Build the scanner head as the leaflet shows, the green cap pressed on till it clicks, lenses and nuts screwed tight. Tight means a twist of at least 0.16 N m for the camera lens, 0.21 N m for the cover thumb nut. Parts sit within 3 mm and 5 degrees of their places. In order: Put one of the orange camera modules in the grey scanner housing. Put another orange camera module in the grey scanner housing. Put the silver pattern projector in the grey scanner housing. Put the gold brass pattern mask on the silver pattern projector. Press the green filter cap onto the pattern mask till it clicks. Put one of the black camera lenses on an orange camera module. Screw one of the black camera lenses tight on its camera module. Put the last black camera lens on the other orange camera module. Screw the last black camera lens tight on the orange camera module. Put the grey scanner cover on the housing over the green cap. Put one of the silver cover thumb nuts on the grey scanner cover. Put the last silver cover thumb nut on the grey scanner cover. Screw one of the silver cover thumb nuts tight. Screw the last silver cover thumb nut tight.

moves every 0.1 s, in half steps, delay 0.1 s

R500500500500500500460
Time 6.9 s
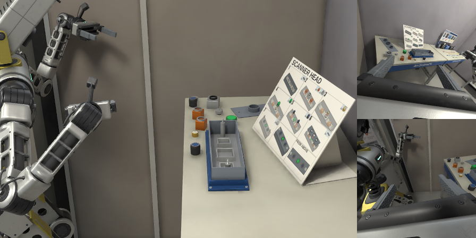C526 R433662605489525596599496512110e388698541 L425652758581517444446486417110e349704767

R505504505500502500460
R514508514498504500460
R529516533494508503488
R547524552492512503500
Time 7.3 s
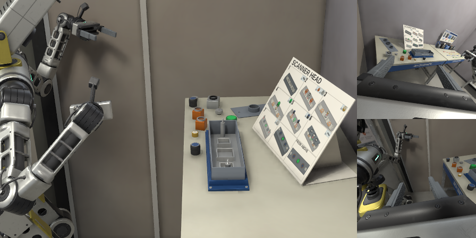C526 R436664608492527596599497510059e389697541 L425652758581517444446486417110e349704767

R561534566490516503500
R568538574488518504500
R571540579488520504500
R573540581488520504500e548420480
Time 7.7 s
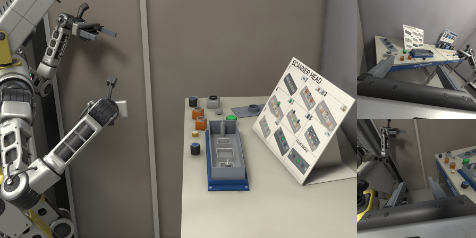C526 R449671624502535594600500498059e396688538 L425652758581517444446486417110e349704767

R559532563492518501500e538422483
R537520535494512501500e525442491
R521510521e517454494
R519508518498506500500e516452496
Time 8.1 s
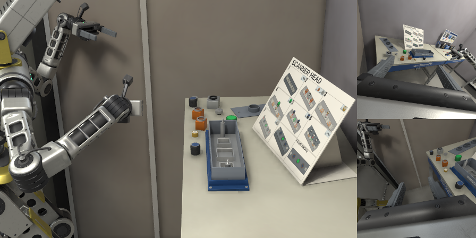C526 R458676633509539592599501490059e403674535 L425652758581517444446487417110e349704767

R517510520498506500500e516450498
R515508520498504500500e518456502
R518508516498506500500e519470506
R520510513498506500500e517504508
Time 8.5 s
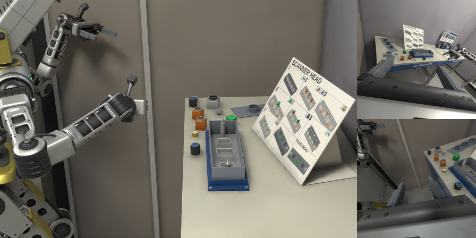C526 R462678637512541590599501486059e406665535 L425652758581517444446486417110e349704767

R518512516496506501500e522538515
R535522538494510503500e548576540
R557532561491516505500e573588567
R571538577489518506500
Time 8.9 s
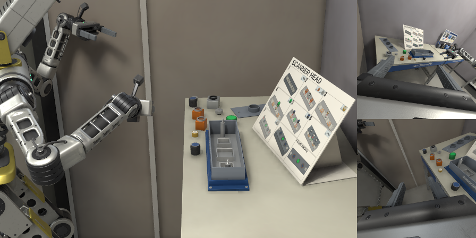C526 R470683645518545588598502479059e416679543 L425652758581517444446486417110e349704767

R573540579488520504500
R571540579488520504500
R571540577488522504500
R571542575486522504500
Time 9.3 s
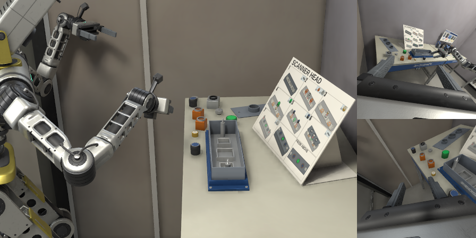C526 R483690660527552581594503467059e428686557 L425652758581517444446486417110e349704767

R573542575488520504500
R573542575488520504500
R571542575488520504500
R566540570488520504500
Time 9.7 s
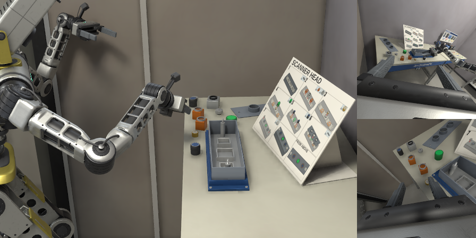C526 R498699677536560572589502454059e439689578 L425652758581517444446486417110e349704767

R561538563490518503500
R547528546492514503500
R530520530494510501500
R516512514
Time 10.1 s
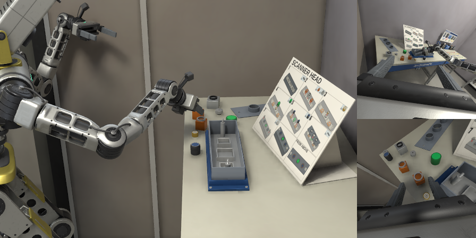C526 R510706689543566562583500444059e445687599 L425652758581517444446486417110e349704767

hold
hold
hold
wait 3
R502504502500492502488
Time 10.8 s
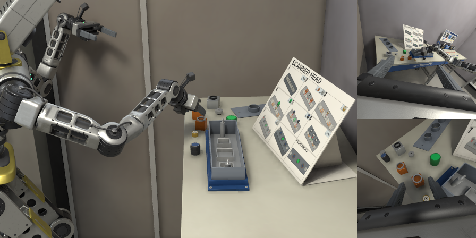C526 R511706690543566562582500443059e445687600 L425652758581517444446486417110e349704767

R506508503500482502500
R511514505500474500500
R513520506500470500500
R512530517500474500500
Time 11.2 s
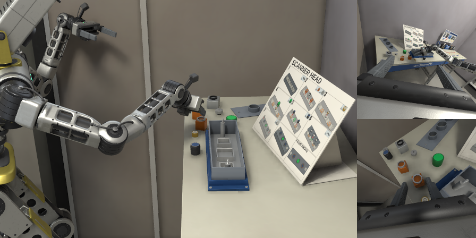C526 R512709691534566567589500455047e446686603 L425652758581517444446486417110e349704767

R513538524502482500500
R512544529
R512542527500498500500
R507534523
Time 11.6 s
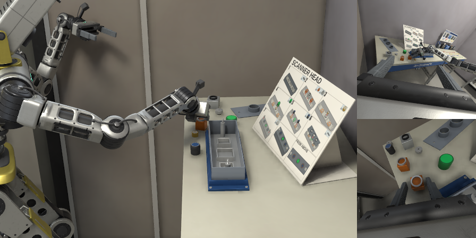C526 R515717696525565571594501466047e445686612 L425652758581517444446486417110e349704767

R506522517
R503512510
R501512504
hold
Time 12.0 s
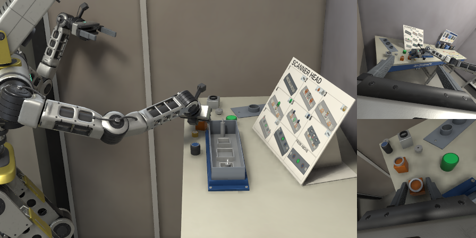C526 R516720698527566571594500465047e445685616 L424652758581517444446487417110e349704767

hold
R498508502502498502460
R498508502502498502460
R498508502501498504464
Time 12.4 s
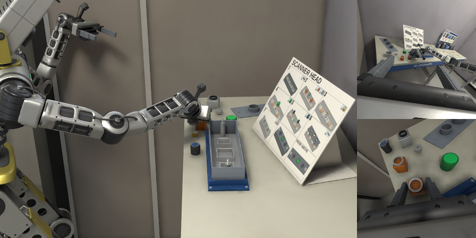C526 R517720698527566570594499465035e445685616 L424652758581517444446487417110e349704767

hold
hold
R496510503502500502500
hold
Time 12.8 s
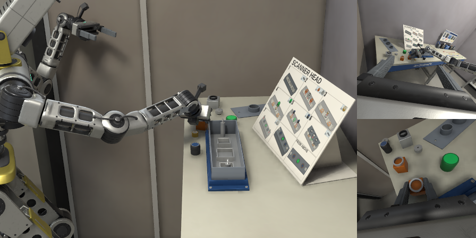C526 R517720699526566570594499465035e445685616 L425652758581517444446486417110e349704767

hold
R496496501
R498482500
R501450496502502502500
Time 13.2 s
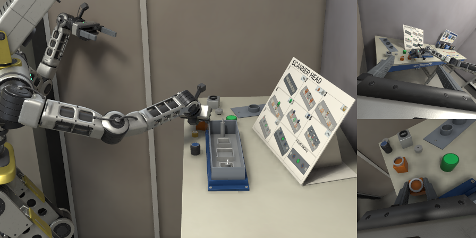C526 R516719699526566571594500466035e445685615 L425652758581517444446486417110e349704767

R504422487500506500500
R511420460500516500500
R518432437500526500500
R521456418500534500500
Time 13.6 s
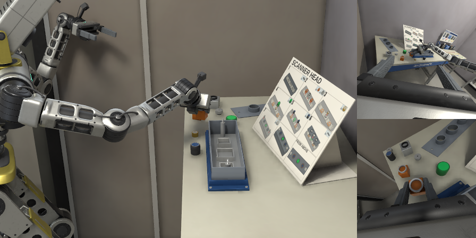C526 R518705693532566568591500458035e448681606 L425652758581517444446486417110e349704767

R521474414500536500500
R523488412500536500500
R525490412500536500500e491510447
R523490412500538500500e489508451
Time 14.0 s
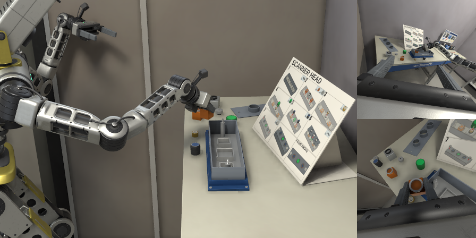C526 R523699675549566557576500435035e446682592 L425652758581517444446486417110e349704767

R523490412500538500500
R522490410500538500500
R522492410500536502500
R520490411500536500500
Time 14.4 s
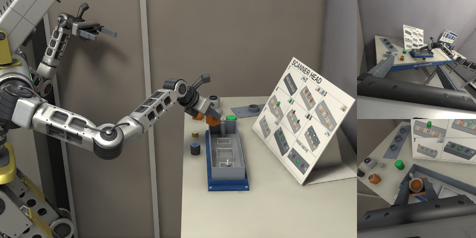C526 R527697656563566542555500417035e444682582 L425652758581517444446486417110e349704767

R520490411500538500500
R520490411500538500500
R520492411500536500500
R520496409500536500500
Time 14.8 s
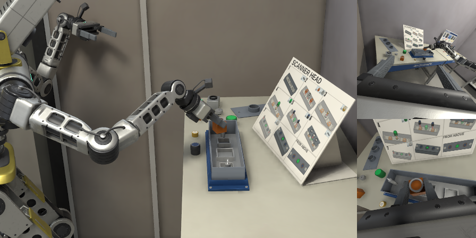C526 R532695636572566523530501405035e442681575 L425652758581517444446486417110e349704767

R518504411500536500500
R516526423500532500500
R512546438498526500500
R507560459498518500500
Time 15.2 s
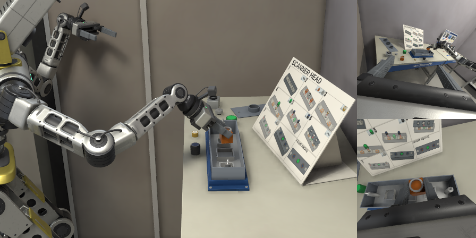C526 R536699619575566505506501400035e440682572 L425652758581517444446486417110e349704767

R503564477500510500500
R501554492
R500536500
R500516502
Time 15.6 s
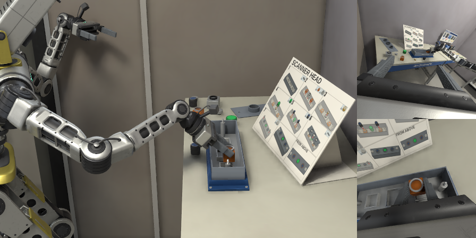C526 R536711614575566500500500400035e438686571 L425652758581517444446486417110e349704767

R500504502
hold
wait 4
R493502495498504500500
R487504492496506499500
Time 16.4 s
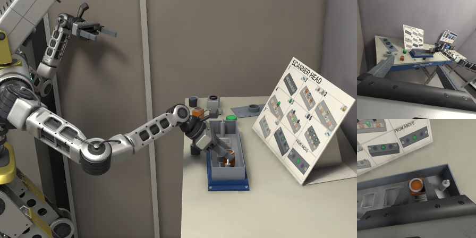C526 R536712614575566500500500400035e438686571 L425652758581517444446486417110e349704767

R489504491
hold
hold
hold
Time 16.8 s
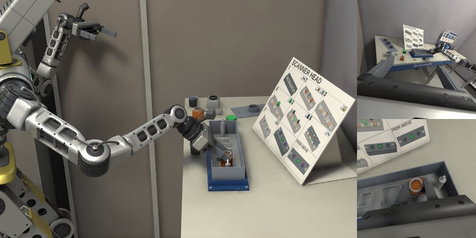C526 R534713613576565497497499400035e437687570 L425652758581517444446486417110e349704767

R502502500
R502506500
R502510500500500502500
R500512502
R500512502
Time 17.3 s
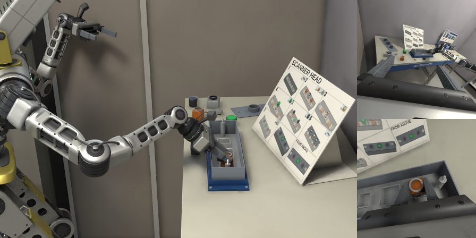C526 R535714613575566497497499400035e437687570 L425652758581517444446486417110e349704767

R500512500
R500512500
R500510500
hold
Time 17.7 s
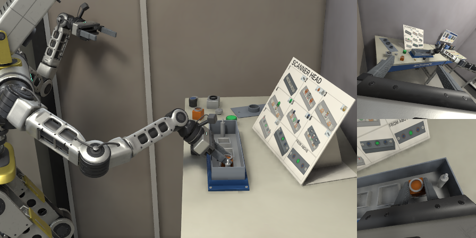C526 R535717613575566497497499400035e437688571 L425652758581517444446486417110e349704767

hold
R500502500500500500512
hold
hold
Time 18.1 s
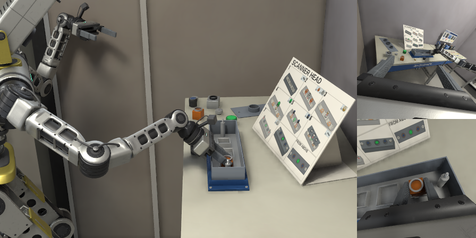C526 R535717613575566497497499400047e437688571 L425652758581517444446486417110e349704767

hold
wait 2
R500490500 L506502497503494504500
R500474500 L513506494505488509500
R500450500 L519508489510484515500
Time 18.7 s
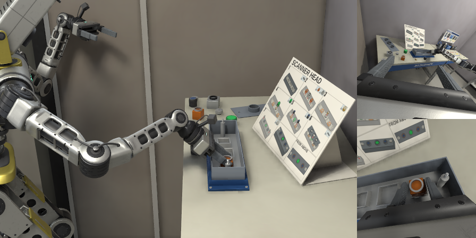C526 R535715613575566497497499400047e437687571 L426653757583521448450486415110e348703767

R496434503500498500500 L523510489513480519500
R478428515502494500500 L527510488513478520500
R453436528502490500500 L527510488513478520500
R433456543500486498500 L525510489513478520500
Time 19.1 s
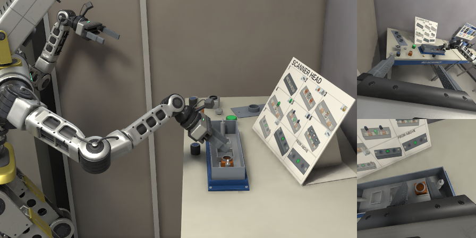C526 R530701616575566501501500400047e437683568 L432655755585537463465488407110e347696773

R422476551500482498500 L523510489511478521500
R415486556502480500500 L523510489511478521500
R417484556502480500500 L523510489513478520500
R422488551500482500500 L523510489513478520500
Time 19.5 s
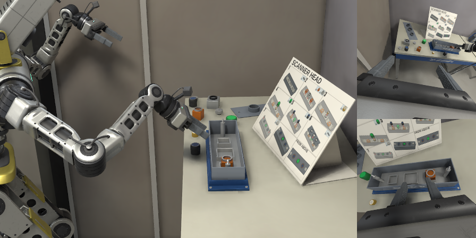C526 R513696628576564512515500401047e434683563 L437657752583553481483493402110e349685778

R433490543500484500500 L521510489513478520500
R452494533500488500500 L517508490510482517500
R470496520 L513504492508486511500
R485500510500498502500 L508502497
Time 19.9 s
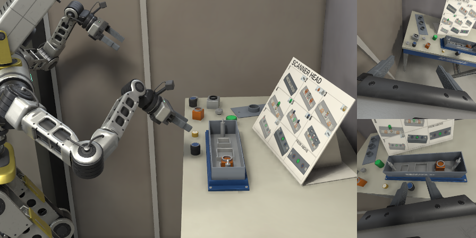C526 R502694634575564518523500403047e434684563 L440659750577564497497499400110e358678778

L502502500502498502500
R500500500502498500500 L500500500
L500500500500500500500
R500500500500500500500
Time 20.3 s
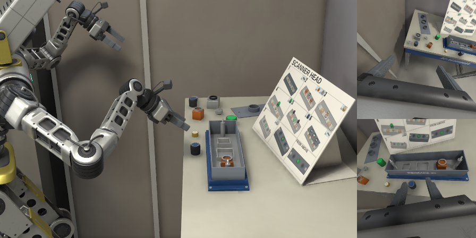C526 R501694635574564519524501403047e433684562 L441659750577564499498500400110e359678778

L500500500
hold
B500500499
B500500493
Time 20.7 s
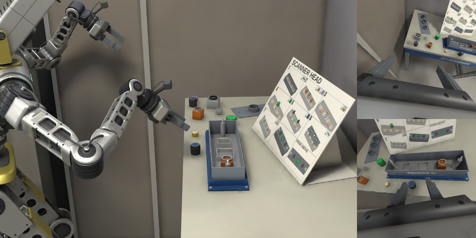C526 R501694635574564518524500403047e433684562 L441659750577564498498500400110e359678778

B500500482
R500500498 B500500468
L502500498 B500500455
R500500498 B500500444
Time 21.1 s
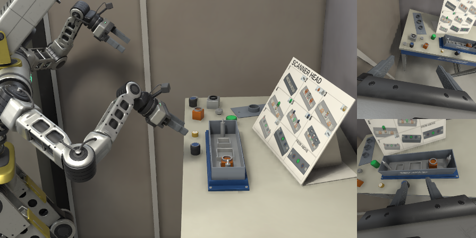C526 R499694621576564512515500401047e425684555 L449659742576564492489500401110e370678776

R500500498 B500500435
B500500429
R500500498 L502500498 B500500425
B500500424
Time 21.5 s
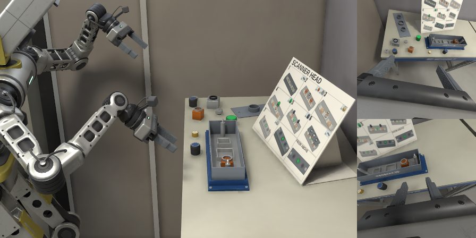C526 R489694591577564496495500400047e404684541 L465659718573564476469500405110e396678769

B500500425
B500500430
B500500436
B500500445
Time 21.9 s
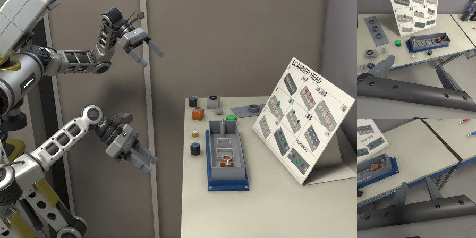C526 R473694562574564480474500403047e379684531 L477659692566564462450500414110e419678756

L498500502 B500500456
B500500468
R502500502 B500500481
L500500502
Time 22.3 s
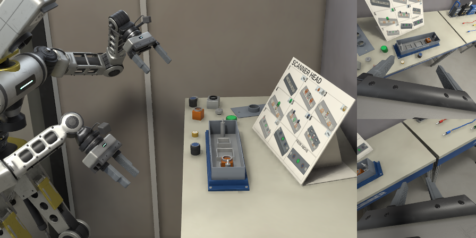C526 R463694549572564473464501407047e366684529 L480659678562564455441500419110e429678748

R503500504 L501500504
hold
hold
hold
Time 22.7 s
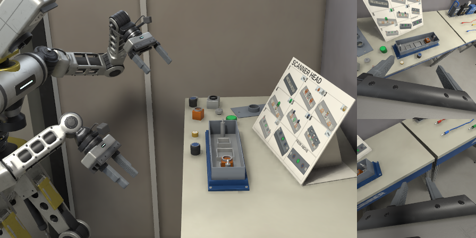C526 R464694550572564473464500407047e367684529 L480659679562564455441500419110e429678748

L505508507500498500460
L510518517500498500460
L521536534500496500462
L529550549500494500500
L536562560500492500500
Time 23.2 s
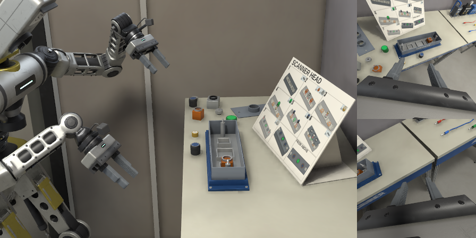C526 R464694550572564473464500407047e367684529 L483665684563564456443500418060e423681754

L539570565500490500500
L539572567500490502500
L539572567500490502500e455518522
L541572567502490500500
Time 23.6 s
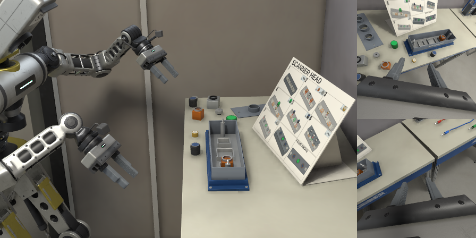C526 R464694550572564473464500407047e367684529 L492679698565565461449499414060e411684761

L542574569502490500500
L542572569500490500500
L539570567500490502500
L536566562500490502500
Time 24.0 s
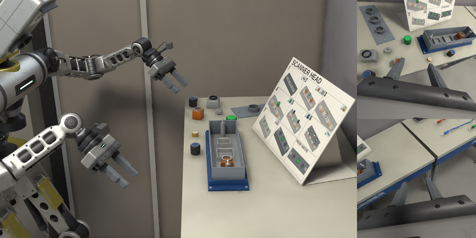C526 R464694550572564473464500407047e367684529 L501695712568565465455499411060e405688763

L533558554502490500500
L523542539
L513526522500496500500
L506510511
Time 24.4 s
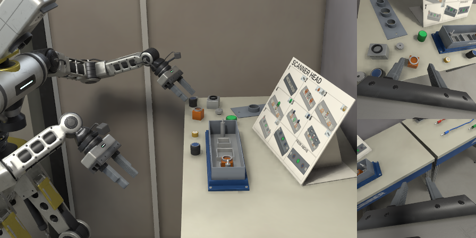C526 R464694550572564473464500407047e367684529 L507706723569566469459500409060e403691762

hold
hold
hold
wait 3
L505508495500502500500
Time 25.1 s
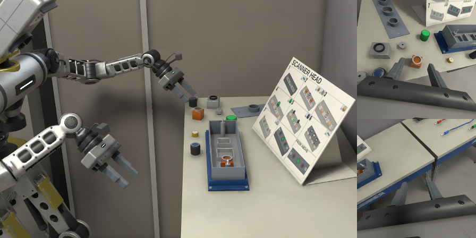C526 R464694550572564473464500407047e367684529 L507707723569566470460500408060e403691762

L511518490
L520532487500504500500
L526542482
L528546482500504500500
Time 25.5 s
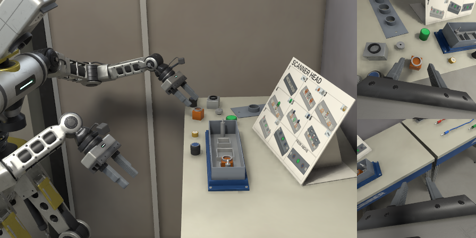C526 R464694550572564473464500407047e367684529 L511713721568566468458500409060e406694759

L526544484
L523532489
L515522494
L508512497
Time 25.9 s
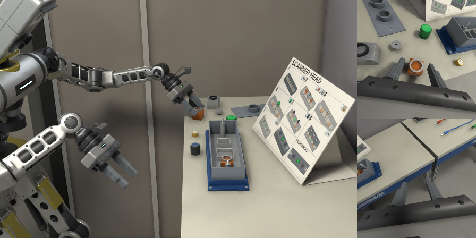C526 R464694550572564473464500407047e367684529 L516720718568566467457500410060e410698754

hold
hold
hold
L500500500502500500460
L500500500502500500460
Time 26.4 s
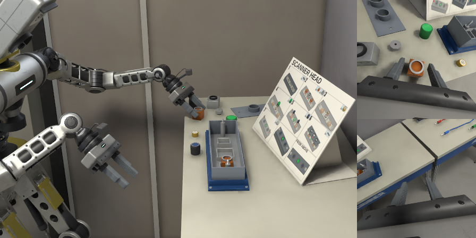C526 R464694550572564473464500407047e367684529 L516721718568566468457500410058e410698754

L500500500500500500460
L500500500498500500465
hold
hold
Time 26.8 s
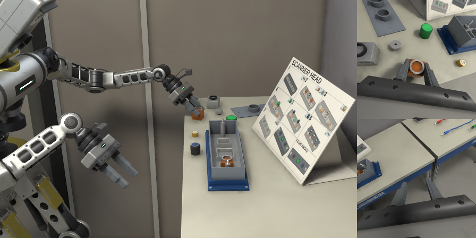C526 R464694550572564473464500407047e367684529 L516720718568566467457500410035e410698754

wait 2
L500488500
L500470500
L501442496500498500500
L504424487500496500500
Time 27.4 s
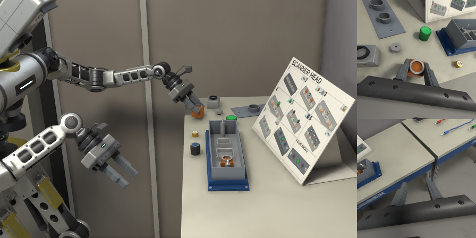C526 R464694550572564473464500407047e367684529 L516714718568566468457500410035e411696755

L513420462502492500500e540488479
L522432435500488500500
L531452413500484500500
L534472405500480500500
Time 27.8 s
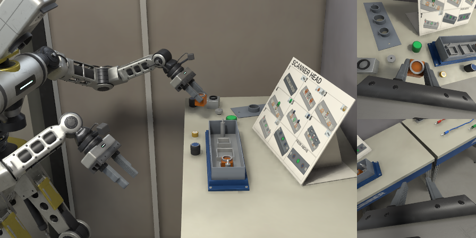C526 R464694550572564473464500407047e367684529 L519701708570566473464500407035e418694750

L535482400500480500500
L535484398500480498500
L535482398500480498500
L533484399500480500500
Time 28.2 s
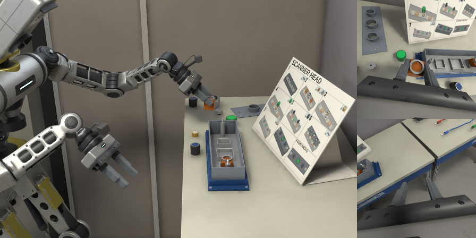C526 R464694550572564473464500407047e367684529 L528697684574566485480500402035e434694728

L533488399500480500500e547462417
L531498401500480498500e543446432
L528518420500484498500e531454445
L522542439500488500500e518472455
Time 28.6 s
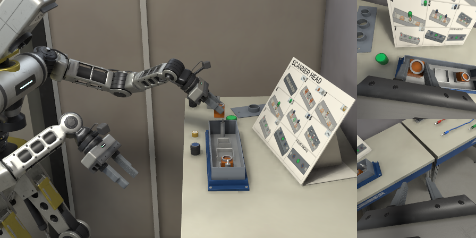C526 R464694550572564473464500407047e367684529 L535696664575566496494501400035e443685712

L513560464e509488477
L506568481498496500500e501498496
L501558494e501496508
L500540500e501494510
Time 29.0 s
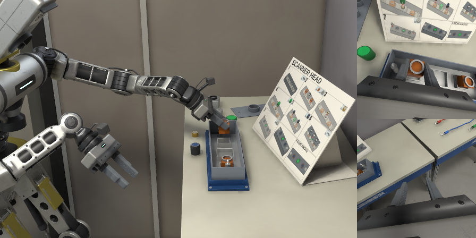C526 R464694550572564473464500407047e367684529 L537709658576565499498500400035e444683709

L500518502
hold
hold
hold
hold
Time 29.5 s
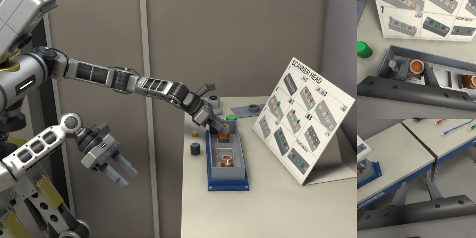C526 R464694550572564473464500407047e367684529 L537711658575566498498500400035e444683710

hold
hold
L497504494502502500500
L497506492e502494500
L497504492500502500500e502492502
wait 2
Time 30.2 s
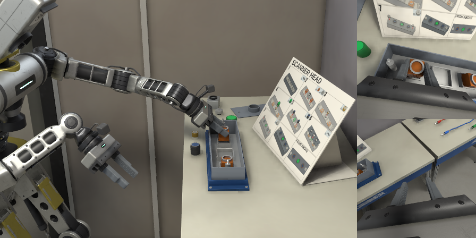C526 R464694550572564473464500407047e367684529 L536712657575566498497500400035e445682710

hold
L500502500
L500506500
L500510500
L500512500
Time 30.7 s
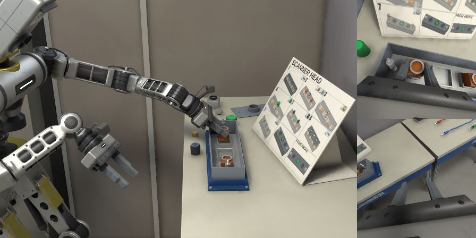C526 R464694550572564473464500407047e367684529 L536713657575566498497500400035e444682710

L500512500
L500512500e501496504
L500512500e503492504
L500510502e503494504
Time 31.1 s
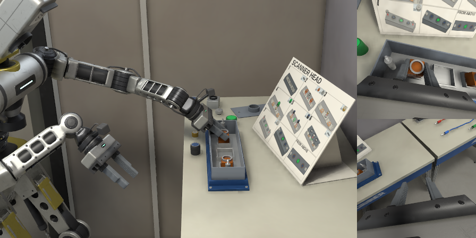C526 R464694550572564473464500407047e367684529 L536716657575566498497500400035e445682710

L500508500
L500506500
hold
hold
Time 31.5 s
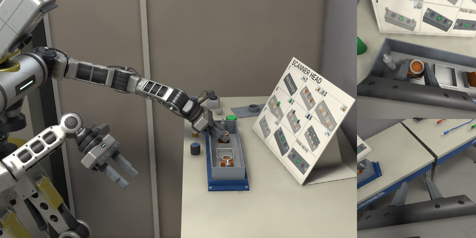C526 R464694550572564473464500407047e367684529 L536717657575566498497500400035e445682710

hold
L500500500500500500512
hold
hold
hold
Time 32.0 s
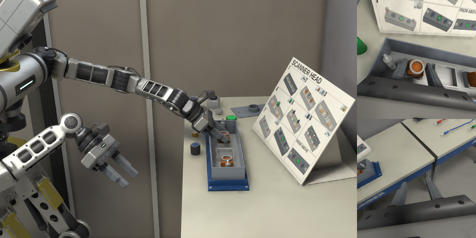C526 R464694550572564473464500407047e367684529 L536717657575566498497500400047e445682710

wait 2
L500488500
L500470500
L500440502
L497418508
L493414537500502500500
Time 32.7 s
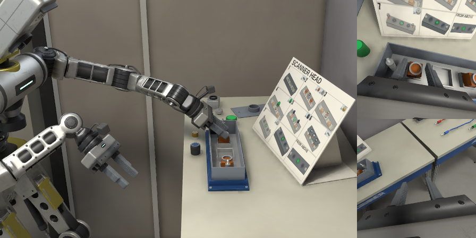C526 R464694550572564473464500407047e367684529 L536708657576566497496500400047e446677712

L491428570
L489452596500504500500
L484472605500506500500
L482488609500506500500
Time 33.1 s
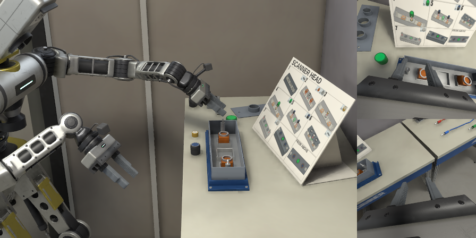C526 R464694550572564473464500407047e367684529 L534695673576565496494500400047e442674729

L485496611498504500500
L485502613498504500500
L483500613500506500500
L483500611500506502500
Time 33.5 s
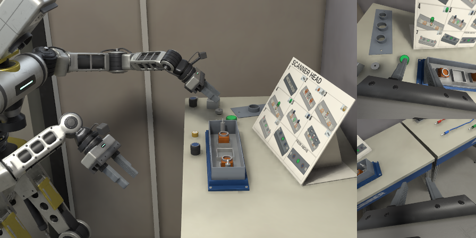C526 R464694550572564473464500407047e367684529 L530694697575565492490500400047e432673747

L483502611500506502500
L483508611500504500500
L483514611500504500500
L484524609500506500500
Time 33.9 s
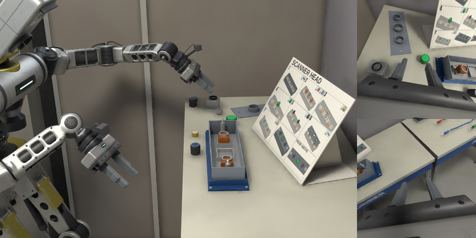C526 R464694550572564473464500407047e367684529 L526695721575566490486500401047e420669760

L484532605500506500500
L485540597500504500500
L487542584500504500500
L492534560
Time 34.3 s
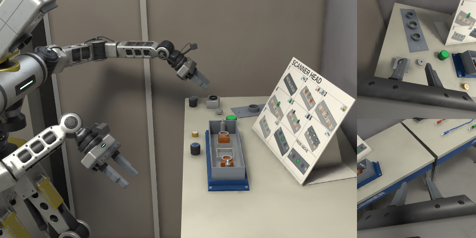C526 R464694550572564473464500407047e367684529 L523702742574565486483499402047e411667766

L495524535
L496512517
hold
hold
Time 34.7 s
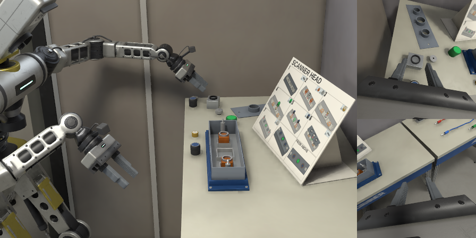C526 R464694550572564473464500407047e367684529 L522706749574565486482500402047e410667767

hold
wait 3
L508508497500500500533
L514518496
L524534495
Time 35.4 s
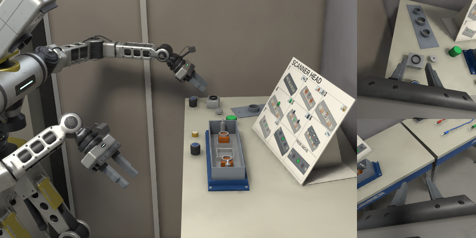C526 R464694550572564473464500407047e367684529 L523708749574566486482500402065e411668766

L531544494e531518478
L533546492e535520473
L531538494
L524534497
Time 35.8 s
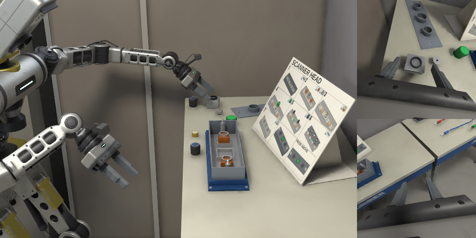C526 R464694550572564473464500407047e367684529 L530716747574566486482499402080e418673760

L518524498
L508512499
hold
hold
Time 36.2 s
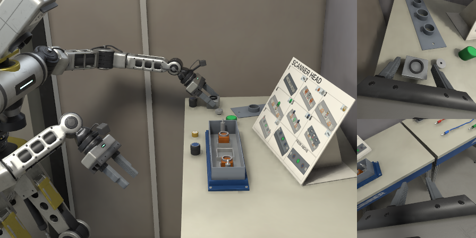C526 R464694550572564473464500407047e367684529 L533721747574565486482500402080e420675758

L500500500
L500500500502500500460
L500500500502500500460
L500500500500500500460
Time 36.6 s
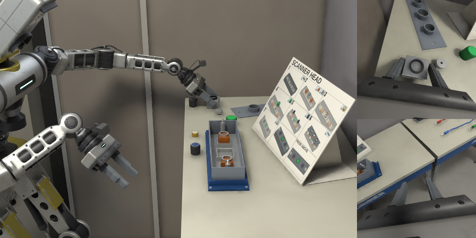C526 R464694550572564473464500407047e367684529 L533721747574566486482500402055e420675758

L500500500500500500490
L500500500500500500490
L500500500500500500490
hold
hold
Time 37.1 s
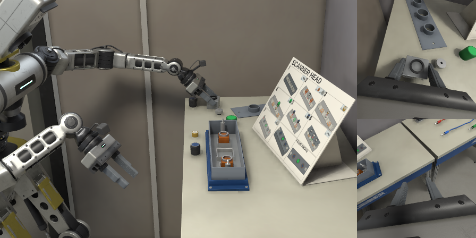C526 R464694550572564473464500407047e367684529 L532721747574566486482500402056e420675758

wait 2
L500486500
L500470500
L501442494
L502420484
L502420457500498500500
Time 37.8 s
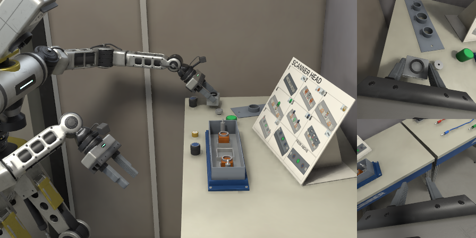C526 R464694550572564473464500407047e367684529 L533713746574566486482500402056e420671759

L502434427500496500500
L503458405500496500500
L502476395500496500500
L504488391500496500500
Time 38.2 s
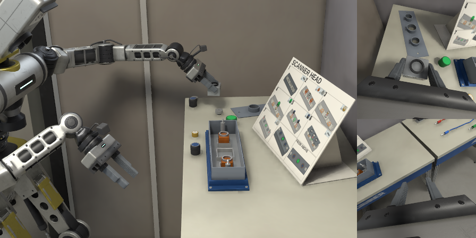C526 R464694550572564473464500407047e367684529 L533701730574566489484500401056e424670756

L503490389498496500500
L504490391498496500500
L502490391500496498500
L502490391500496498500
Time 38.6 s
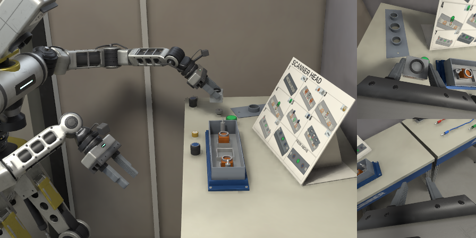C526 R464694550572564473464500407047e367684529 L534698707575566491488500401056e432672747

L503490389500496500500
L504490391500496500500e543500430
L502490391500496500500e541496426
L502490393500496500500e536494423
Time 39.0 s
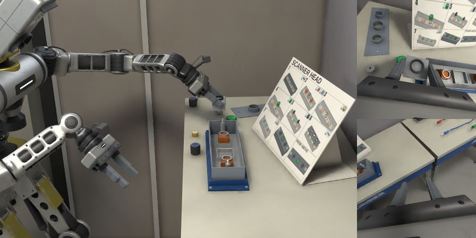C526 R464694550572564473464500407047e367684529 L534697683575566493491500400056e441673732

L502490391500496500500
L504490391500496500500
L502490391500496500500
L502494391500496498500
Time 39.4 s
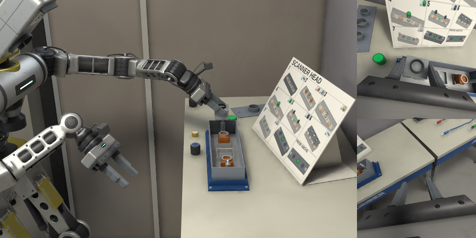C526 R464694550572564473464500407047e367684529 L535695660575566496494500400056e447671712

L502502395500496498500
L501526413500496500500
L501544433e497494434
L501562460e497502460
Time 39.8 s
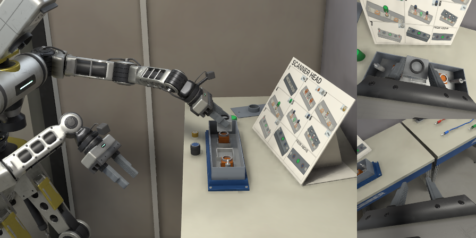C526 R464694550572564473464500407047e367684529 L535698639575566498497500400056e448670694

L501564480e497508478
L499558494e497514492
L500536500
L498516500
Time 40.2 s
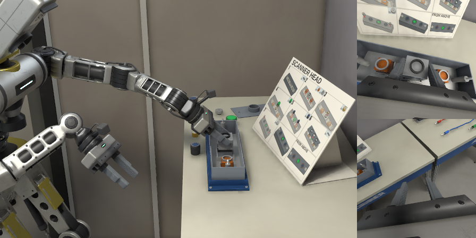C526 R464694550572564473464500407047e367684529 L536710635575566498497500400056e447672691

L498504500500498500500
L500500500
hold
hold
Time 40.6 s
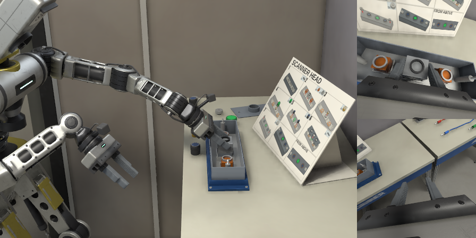C526 R464694550572564473464500407047e367684529 L536712635575566499498500400056e447672690

hold
L500502500
L500506502
L498510502
L498510500
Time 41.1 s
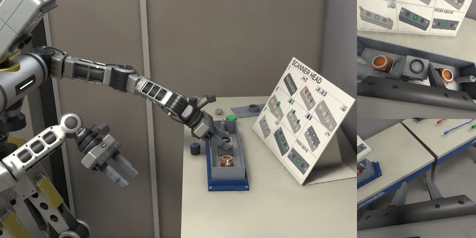C526 R464694550572564473464500407047e367684529 L536713635575566499498500400056e447673690

L500510500
L500510500
L500512500
L500512500
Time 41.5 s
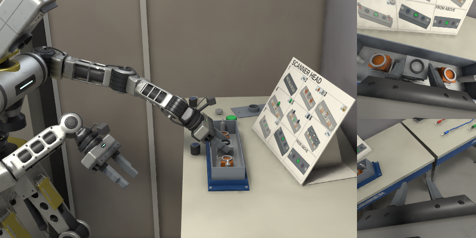C526 R464694550572564473464500407047e367684529 L536715635575566498498500400056e446674690

L500510500
L500508500
L500508500
hold
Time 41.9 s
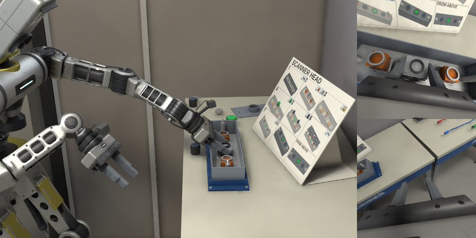C526 R464694550572564473464500407047e367684529 L536718635575566499498500400056e446675689

hold
L500502500500500500510
L500502500500500500508
hold
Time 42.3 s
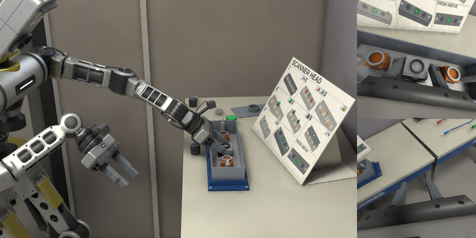C526 R464694550572564473464500407047e367684529 L536718635575566499498500400064e446675689

hold
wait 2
L500486500
L500470500
L498442502
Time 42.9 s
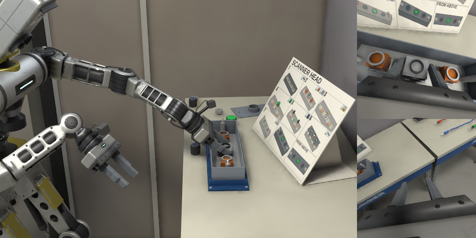C526 R464694550572564473464500407047e367684529 L536715635575566498498500400064e446674690

L495426509500502500500
L476438533500506500500
L456468562500510500500
L442496580500512500500
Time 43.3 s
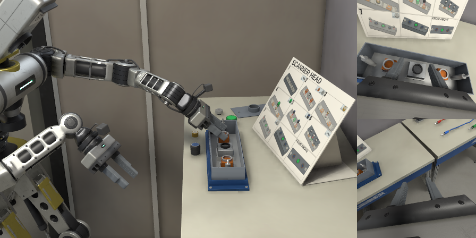C526 R464694550572564473464500407047e367684529 L531703642576565495494500400064e448670704

L439510587500512500500
L437518587500514500500
L435520589500514500500
L433520590500514502500
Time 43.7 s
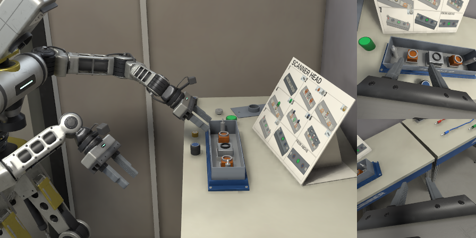C526 R464694550572564473464500407047e367684529 L517705660575565488484500401064e442673730

L435518587500514502500
L440516583500514500500
L445516574500512500500e437480585
L459512556500508502500
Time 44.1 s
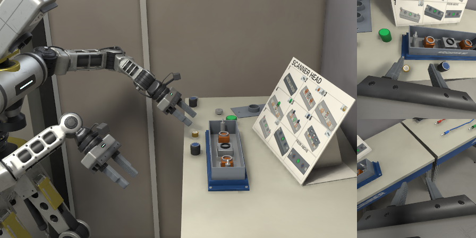C526 R464694550572564473464500407047e367684529 L504708678574565481475500403064e429671751

L474508534500506502500
L488506516
hold
hold
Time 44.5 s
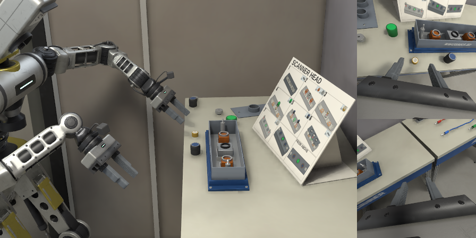C526 R464694550572564473464500407047e367684529 L501709683573565479472500404064e424669756

hold
L500500500
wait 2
L506508499500500500484
L512518496
L521534493
L529544492498500498500
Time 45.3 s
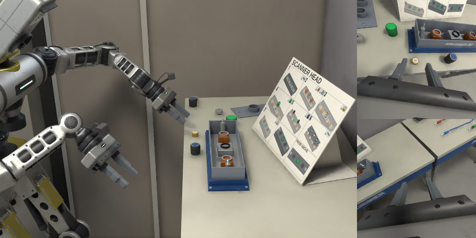C526 R464694550572564473464500407047e367684529 L503712682573565479472500404048e425671755

L533546492
L531542492
L523532493
L516522496
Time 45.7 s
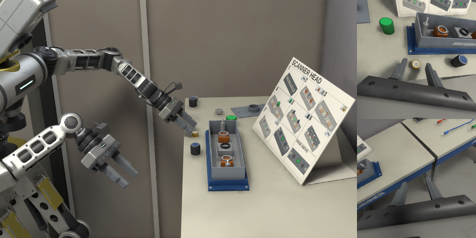C526 R464694550572564473464500407047e367684529 L509721680573565478472499404048e428675750

L508510497
hold
hold
L500500502
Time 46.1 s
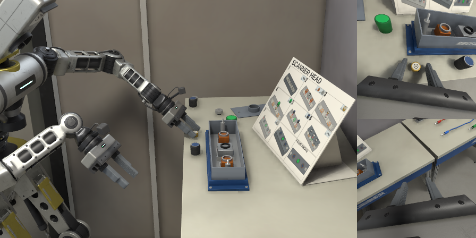C526 R464694550572564473464500407047e367684529 L511723680573564478472499404048e429676749

L500500502500498500460
L500500502500498500460
L500500500500500500467
L500500500
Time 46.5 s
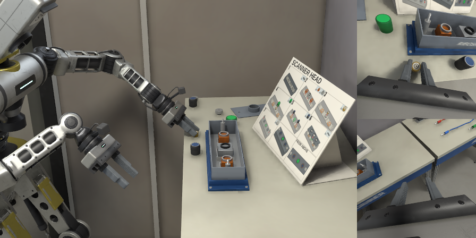C526 R464694550572564473464500407047e367684529 L511723680573564479472499404022e429676749

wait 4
L500486500
L500468498
L503440494500502500500
L510422483
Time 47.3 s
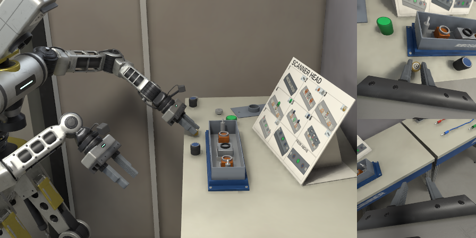C526 R464694550572564473464500407047e367684529 L511719680573564478472499404022e429674750

L523418459500506500500e529470474
L535430433500512500500
L545450413500514500500
L550470403500516500500
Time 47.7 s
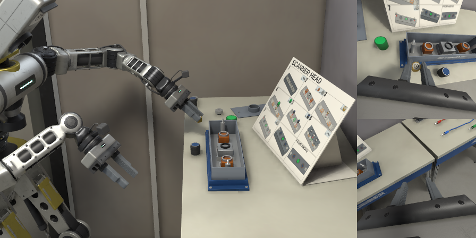C526 R464694550572564473464500407047e367684529 L517703669572565474466500406022e437669740

L551478398500516500500
L553478398500518498500
L551484400500518498500
L548494407500516498500
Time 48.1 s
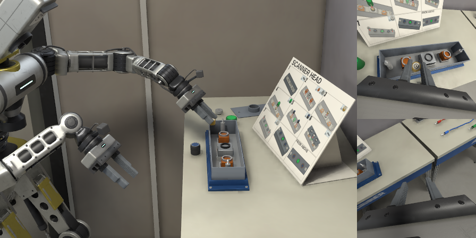C526 R464694550572564473464500407047e367684529 L528698648568565465455500411022e446668720

L537522428500510500500
L522546457500506500500
L510552483
L503540496
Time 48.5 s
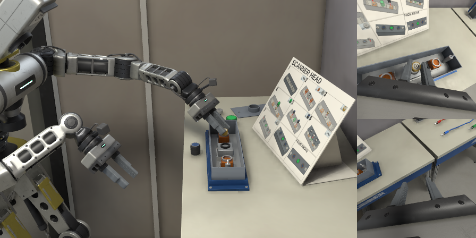C526 R464694550572564473464500407047e367684529 L534704634565565461448500414022e448670707

L500522500
hold
hold
hold
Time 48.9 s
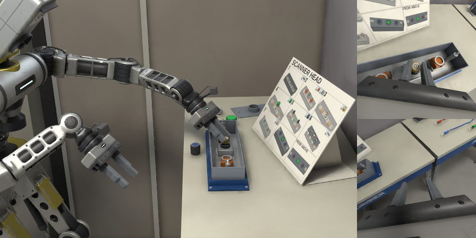C526 R464694550572564473464500407047e367684529 L534708634565565461449500414022e448672707

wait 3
L500502502
L502506502498500498500
L502510502
L500510500
L500510500
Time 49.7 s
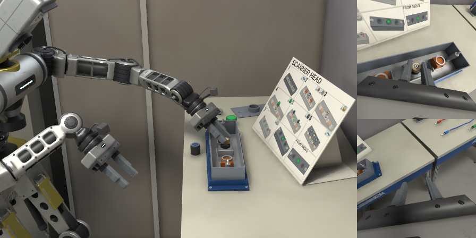C526 R464694550572564473464500407047e367684529 L535709635566564460449499414022e447673707

L500512500
L500512500
L500508500
hold
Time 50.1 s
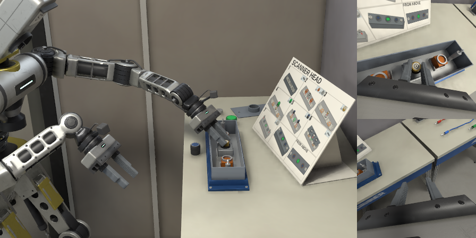C526 R464694550572564473464500407047e367684529 L535711634566564460449499414022e447674707

hold
L500504500500500500513
hold
hold
hold
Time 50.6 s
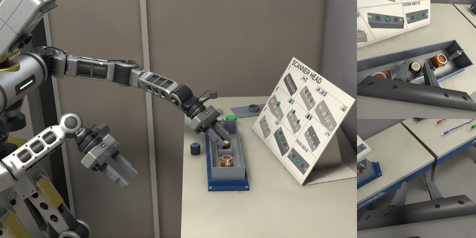C526 R464694550572564473464500407047e367684529 L535712635566564460449499414035e447674707

hold
hold
L500488500
L498474502
L489454510
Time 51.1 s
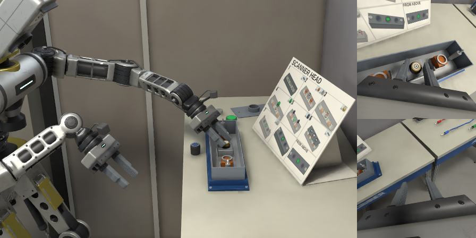C526 R464694550572564473464500407047e367684529 L534709635566564460449499414035e447673708

L476444519500502500500
L453454539e493474572
L431474556500504502500e480488595
L422486565500504502500e471494601
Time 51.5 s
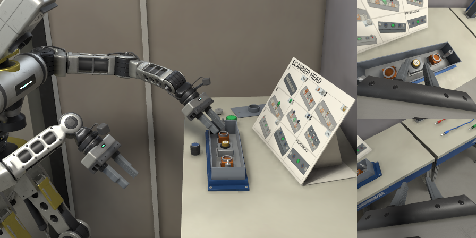C526 R464694550572564473464500407047e367684529 L525700642565564459447499415035e445669722

L420492567500504502500
L420492565502504500500
L418490565502506500500
L420490565500506502500
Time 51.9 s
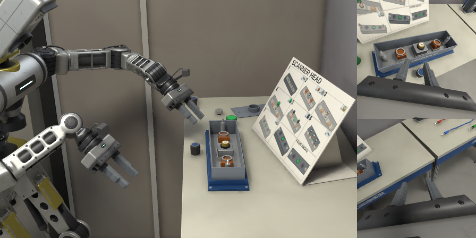C526 R464694550572564473464500407047e367684529 L508697656564564458445500417035e436668742

L420490565500504502500
L420492563500504502500
L420492563500504502500
L427492558500504502500
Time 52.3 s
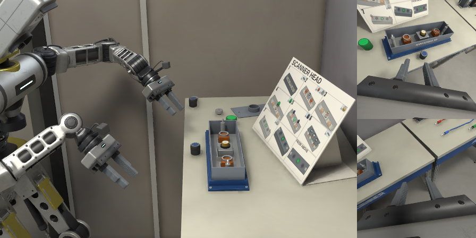C526 R464694550572564473464500407047e367684529 L491695670563564456443500418035e423665758

L436492551500504500500
L454494536
L473496524
L487500510500502502500
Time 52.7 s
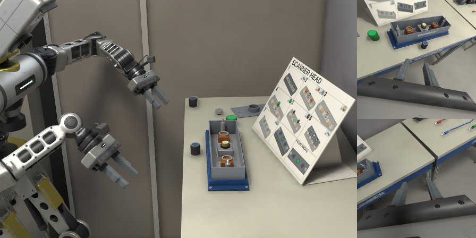C526 R464694550572564473464500407047e367684529 L481694678562564455441500419035e411662766

hold
hold
hold
B503500501
B512500503
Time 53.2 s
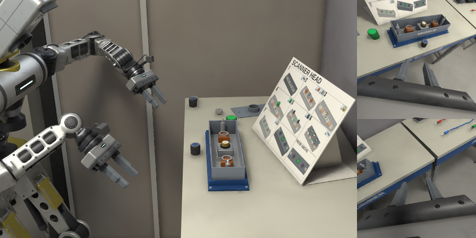C526 R464694550572564473464500407047e367684529 L480694679561565454441500420035e411662767

B524500507
B537500510
B548501513
B557501515
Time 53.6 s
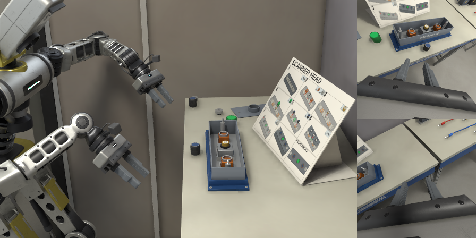C526 R477694549572564474466500406047e385684526 L490694679562565456442500418035e422662765

B562501517
B565501517
B564501517
B561501516
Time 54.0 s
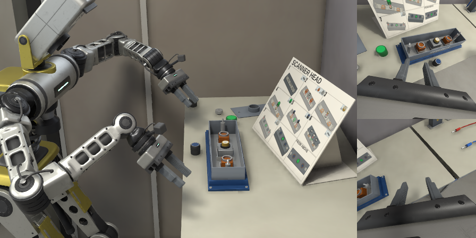C526 R508694549573564478471500404047e417684521 L515694679564565459447500416035e442662761

B556501515
B549501513
B538500511
B526500508
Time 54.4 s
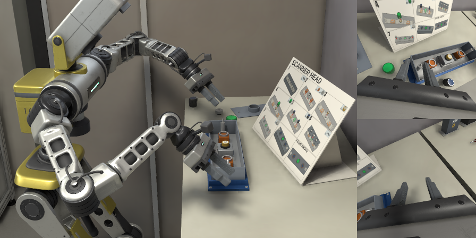C526 R535694550574564481475500403047e443684518 L536694680566565462450500413035e459662759

B513500504
hold
hold
hold
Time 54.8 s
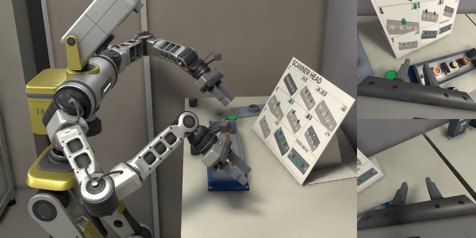C526 R541694551574564482476500403047e447684518 L541694681566565463451500413035e461662759

hold
hold
hold
L500506512500500500531
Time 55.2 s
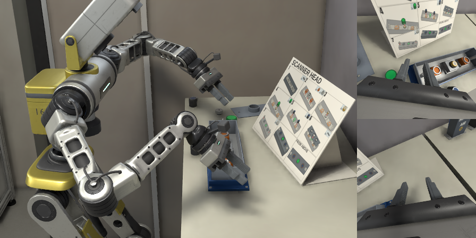C526 R540694551574564482476500403047e447684518 L540694681566565463451500413035e461662759

L497516527500502502500
L495530551503502504500
L491540572503502504500
L491546580503504504500
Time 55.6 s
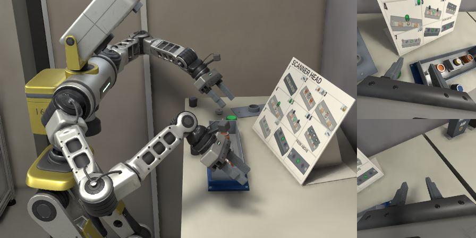C526 R541694551574564482476500403047e447684518 L540698689565566463450500413066e453660762

L490546578503504504500
L494534559
L495520539
L498510518
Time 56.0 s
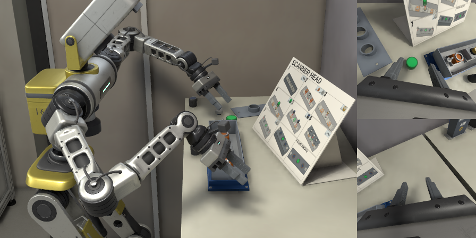C526 R541694551574564482476500403047e447684518 L538706703563568462448500414066e444657764

hold
hold
hold
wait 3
L504508497500502502500
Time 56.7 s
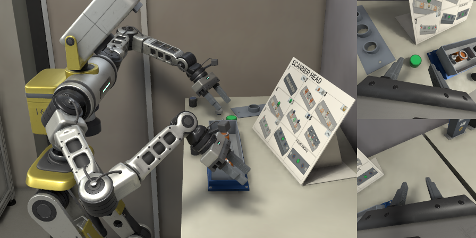C526 R541694551574564482476500403047e447684518 L538707704563568462449500414066e444657764

L511520492
L519534487
L524544483502500500500
L526546484
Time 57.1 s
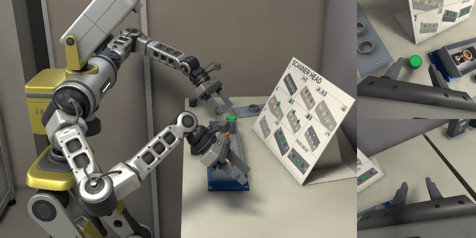C526 R541694551574564482476500403047e447684518 L542714702562569462448500415066e450660763

L526544484
L520534487
L513524490
L508512497
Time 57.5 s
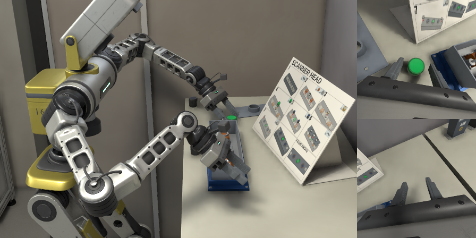C526 R541694551574564482476500403047e447684518 L546721699562569462448500415066e456664761

L502504500
hold
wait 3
L500500500500500500460
L500500500500500500460
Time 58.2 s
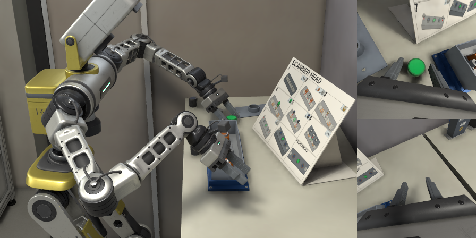C526 R541694551574564482476500403047e447684518 L546722699562569462448500415066e456664761

L500500500500500500460
L500500500500500500490
L500498500500500500490
L500498500500500500490
hold
L500500500
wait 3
L500486500
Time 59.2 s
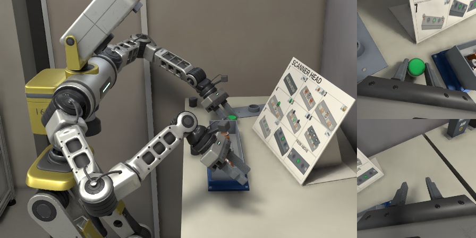C526 R541694551574564482476500403047e447684518 L546722699562569462448500415041e456664761

L500470500
L500440500
L500418498
L498402488500502500500
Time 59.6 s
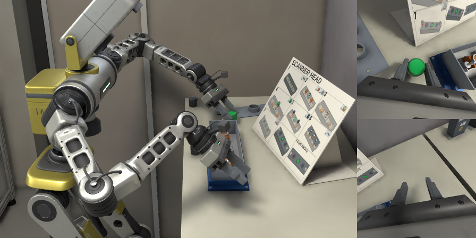C526 R541694551574564482476500403047e447684518 L546713699562569462448501415041e454661762

L496400472500504500500
L490422441500506500500
L486450411500510500500
L484476393500512500500e563508475
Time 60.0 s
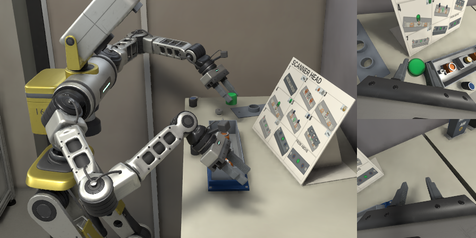C526 R541694551574564482476500403047e447684518 L544695690561569460445500417041e460661760

L481490388498514500500
L481496386498514500500
L481500386500512500500
L481498386500512500500
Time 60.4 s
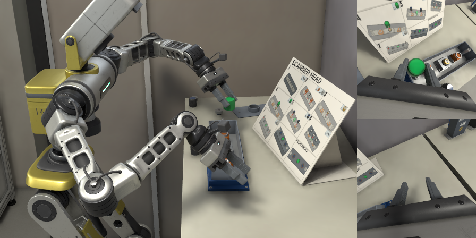C526 R541694551574564482476500403047e447684518 L541692666556569454437500422041e475664751

L481498388500514500500e574512438
L481502390500514500500e570506434
L482510395498512500500
L486532423498508500500
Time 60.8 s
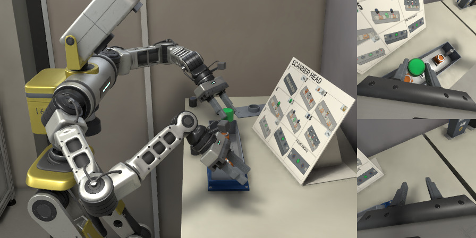C526 R541694551574564482476500403047e447684518 L537693642552569449430500429041e491667737

L490552455500504500500
L495550480
L499538494
L500520500
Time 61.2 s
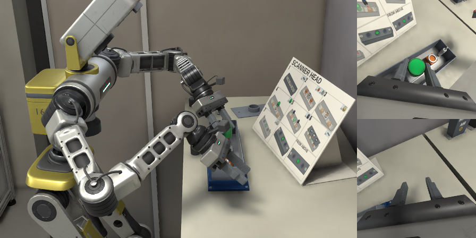C526 R541694551574564482476500403047e447684518 L535702633550569448428500431041e493672732

hold
hold
hold
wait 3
L500504502
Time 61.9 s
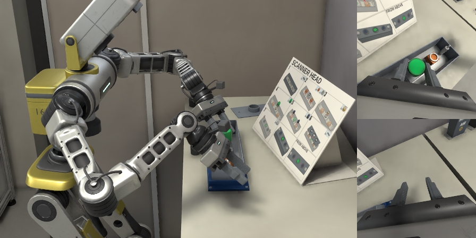C526 R541694551574564482476500403047e447684518 L535704633550569448428500431041e493673732

L498510502500500498500
L498516500
L498518500
L500518500
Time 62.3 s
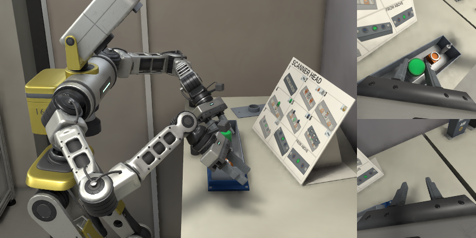C526 R541694551574564482476500403047e447684518 L535706634551568448428500431041e492674733

L500514500
L500512500
L500512500
L500514500
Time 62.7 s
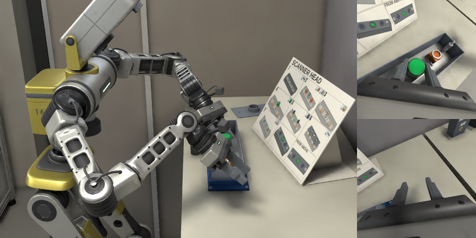C526 R541694551574564482476500403047e447684518 L535709634551568448428500431041e491676733

L500514500
L500518502
L500522502
L500520502
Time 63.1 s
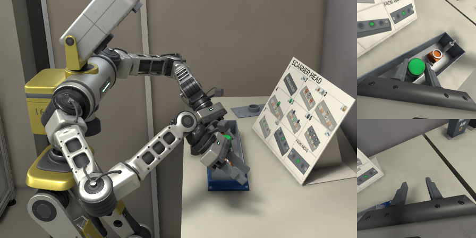C526 R540694551575564482476500403047e447684518 L535710633552567447428501431041e491677733

L500518502
L500510502
L500502502
L500500502
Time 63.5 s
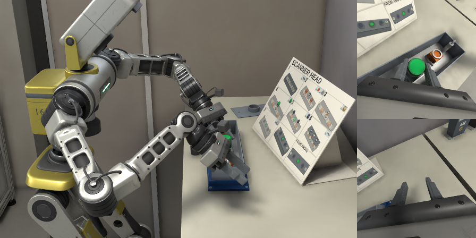C526 R541694551574564482476500403047e447684518 L535710633551568447428501431041e491677733

L500500502502500502500
hold
hold
L500500502500500500512
hold
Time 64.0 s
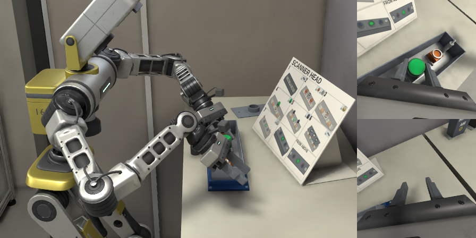C526 R541694551574564482476500403047e447684518 L535710633551568447428500431041e491676733

hold
hold
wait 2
L500486498e504488499
L500472500e506478499
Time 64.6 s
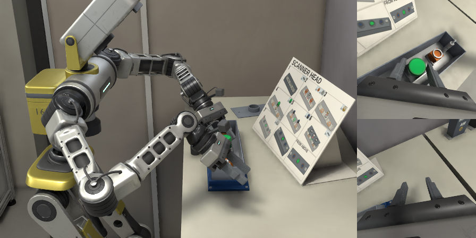C526 R541694551574564482476500403047e447684518 L535710634551568448428500431053e492675733

L496452501502498502500
L493442505503494508500
L485456508506486515500
L477480511509480521500
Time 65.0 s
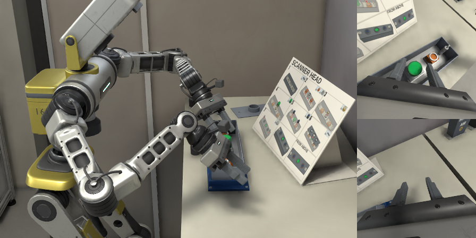C526 R541694551574564482476500403047e447684518 L534699634550571450430499428053e494669732

L473498512511476525500
L472506514512474527500
L470510516512474527500
L470510514512474527500
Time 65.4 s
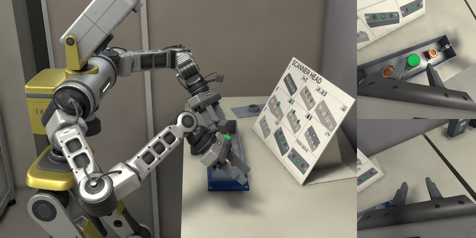C526 R541694551574564482476500403047e447684518 L528699637543583465445493417053e497667727

L470508514512474527500
L470508514512474527500
L470508514512476527500
L470508514512476527500
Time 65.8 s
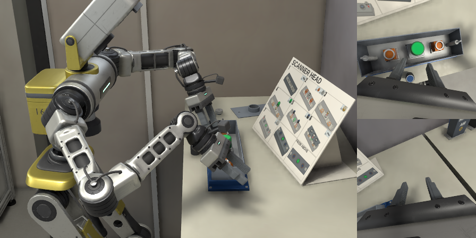C526 R541694551574564482476500403047e447684518 L521701640531593479463492407053e500665722

L467506512512474527500
L467506512512474527500
L468506514512476527500
L470506514512476527500e506492485
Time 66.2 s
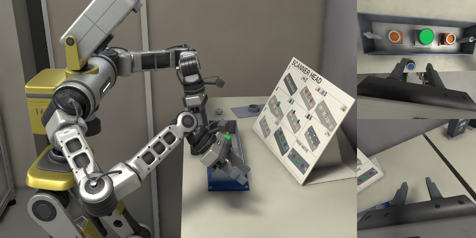C526 R541694551574564482476500403047e447684518 L514702643515599492483494402053e502665718

L473506510511478523500e506482487
L479504507508484517500e503476496
L489502506505492509500e502486498
L496500503e500492502
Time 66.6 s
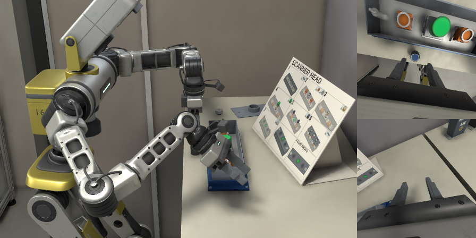C526 R541694551574564482476500403047e447684518 L509703645501600500497500400053e503661716

hold
hold
hold
L500500500
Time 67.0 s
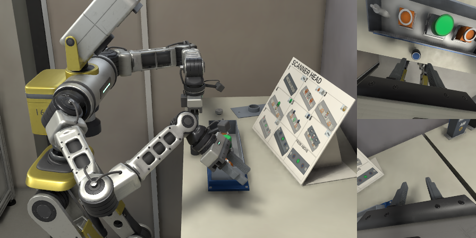C526 R541694551574564482476500403047e447684518 L509703645500600500497500400053e503661716

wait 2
L498512500498500500504
L498526500
L500544502
L500556502500498500500
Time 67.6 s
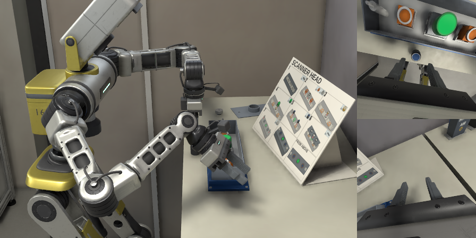C526 R541694551574564482476500403047e447684518 L509708646500600500497500400057e502663717

L498560502
L498556502
L500544500
L500530500
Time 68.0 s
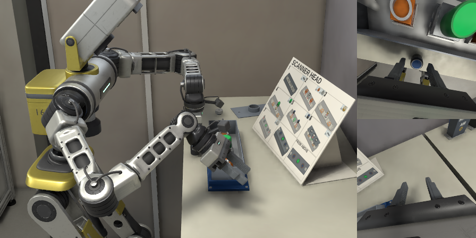C526 R541694551574564482476500403047e447684518 L509720646500600500498500400057e501669718

L500516500
L500506500
hold
hold
L500498500500500500460
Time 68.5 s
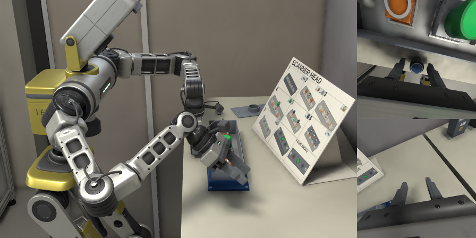C526 R541694551574564482476500403047e447684518 L509722646500600499498499400057e501670718

L500500500500500500460
L500500500500500500460
L500500500500500500490
L500500500500500500490
L500500500500500500490
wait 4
L500490500
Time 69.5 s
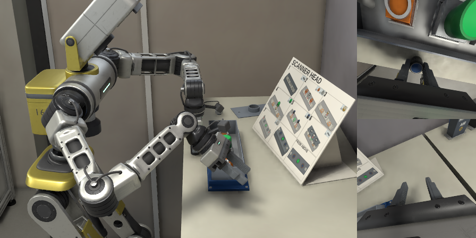C526 R541694551574564482476500403047e447684518 L509722646500600500498500400032e501670718

L500474498
L501450496
L507432491500496500500
L519422475500488502500
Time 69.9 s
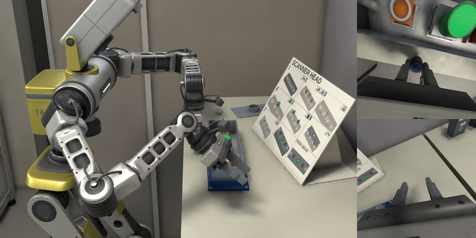C526 R541694551574564482476500403047e447684518 L509713645500600499499499400032e502666717

L533424457500480502500
L544442440500474500500
L553460428502468500500
L556472422502464500500
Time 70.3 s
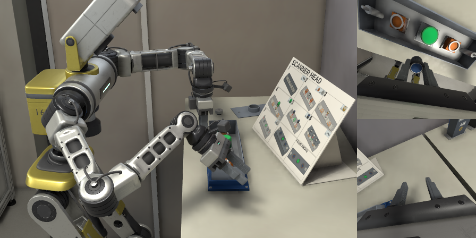C526 R541694551574564482476500403047e447684518 L518700633499600500518500402032e506659703

L556478422500464498500
L556486424499466496500
L553498428500468498500
L540524448500476498500
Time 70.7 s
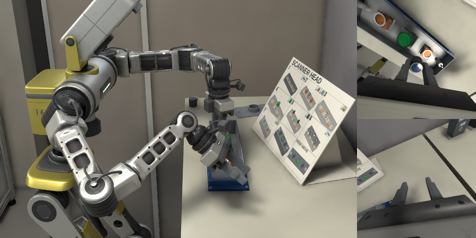C526 R541694551574564482476500403047e447684518 L529697617499600501542501409032e507655684

L524546471498486498500
L511548488498494498500
L504534497
L500518500
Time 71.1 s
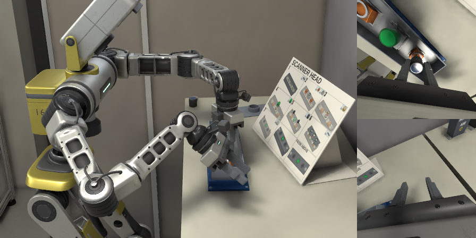C526 R541694551574564482476500403047e447684518 L532705613500600500548500412032e507659680

hold
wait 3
L500502502
L503508504
L503512504502500500500
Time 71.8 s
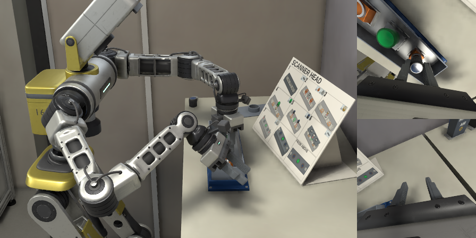C526 R541694551574564482476500403047e447684518 L533706613500600500548500412032e507660680

L500512500
L500512498
L500512500
hold
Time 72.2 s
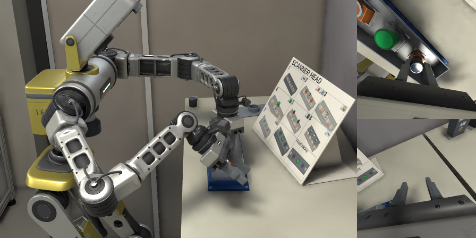C526 R541694551574564482476500403047e447684518 L533709613500600501548501412032e507661680

L500504502
hold
hold
L500500500500500500500
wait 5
L500500500500516500500
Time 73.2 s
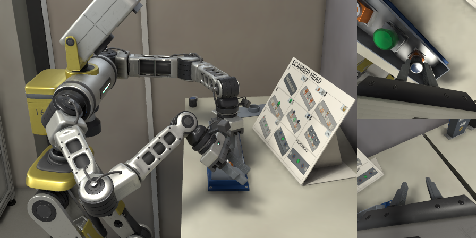C526 R541694551574564482476500403047e447684518 L533709613500600500548500412032e507661680

L500502500500556500500
L500504500500592500500
L500504500502604500500
L500504500502606500500
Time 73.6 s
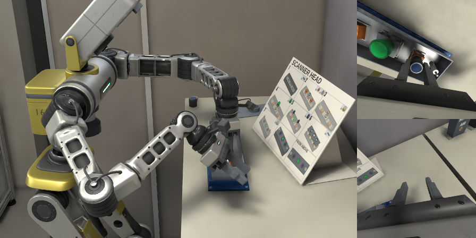C526 R541694551574564482476500403047e447684518 L533709613500600500503500400032e507660680

L500504500500608500500
L500504502500608500500
L500504500500606500500
L500504500502606500500
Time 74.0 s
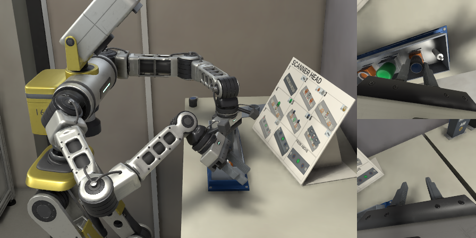C526 R541694551574564482476500403047e447684518 L532709613500600500431500427032e507660680

L500506500500608500500
L500506500500608500500
L500506500500608500500
L500506500500608500500
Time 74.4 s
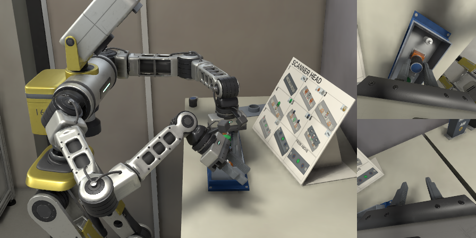C526 R541694551574564482476500403047e447684518 L532709613500600500400500498032e507659680

L500506500500606500500
L500506500500606500500
L500506500500608500500
L500506500500608500500
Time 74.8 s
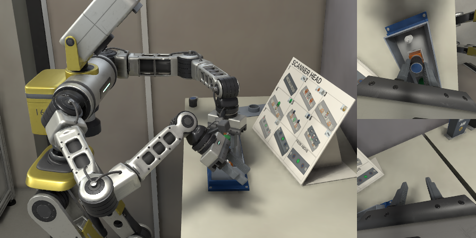C526 R540694551574564482476500403047e447684518 L532709613500600500428500569032e507659680

L500506500500608500500
L500506500500606500500
L500506500500606500500
L500506500500608500500
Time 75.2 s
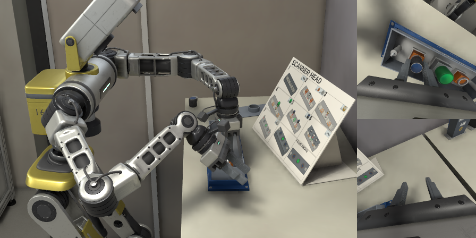C526 R540694551574564482476500403047e447684518 L532709613500600500498500600032e507658680

L500506500500608500500
L500506502500608500500
L500506502500608500500
L500506502500590500500
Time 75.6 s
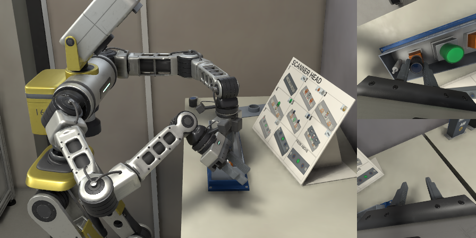C526 R541694551574564482476500403047e447684518 L532709613500600500570500571032e507658681

L500506500500550502500
hold
hold
L500500500500500500500
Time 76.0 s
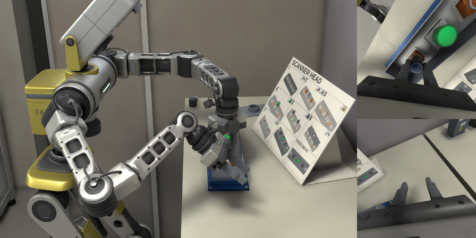C526 R541694551574564482476500403047e447684518 L533709613500600500589500546032e507658680

hold
hold
hold
L500500500500500500510
hold
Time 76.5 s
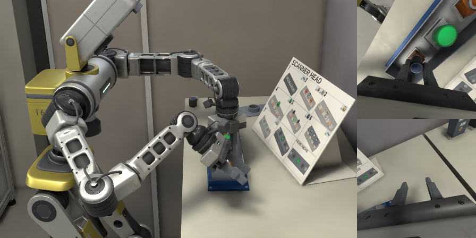C526 R541694551574564482476500403047e447684518 L533709613500600500589500545042e507658680

hold
L500502500500472500500
L498504500500428500500
L498504500500402500500
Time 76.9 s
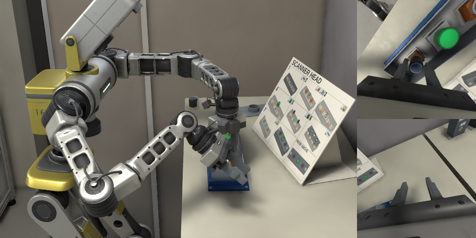C526 R541694551574564482476500403047e447684518 L532709613500600500576500565042e507658681

L500502500500394500500
L500500500500392500500
L500500500500392500500
L500500500500394500500
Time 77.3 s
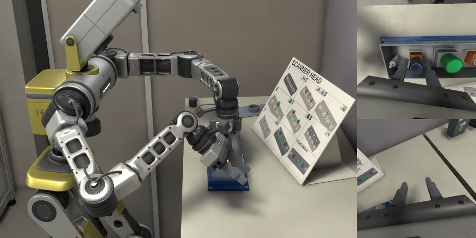C526 R541694551574564482476500403047e447684518 L532710613500600500507500600042e507658681

L500500500500394500500
L500500500500392500500
L500500500500392500500
L500500500500392498500
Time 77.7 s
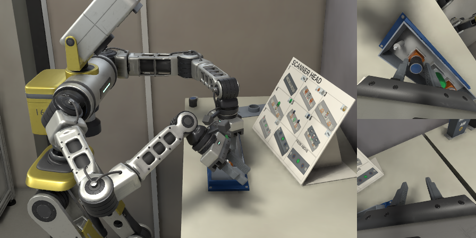C526 R541694551574564482476500403047e447684518 L532710613500600500434500575042e507659681

L500498500500392498500
L502498500500394500500
L502498500500394500500
L500500498500392500500
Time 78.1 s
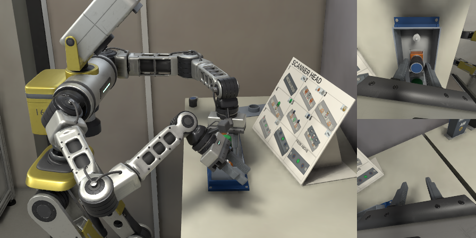C526 R541694551574564482476500403047e447684518 L533709613500600500400500506042e507658680

L500500500500392500500
L500500500500394500500
L500500500500394500500
L500500500500392500500
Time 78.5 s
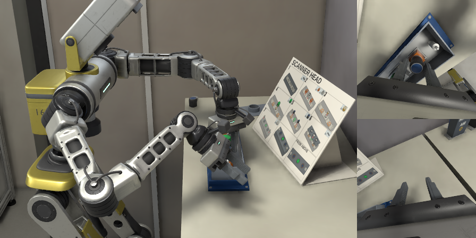C526 R541694551574564482476500403047e447684518 L533709613500600500425500434042e507659680

L500500502500392500500
L500500502500392500500
L500500500500394500500
L500498500500394500500
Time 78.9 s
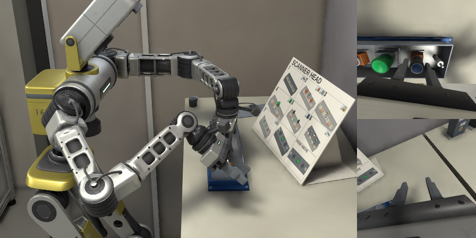C526 R541694551574564482476500403047e447684518 L533709613500600500495500400042e507659680

L500498500500392500500
L500500500500392500500
L498500500500394500500
L498500500500394500500
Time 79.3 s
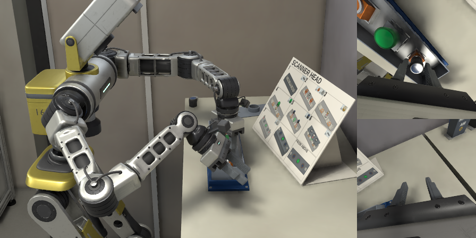C526 R541694551574564482476500403047e447684518 L532709613500600500567500426042e507659681

L500500500500392500500e500510498
L500500500500392500500
L500500500500394500500
L500500500500420500500
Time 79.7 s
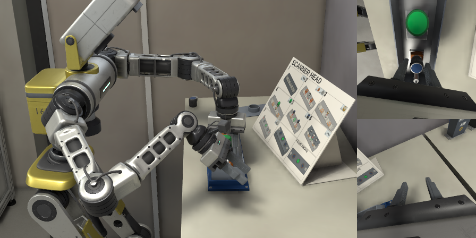C526 R541694551574564482476500403047e447684518 L532709613500600500599500486042e507660681

L500500500500462500500
hold
hold
L500500500500500500484
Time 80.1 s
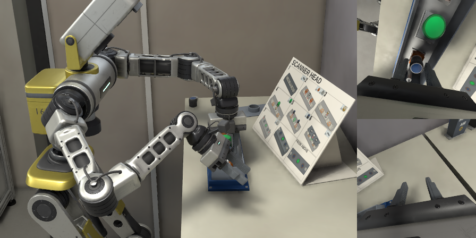C526 R541694551574564482476500403047e447684518 L532709613500600500599500513042e507661681

hold
hold
hold
L500500500500510500500
L500500500500548500490
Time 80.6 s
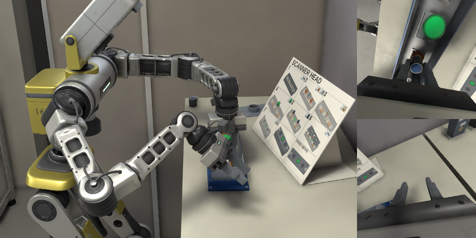C526 R541694551574564482476500403047e447684518 L532709613500600500599500512032e507661681

L500500500502588500500
L500500500502604500500
L500500502500608500500
L500500502500608500500
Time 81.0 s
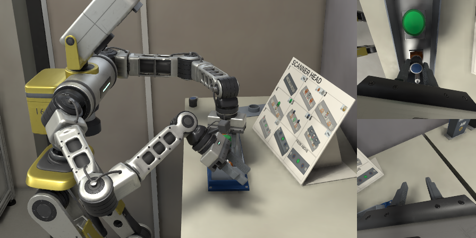C526 R541694551574564482476500403047e447684518 L532709613500600500588500452032e507660681

L500500500502608500500
L500500500502608500500
L500500502500608500500
L500500502500606500500
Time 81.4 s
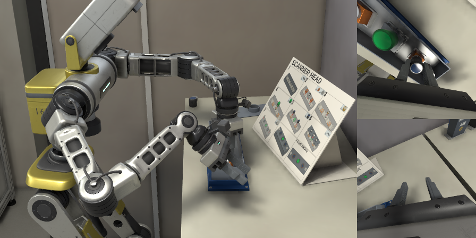C526 R541694551574564482476500403047e447684518 L533709613500600500527500404032e507659681

L500500500502606500500
L500500500502608500500
L500500502500608500500
L500500502500608500500
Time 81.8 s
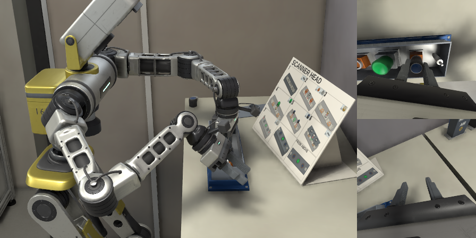C526 R541694551574564482476500403047e447684518 L533709613500600500451500413032e507659681

L500500502502608500500
L500500500502608500500
L500500502500608500500
L500500502500608500500
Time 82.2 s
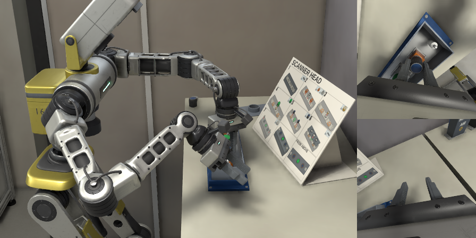C526 R541694551574564482476500403047e447684518 L533709613500600500403500474032e507658681

L500500502500606500500
L500500500502606500500
L500500500500608500500
L500500502500608500500
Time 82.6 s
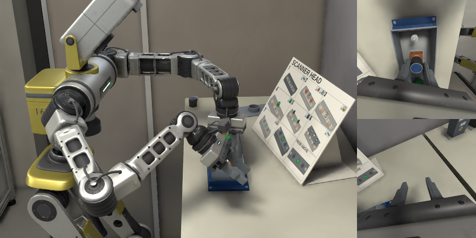C526 R541694551574564482476500403047e447684518 L532709613500600500414500550032e507658681

L500500502500608500500
L500502500500608500500
L500502500500608500500
L500502500500608500500
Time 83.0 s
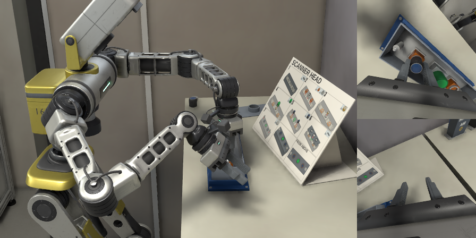C526 R541694551574564482476500403047e447684518 L532709613500600500475500597032e507658681

L500502500500608500500
L500502500500606500500
L500502500500606500500
L500502500500608500500
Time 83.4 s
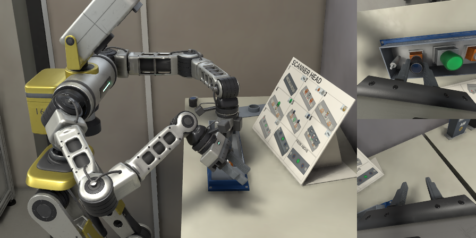C526 R541694551574564482476500403047e447684518 L532709613500600500551500586032e507658681

L500502500500598500500
L500502500500560500500
hold
hold
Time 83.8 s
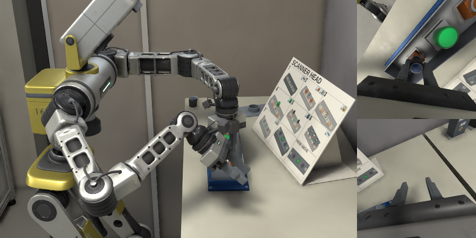C526 R541694551574564482476500403047e447684518 L532709613500600500589500545032e507658681

L500500500500500500510
hold
hold
hold
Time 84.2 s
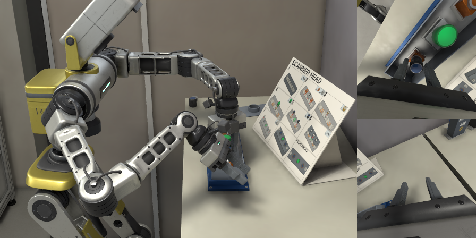C526 R541694551574564482476500403047e447684518 L532709613500600500589500545042e507658681

hold
L500500500500472500500
L500500500500430500500
L500500500500402500500
L500500500500394500500
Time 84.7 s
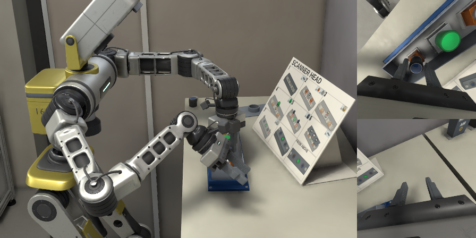C526 R541694551574564482476500403047e447684518 L532709613500600500570500572042e507658681

L500500498500392500500
L500500498500392500500
L500500500498394500500
L500500500498394500500
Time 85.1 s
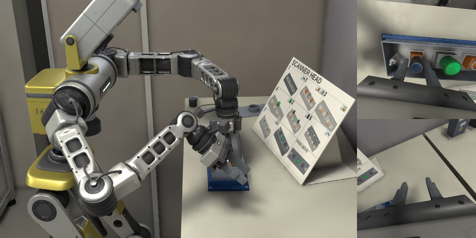C526 R541694551574564482476500403047e447684518 L532709613500600500498500600042e507658681

L500500500500392500500
L500500500500392500500
L500500500500392500500
L500500500500394500500
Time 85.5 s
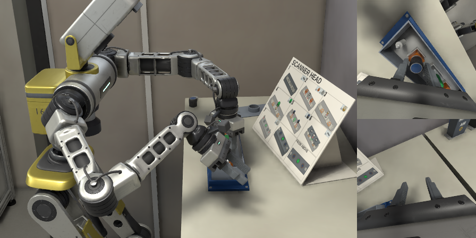C526 R541694551574564482476500403047e447684518 L532709613500600500428500569042e507658681

L500500500500394500500
L500500500500392500500
L500500500500392500500
L500500500500394500500
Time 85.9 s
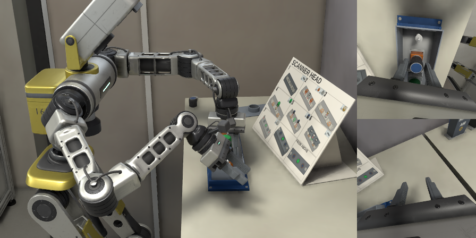C526 R541694551574564482476500403047e447684518 L532709613500600500400500497042e507658681

L500500500500394500500
L500500500500392500500e498510502
L500500500500392500500
L500500500500392500500
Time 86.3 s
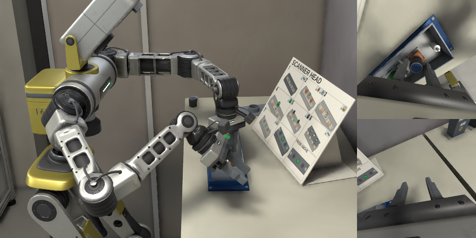C526 R541694551574564482476500403047e447684518 L532709613500600500432500427042e507659680

L502498500500392500500
L500500502500394500500
L500500502500394500500
L500500500500392500500
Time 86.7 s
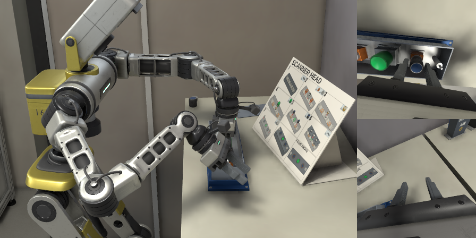C526 R541694551574564482476500403047e447684518 L533709613500600500504500400042e507659681

L500500500500392500500
L500502500500394500500
L500500500500394500500
L500500500500392500500
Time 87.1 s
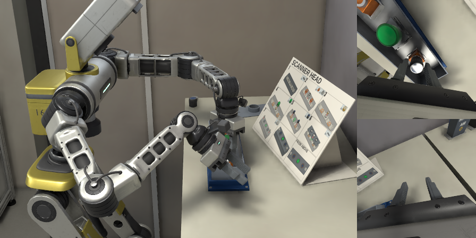C526 R541694551574564482476500403047e447684518 L533709613500600500574500432042e507660681

L498500500500392500500
L498500500500394502500
L500500500500420502500
L500500500500462500500
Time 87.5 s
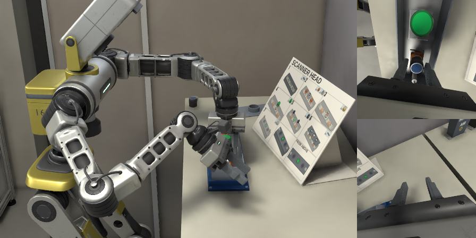C526 R541694551574564482476500403047e447684518 L532709614500600500600500495042e507660681

hold
L500500500
L500500500500502500484
hold
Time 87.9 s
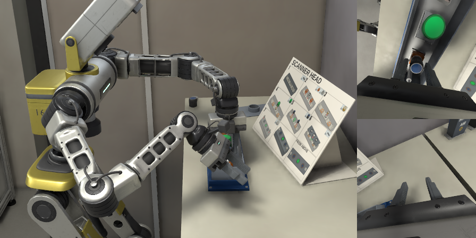C526 R541694551574564482476500403047e447684518 L532709614500600500599500512041e507660681

L500500500500500500500
hold
hold
L500500500500528500490
L500500500500570500500
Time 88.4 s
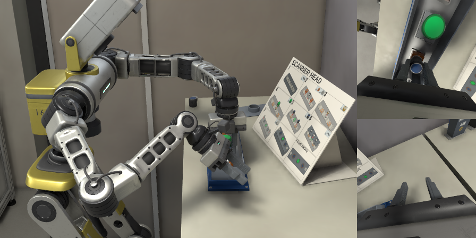C526 R541694551574564482476500403047e447684518 L532709613500600500600500504032e507660681

L500500500500598500500
L500500500500606500500
L500500500500608500500
L500500500502608500500
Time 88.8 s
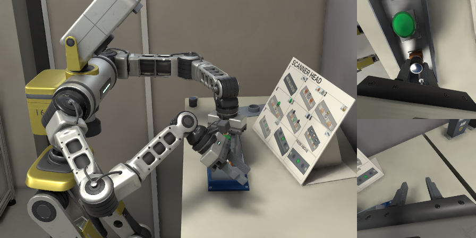C526 R541694551574564482476500403047e447684518 L533709613500600500576500435032e507660681

L500500500502608500500
L500500500500606500500
L500500502500606500500
L500500502500608500500
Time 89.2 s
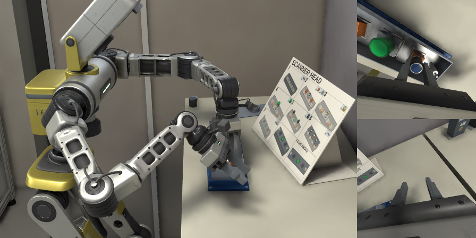C526 R541694551574564482476500403047e447684518 L533709613500600500508500400032e507659680

L500500502500608500500
L500500502502608500500
L500500502502608500500
L500500500502606500500
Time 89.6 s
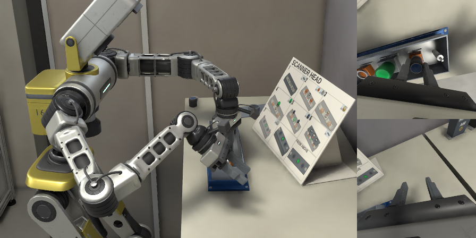C526 R541694551574564482476500403047e447684518 L533709613500600500434500425032e507659680

L500500502500606500500
L500500502500608500500
L500500502500608500500
L500502500502608500500
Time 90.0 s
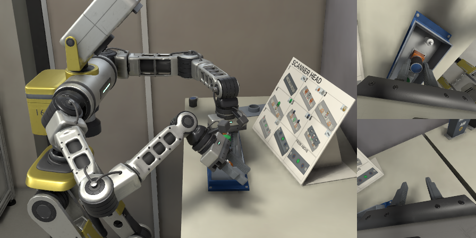C526 R541694551574564482476500403047e447684518 L533709613500600499400500494032e507659681

L500502502502608500500
L500500502500608500500
L500500502500606500500
L500502502500606500500
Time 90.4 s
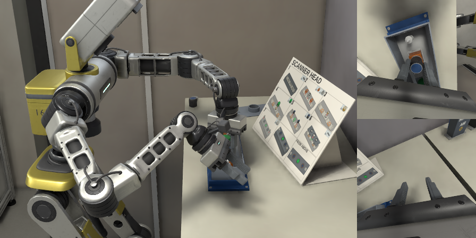C526 R541694551574564482476500403047e447684518 L532709613500600499425500567032e507658681

L500502502500608500500
L500502502500608500500
L500502500502608500500
L500502500502608500500
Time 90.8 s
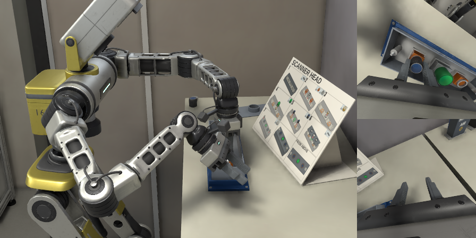C526 R541694551574564482476500403047e447684518 L532709613500600500495500600032e507658681

L500502500500606500500
L500502502500606500500
L500502500500608500500
L500502500500608500500
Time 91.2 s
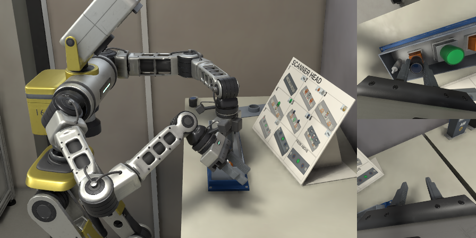C526 R541694551574564482476500403047e447684518 L532709613500600500568500574032e507658681

L500502500500580500500
L500502500500538500500
hold
hold
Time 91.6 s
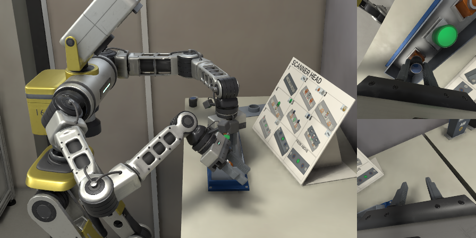C526 R541694551574564482476500403047e447684518 L532709613500600500590500545032e507658681

L500502500500500500510
hold
hold
hold
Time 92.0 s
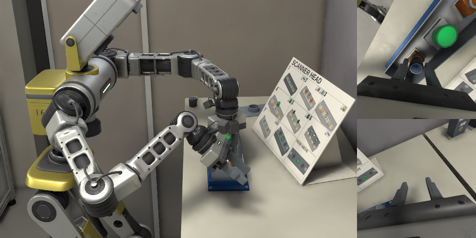C526 R541694551574564482476500403047e447684518 L532710614500600500590500544042e507658681

L500498498500488500500
L500498498500450500500
L500500500500414500500
L500500500500396500500
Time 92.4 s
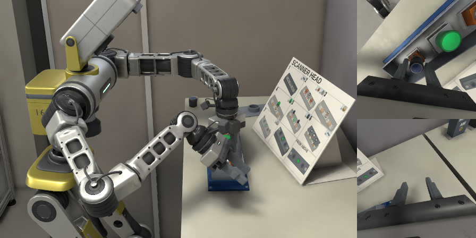C526 R541694551574564482476500403047e447684518 L532710613500600500570500572042e507658681

L500500500500394500500
L500500500500394500500
L500500500500392500500
L500500500500392500500
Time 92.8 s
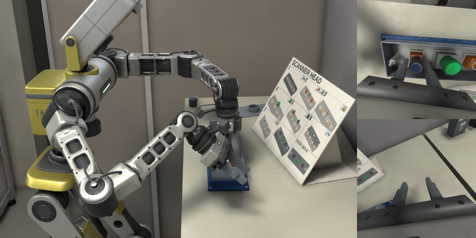C526 R541694551574564482476500403047e447684518 L532710613500600500498500600042e507658681

L500500498500392500500
L500500498500392500500
L500500500500394500500
L500500500500394500500
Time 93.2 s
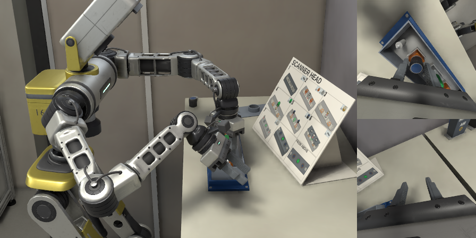C526 R541694551574564482476500403047e447684518 L532710613500600500428500569042e507658680

L500500500500392500500
L500500500500392498500
L500500500500394498500
L502500502500394500500
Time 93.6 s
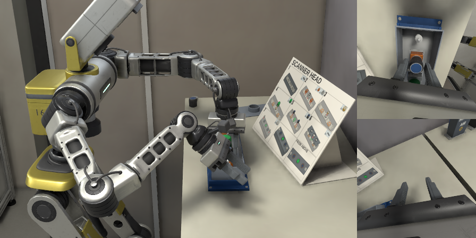C526 R541694551574564482476500403047e447684518 L532710613501600500400501497042e507658680

L502500500500392500500
L500500500500392500500
L498500500500394500500
L500500502500394500500e500508502
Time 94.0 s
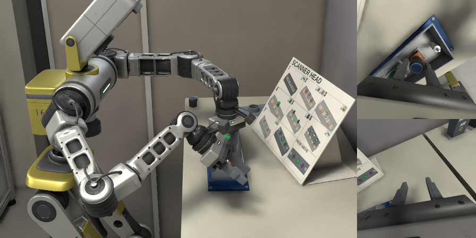C526 R541694551574564482476500403047e447684518 L533710613500600500432500427042e507658680

L500500500500392500500
L500500500500392500500
L500498500500392500500
L500500500500392500500
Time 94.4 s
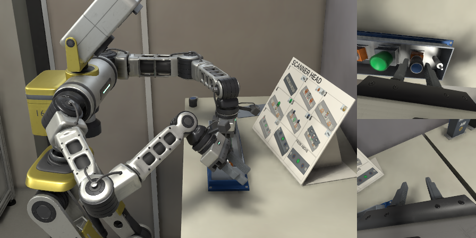C526 R541694551574564482476500403047e448685518 L533709613500600500504500400042e507659680

L500500500500394500500
L500500500500394500500
L500500500500392500500
L500500500500392500500
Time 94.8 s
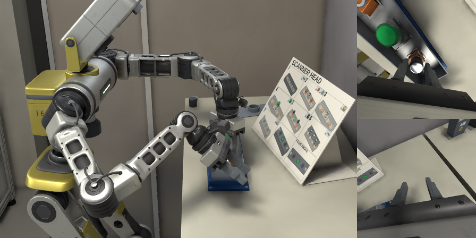C526 R541694551574564482476500403047e448685518 L533709613500600500574500433042e507660681

L500500500500394500500
L498500500500394500500
L498500500500402500500
L500500500500440500500
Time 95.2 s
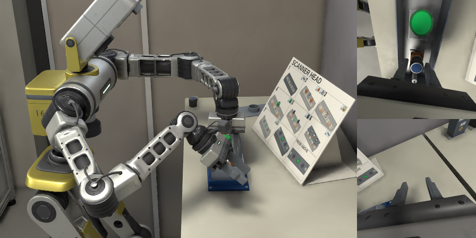C526 R541694551574564482476500403047e448685518 L532709613500600500600500502042e507660681

hold
hold
L500500500500500500484
hold
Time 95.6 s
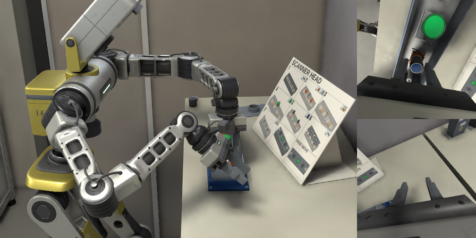C526 R541694551574564482476500403047e448685518 L532709613500600500599500512032e507660681

hold
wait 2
L500500500500530500490
L500500500500574500500
L500500502500602500500
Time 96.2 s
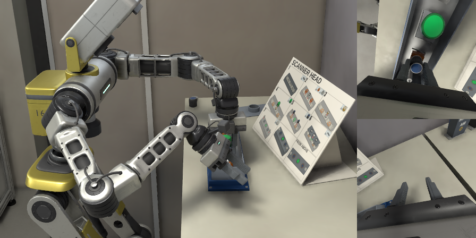C526 R541694551574564482476500403047e448685518 L532709613500600500600500496032e507660681

L500500502502612500500
L500500500502614500500
L500500500502612500500
L500500502500612500500
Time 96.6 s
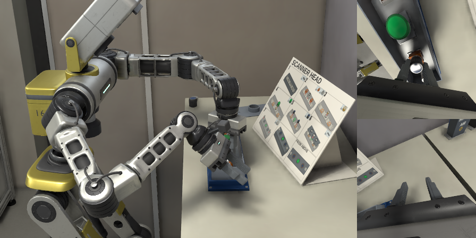C526 R541694551574564482476500403047e448685518 L532709613500600500566500424032e507659680

L500500502500614500500
L500502502500614500500
L500502500502612500500
L500502500502612500500
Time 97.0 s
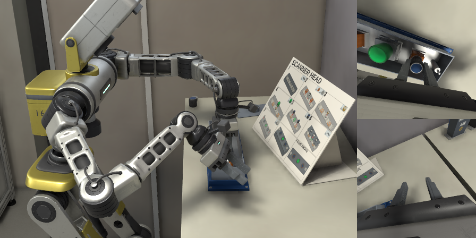C526 R541694551574564482476500403047e448685518 L533709613500600500488500401032e507659680

L500502502500614500500
L500502502500586500500
L500502502500542500500
hold
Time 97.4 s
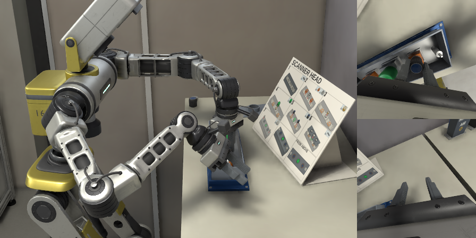C526 R541694551574564482476500403047e448685518 L533710613500600500430500429032e507659680

hold
L500502502502502500510
hold
L500500500500502500500
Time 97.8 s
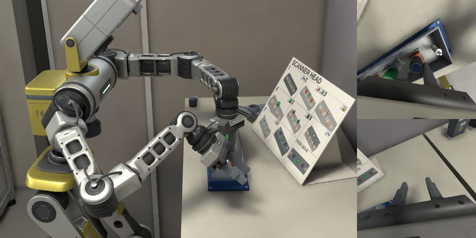C526 R541694551574564482476500403047e448685518 L533710613500600501428500430042e507659680

hold
hold
hold
L500488500500500500503
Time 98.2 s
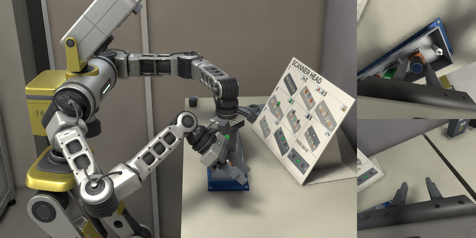C526 R541694551574564482476500403047e448685518 L533710613500600500428500431042e507659680

L500470502
L498448512500496500500
L494436531500492500500
L489456566500482500500
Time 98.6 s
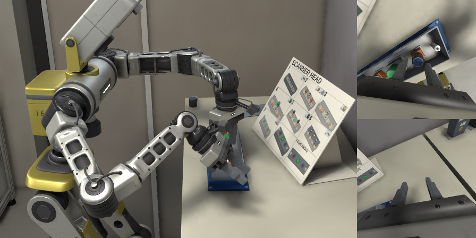C526 R541694551574564482476500403047e448685518 L532700616500600500430500429045e507654683

L484486595500474500500
L482502609500470500500
L481506612500468500500
L481506612500468502500
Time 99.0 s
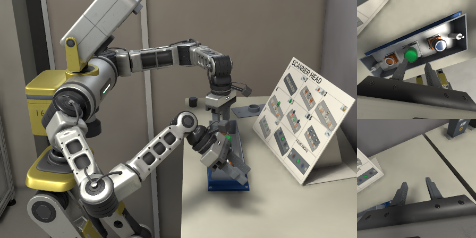C526 R541694551574564482476500403047e447685518 L528698638501600500446500416045e506654706

L481506612500470502500
L481506612500470502500
L481506612500468502500
L481506612502468502500
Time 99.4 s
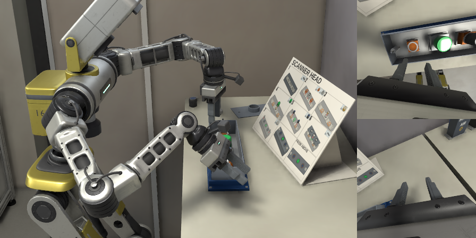C526 R541694551574564482476500403047e447685518 L524699662501600499467500406045e497656728

L481506612502470502500
L481506612500470500500
L481506612500470500500
L480506610500468500500
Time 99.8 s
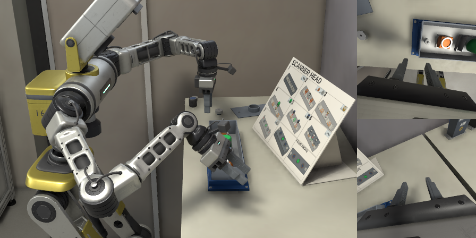C526 R541694551574564482476500403047e447685518 L520701686501600500489500401045e482658746

L482504609502468502500
L483504611502470502500
L481504612500470500500
L480506610500470500500
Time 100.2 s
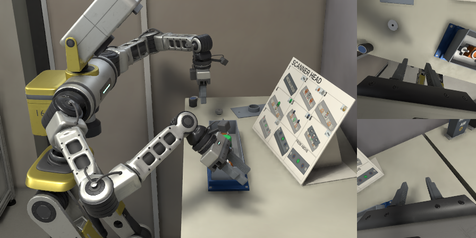C526 R541694551574564482476500403047e447685518 L516702709500600500512500401045e464659758

L482506609500470500500
L482504609502470500500
L480504610502470500500
L482504603500472502500
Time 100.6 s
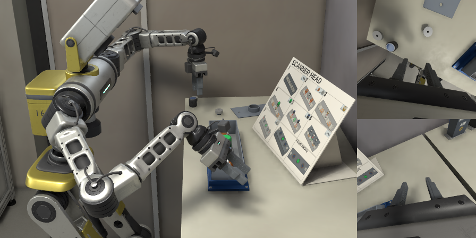C526 R541694551574564482476500403047e447685518 L512703733500600500534500406045e447658763

L486504591500474500500
L491504566502480500500
L493502541502488500500
L496500519
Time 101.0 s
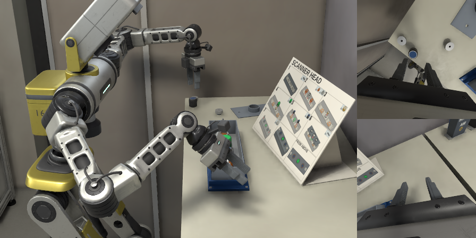C526 R541694551574564482476500403047e447685518 L510703748500600500547500412045e440658764

L499500506
hold
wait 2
L500512500500500500512
L498526502
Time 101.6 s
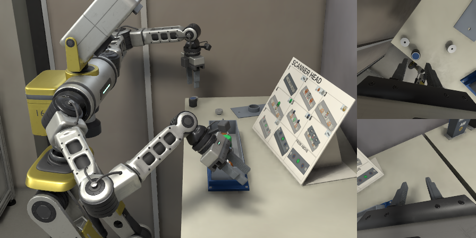C526 R541694551574564482476500403047e448685518 L510704749500600500548500412050e440658765

L496542503
L496556503498498500500
L498560502
L500556502
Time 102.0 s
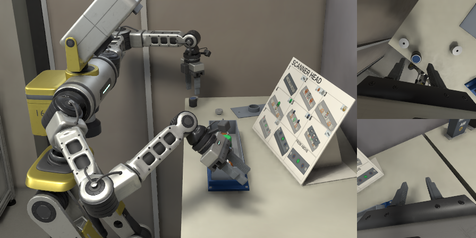C526 R541694551574564482476500403047e448685518 L509714749500600500548500412057e439657765

L500544502
L500530500
L498516500
hold
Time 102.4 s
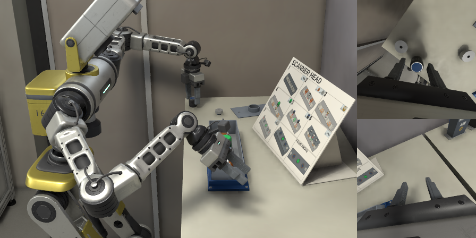C526 R541694551574564482476500403047e448685518 L509722749500600499548500413057e439658765

L500500500
hold
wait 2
L500500500500500500460
L500500500500500500460
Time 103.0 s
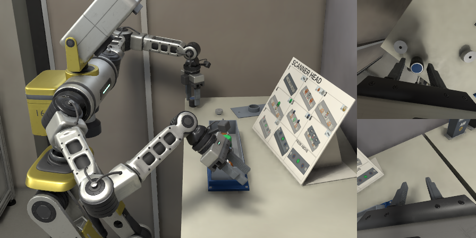C526 R541694551574564482476500403047e448685518 L509722749500600500548499412039e439658765

L500500500500500500461
hold
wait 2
L500486500
L500470500
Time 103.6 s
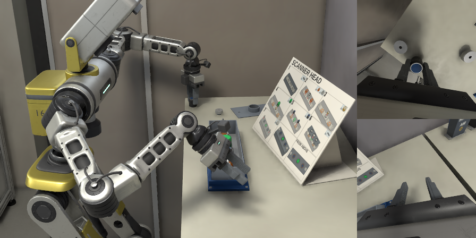C526 R541694551574564482476500403047e448685518 L509721749500600500548499412032e439657765

L501444494
L504426483500498502500
L513424458500494502500
L519434431500488500500
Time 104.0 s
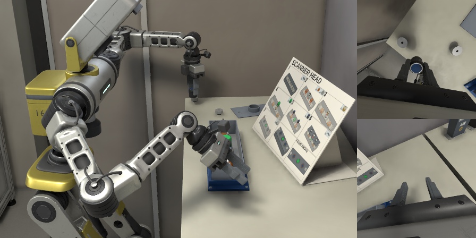C526 R541694551574564482476500403047e448685518 L510707745500600499550500414032e441657764

L524456410500486500500
L527478400500484500500e571502487
L528488395500482502500e578500479
Re498496498 L528490393500482500500e581496473
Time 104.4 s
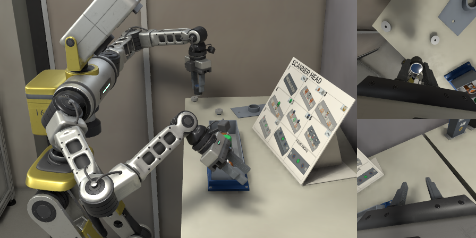C526 R541694551574564482476500403047e447684518 L516701724500600500560500420032e455658761

L528490393500484500500e582496467
L528488395500484500500
L528490395498482500500
L528490393498482500500
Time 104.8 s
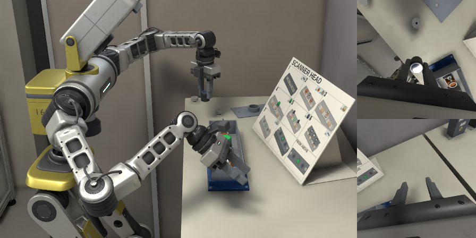C526 R541694551574564482476500403047e447684518 L522699702499600500570501428032e473658753

L528488393500482500500
L528488393500484498500
L528490395500484498500
L528492395500482500500e566486419
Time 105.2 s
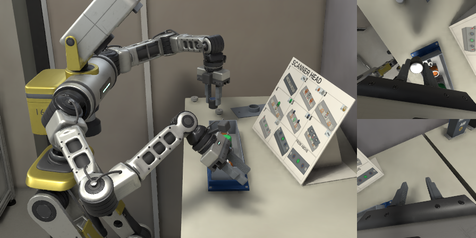C526 R541694551574564482476500403047e447684518 L528696679500600500578500438032e490657738

L529494397500482500500
L525502404498484500500
L519526429498490498500
L513550458500494498500
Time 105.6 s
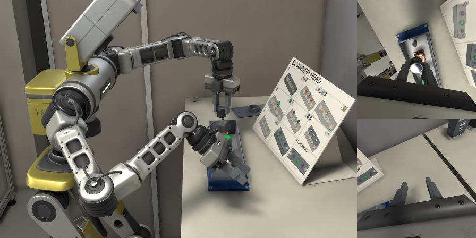C526 R541694551574564482476500403047e447684518 L533698659499600500585501447032e500656722

L506550483
L501536496
L500518500
hold
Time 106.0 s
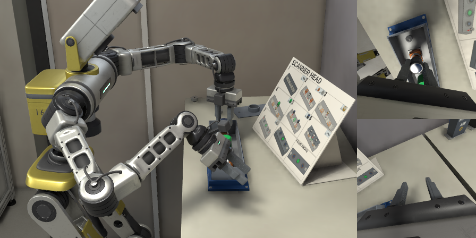C526 R541694551574564482476500403047e447684518 L534706657500600500585500448032e501659721

hold
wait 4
L498504502
L499508504
L500510502
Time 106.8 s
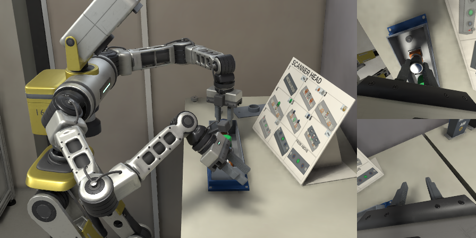C526 R541694551574564482476500403047e447684518 L533706657500600500585500448032e501660721

L500512500
L500514500
L500512500
L500508500498500500500
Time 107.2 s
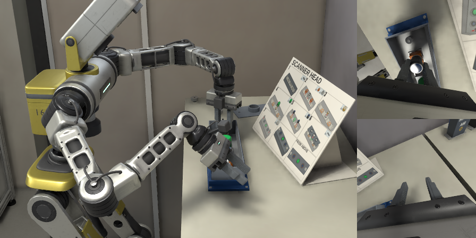C526 R541694551574564482476500403047e447684518 L534709657500600500585500448032e501661721

hold
hold
L500500500500500500500
hold
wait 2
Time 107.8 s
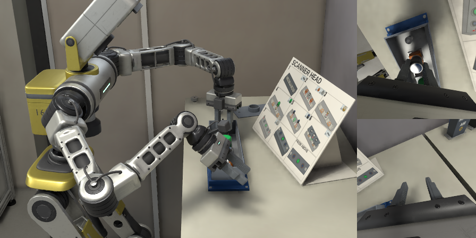C526 R541694551574564482476500403047e447684518 L534709657500600500585500448032e501661722

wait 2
L500500500500502500500
L500502500500534500500
L500504500500578500500
L502504500500602502500
L502504500500606502500
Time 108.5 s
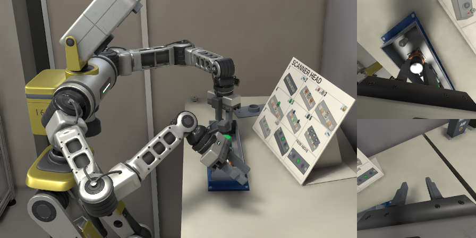C526 R541694551575564482476500403047e447684518 L534709657500600500553500415032e501661721

L500504500500608500500
L500506500500608498500
L500506500500608500500
L500504500500608500500
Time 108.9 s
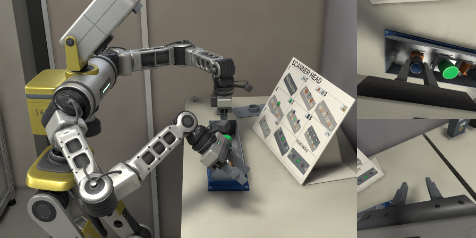C526 R540694551575564482476500403047e447684518 L534709657500600500477500403032e501661721

L500504500500608500500
L500506500500608500500
L500506502502608500500
L500506502502608500500e500496500
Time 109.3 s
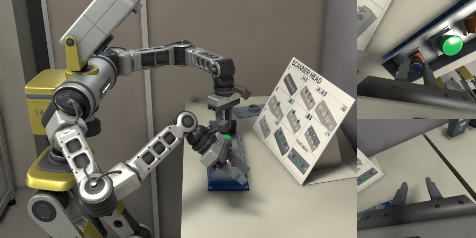C526 R540694551574564482476500403047e447684518 L534709657500600500414500449032e501661721

L500506502502608500500
L500506502500608500500
L500506502500608500500
L500506502502606500500
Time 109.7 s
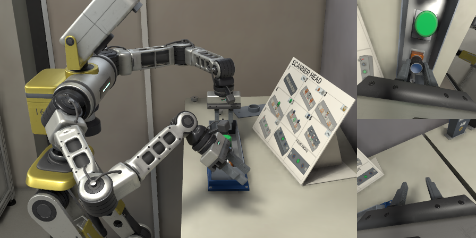C526 R541694551574564482476500403047e447684518 L533709657500600500403500525032e501661721

L500506502502608500500
L500506502500608500500
L500506502500608500500
L500506502500608498500
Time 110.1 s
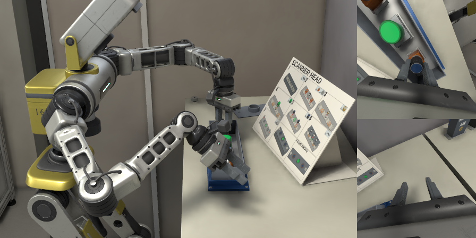C526 R540694551574564482476500403047e447684518 L533709657500600500450500586032e501661721

L500506502500608498500
L500506502500608500500
L500506502500608500500
L500506502500608500500e500494502
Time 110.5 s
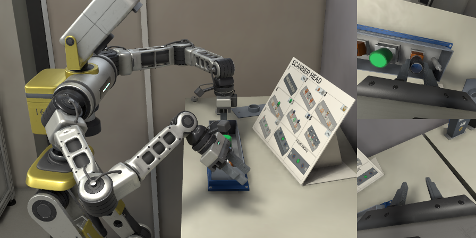C526 R541694551574564482476500403047e447684518 L533709657500600500526500597032e500661722

L500506502500608500500
L500506502500604500500
L500506502500572500500
L500506500500530500500
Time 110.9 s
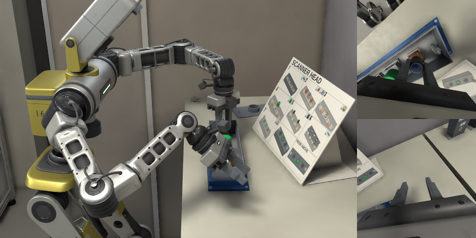C526 R540694551574564482476500403047e448684518 L533709657500600499582500558032e500660722

hold
hold
L500500500
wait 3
L500500500500500500510
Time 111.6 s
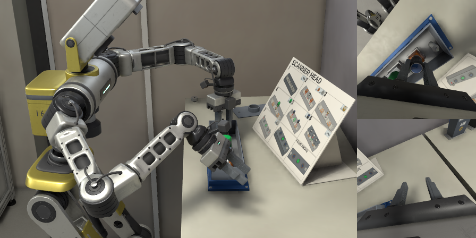C526 R541694551574564482476500403047e448684518 L533709657500600500583500555032e500660722

hold
hold
hold
L500502500500490500500
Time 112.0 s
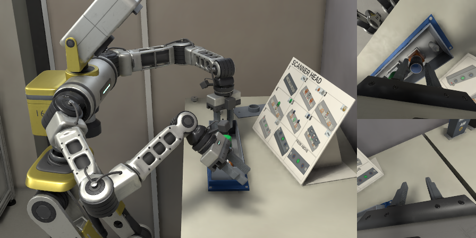C526 R541694551574564482476500403047e448684518 L533709657500600500583500555042e500660722

L500504500500452500500
L500504500500414500500
L500502500500398500500
L500502500500394500500
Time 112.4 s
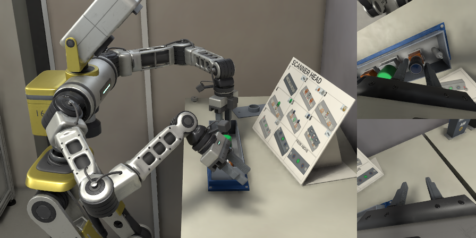C526 R541694551574564482476500403047e448684518 L533710657500600500544500590042e500660722

L500500500500394500500
L500500500500394500500
L500500498500392500500
L500500498500392500500
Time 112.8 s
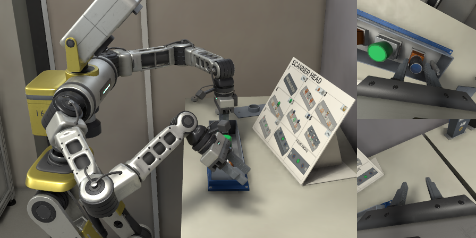C526 R541694551574564482476500403047e448684518 L533710657500600500468500595042e501661721

L500498500500394500500e502494498
L500498500500394500500
L502500500500394500500
L502500500500394500500
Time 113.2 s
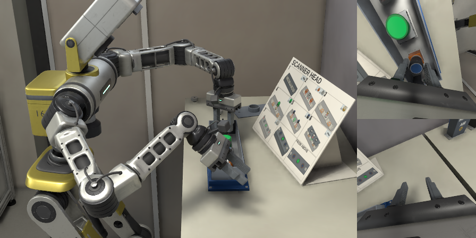C526 R541694551574564482476500403047e448684518 L533710657500600500410500544042e501660721

L500500500500392500500
L500500500500392500500
L500500500500394500500
L500500502500394500500
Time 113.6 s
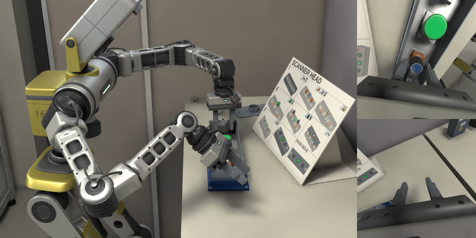C526 R541694551574564482476500403047e448684518 L534710657500600500405500468042e501661721

L500500502500394500500
L500500502500394500500e502494498
L502498500500394500500
L502498500500392500500
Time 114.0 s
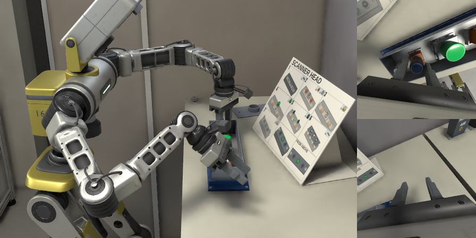C526 R541694551574564482476500403047e448684518 L534709657500600500456500410042e501660721

L500500500500392500500
L498500500500394500500
L498500500500394500500
L500500502500394500500
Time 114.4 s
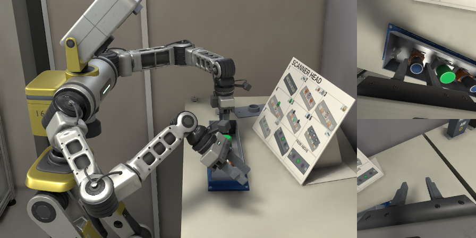C526 R541694551574564482476500403047e448684518 L534709657500600500533500405042e501661721

L500500502500394500500
L500500500500394500500
L500500500500394500500e502494498
L500500500500394500500
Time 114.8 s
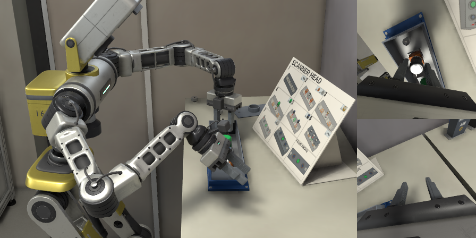C526 R541694551574564482476500403047e448685518 L534709658500600500590500456042e500661722

L500498500500392500500
L498498498500402502500
L498500498500442502500
L500500500500480500500
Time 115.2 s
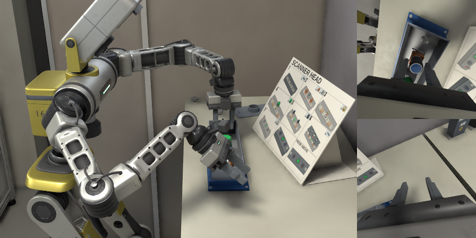C526 R541694551574564482476500403047e448685518 L533709657500600500598500519042e501661722

hold
hold
L500500500500500500484
hold
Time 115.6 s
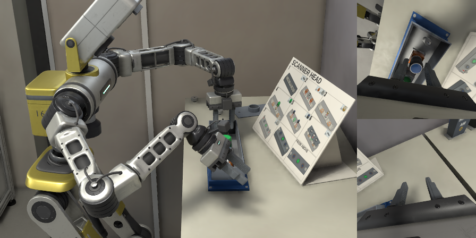C526 R541694551574564482476500403047e448685518 L533709658500600500598500520032e500661722

hold
hold
L500500500500510500500
L500500500500548500490
L500500500500586500500
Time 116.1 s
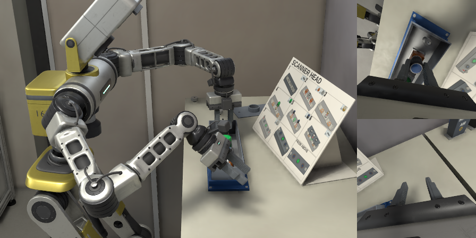C526 R541694551574564482476500403047e448685518 L534709658500600500599500514032e500661722

L500502500500604500500
L500502500500608500500
L500502500500608500500
L500502500500606500500
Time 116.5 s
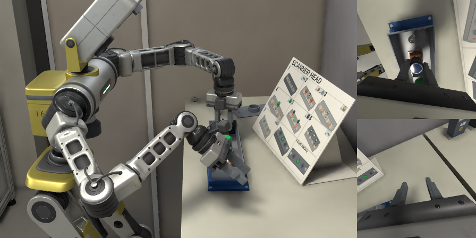C526 R541694551574564482476500403047e448685518 L534709657500600499581500442032e501661722

L500502500500606500500
L500502500502608500500e502490498
L500502500502608500500
L500502502500606500500
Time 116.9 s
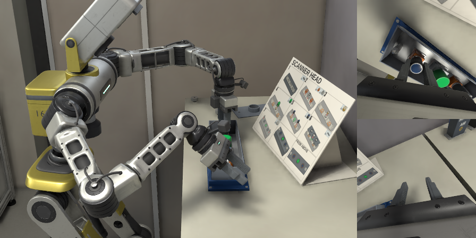C526 R541694551574564482476500403047e448684518 L534709657500600500516500401032e501660721

L500502502500606500500
L500502502502606500500
L498502502502608500500
L500502502502608500500
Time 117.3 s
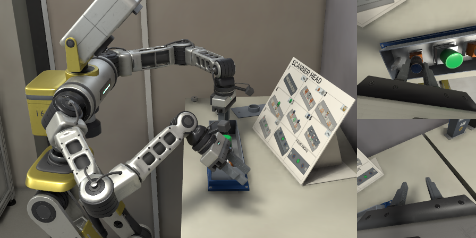C526 R541694551574564482476500403047e448684518 L534709657500600500442500419032e501660721

L500502502500606500500
L500502502502606500500
L500502502502606500500
L500502502500606500500
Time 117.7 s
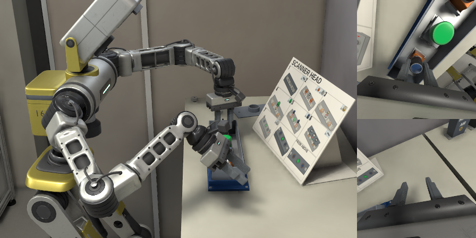C526 R541694551574564482476500403047e448684518 L534709657500600500401500484032e501661721

L500502502500606500500
L500502502500608500500
L500502502502608500500
L500502502500606500500
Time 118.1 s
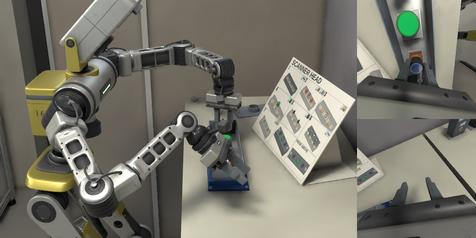C526 R541694551574564482476500403047e448684518 L533709657500600500419500559032e501661721

L500502502500606500500e499494504
L500502502500608500500
L500502502500608500500
L500502502500606500500
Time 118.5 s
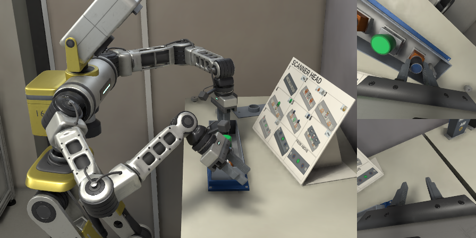C526 R541694551574564482476500403047e448684518 L533709657500600500485500599032e501660722

L500502502500606500500
L502502502500608500500
L502502500500608500500
L500502500500596500500
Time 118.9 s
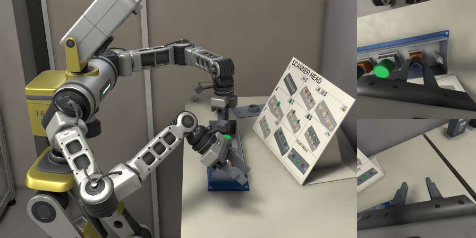C526 R541694551574564482476500403047e448684518 L533709658500600499559501581032e500661722

L500502500500558500500
L500502500500522500500
hold
hold
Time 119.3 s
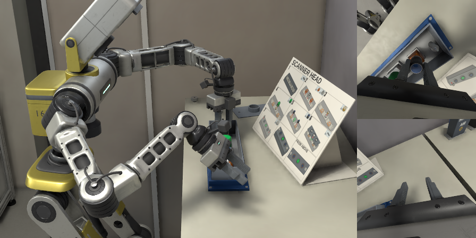C526 R541694551574564482476500403047e448684518 L533709658500600500584500554032e500661722

L500502500500500500510
hold
hold
hold
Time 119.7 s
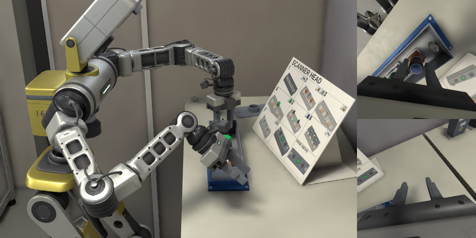C526 R541694551574564482476500403047e448684518 L533710658500600500584500554042e500661722

L500500500500488500500
L500500500500450500500
L500500498500414500500
L500498498500396500500e502494498
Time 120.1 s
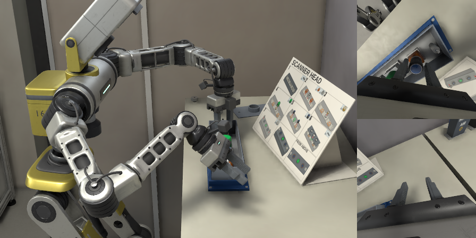C526 R541694551574564482476500403047e448684518 L533710658500600500568500573042e500661722

L500498498500394500500
L500500500500394500500
L500502500500392500500
L500500500500392500500
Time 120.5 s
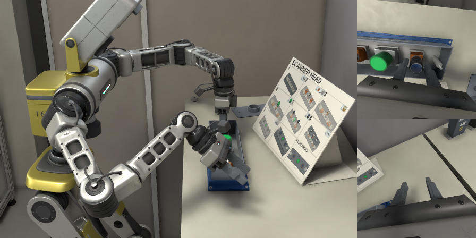C526 R541694551574564482476500403047e448685518 L533710657500600500497500600042e501660721

L500500500500392500500
L500500500500394500500
L502500500500394500500
L502500500500392500500e502494498
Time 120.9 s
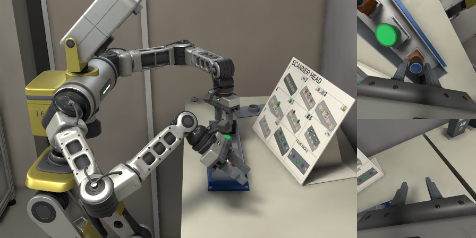C526 R541694551574564482476500403047e448685518 L533710657500600500427500568042e501661721

L500500500500392500500
L500500500500392498500
L500500500500392500500
L500500500500394500500
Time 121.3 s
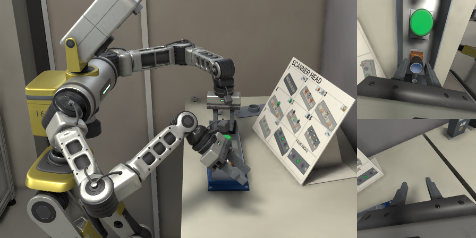C526 R541694551574564482476500403047e448685518 L534710657500600500400500496042e501660721

L500500500500394500500
L500500500500392500500
L502500502500392500500
L502500502500394500500
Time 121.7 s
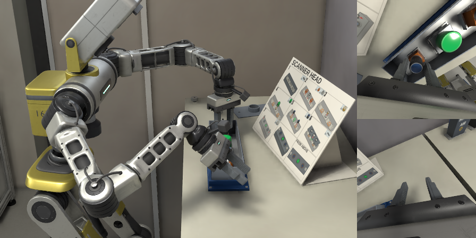C526 R541694551574564482476500403047e448685518 L534710657500600500433500426042e501661721

L500500500500394500500
L500500500500392500500e502494498
L500500500500392500500
L500498502500392500500
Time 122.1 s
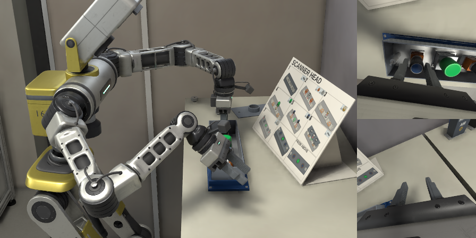C526 R541694551574564482476500403047e448685518 L534710657500600500505500400042e501660721

L498500500500394500500
L498500500500394500500
L500500500500392500500
L500500500500392500500
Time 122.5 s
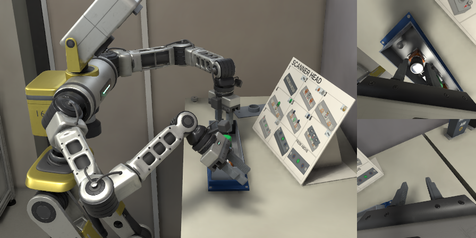C526 R541694551574564482476500403047e448685518 L534709658500600500575500433042e501661722

L500500500500392500500
L500500500500394500500
L500500500500404500500e500496500
L498500500500440500500
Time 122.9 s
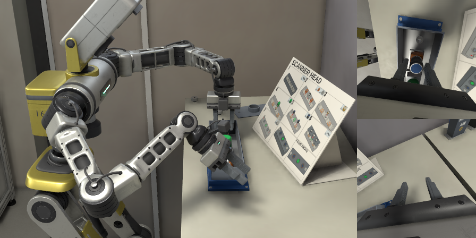C526 R541694551574564482476500403047e448684518 L534709658500600500600500506042e500661722

hold
hold
hold
L500500500500500502484
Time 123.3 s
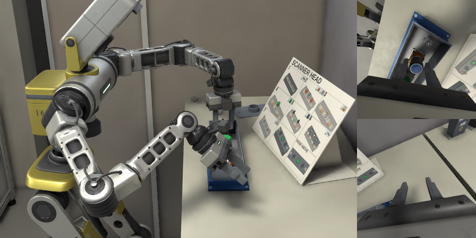C526 R541694551574564482476500403047e447684518 L533709658500600500597500523042e500661722

hold
hold
hold
L500500500500510500500
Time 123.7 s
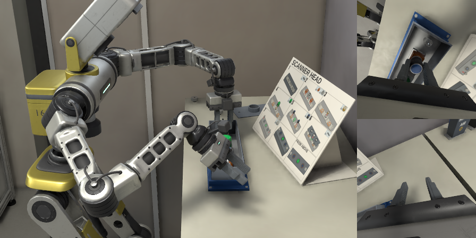C526 R541694551574564482476500403047e447684518 L533709658500600500597500523032e501661722

L502500500500550500490
L502500500500588500500
L502500500500604500500
L500500500500606500500
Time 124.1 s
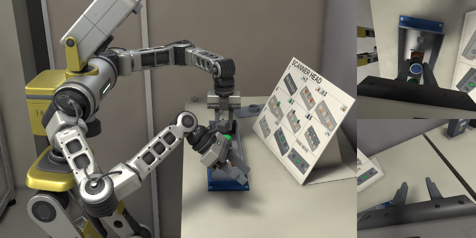C526 R541694551574564482476500403047e447684518 L534709658499600500595501470032e501661721

L500500500500606500500
L500500500500608500500
L500500500500608500500
L500500500500608500500
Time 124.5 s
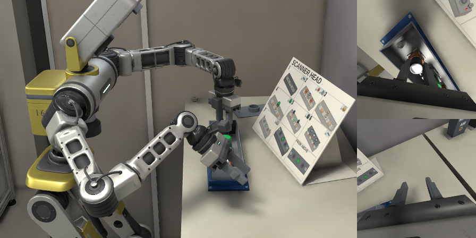C526 R541694551574564482476500403047e447684518 L534709657500600500546500411032e501661721

L498500500500608500500
L498500500500608500500
L498500500500606500500e502494498
L498500502502606502500
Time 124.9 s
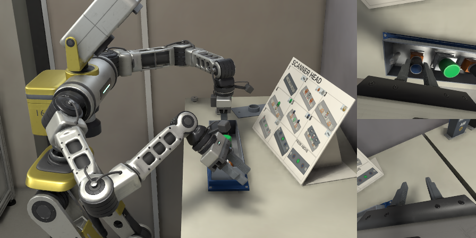C526 R541694551574564482476500403047e447684518 L534709657500600500479500402032e501661721

L498500502502608502500
L500500502500608500500
L500500502500608500500
L500500502502606500500
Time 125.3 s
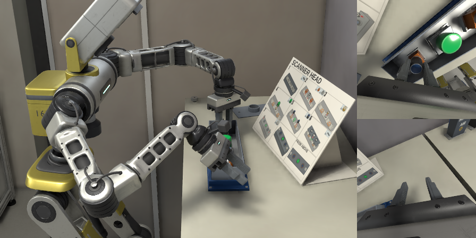C526 R541694551574564482476500403047e448684518 L534710657500600500411500455032e501661721

L500500502502606500500
L501500504502608500500
L501500504500608500500
L501500504500606500500e499492504
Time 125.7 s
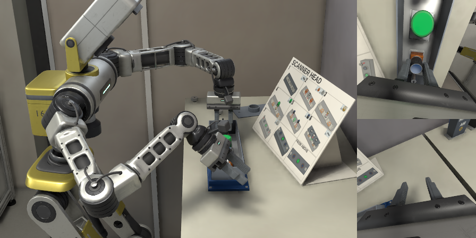C526 R541694551574564482476500403047e448684518 L533710657500600500405500532032e501661721

L501500504502606498500
L502502502502608498500
L502502502502608500500
L502500502502608500500
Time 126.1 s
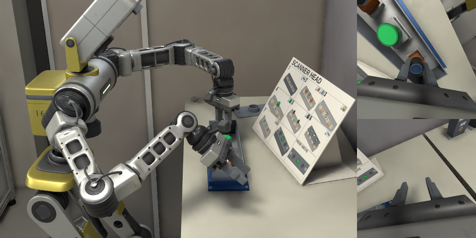C526 R541694551574564482476500403047e448684518 L533710657500600500456500590032e501660721

L502500502500608498500
L502500502500606498500
L502500502500606498500
L502502502500608500500
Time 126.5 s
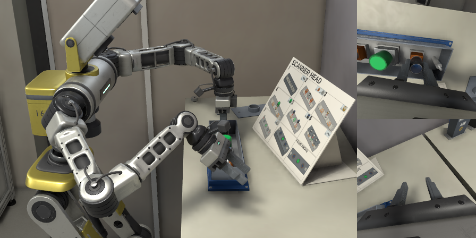C526 R541694551574564482476500403047e448684518 L533710657500600500533500595032e500661722

L502502500500608500500
L502502500500598498500
L502502500500560498500
hold
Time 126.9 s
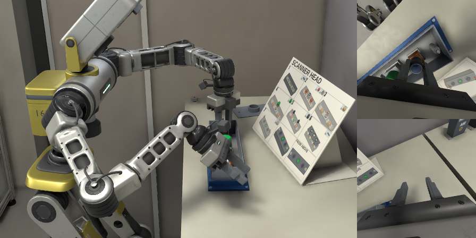C526 R541694551574564482476500403047e448684518 L533710658500600500583500555032e500661722

hold
L500500500500500500510
hold
hold
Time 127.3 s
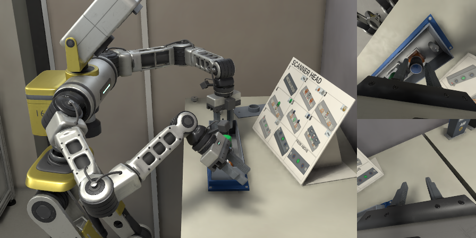C526 R541694551574564482476500403047e448684518 L533710658500600500584500554042e500661722

L500500498500472500500
L500500498500430500500
L500500500500402500500e499494504
L500500500500394500500
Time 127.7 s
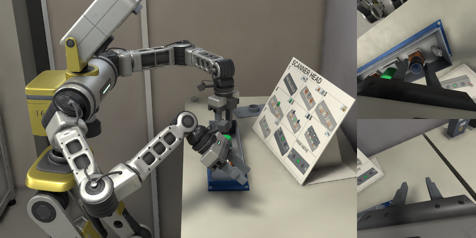C526 R541694551574564482476500403047e448684518 L533710657500600500554500584042e501660722

L500500500500392500500
L500500498500392500500
L500500500500394500500
L500500500500394500500
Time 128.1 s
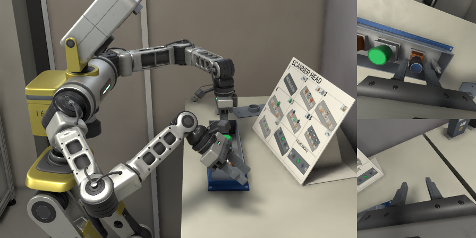C526 R541694551574564482476500403047e448684518 L533710657500600500478500598042e501660721

L500500500500392500500
L500500500500392500500
L500500500500392500500
L500500500500392500500
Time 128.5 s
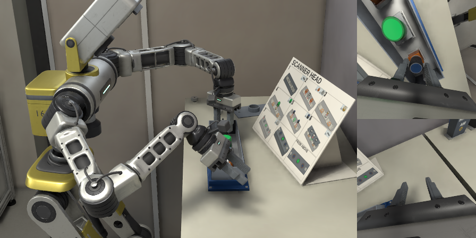C526 R541694551574564482476500403047e448684518 L533710657500600500415500553042e501661721

L502500500500394500500e502494498
L502500500500394500500
L500500500500392500500
L500500500500392500500
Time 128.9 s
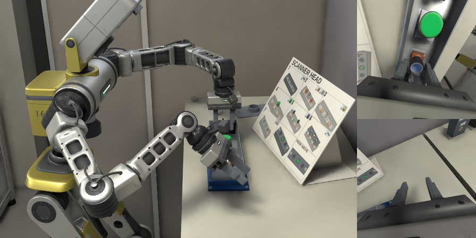C526 R541694551574564482476500403047e448685518 L534710657500600500403500477042e501660721

L500500500500394500500
L500500500500394500500
L500500500500392500500
L500500502500392500500
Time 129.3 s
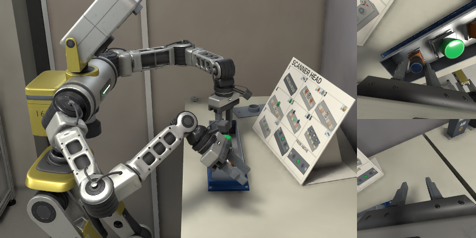C526 R541694551574564482476500403047e448685518 L534710657500600500448500414042e501661721

L500500502500392500500
L500500500500392500500
L500500500500394500500e502494498
L500500500500394500500
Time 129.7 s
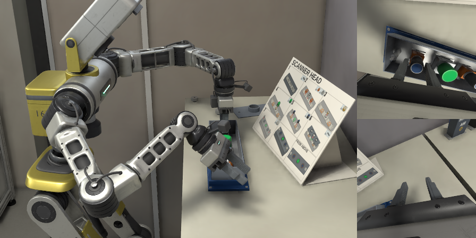C526 R541694551574564482476500403047e448685518 L534710657500600500524500403042e501661721

L500498500500392500500
L500500500500392500500
L500500500500394502500
L500500500500394502500
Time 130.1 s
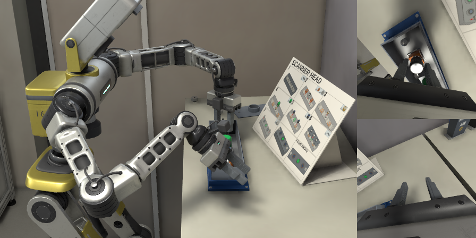C526 R541694551574564482476500403047e448685518 L534710658500600500586500449042e501661722

L500500500500392500500
L498500500500392500500
L498500500500420500500
L500500500500464500500
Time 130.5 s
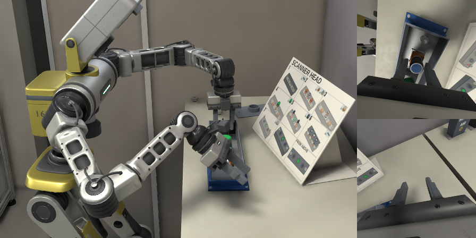C526 R541694551574564482476500403047e448685518 L533710658500600499598500519042e500661722

L500500500500492500500
L500500500
L500500500500500500484
hold
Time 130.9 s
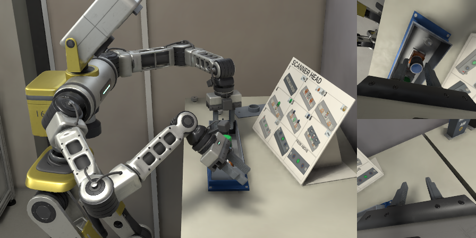C526 R541694551574564482476500403047e448685518 L533710658500600499597500523032e500662722

hold
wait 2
L500500500500526500490
L500500500500564500500
L502500500500586500500e500494500
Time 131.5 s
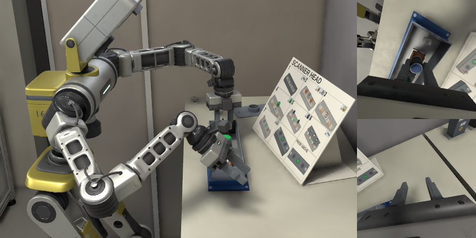C526 R541694551574564482476500403047e448685518 L533710657500600499600500509032e500662722

L502500500502594500500
L500500500500596498500
L500502502500596498500
L500502500500596500500
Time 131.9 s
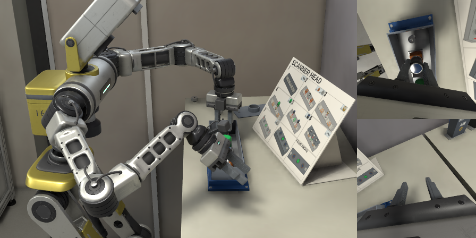C526 R541694551574564482476500403047e447684518 L534710657500600499583500444032e500661722

L500502500502596500500
L500502500500596500500
L500502502500596500500
L500502500500594500500
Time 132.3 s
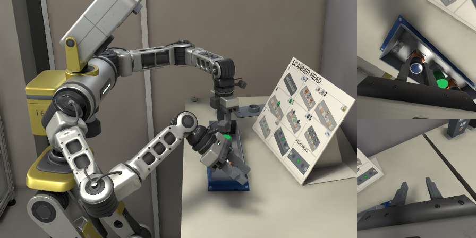C526 R541694551574564482476500403047e447684518 L534710657500600500526500403032e501661721

L500502500500596500500
L500502502500574500500
L500502502500536500490
L498502502502510500490
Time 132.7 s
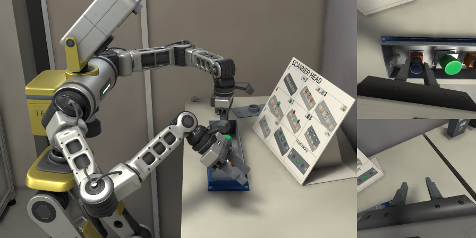C526 R541694551574564482476500403047e447684518 L534710657500600500470500404032e501661721

L498502502502504500490
hold
hold
L500502502500500500510
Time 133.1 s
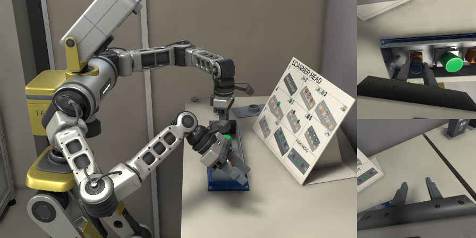C526 R541694551574564482476500403047e447684518 L534710657500600500469500405032e501661721

hold
hold
hold
hold
hold
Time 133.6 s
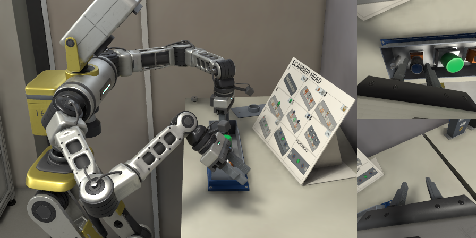C526 R541694551574564482476500403047e447684518 L534710657500600500469500405042e501661721

L500486500500500500526
L500470502
L508450513499498496500
L518442530501494490500
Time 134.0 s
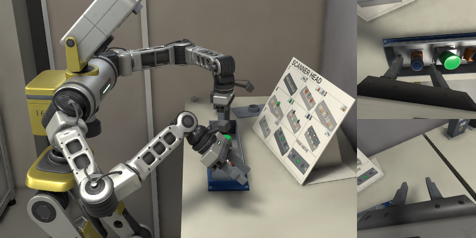C526 R541694551574564482476500403047e447684518 L534704658501600500469500405068e500659722

L538462557499488480500e477474541
L554496584498484472500
L562516599498482468500
L562518599500482468500
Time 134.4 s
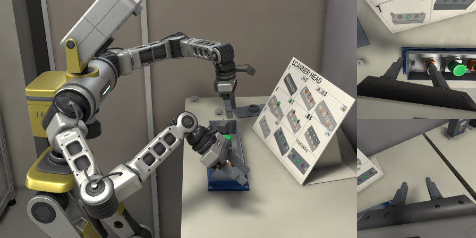C526 R541694551574564482476500403047e448685518 L545701674519598500480504402068e494657733

L561516597500482468500
L561516597499482466500
L562516599499482466500
L562516599499480466500
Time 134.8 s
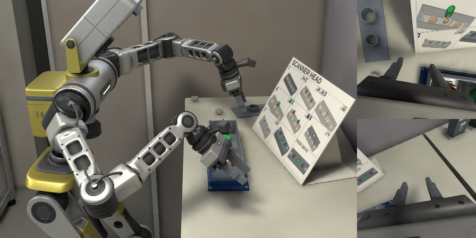C526 R541694551574564482476500403047e448685518 L558704695542590504495507400068e484660744

L562514599497480466500
L560514599497482466500e464506529
L560512601499482466500
L560512599499482466500
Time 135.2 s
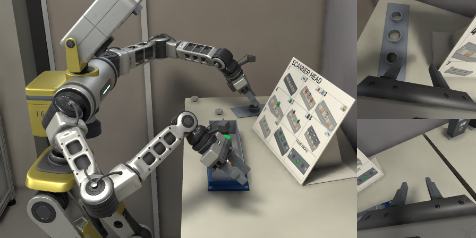C526 R541694551575564482476500403047e448684518 L571707717562577510510505401068e476662751

L555514592498482468500
L547512582498484472500
L534508560499488480500
L523504537500492486500
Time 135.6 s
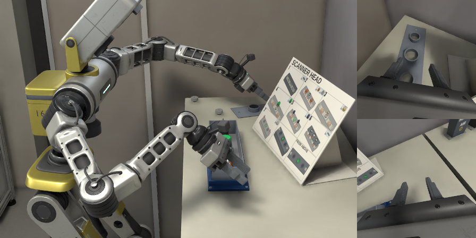C526 R541694551574564482476500403047e448684518 L581710734575564517522501402068e474665752

L512500515
hold
hold
L500500500
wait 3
L506508501500500500512
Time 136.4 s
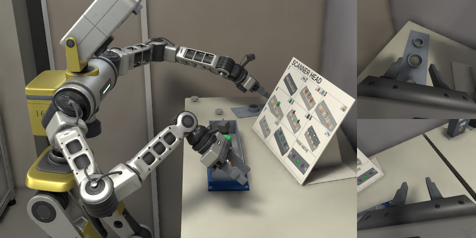C526 R541694551574564482476500403047e448684518 L582710736576562519523500403068e474666752

L514518502
L525532505
L533540506
L533544508
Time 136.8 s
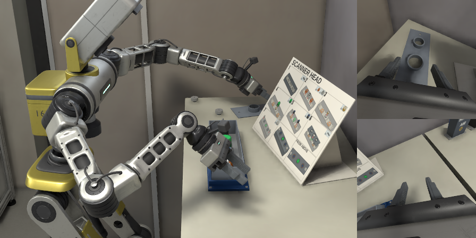C526 R541694551574564482476500403047e448684518 L587716737576562518523500403080e478668749

L531542508500498498500
L523532507
L517522504500500500500
L508510503
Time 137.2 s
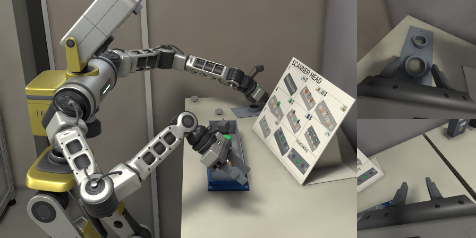C526 R541694551574564482476500403047e448684518 L593723738577562519524500403080e482672745

hold
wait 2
L500500500500500500460
L500500500500500500460
L500500500500500500460
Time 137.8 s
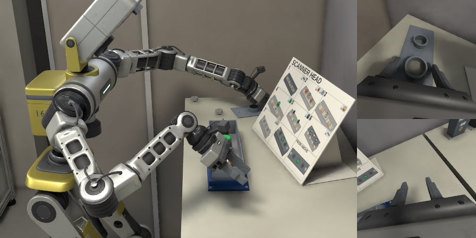C526 R541694551574564482476500403047e448684518 L593723738576562519524500403059e483672744

L500500500500500500490
L500500500500500500490
L500500500500500500490
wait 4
L500488500
L498472500
L488442502500504500500
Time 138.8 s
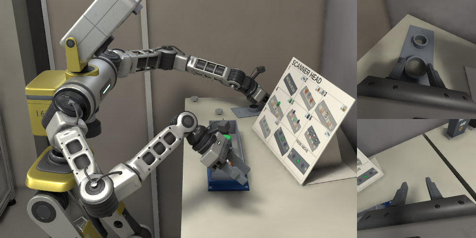C526 R541694551574564482476500403047e448684518 L593722738576562519524500403055e482671745

L470422504502512502500e466460535
L443422508503522506500
L420434507503530508500
L406446503503534508500
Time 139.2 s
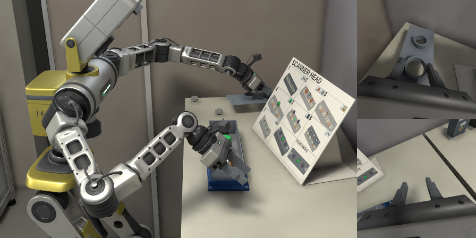C526 R541694551574564482476500403047e448685518 L584708739576564511512502401055e471664754

L400450493503536506500
L399454481501536504500
L399458471501538504500
L404462458499538504500
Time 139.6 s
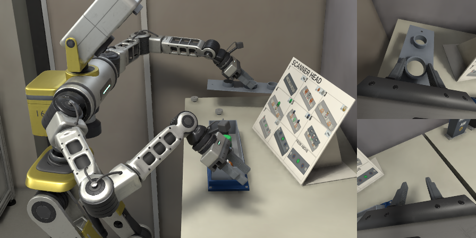C526 R541694551574564482476500403047e448685518 L563698737574567492486503401055e451660763

L410466447498538502500
L417470436496538501500
L426474427496538499500
L437478418496538499500
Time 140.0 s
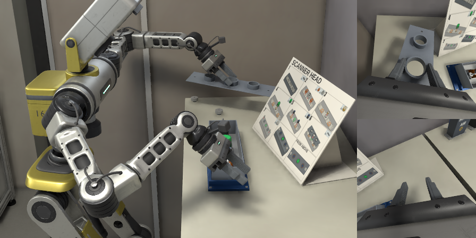C526 R541694551574564482476500403047e448685518 L544691725567568471459501409055e438658765

L448482410496540499500
L459486403496540499500
L468488397496538497500
L478492392494538497500
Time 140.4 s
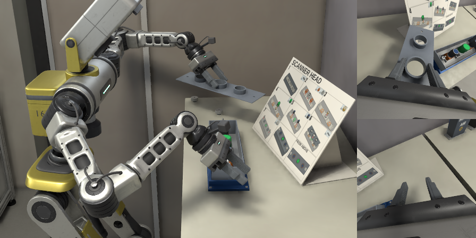C526 R541694551574564482476500403047e448685518 L534688706557566451435500424055e439658765

L487494389494538497500
L497498387496538497500
L505500386497536496500
Re500498500 L507504386497536496500e595502471
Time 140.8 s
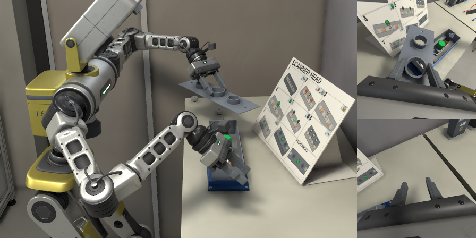C526 R541694551574564482476500403047e448685518 L532688682542563435416499445055e455660762

L509506388498536498500e596500461
L509508390498536498500e597502453
L508512392498536498500e593510443
L504514395498538498500e589508438
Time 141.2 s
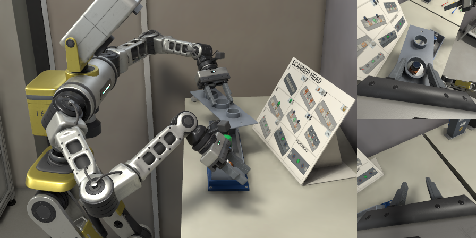C526 R541694551574564482476500403047e448684518 L533690658523562425405500470055e475661752

L501516399500536500500e580514433
L496524410500532500500e568516434
L494530426500528500500
L496532456500518500500
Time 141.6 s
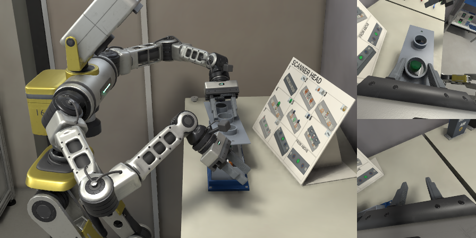C526 R541694551574564482476500403047e448684518 L533694637503562421400500496055e490664737

L500526484
L500516500
hold
hold
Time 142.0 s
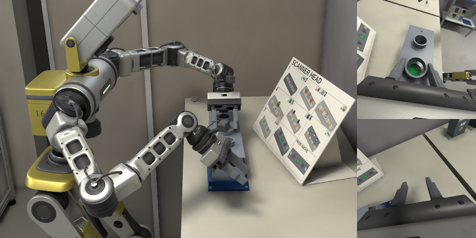C526 R541694551574564482476500403047e448684518 L533699633499562421400500501055e492666736

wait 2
L500502500
L500506500500502500500
L498510500
L498510500
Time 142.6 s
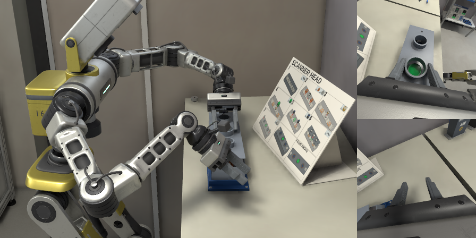C526 R541694551574564482476500403047e448684518 L533700633499562421400500502055e492666735

L500510500
L500510500
L500510500
L500510500
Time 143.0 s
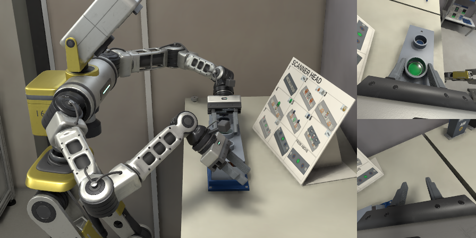C526 R541694551574564482476500403047e448684518 L533703633498562421400500502055e492668735

L500510500
L500512500
L500510500
L500508500
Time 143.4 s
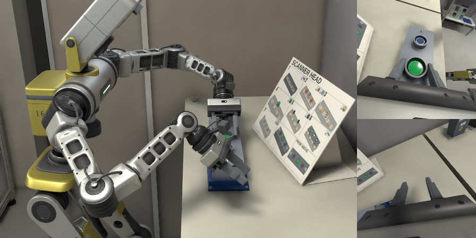C526 R541694551574564482476500403047e448684518 L533705633499562421400500502055e492669735

L500508502
hold
L500502502
hold
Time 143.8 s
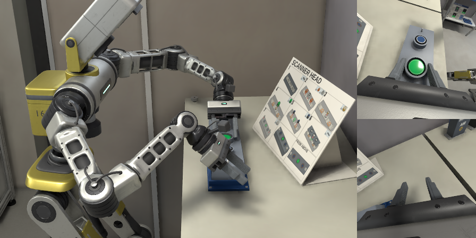C526 R541694551574564482476500403047e448684518 L533707633499562421400500501055e492669735

hold
L500502500500500500512
hold
hold
hold
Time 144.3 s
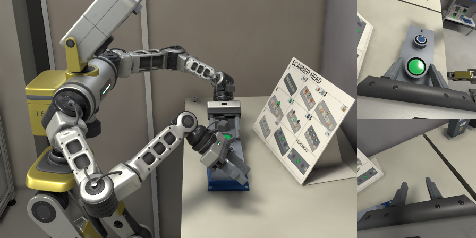C526 R541694551574564482476500403047e448684518 L533707633499561421400500501067e492669735

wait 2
R498494500500498500500 L498486500
R494486501 L498472502502500500500
R490472503500494500500 L500454518506498501500
R486462504500492500500 L501446540510494503500
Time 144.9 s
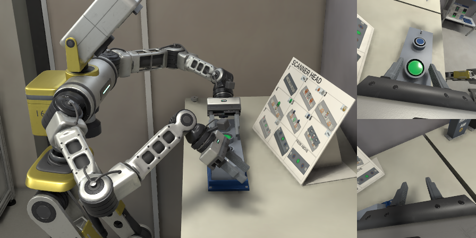C526 R540691551575564484478500402047e447683517 L533702635499563422400500501067e491667736

R482448504500490500500 L502466574519488506500
R479438507500486500500 L504498602527486506500
R477430507500484500500 L503514617531484508500
R476428505500484500500e499482494 L504516619533484508500e461474538
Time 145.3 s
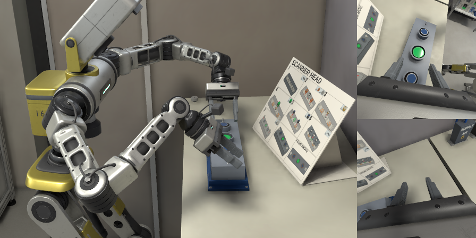C526 R535678552576564491488500401047e446678515 L534698655503576435401496490067e484661744

R475428507500484500500e501470494 L501516617533484508500
R475430507500484500500 L502514619534482510500
R477428507500486500500 L502514619534482510500
R477428507500484500500 L502514619533484508500
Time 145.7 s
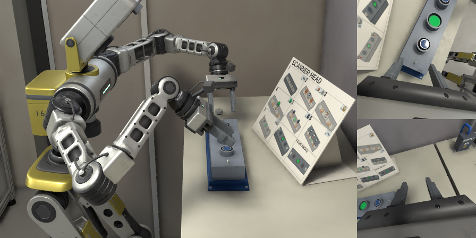C526 R530663554577564499499500400047e447672514 L534701680505589455403494476067e476657751

R477428507500484500500 L502514619533484508500
R474428505500484500500 L500514621534482510500
R475430507500484500500 L500512619534482510500
R479434507500486500500 L502512619531484508500
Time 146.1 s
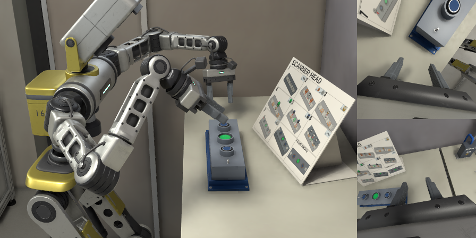C526 R524647555576564509511500401047e449665514 L534704705504598478407495463067e471657755

R481444507500488500500 L501512611531484506500
R484454504500490500500 L499510599527486506500
R490468501500494500500 L499506571521490505500e496492501
R494482501 L500504544513494504500
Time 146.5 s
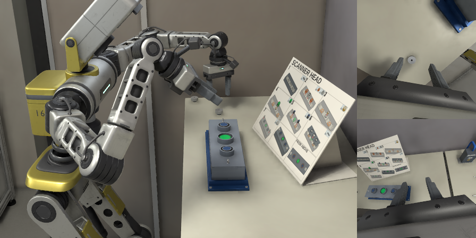C526 R521637556576564514518500402047e452660515 L534706726500600497412499453067e468656756

R498494500500498500500 L501502520506498501500
R500498500
L500500500
R500500500
hold
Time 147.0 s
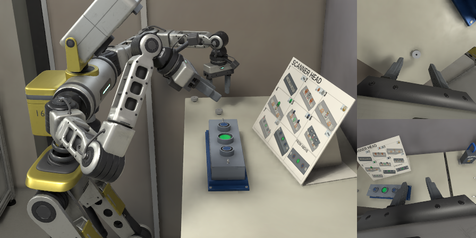C526 R521636556575564515519500402047e452660516 L534706729500600500412500452067e468656756

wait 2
L502512498500500500487
L502526498
L502544500
L502556500500498500500
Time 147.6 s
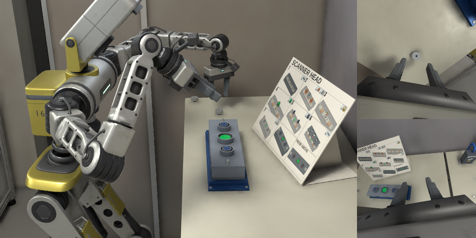C526 R521636556575564515519500402047e452660516 L534711728500600500412500452054e468657756

L502560498
L500556498
L500544500
L500530500
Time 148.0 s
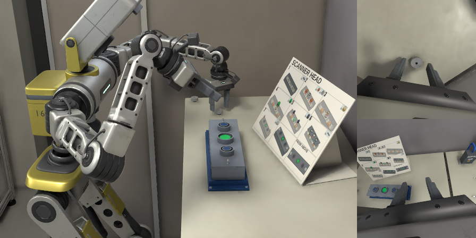C526 R521636556575564515519500402047e452660516 L534723728499600500412500452054e469660756

L500516500
hold
L500500500
hold
L500500500500500500460
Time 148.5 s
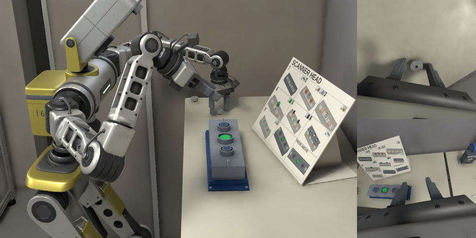C526 R521636556575564515519500402047e452660516 L534725728500600500412500452054e469660756

L500500500500500500460
L500500500500500500461
hold
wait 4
L500486500
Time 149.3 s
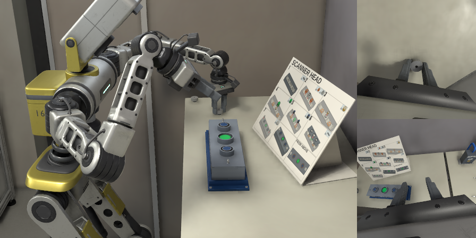C526 R521636556575564515519500402047e452660516 L534725728500600500412500452029e469660756

L500468500
L500442500
L500420498
L500402488500496500500
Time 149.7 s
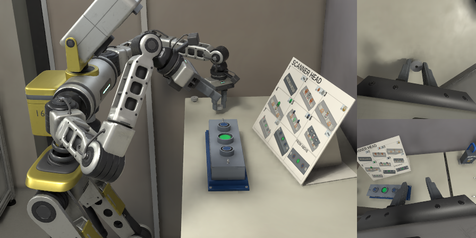C526 R521636556575564515519500402047e452660516 L534716728500600500412500452029e468658756

L501400474500490500500
L498422442500480500500e528472482
L499452413500472502500
L498476395500466502500
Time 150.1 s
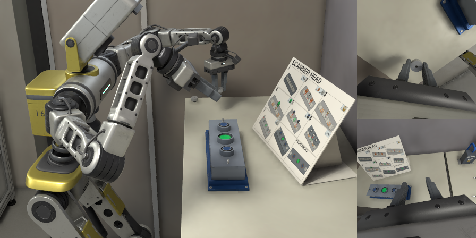C526 R521636556575564515519500402047e452660516 L534698719500600500418500443029e473653753

L499492389500462500500
L497500389500460500500
L497500389500460500500
L499498387500462498500e551482447
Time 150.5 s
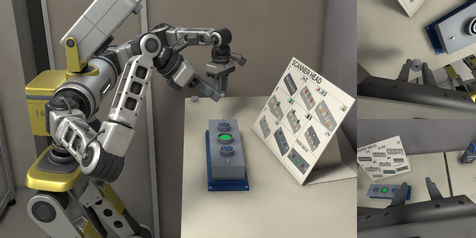C526 R521636556575564515519500402047e452660516 L534696696500600501437500422029e484651744

L499498387498462498500
L499498389498460500500
L499500389500460500500
L497500389500462500500
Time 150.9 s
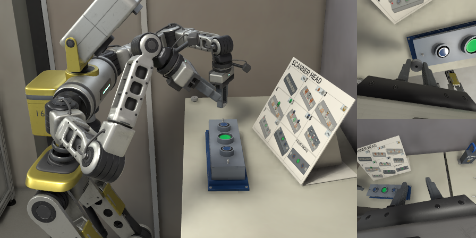C526 R521636556575564515519500402047e452660516 L534696672500600500462500408029e495648729

L497498389500462500500
L497498389498460500500
L499500389500460498500
L499500389500462498500e524486404
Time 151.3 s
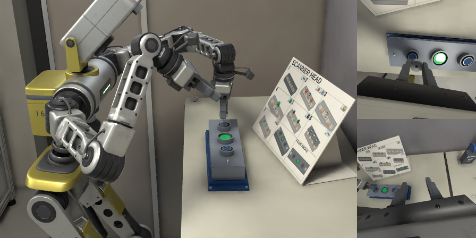C526 R521636556575564515519500402047e452660516 L533695648499600500490500401029e503646710

L499498389500462500500
L497498389498460500500
L497500387498462498500
L499498389500462498500
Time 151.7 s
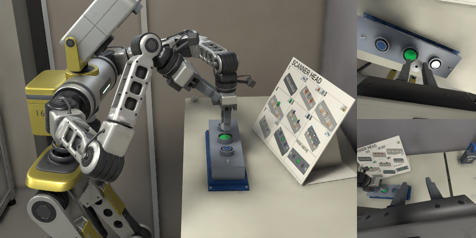C526 R521636556575564515519500402047e452660516 L533695624499600500519501402029e506644688

L500500391500462498500
L499512403500466498500
L497524420500472498500
L500530454500484500500
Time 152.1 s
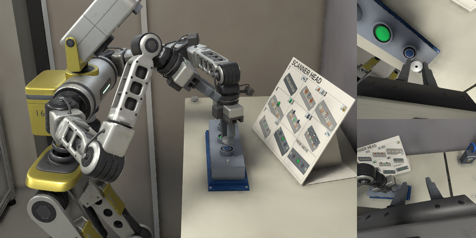C526 R521636556575564515519500402047e452660516 L532697602500600501543501410029e502646665

L502528484498494500500
L502518500
hold
hold
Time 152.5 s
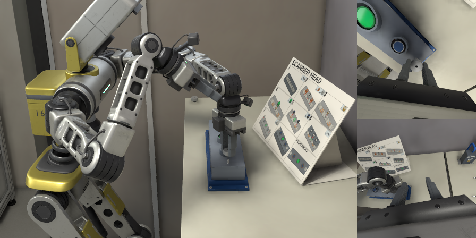C526 R521636556575564515519500402047e452660516 L532702598500600500548500412029e502648663

hold
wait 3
L502502500
L502506500
L500512500502500498500
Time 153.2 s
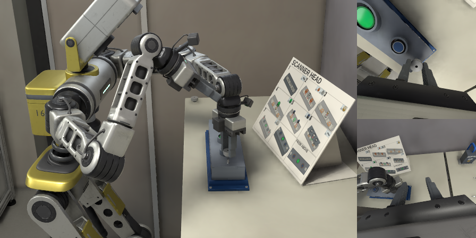C526 R521636556575564515519500402047e452660516 L532702598500600500548500412029e502649663

L500512500
L500512500500500500500
L500512500
L500512500
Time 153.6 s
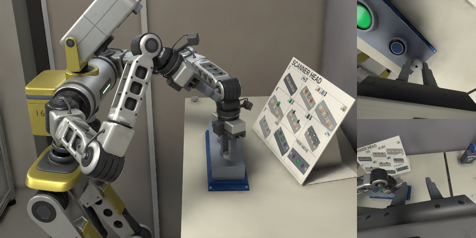C526 R521636556575564515519500402047e452660516 L532705598500600500548500412029e502650663

L500512500
L500512502
L500510502
hold
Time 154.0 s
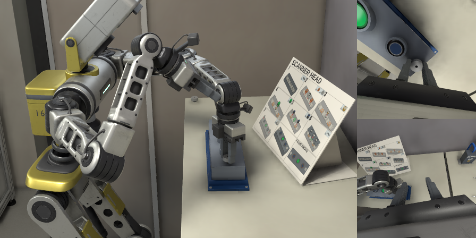C526 R521636556575564515519500402047e452660516 L532707598500600500548500412029e502651664

L502504502
hold
hold
L500500500
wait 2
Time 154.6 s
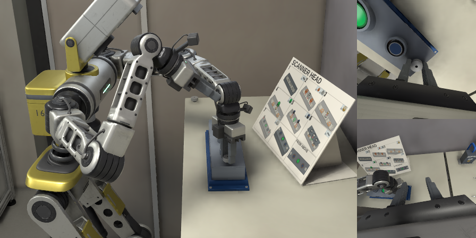C526 R521636556575564515519500402047e452660516 L532707598500600500548500412029e502651664

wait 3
L500500500500504500500
L502502500500534500500
L502504502500568500500
L502504502500586500500
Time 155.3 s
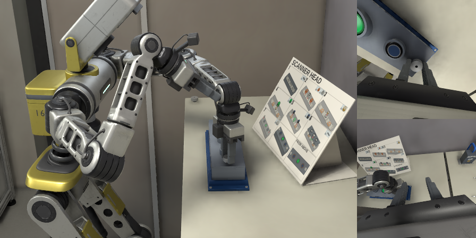C526 R521636556575564515519500402047e452660516 L532707598500600500525500403029e502651664

L502504502500590500500
L502504502500592500500
L502504502500588500500
L502504502500558500500
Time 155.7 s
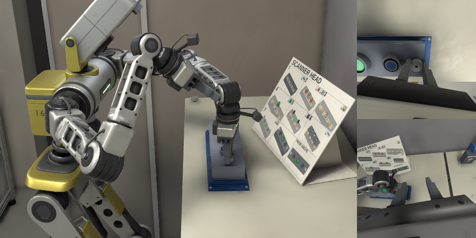C526 R521636556575564515519500402047e452660516 L532707598500600500460500408029e502652664

hold
hold
hold
L500500500
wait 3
L500500500500500500512
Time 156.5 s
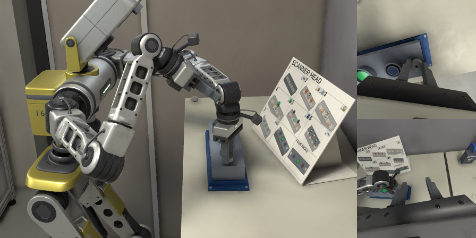C526 R521636556575564515519500402047e452660516 L532707598500600500452500412029e502652664

hold
hold
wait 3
L502490502
L501476504
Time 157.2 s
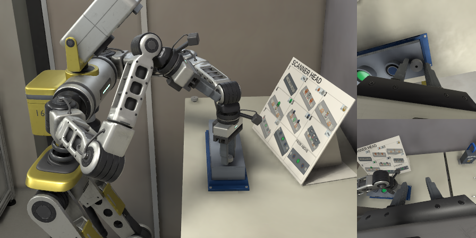C526 R521636556575564515519500402047e452660516 L532707598500600500452500412041e502652664

L499458520500494500500
L495448541500486500500
L491464570500474500500
L488490592500466500500
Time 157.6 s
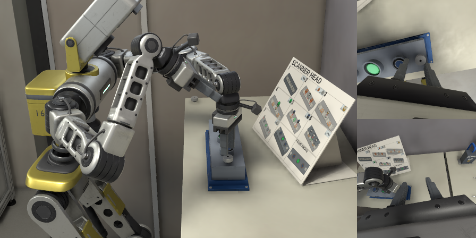C526 R521636556575564515519500402047e452660516 L532698604501600500458500409041e504646674

L488506607500462500500
L486508609502462500500
L486506607502462502500
L486506607500462502500
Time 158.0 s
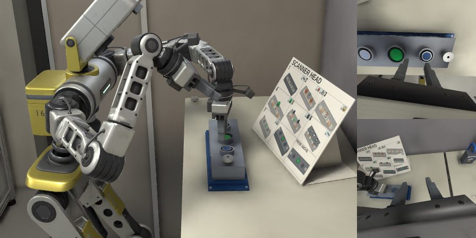C526 R521636556575564515519500402047e452660516 L529698626501600500484500401041e506646698

L486508607500462502500
L486510607500462502500
L486508607500462502500
L486508607502462500500
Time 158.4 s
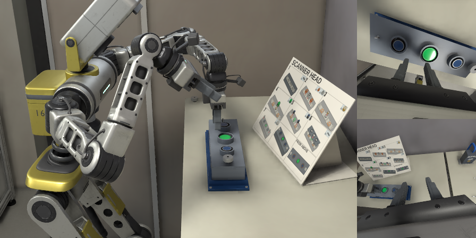C526 R521636556575564515519500402047e452660516 L526700649501600500512500401041e500647720

L486508607502462500500
L486506607500462502500
L486506607500462502500e440506581
L486506607500462502500e435504573
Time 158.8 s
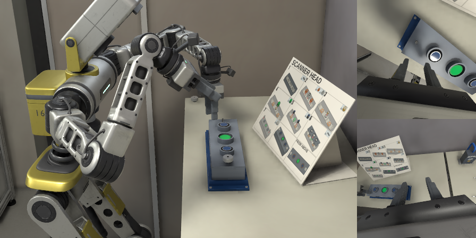C526 R521636556575564515519500402047e452660516 L523701672501600500540500408041e489649739

L488506607502462500500
L488508607502462500500
L486508605500462500500
L484506605500462502500
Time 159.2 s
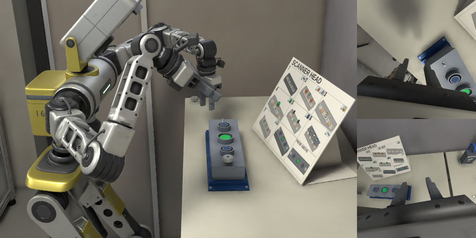C526 R521636556575564515519500402047e452660516 L520703695501600500564500423041e473652753

L486506607500462502500
L488506607502462500500
L488506605502464500500
L486506605500464500500
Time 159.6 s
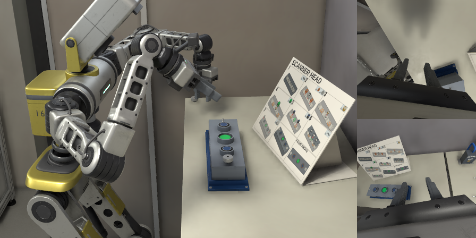C526 R521636556575564515519500402047e452660516 L517704717501600500583500444041e457657761

L486508607500462500500
L486508607500462500500
L488506607502462502500
L486506605502462502500
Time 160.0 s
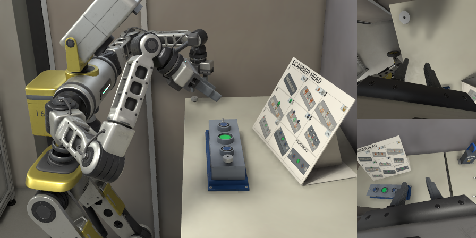C526 R521636556575564515519500402047e452660516 L514706740500600500595500469041e445660764

L487506599500466500500
L489504586500470500500
L492502564502478500500
L495502539502486500500
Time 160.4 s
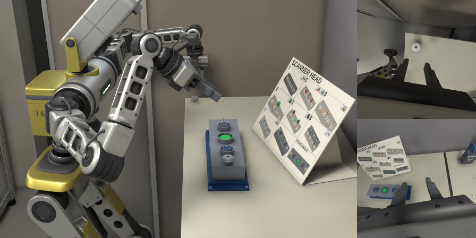C526 R521636556575564515519500402047e452660516 L512707760500600500600500493041e440661764

L498502518502492500500
hold
L500500500500500500500
hold
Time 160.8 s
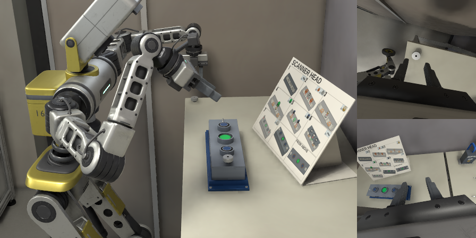C526 R521636556575564515519500402047e452660516 L511707764500600500600500498041e440661765

hold
L500510500500500500513
L500524498
L498542498
L498554498
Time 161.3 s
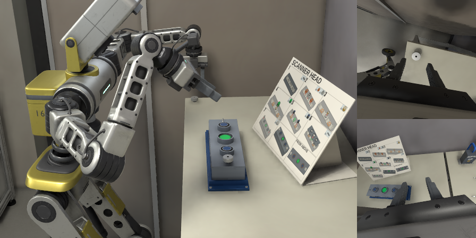C526 R521636556575564515519500402047e452660516 L511710763500600500600500498054e439661765

L498558498
L500554500
L500544500
L500530500
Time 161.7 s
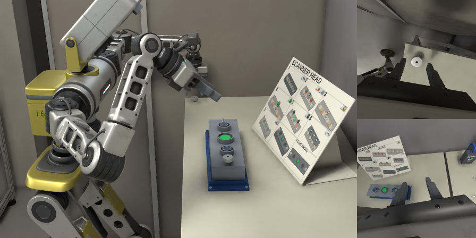C526 R521636556575564515519500402047e452660516 L511722763500600500600500498054e439661765

L500516500
Le496508499
hold
hold
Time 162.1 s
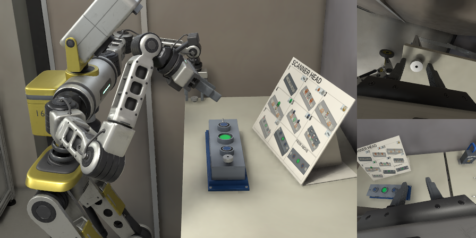C526 R521636556575564515519500402047e452660516 L511725763500600500600500498054e439661765

L500500500500500500460
L500500500500500500460
L500500500500500500467
hold
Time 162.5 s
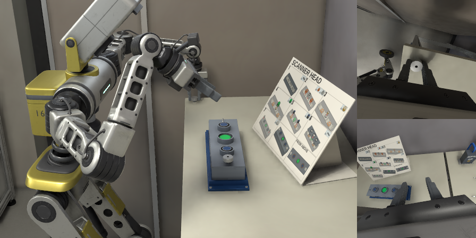C526 R521636556575564515519500402047e452660516 L511725763500600500600500498028e439661765

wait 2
R503506506499500504494 L500486500
R504514512497500508500 L500470498
R507528521498498512500e511492505 L503444494
R510542533496498517500e509486505 L506422483e504502497
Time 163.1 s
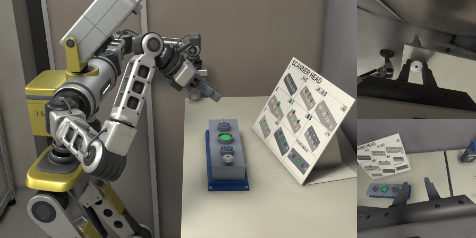C526 R521638558573567514519500402041e454659517 L511721763500600500600500498028e439661765

R512554543495498523500e515478510 L512420454e516504498
R513560549494498527500e524480517 L518436427
R515562549492496529500e531482522 L526458406
R515562549492496529500e536482527 L526478396
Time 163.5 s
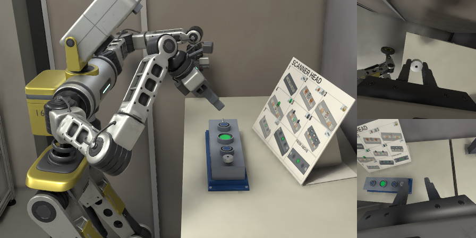C526 R524650567560579512521499402041e459655520 L514706752500600501600500498028e445660764

R515562550494498529500e534480528 L528486391
R513562551494498529500e539482535 L528488391
R513562551494496529500e535482534 L528488391
R513560549494496529500e540486541 L528488391
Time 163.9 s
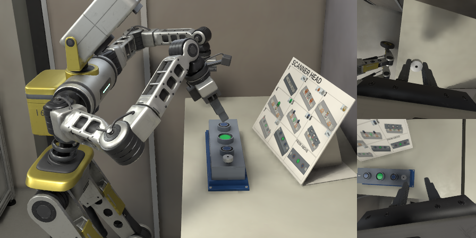C526 R527664578540591509523499403041e467651527 L520702728500600501600500498028e458656760

R513560549494498529500e543492547 L528488389
R513560551494498529500e541492549 L528488391
R513560549492496529500e542494555 L528488391
R513560549494496527500e540494557 L528486393
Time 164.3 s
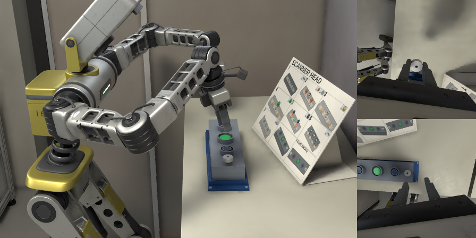C526 R530676589519598504526499403041e476649538 L526700705500600501600500498028e475650751

R510564545493498525500e533498554 L528488391
R509564537495498521500e526508545 L528490393
R507562523498498514500 L525498402
R504556512 L523506416
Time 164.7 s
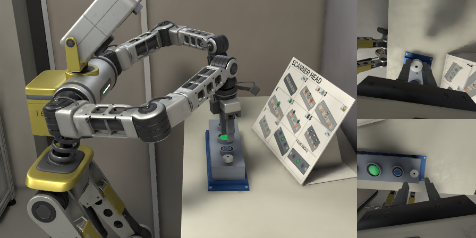C526 R532690597501600500528500404041e482651547 L532697682500600501600500498028e489646737

R501542504500500502500 L513518448
R500526502 L505524479
L500518498
R500502500 L500506500
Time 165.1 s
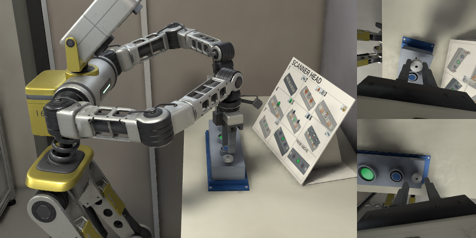C526 R532698598499600500528500404041e482654548 L534701673500600500600500498028e493647732

hold
hold
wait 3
L500502500
L500506500
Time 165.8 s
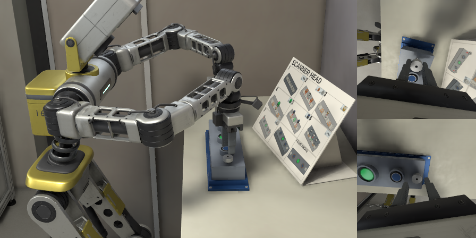C526 R532698598500600500528500404041e482654548 L534702673500600500600500498028e493647732

L500510500
L500512500
L500512502498500498500
L500512502
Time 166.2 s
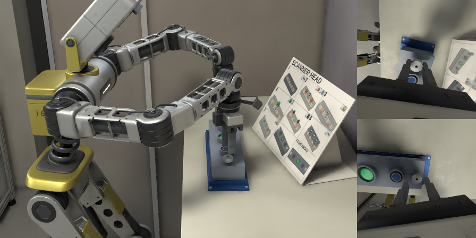C526 R532698598500600500528500404041e482654548 L534704673500600500600500498028e493648733

L500512500
L500512500
L500512500
L500510500
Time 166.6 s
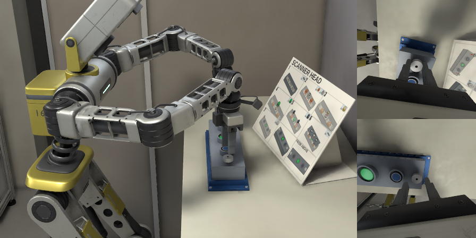C526 R532698598500600500528500404041e482654548 L534707673501600499600499498028e493650733

L500508500
hold
hold
R500510500
R500520500
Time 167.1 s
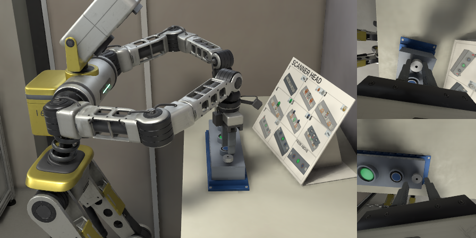C526 R532698598500600500528500404041e482654547 L534707673501600499600499498028e493650733

R500532500
R500536500500500498500
R500532500
R500524500
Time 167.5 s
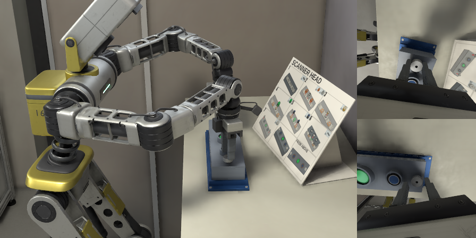C526 R532705598500600500528500404041e482658547 L534707673501600499600499498028e493650733

R500512500
hold
hold
L500500500
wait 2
R500500500
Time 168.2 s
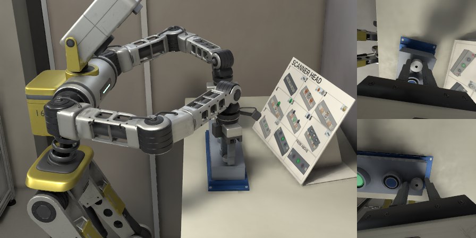C526 R532707598500600500528500404041e482658546 L534707673500600499600500498028e493650733

R500500500500500500480
hold
hold
hold
R500500502500506500500 L500502500500516500500
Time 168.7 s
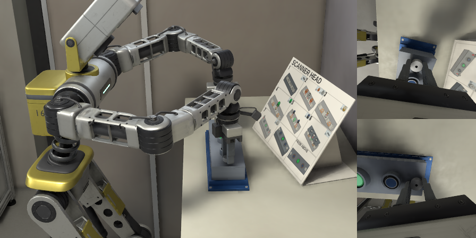C526 R532707598500600500528500404029e482658546 L534707673500600499600500498028e493650733

R500502502500524500500 L500504500500558500500
R500502502500540500490 L500504500500592500500
R500502502500546500500 L500504500500606500500
R500502502500546500500 L500506500502608500500
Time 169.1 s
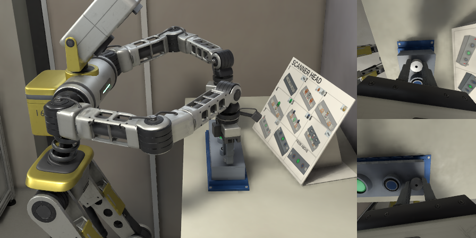C526 R532707598500600500508500400029e482658546 L534707673500600499588500453028e494651733

R500502502500546500500 L500506500500610500500
R500502502500546502500 L500506500500610500500e500500500
R500502502500546502500 L500506500500608500500
R500502502500546500500 L500506500500608500500
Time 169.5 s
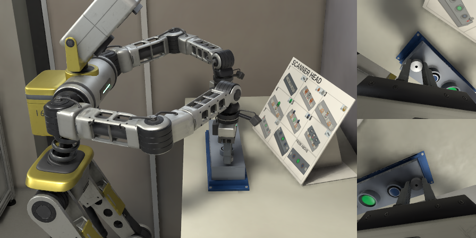C526 R532707598500600500474500403029e482658547 L534707673500600500528500404028e494651733

R500502502500546500500 L500506500500610500500
R500502502500546500500 L500506500500610500500
R500502502500546500500 L500506500500608500500
R500502502500546500500 L500506502500608500500e500500500
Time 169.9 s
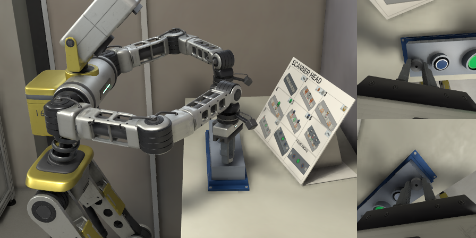C526 R532707598500600499443500418029e482658547 L534707672500600500451500413028e494653732

R500502502500546500500 L498506502500608500500
R500502502500546500500 L498506502500610500500
R500502502500544500500 L500506502500610500500
R500502502500544500500 L500506502502608500500
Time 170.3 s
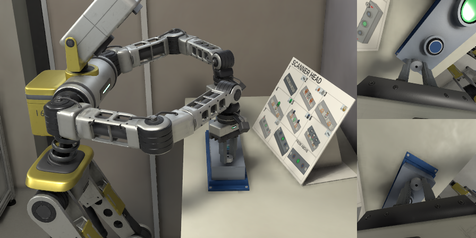C526 R532707598500600499419500441029e482659547 L534707672500600500403500474028e494653732

R500502502500546500500 L500506502502608500500
R500502502500546500500 L500506502500608500500e500500500
R500502502502546500500 L500506502500608500500
R500502502502546500500 L500506502500610500500
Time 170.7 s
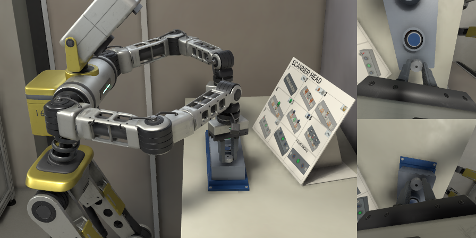C526 R532707598500600499404500471029e482659547 L534707672500600500413500550028e494653732

R500502502500546500500 L500506502500610500500
R500502502500544500500 L500506502500608500500
R500502502500544500500 L500506502500608500500
R500502502500546500500 L500506502500608500500e498498502
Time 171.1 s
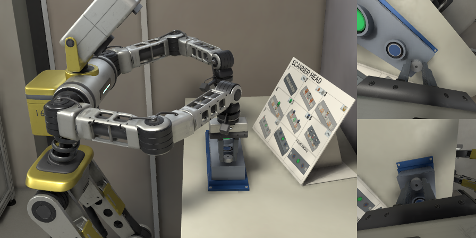C526 R532707598500600500400500505029e482659547 L534707672500600500475500597028e494655733

R500502502502546500500 L502506502500610500500
R500502502502546500500 L502506502500610500500
R500502502500546502500 L502506502500608500500
R500502502500538502500 L502506502500592500500
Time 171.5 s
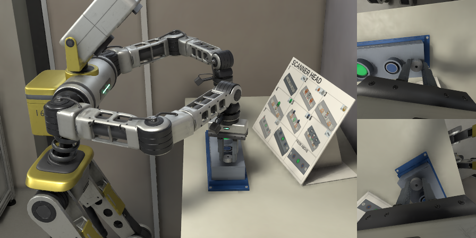C526 R532707598500600500408500538029e482659547 L534707673500600500552500585028e494655733

R500502502500520500500 L502506502500552500500
hold
hold
L500500500
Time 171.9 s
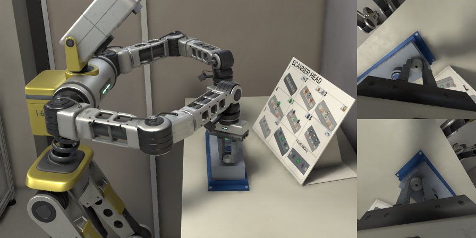C526 R532707598500600500414500550029e482659547 L534707673500600500577500564028e494655733

hold
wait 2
R500502502502500500510 L502500500500500500511
hold
hold
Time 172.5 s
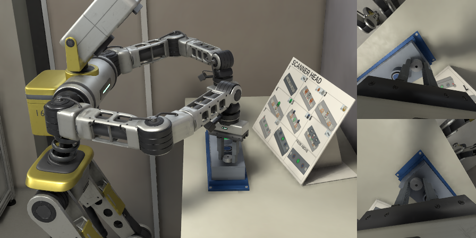C526 R532707598500600500414500551039e482659547 L534707673500600500577500564039e494655733

hold
R502500500500498500500
R502500500500470500500 L500502500500476500500
R500500500500426500500 L500506500500438500500
R500500500500398500500 L498506500500414500500
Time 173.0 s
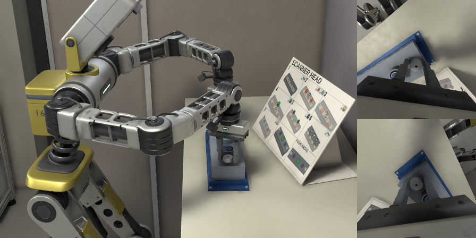C526 R532707598500600500404499527039e482659547 L534708673500600500562500579039e494655733

R500500498500388500500 L498502500500406500500
R500500500500386498500 L500500502500406500500
R500500500500386498500 L500500500500406500500
R500500500500388500500 L500500500500404500500e498492502
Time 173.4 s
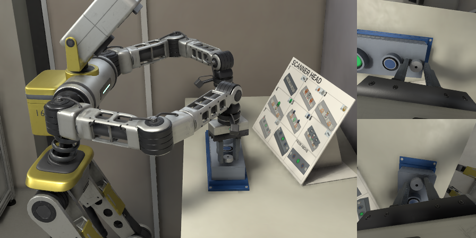C526 R532707598500600500415500447039e482659547 L534708673500600500497500600039e494656733

R500500498498388500500 L500500500500404500500
R500500500500388498500 L500500500500406500500
R500500500500386500500 L500502500500406500500
R500500500500386500500 L500500498500406500500
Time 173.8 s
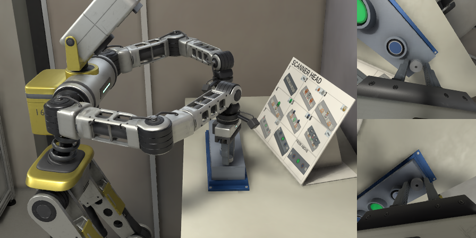C526 R532707598500600500481500402039e482659547 L534708673500600501433500574039e494655733

R500500500500388500500 L500500498500406500500
R500500500500388500500 L500500500500406500500e500492498
R500500498500388500500 L502500500500404500500
R500500500500386500500 L502498500500404500500
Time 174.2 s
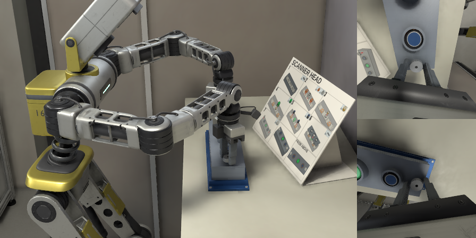C526 R532708598500600500551500414039e482659547 L534708673500600501403499523039e494654732

R500498500500386498500 L500498500500406500500
R500500500500388500500 L500500500500406500500
R500500500500388500500 L500500500500406500500
R500500500500386500500 L500500500500406500500
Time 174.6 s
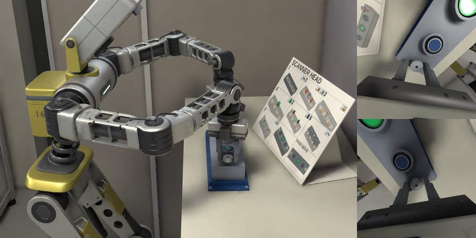C526 R532707598500600500600500491039e482659547 L534708673499600500415499447039e494654732

R500500500500386500500 L500500500500406500500
R500500500500388500500 L500500500500404500500e498492502
R500500500500388500500 L500500500500404500500
R500502500500388500500 L500500500500406500500
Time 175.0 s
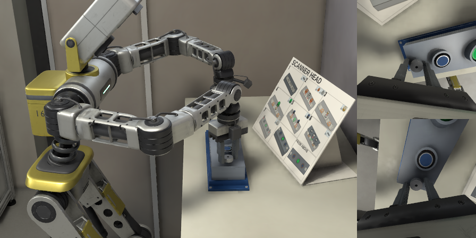C526 R532707598500600500574500567039e482659546 L534708673499600499469499405039e494653733

R500502500500388500500 L500502502500406500500
R502500502500386500500 L500500502500406500500
R500498500500386500500 L500500500500406500500
R500498500500388500500 L500500500500406500500
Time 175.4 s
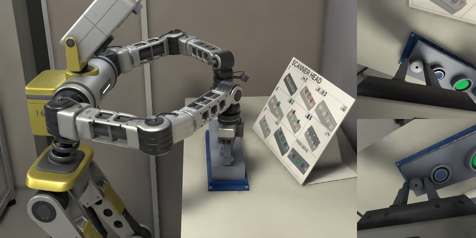C526 R532707598500600501500499600039e482659547 L534708673500600499537499407039e494653733

R500500500500388500500 L500500500500406500500e500488498
R500500500500416500500 L500500500500428500500
R500500500500460500500 L500498500500466500500
L500500500
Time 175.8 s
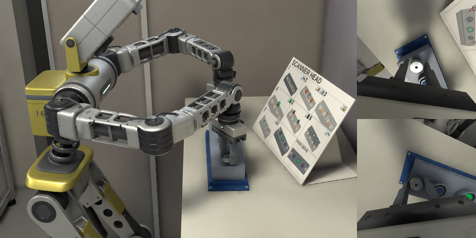C526 R532707598499600501444499583039e482659547 L534708673500600499577499436039e493652733

hold
R500500500500500500482 L500500500500502500482
hold
hold
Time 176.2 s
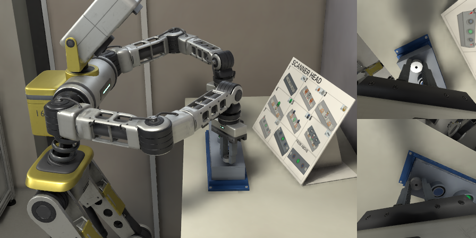C526 R532707598499600501444499583027e482659547 L534708673500600499577499436027e493652733

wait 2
R500500500500528500490 L500500500500522500490
R500500500500570500500 L500500500500558500500
R500500500500596500500 L500500500502580500500
R500500500500604500500 L500500500502586500500
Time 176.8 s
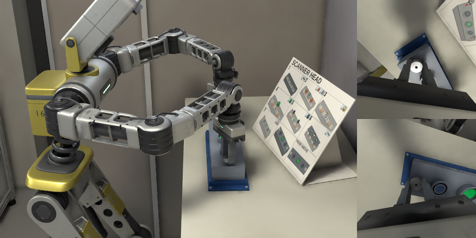C526 R532707598500600501474499597027e482659547 L534708673500600499557499418027e494652733

R500500500500606500500 L500500500500588500500
R500500502500606500500 L500500500500590500500
R500500502500606500500 L498500500500588500500
R500500502500606500500e500494502 L498500500500588500500
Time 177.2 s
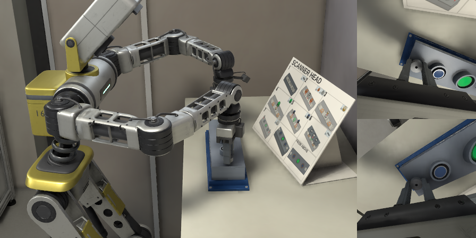C526 R532707598500600500549500587027e482659546 L534708672500600499495499400027e494653733

R500500502500606500500 L498500500500588500500
R500502502500606500500 L498500502500590500500
R500502502500606500500 L498500502500590500500
R500502502500606500500 L498500502500588500500e500498500
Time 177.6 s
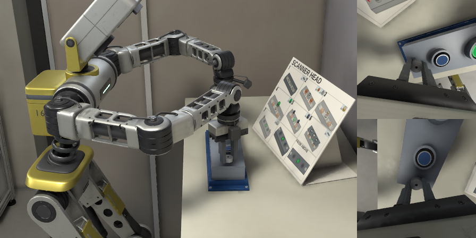C526 R532707598501600500593500536027e482659546 L534708672500600500442499418027e494654733

R500502502500606500500 L498500502500588500500
R501502504502604500500 L498500502500588500500
R501502504502604500500 L498500502500588500500
R501502504502606500500 L500500502500588500500
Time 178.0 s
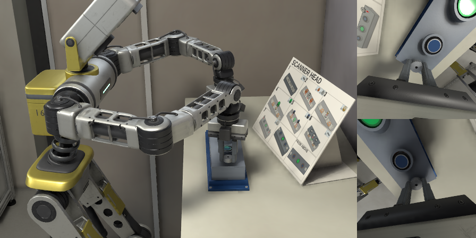C526 R532707598500600499588499452027e482659546 L534708672499600500402499478027e494654732

R501502504502606500500 L500500502500588500500
R503502504502606500500 L501500504500588500500e497496504
R503502504502606500500 L501502504500588500500
R502502502502606500500 L501502504500588500500
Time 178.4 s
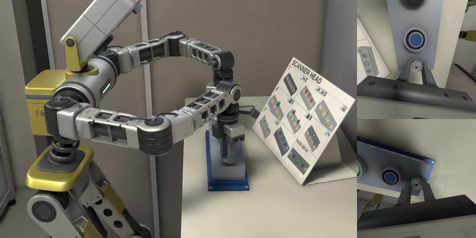C526 R532707598500600499529499404027e482659547 L534708672500600500409499542027e494654732

R502502502502606500500 L501502504500588500500
R502502502502606500500 L501502504500588500500
R502502502502606500500 L501502504500588500500
R502502502500606500500 L500502502500588500500
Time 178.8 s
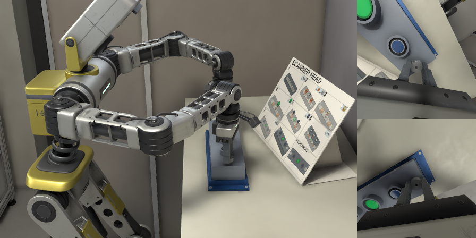C526 R532707598500600499453499412027e482659547 L534708672500600500453500588027e494655732

R502502500500606500500 L502502502500590500500e497496504
R502502500500606500500e500496498 L502502502500590500500
R502502500500606500500 L502502502500588500500
R502502500500606500500 L502502502500588500500
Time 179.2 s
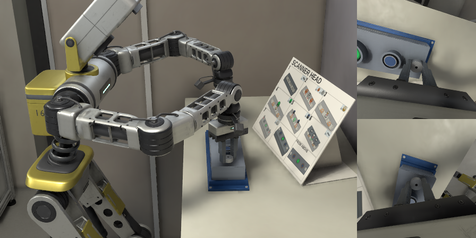C526 R532707598499600500405499470027e482659547 L534708673500600500517500599027e494655733

R500502500500606500500 L502502502500588500500
R500502500500604500500 L502502502500588500500
R500502500500578500500 L502502502500566500500
R500502500500538500500 L502502502500530500500
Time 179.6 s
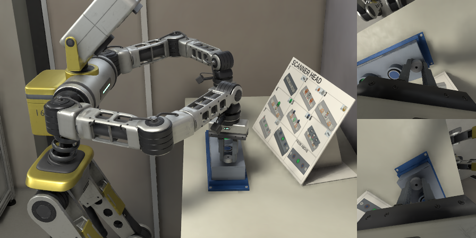C526 R532707598500600500410500544027e482659547 L534708673500600500572500569027e494656733

hold
L502502500500500500500
R500502500500498500512 L502502500500500500512
hold
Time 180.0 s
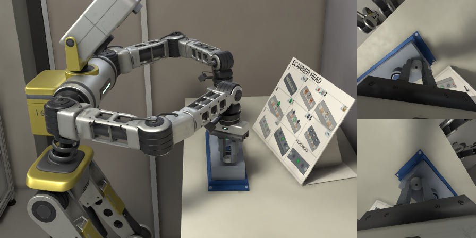C526 R532707598500600500414500552029e482660547 L534708673500600500577500564032e494656733

R500500500 L500500500
R500498500500474500500 L498500500500472500500
R500498500500432500500 L500500500500430500500
R500500500500402500500 L500500500500402500500
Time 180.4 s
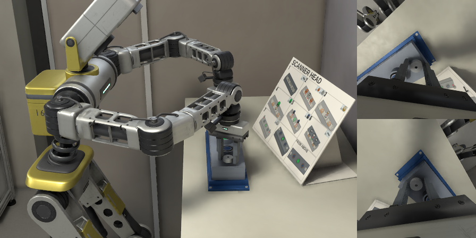C526 R532708598499600500408499539039e482659547 L534708673500600500567500574039e494656733

R500500500500394500500 L500500500500394500500e498492502
R500500500500394498500 L500500498500394500500
R500500500500394498500 L500498498500394500500
R500500500500394500500 L500500500500394500500
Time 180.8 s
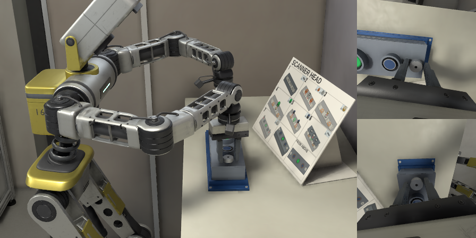C526 R532708598500600500407500463039e482659547 L534708673500600501496499600039e494655733

R500500500500394500500 L500500500500392500500
R500500500500392500500 L500500500500392500500
R500500498500392500500 L500500500500394500500e500490498
R500500500500394500500 L500500500500394500500
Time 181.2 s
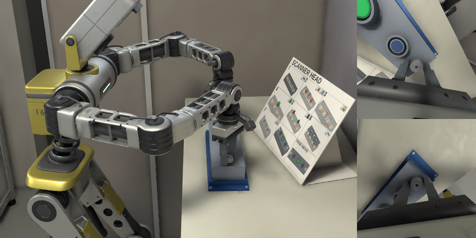C526 R532708598500600500461500408039e482659547 L534708673499600500426499568039e494654732

R500498500500394500500 L500498500500394500500
R500498500500394498500 L502498500500394500500
R500500500500394498500 L500500500500394500500
R500502500500394500500 L500502498500394500500
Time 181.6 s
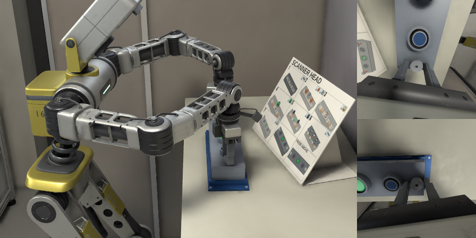C526 R532707598501600500537499407039e482659547 L534708673499600500400499496039e494654732

R500500500500394500500 L500500500500394500500
R500500500500394500500 L502500500500394500500
R500500500500394500500 L500500500500394500500e500494500
R500500500500394500500 L500500500500392500500
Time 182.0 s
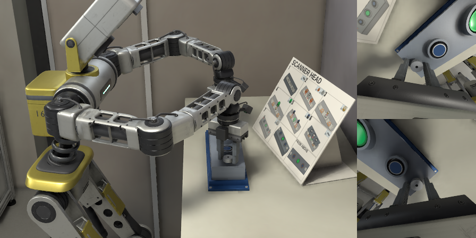C526 R532707598500600500592500460039e482659546 L534708673499600499432499427039e494654733

R500500500500392500500 L500500502502392500500
R500502500500392500500 L500502502502394500500
R502500500500394500500 L500500500500394500500
R500500500500394500500 L500500500500394500500e498490500
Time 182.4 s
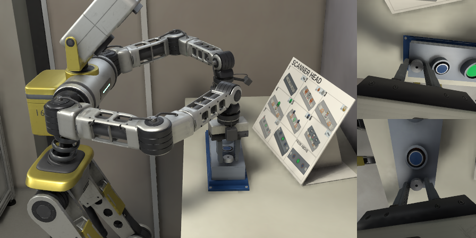C526 R532708598500600500593500537039e482659547 L534708673500600500504500400039e494653733

R500500500500394500500 L500500500500394500500
R500500500500422500500 L500498500500420500500
R500498500500464500500 L500498500500462500500
hold
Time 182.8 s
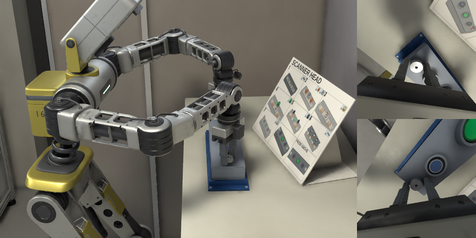C526 R532707598500600501553500585039e482659547 L534708673500600500564500423039e494652733

hold
R500500500500500500482 L500500500500502500482
hold
hold
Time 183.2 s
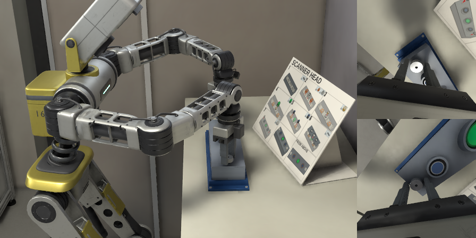C526 R532707598500600500551500586039e482659547 L534708673500600500564500423027e494652733

hold
hold
hold
R502500500500510498500 L500500500500510500490
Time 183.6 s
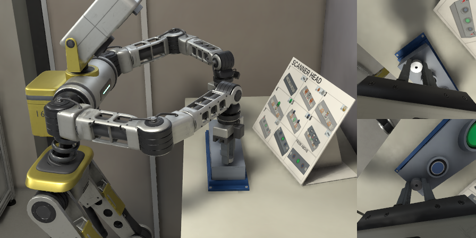C526 R532707598500600500551500586027e482659547 L534708673500600500564500423027e494652733

R502500500500548498500 L500500500500548500500
R502500500500586500490 L500500500500586500500
R500500500500602500500e500494500 L500500500500602500500
R500500500500606500500 L498500500500606500500
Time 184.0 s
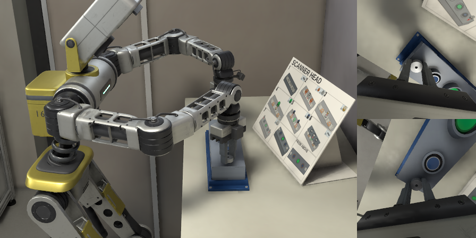C526 R532707598500600500582500557027e482659547 L534708673500600500526500404027e494653733

R500500500500606500500 L498500500500606500500
R500500500500606500500 L498500500500606500500
R500500500500606500500 L498502502500608500500
R500500500500608500500 L498502502500608500500
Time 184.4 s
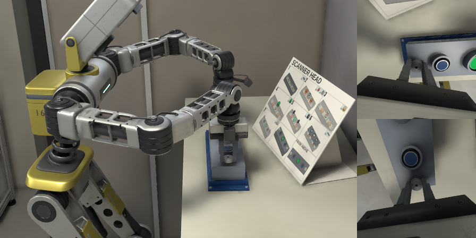C526 R532707598500600500598500483027e482659547 L534708672500600500451500413027e494654732

R500500500500608500500 L498502502500606500500
R500500500500606500500 L498502502500606500500e498498502
R498502500500606500500 L498502502500606500500
R498502500500606500500 L499502504500606500500
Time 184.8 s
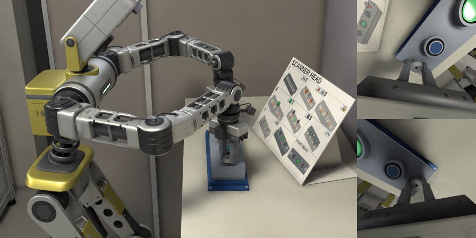C526 R532707598500600500557500418027e482659547 L534708672500600500404500473027e494654732

R498502500500606500500 L501502504500606500500
R498502500500606500500 L501502504500606500500
R498502502500606500500 L501502504500606500500
R498502502500606500500 L501502504500606500500e500500500
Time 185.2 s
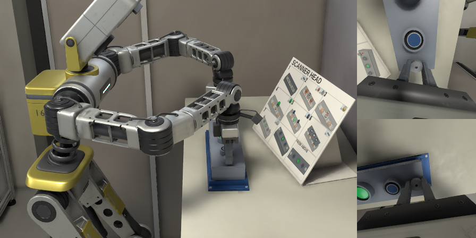C526 R532707598500600499483499402027e482659547 L534708672500600500413500549027e494655733

R498502502502606500500 L501502504502606500500
R498502502502606500500 L503502504502606500500
R498502502502606500500 L503502504500608500500
R500502502502606500500 L503502504500608500500
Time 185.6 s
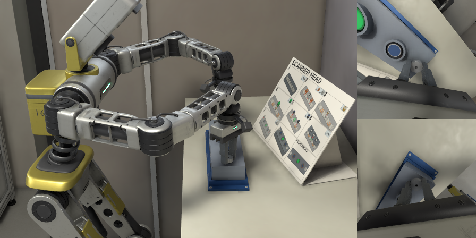C526 R532707598500600499418499442027e482660547 L534708672500600500473500596027e494655733

R500502502502606500500 L502502502500606500500e498496502
R500502502502606500500 L502502502500606500500
R500502502502606500500e500496498 L502502502500606500500
R500502502502598500500 L502502502500596498500
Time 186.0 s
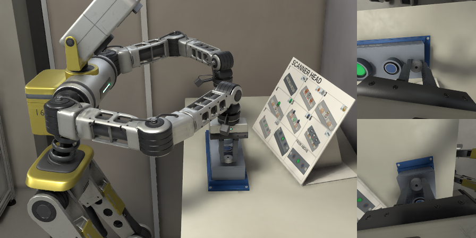C526 R532708598500600500401500517027e482660547 L534708673500600500550500587027e494655733

R500502502502560500500 L502502500500558498500
L502502500500522500500
hold
hold
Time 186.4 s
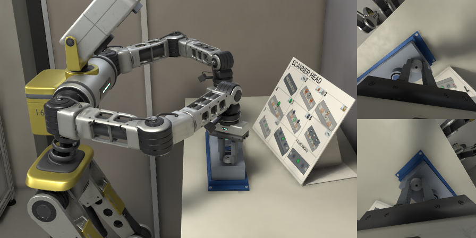C526 R532708598500600500414500551027e482659547 L534708673500600500577500563027e494656733

R500502502500500500512 L502502500500498500512
hold
R502500502
hold
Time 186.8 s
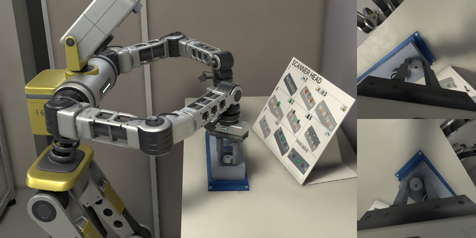C526 R532708598499600499414500551039e482659547 L534708673500600500577500564039e494656733

R500498500502490500500 L500500500500490500500
R500500500502452500500 L500500500500452500500
R500500500500414500500 L500500500500414500500
R500500500500396500500 L498500500500396500500
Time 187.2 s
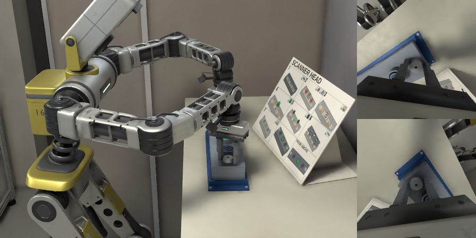C526 R532708598500600500404499530039e482659547 L534708673500600500560500580039e494656733

R500500500500394500500 L498500500500394500500e498494502
R500500500500394498500 L500500500500394500500
R500500500500394498500 L500498498500394500500
R500500498500394500500 L500500498500394500500
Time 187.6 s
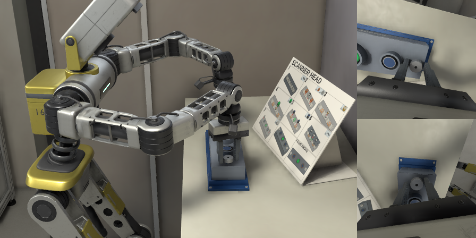C526 R532708598500600500411500454039e482659547 L534708673500600500486500599039e494655733

R500500498500394500500 L500500500500394500500
R500500500500392500500 L500500500500394500500e500492498
R500500500500392498500 L500500500500394500500
R500498500500394498500 L502498500500394500500
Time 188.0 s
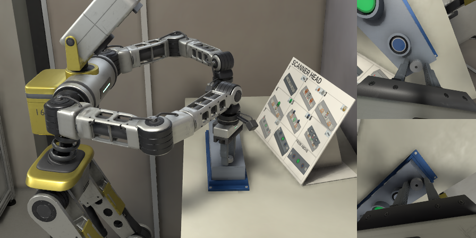C526 R532708598500600500471500404039e482660547 L534708673500600501420500561039e494654733

R500498500500394500500 L502498500500392500500
R500500500500394500500 L500500500500392500500
R500502500500394500500 L500502500500394500500
R500500500500394500500 L500500500500394500500
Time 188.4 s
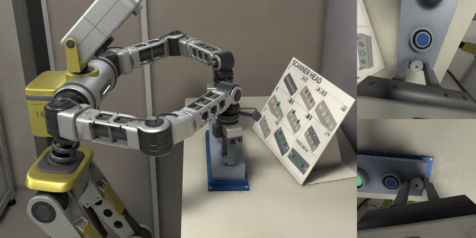C526 R532708598500600500546500411039e482660547 L534708673499600500401499486039e494654732

R500500500500394500500 L502500500500394500500e500492500
R500500500500394498500 L500500500500394500500
R500502500500394498500 L500500500500394500500
R500502500500394500500 L500502500500394500500
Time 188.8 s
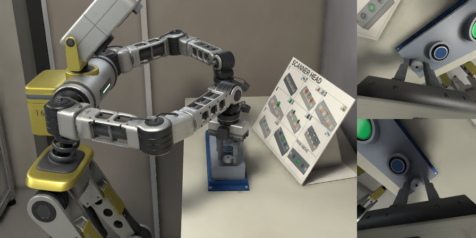C526 R532708598501600500595499470039e482659546 L534708673499600500440499420039e494653733

R502500500500392500500 L502500500500394500500
R500498500500392500500 L500500500500394500500
R500498500500394500500 L498500502500392500500e498490500
R500500500500394500500 L500500502500392500500
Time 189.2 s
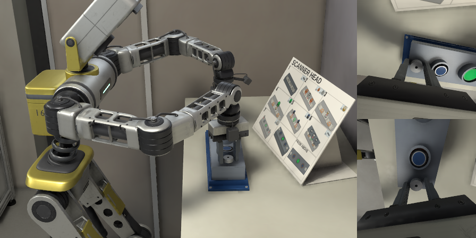C526 R532708598500600501588500547039e482659546 L534708673500600499513499401039e494653733

R500500500500404500500 L500498500500404500500
R500498500500442500500 L500498500500442500500
R500500500500480500500
hold
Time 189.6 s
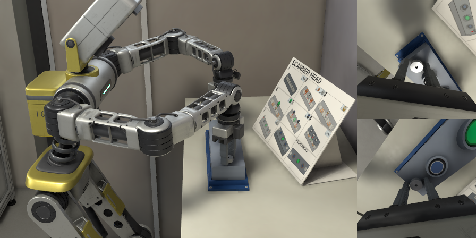C526 R532707598500600501551499586039e482659547 L534708673500600499564499423039e494652733

L500500500500500500500
hold
hold
R500500500500500500482 L500500500500500500482
hold
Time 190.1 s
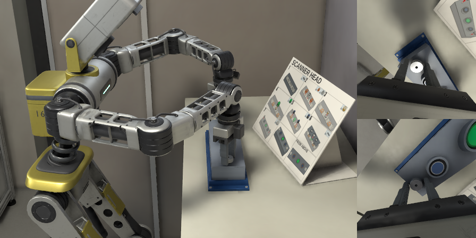C526 R532708598500600501551500586027e482659546 L534708673500600499564499423027e494652733

hold
hold
R500500502500510500500 L500500500500510500500
R500500500500548500490 L500500500500548500490
R500500500500586500500 L500500500500586500500
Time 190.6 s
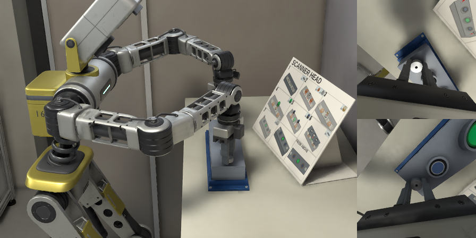C526 R532708598500600501557500582027e482659546 L534708673500600499559499419027e494653733

R500500500500602500500e500494500 L498500500500604500500
R500500500500606500500 L498500500500606500500
R500500500500606500500 L498502500502606500500
R500500500500606500500 L498502500502606500500
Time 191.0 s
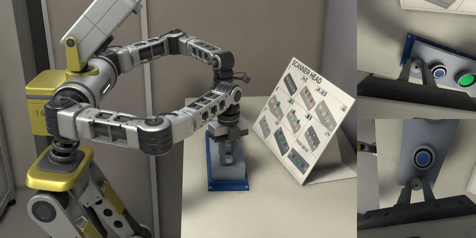C526 R532708598500600500598500522027e482659546 L534708672500600499488499401027e494653733

R500500500500606500500 L498502502500606500500
R500500500500608500500 L498502502500608500500
R500500500500608500500 L498502502500608500500
R500500500500606500500 L498502502500606500500e498496502
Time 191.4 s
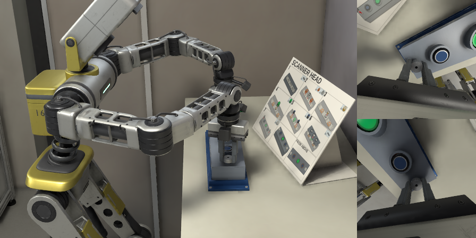C526 R532708598501600500584499446027e482659546 L534708672499600500421499439027e494655732

R500500500500606500500 L498502502500606500500
R500500500500606500500 L501502504500606500500
R500500502500606502500 L501502504500606500500
R500500502500608500500 L501502504500606500500
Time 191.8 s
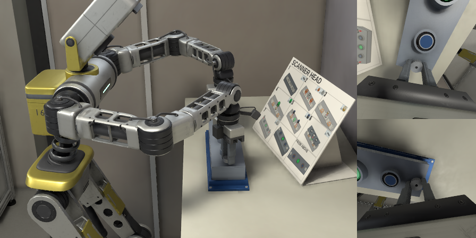C526 R532708598500600499522499403027e482659547 L534708672499600500401499512027e494654732

R498500502502608500500 L501502504500606500500
R498500502502606500500 L501502504500606500500
R500500502502606500500 L503502504500606500500e497498504
R500500502502606500500e500498498 L503502504500606500500
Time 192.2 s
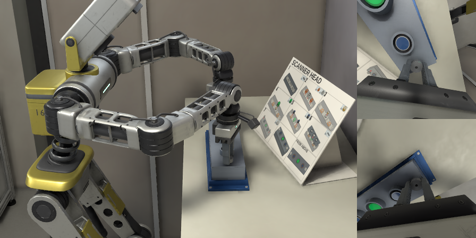C526 R532708598500600499447499415027e482660547 L534708672500600500438499579027e494655732

R500500502502606500500 L503502504500606500500
R500500502502606500500 L503502504500606500500
R500502502502606500500 L502502502500606500500
R500502502502606500500 L502502502500606500500
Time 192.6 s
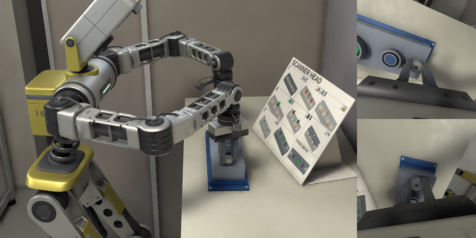C526 R532708598500600499402499478027e482659547 L534708673500600501512499599027e494655733

R500502502502608500500 L502502502500606500500
R500502502502598500500 L502502502500598500500
R500502502502558500500 L502502500500560500500e498496502
R500502502502520500500 L502502500
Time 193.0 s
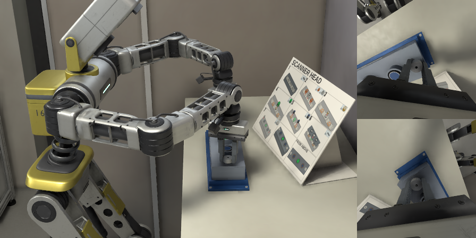C526 R532708598499600500412500548027e482660547 L534708673500600500575499567027e494656733

hold
hold
R500502502500500500512 L502502500500500500512
hold
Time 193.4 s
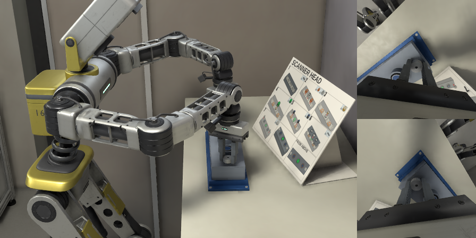C526 R532708598499600500414500551028e482660547 L534708673500600500577499564032e494655733

hold
hold
R500498500502490500500 L500500500500490500500
R500500500502452500500 L500500500500452500500
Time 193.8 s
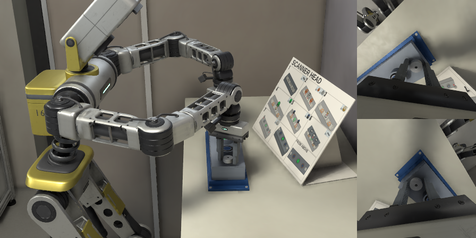C526 R532708598499600500414500550039e482660547 L534708673500600500576499565039e494656733

R500500500500414500500 L500500500500414500500
R500500500500396500500 L500500500500396500500
R500500500500394498500 L500500500500394500500
R500500500500394498500 L500500500500394500500e498494502
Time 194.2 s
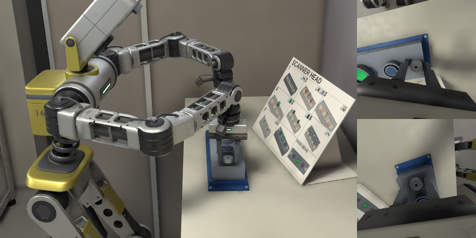C526 R532708598499600500400499491039e482660547 L534708673500600501525499597039e494656733

R500500498500392500500 L500500498500394500500
R500500500500392500500 L500498500500394500500
R500500500500394500500 L500500500500394500500
R500500500500394498500 L500500500500392498500
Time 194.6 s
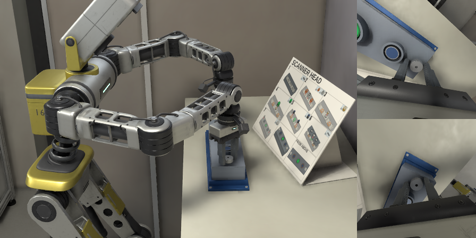C526 R532708598500600500436500423039e482659547 L534708673500600501449499586039e494655732

R500500500500394498500 L500500500500392498500e498494502
R500500498500394500500 L500500500500394500500
R500500500500394500500 L500500500500394500500
R500500500500394500500 L500502500500394500500
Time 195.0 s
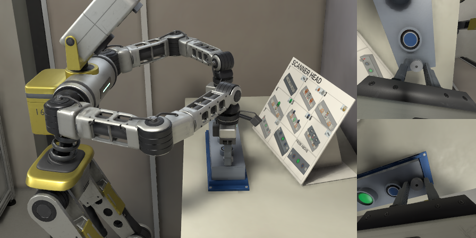C526 R532708598500600500509500400039e482659547 L534708673500600501403500525039e494655732

R500500500500394500500 L500500500500394500500
R500498500500394500500 L500500500500394500500e498492500
R502500500500394498500 L502500500500394500500
R502500500500392498500 L502498500500394500500
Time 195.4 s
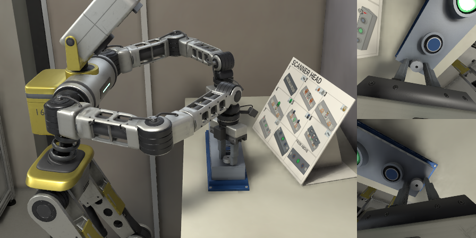C526 R532708598500600500577500436039e482660547 L534709673499600500414500449039e494654732

R500498500500392500500 L500498500500394500500
R500500500500394500500e500490500 L500500500500394500500
R500500500500394500500 L500500500500394500500
R500500498500394500500 L500500500500392500500
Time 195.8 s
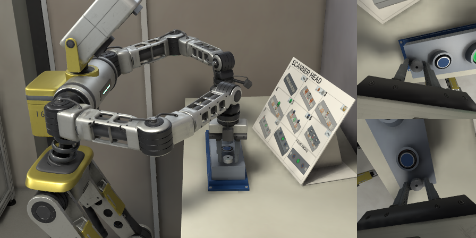C526 R532708598500600500600500509039e482658546 L534708673499600500475500403039e494653733

R500502500500394500500 L500500500500392500500
R500500500500394500500 L500500500500394500500
R500500502500404500500 L500500500500404500500
R500500500500442500500 L500500500500442500500
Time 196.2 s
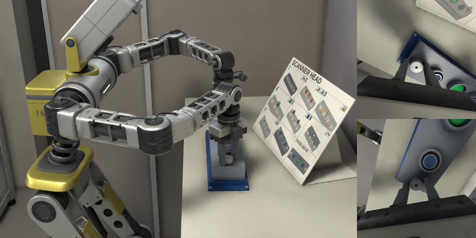C526 R532708598500600500571500570039e482659546 L534708673500600499542500409039e494653733

R500500500500478500500 L500500500500480500500
hold
hold
R500500500500502500482 L500500500500500500482
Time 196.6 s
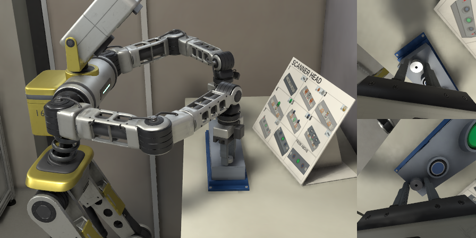C526 R532708598500600500550500587039e482659546 L534708673500600499564500423039e494653733

hold
hold
hold
R500500502500510500500 L500500500500510500500
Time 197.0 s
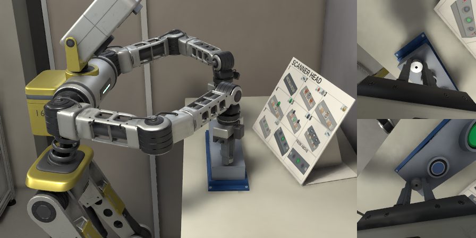C526 R532708598500600500551500586027e482659546 L534708673500600499564500423027e494653733

R500500502500548500490 L500500500500548500500
R500500500500586500500 L500500500500586500490e500498500
R500500500500604500500 L500500500500604500500
R500500500500606500500 L500500500500606500500
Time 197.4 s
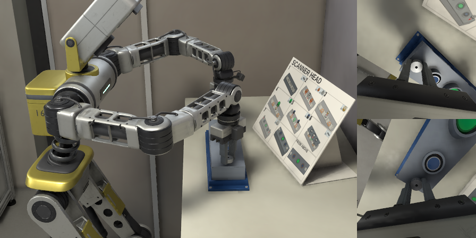C526 R532708598500600500582500557027e482659546 L534708673499600499527500404027e494653733

R500500500500606500500 L500500500500606500500
R500500500500606500500 L500500500500606500500
R500500500500608500500 L500500502500606500500e498496502
R500500500500608500500 L500500502500606500500
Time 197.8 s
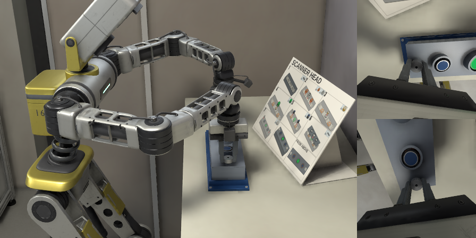C526 R532708598500600500599500483027e482659546 L534708672499600500451500413027e494654732

R500500500500606500500 L500500502500606500500
R500500500500606500500 L500500502500606500500
R500500500500606500500 L500500502500608500500
R500500500500608500500 L500500502500608500500
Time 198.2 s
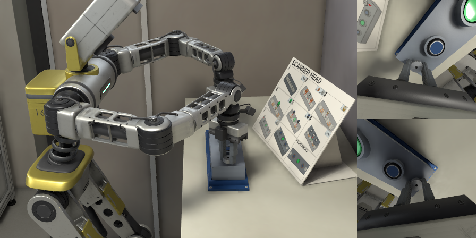C526 R532708598500600500557499418027e482659547 L534708672499600500404500473027e494655732

R500500502500608500500 L500500502500606500500
R500500502500606500500 L500500502500606500500e497496504
R500502502500606500500 L500500502500606500500
R500502502500606500500 L500500502500606500500
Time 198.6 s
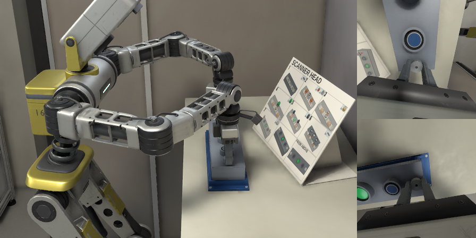C526 R532708598500600499483499402027e482659547 L534708672500600501413500549027e494655732

R500502502500606500500 L500500502500606500500
R500502502502608500500 L500500502500606500500
R500502502502608500500 L500500502500606500500
R500502502502606500500 L502500502500608500500
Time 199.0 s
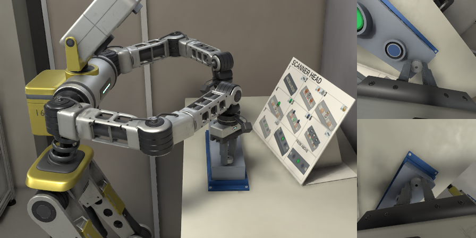C526 R532708598500600499418499443027e482660547 L534708672500600501473500596027e494656733

R500502502502606500500 L502500502500608500500e498496502
R500502502502606500500 L502500502500606500500
R500502502502606500500 L502500502500606500500
R500502502500598500500 L502500502500596500500
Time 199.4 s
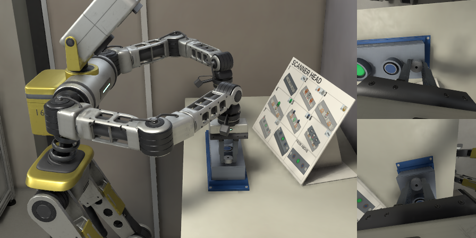C526 R532708598499600500402500517027e482660547 L534709673501600500549500587027e494656733

R500502502500560500500 L502500502500558500500
L502500502500520500500
hold
hold
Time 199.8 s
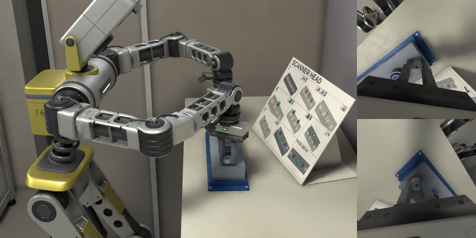C526 R532708598499600500414500551027e482660547 L534709673501600500577500564027e494656733

R500502502500500500512 L500500502500500500512
hold
L500500500
hold
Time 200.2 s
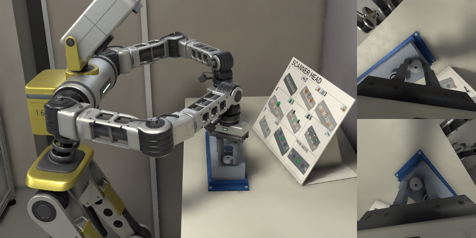C526 R532708598499600500414500552039e482660547 L534709673501600500577500564039e494656733

R500500498500490500500 L500500498500490500500
R500500500500452500500 L500500500500452500500
R500498500500414500500 L500500500500414500500
R500498500500396500500 L500500500500396500500e500494500
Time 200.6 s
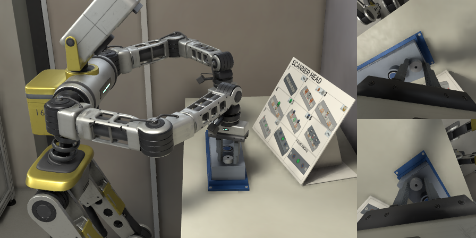C526 R532708598499600500402499521039e482660547 L534708673501600500552500586039e494656733

R500500500500394500500 L500500498500394500500
R500502500500394500500 L500500498500394500500
R500502500500394500500 L500502500500394500500
R500498500502392500500 L500500500500392500500
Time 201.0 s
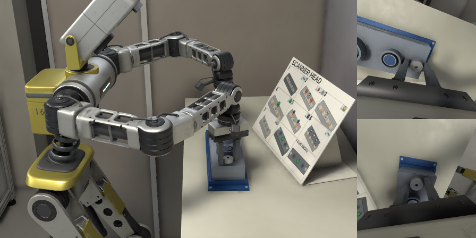C526 R532708598499600499416499446039e482660547 L534709673501600501476499597039e494656733

R500498498502392500500 L500500500500392500500e500492498
R500500498500394498500e502496498 L500500500498394500500
R500500500500394498500 L500498500498394500500
R500496500500394500500 L500498500500394500500
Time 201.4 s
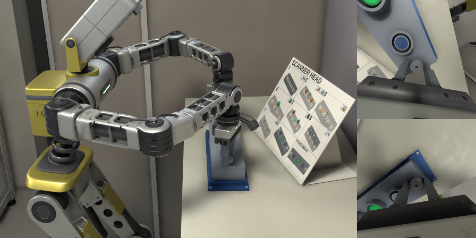C526 R532708598500600500479500402039e482659547 L534708673500600500414500552039e494654733

R500502500500394500500 L500502500500394500500
R502502500500394500500 L502500498500394500500
R500500500500394500500 L500500500500394500500
R500498500500394500500 L500500500500394500500
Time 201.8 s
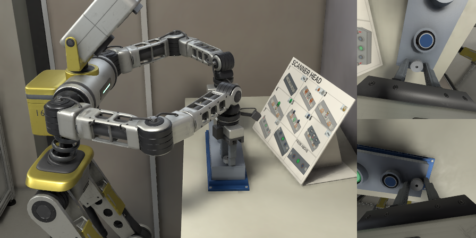C526 R532708598500600500554500416039e482659547 L534708673499600500403500476039e494654732

R500500500500394498500 L500500500500394500500
R500500500500394498500 L500500500500392500500
R500500500500392500500 L500500500500392500500e498494502
R500500500500392500500 L500500500500394500500
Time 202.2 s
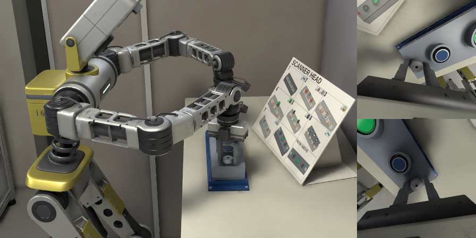C526 R532708598500600500598500479039e482659546 L534709673499600500449500414039e494654733

R500500500500394500500 L500500500500394500500
R500500498500394500500 L500500502500394500500
R502500500500394500500 L500500502500394500500e498490500
R502500500500394500500 L500500500500394500500
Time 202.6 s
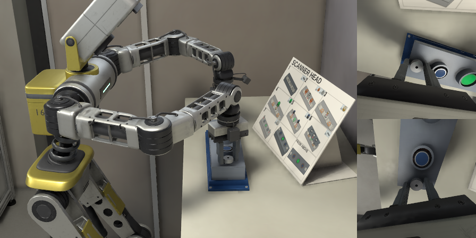C526 R532708598500600501584500554039e482659546 L534709673500600499524499403039e494653733

R500500500500404500500 L500498500500404500500
R500498500500442500500 L500498500500442500500
R500500500500480500500 L500500500500478500500
hold
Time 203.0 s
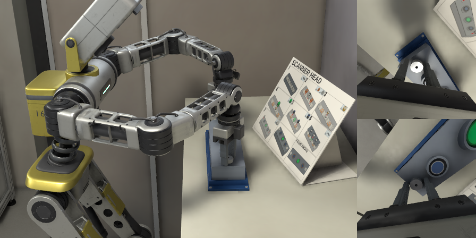C526 R532708598500600501551500586039e482659546 L534708673500600499565499424039e494652733

R500500500500500500500
hold
R500500500500500500482 L500500500500502500482
hold
R500500502
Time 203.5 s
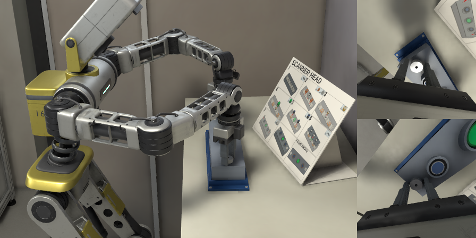C526 R532708598500600501551500586027e482659547 L534708673500600499564499423027e494653733

hold
R500500502500510500500 L500500500500504500500
R500500502500544500490 L500500500500522500490
R500500502500580500500 L500500500500542500500
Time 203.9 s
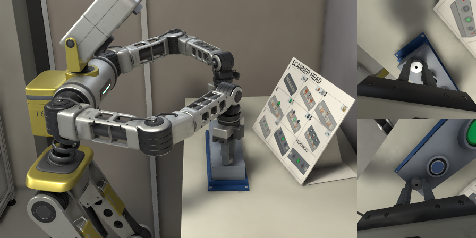C526 R532708598500600500557500582027e482659547 L534708673500600499562499421027e494653733

R500502502500598500500 L500500500500552500500
R500502502500600500500 L500500500500552500500
R500502502500600500500 L500500500500552500500
R500502502500602500500 L500500500500552500500
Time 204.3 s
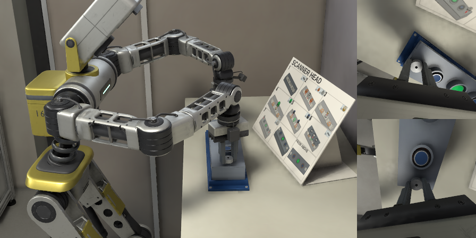C526 R532708598500600500598500518027e482659546 L534708673500600499525499403027e494653733

R500502502500602500500 L500500500500552500500
R500502502500600500500 L500500500500552500500
R500502502500600500500 L500502500500552500500
R500502502500602500500 L500502502500552500500
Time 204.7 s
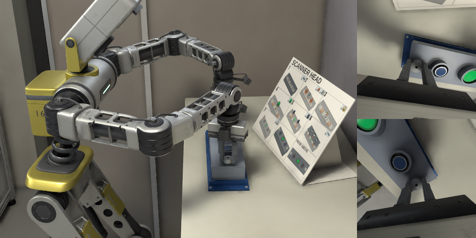C526 R532708598501600500585499447027e482660546 L534708672500600499487499401027e494654733

R500502502500602500500e502496502 L500502502500554500500
R500502502500602500500 L500502502500554500500
R500502502500602500500 L500502502500554500500
R500502502500592500500 L498502502500550500500
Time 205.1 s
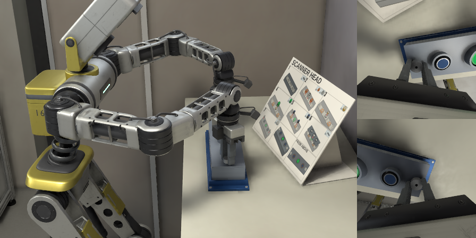C526 R532708598500600499528499404027e482659547 L534708672499600499452499412027e494654733

R500502502500558500500 L498502502500532500500
hold
L500502502500506500500
hold
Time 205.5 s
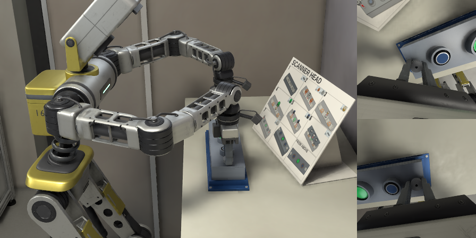C526 R532708598500600499504499400027e482659547 L534708672500600500441499419027e494654733

hold
R500502502502504500512 L500502502500504500512
hold
R500500500500502500500 L500502502500502500500
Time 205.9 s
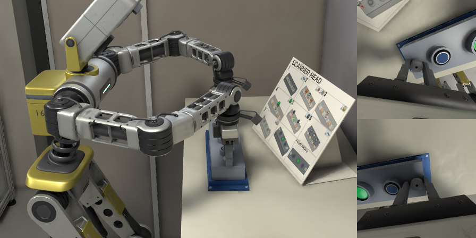C526 R532708598500600500503500400039e482660547 L534709673499600500440499420039e494655733

hold
hold
hold
R500488500 L500488500
R500474498 L500472500
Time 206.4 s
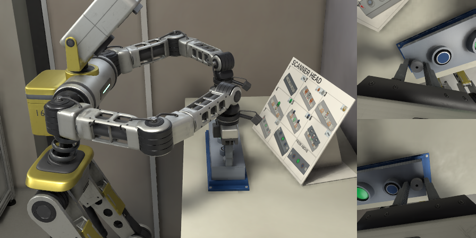C526 R532707598500600500502500400039e482659547 L534708673499600500440499420039e494654733

R499452496501498496500 L499450504497500496500
R497436490501498490500 L496434513495498491500e481468521
R493430481501496480500 L491430525489496481500e461472543
R490436473504494471500 L489436536485496476500
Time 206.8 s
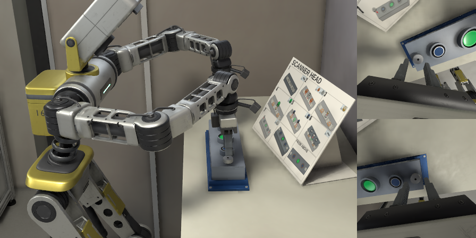C526 R531695596508600500504500400039e480654543 L533695675507600495441500419039e490649738

R490442469504494467500 L487442542482496472500
R490446469503494465500 L487444542480494470500
R490448469503494465500 L485446542480494470500
R490446469503494465500 L486446544482494470500
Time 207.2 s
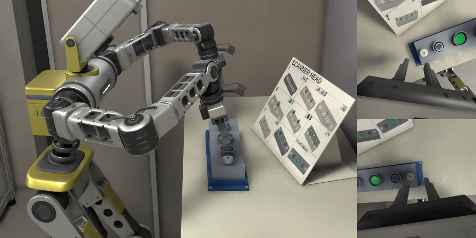C526 R529683589533594504509501400039e470651531 L530683684529594482444501417039e475650751

R490446469504494467500 L486446544482494470500
R490446469504494467500 L485444542480496470500
R488446469503494465500 L485444542480496472500
R488446469503494465500 L486444544482494472500
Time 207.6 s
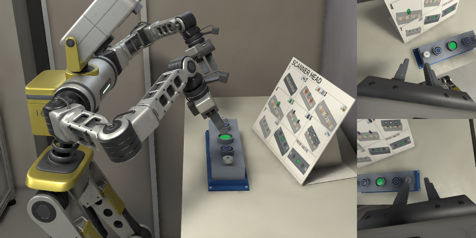C526 R527672583556583509514501401039e459650521 L527671694549582471448501415039e457654761

R488446471506492467500 L486444544482494470500
R488446471504494467500e439500464 L487448540482496472500
R491458477503496473500 L490460532487496480500
R494472485502496484500 L493472521490498487500
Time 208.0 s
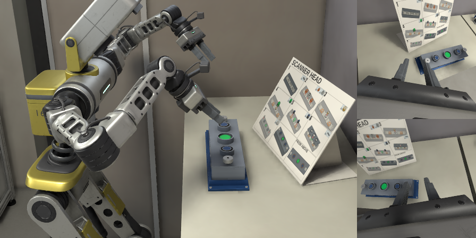C526 R524660577573567513518500402039e447650514 L524660702565567464451501413039e442659764

R499488492501498492500 L497488510
L501496504500500498500
hold
hold
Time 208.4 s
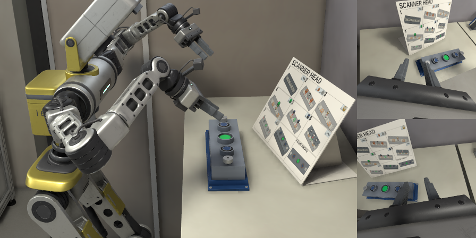C526 R524659576575564514519499402039e445651513 L524659704567565463451500413039e440660765

hold
hold
R500500500
hold
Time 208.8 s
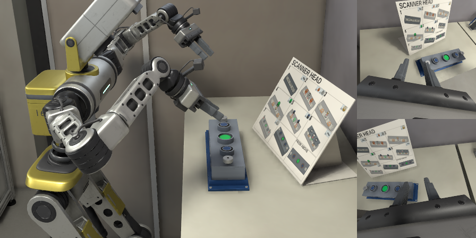C526 R524659576575564514519500402039e445651513 L524659704567565463451500413039e440660765

hold
hold
hold
hold
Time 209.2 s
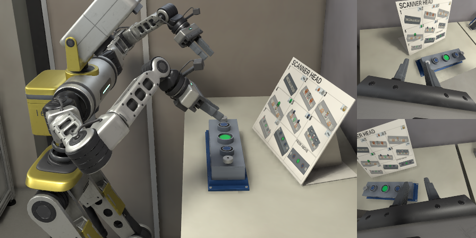C526 R524659576575564514519500402039e445651513 L524659704567565463451500413039e440660765

done
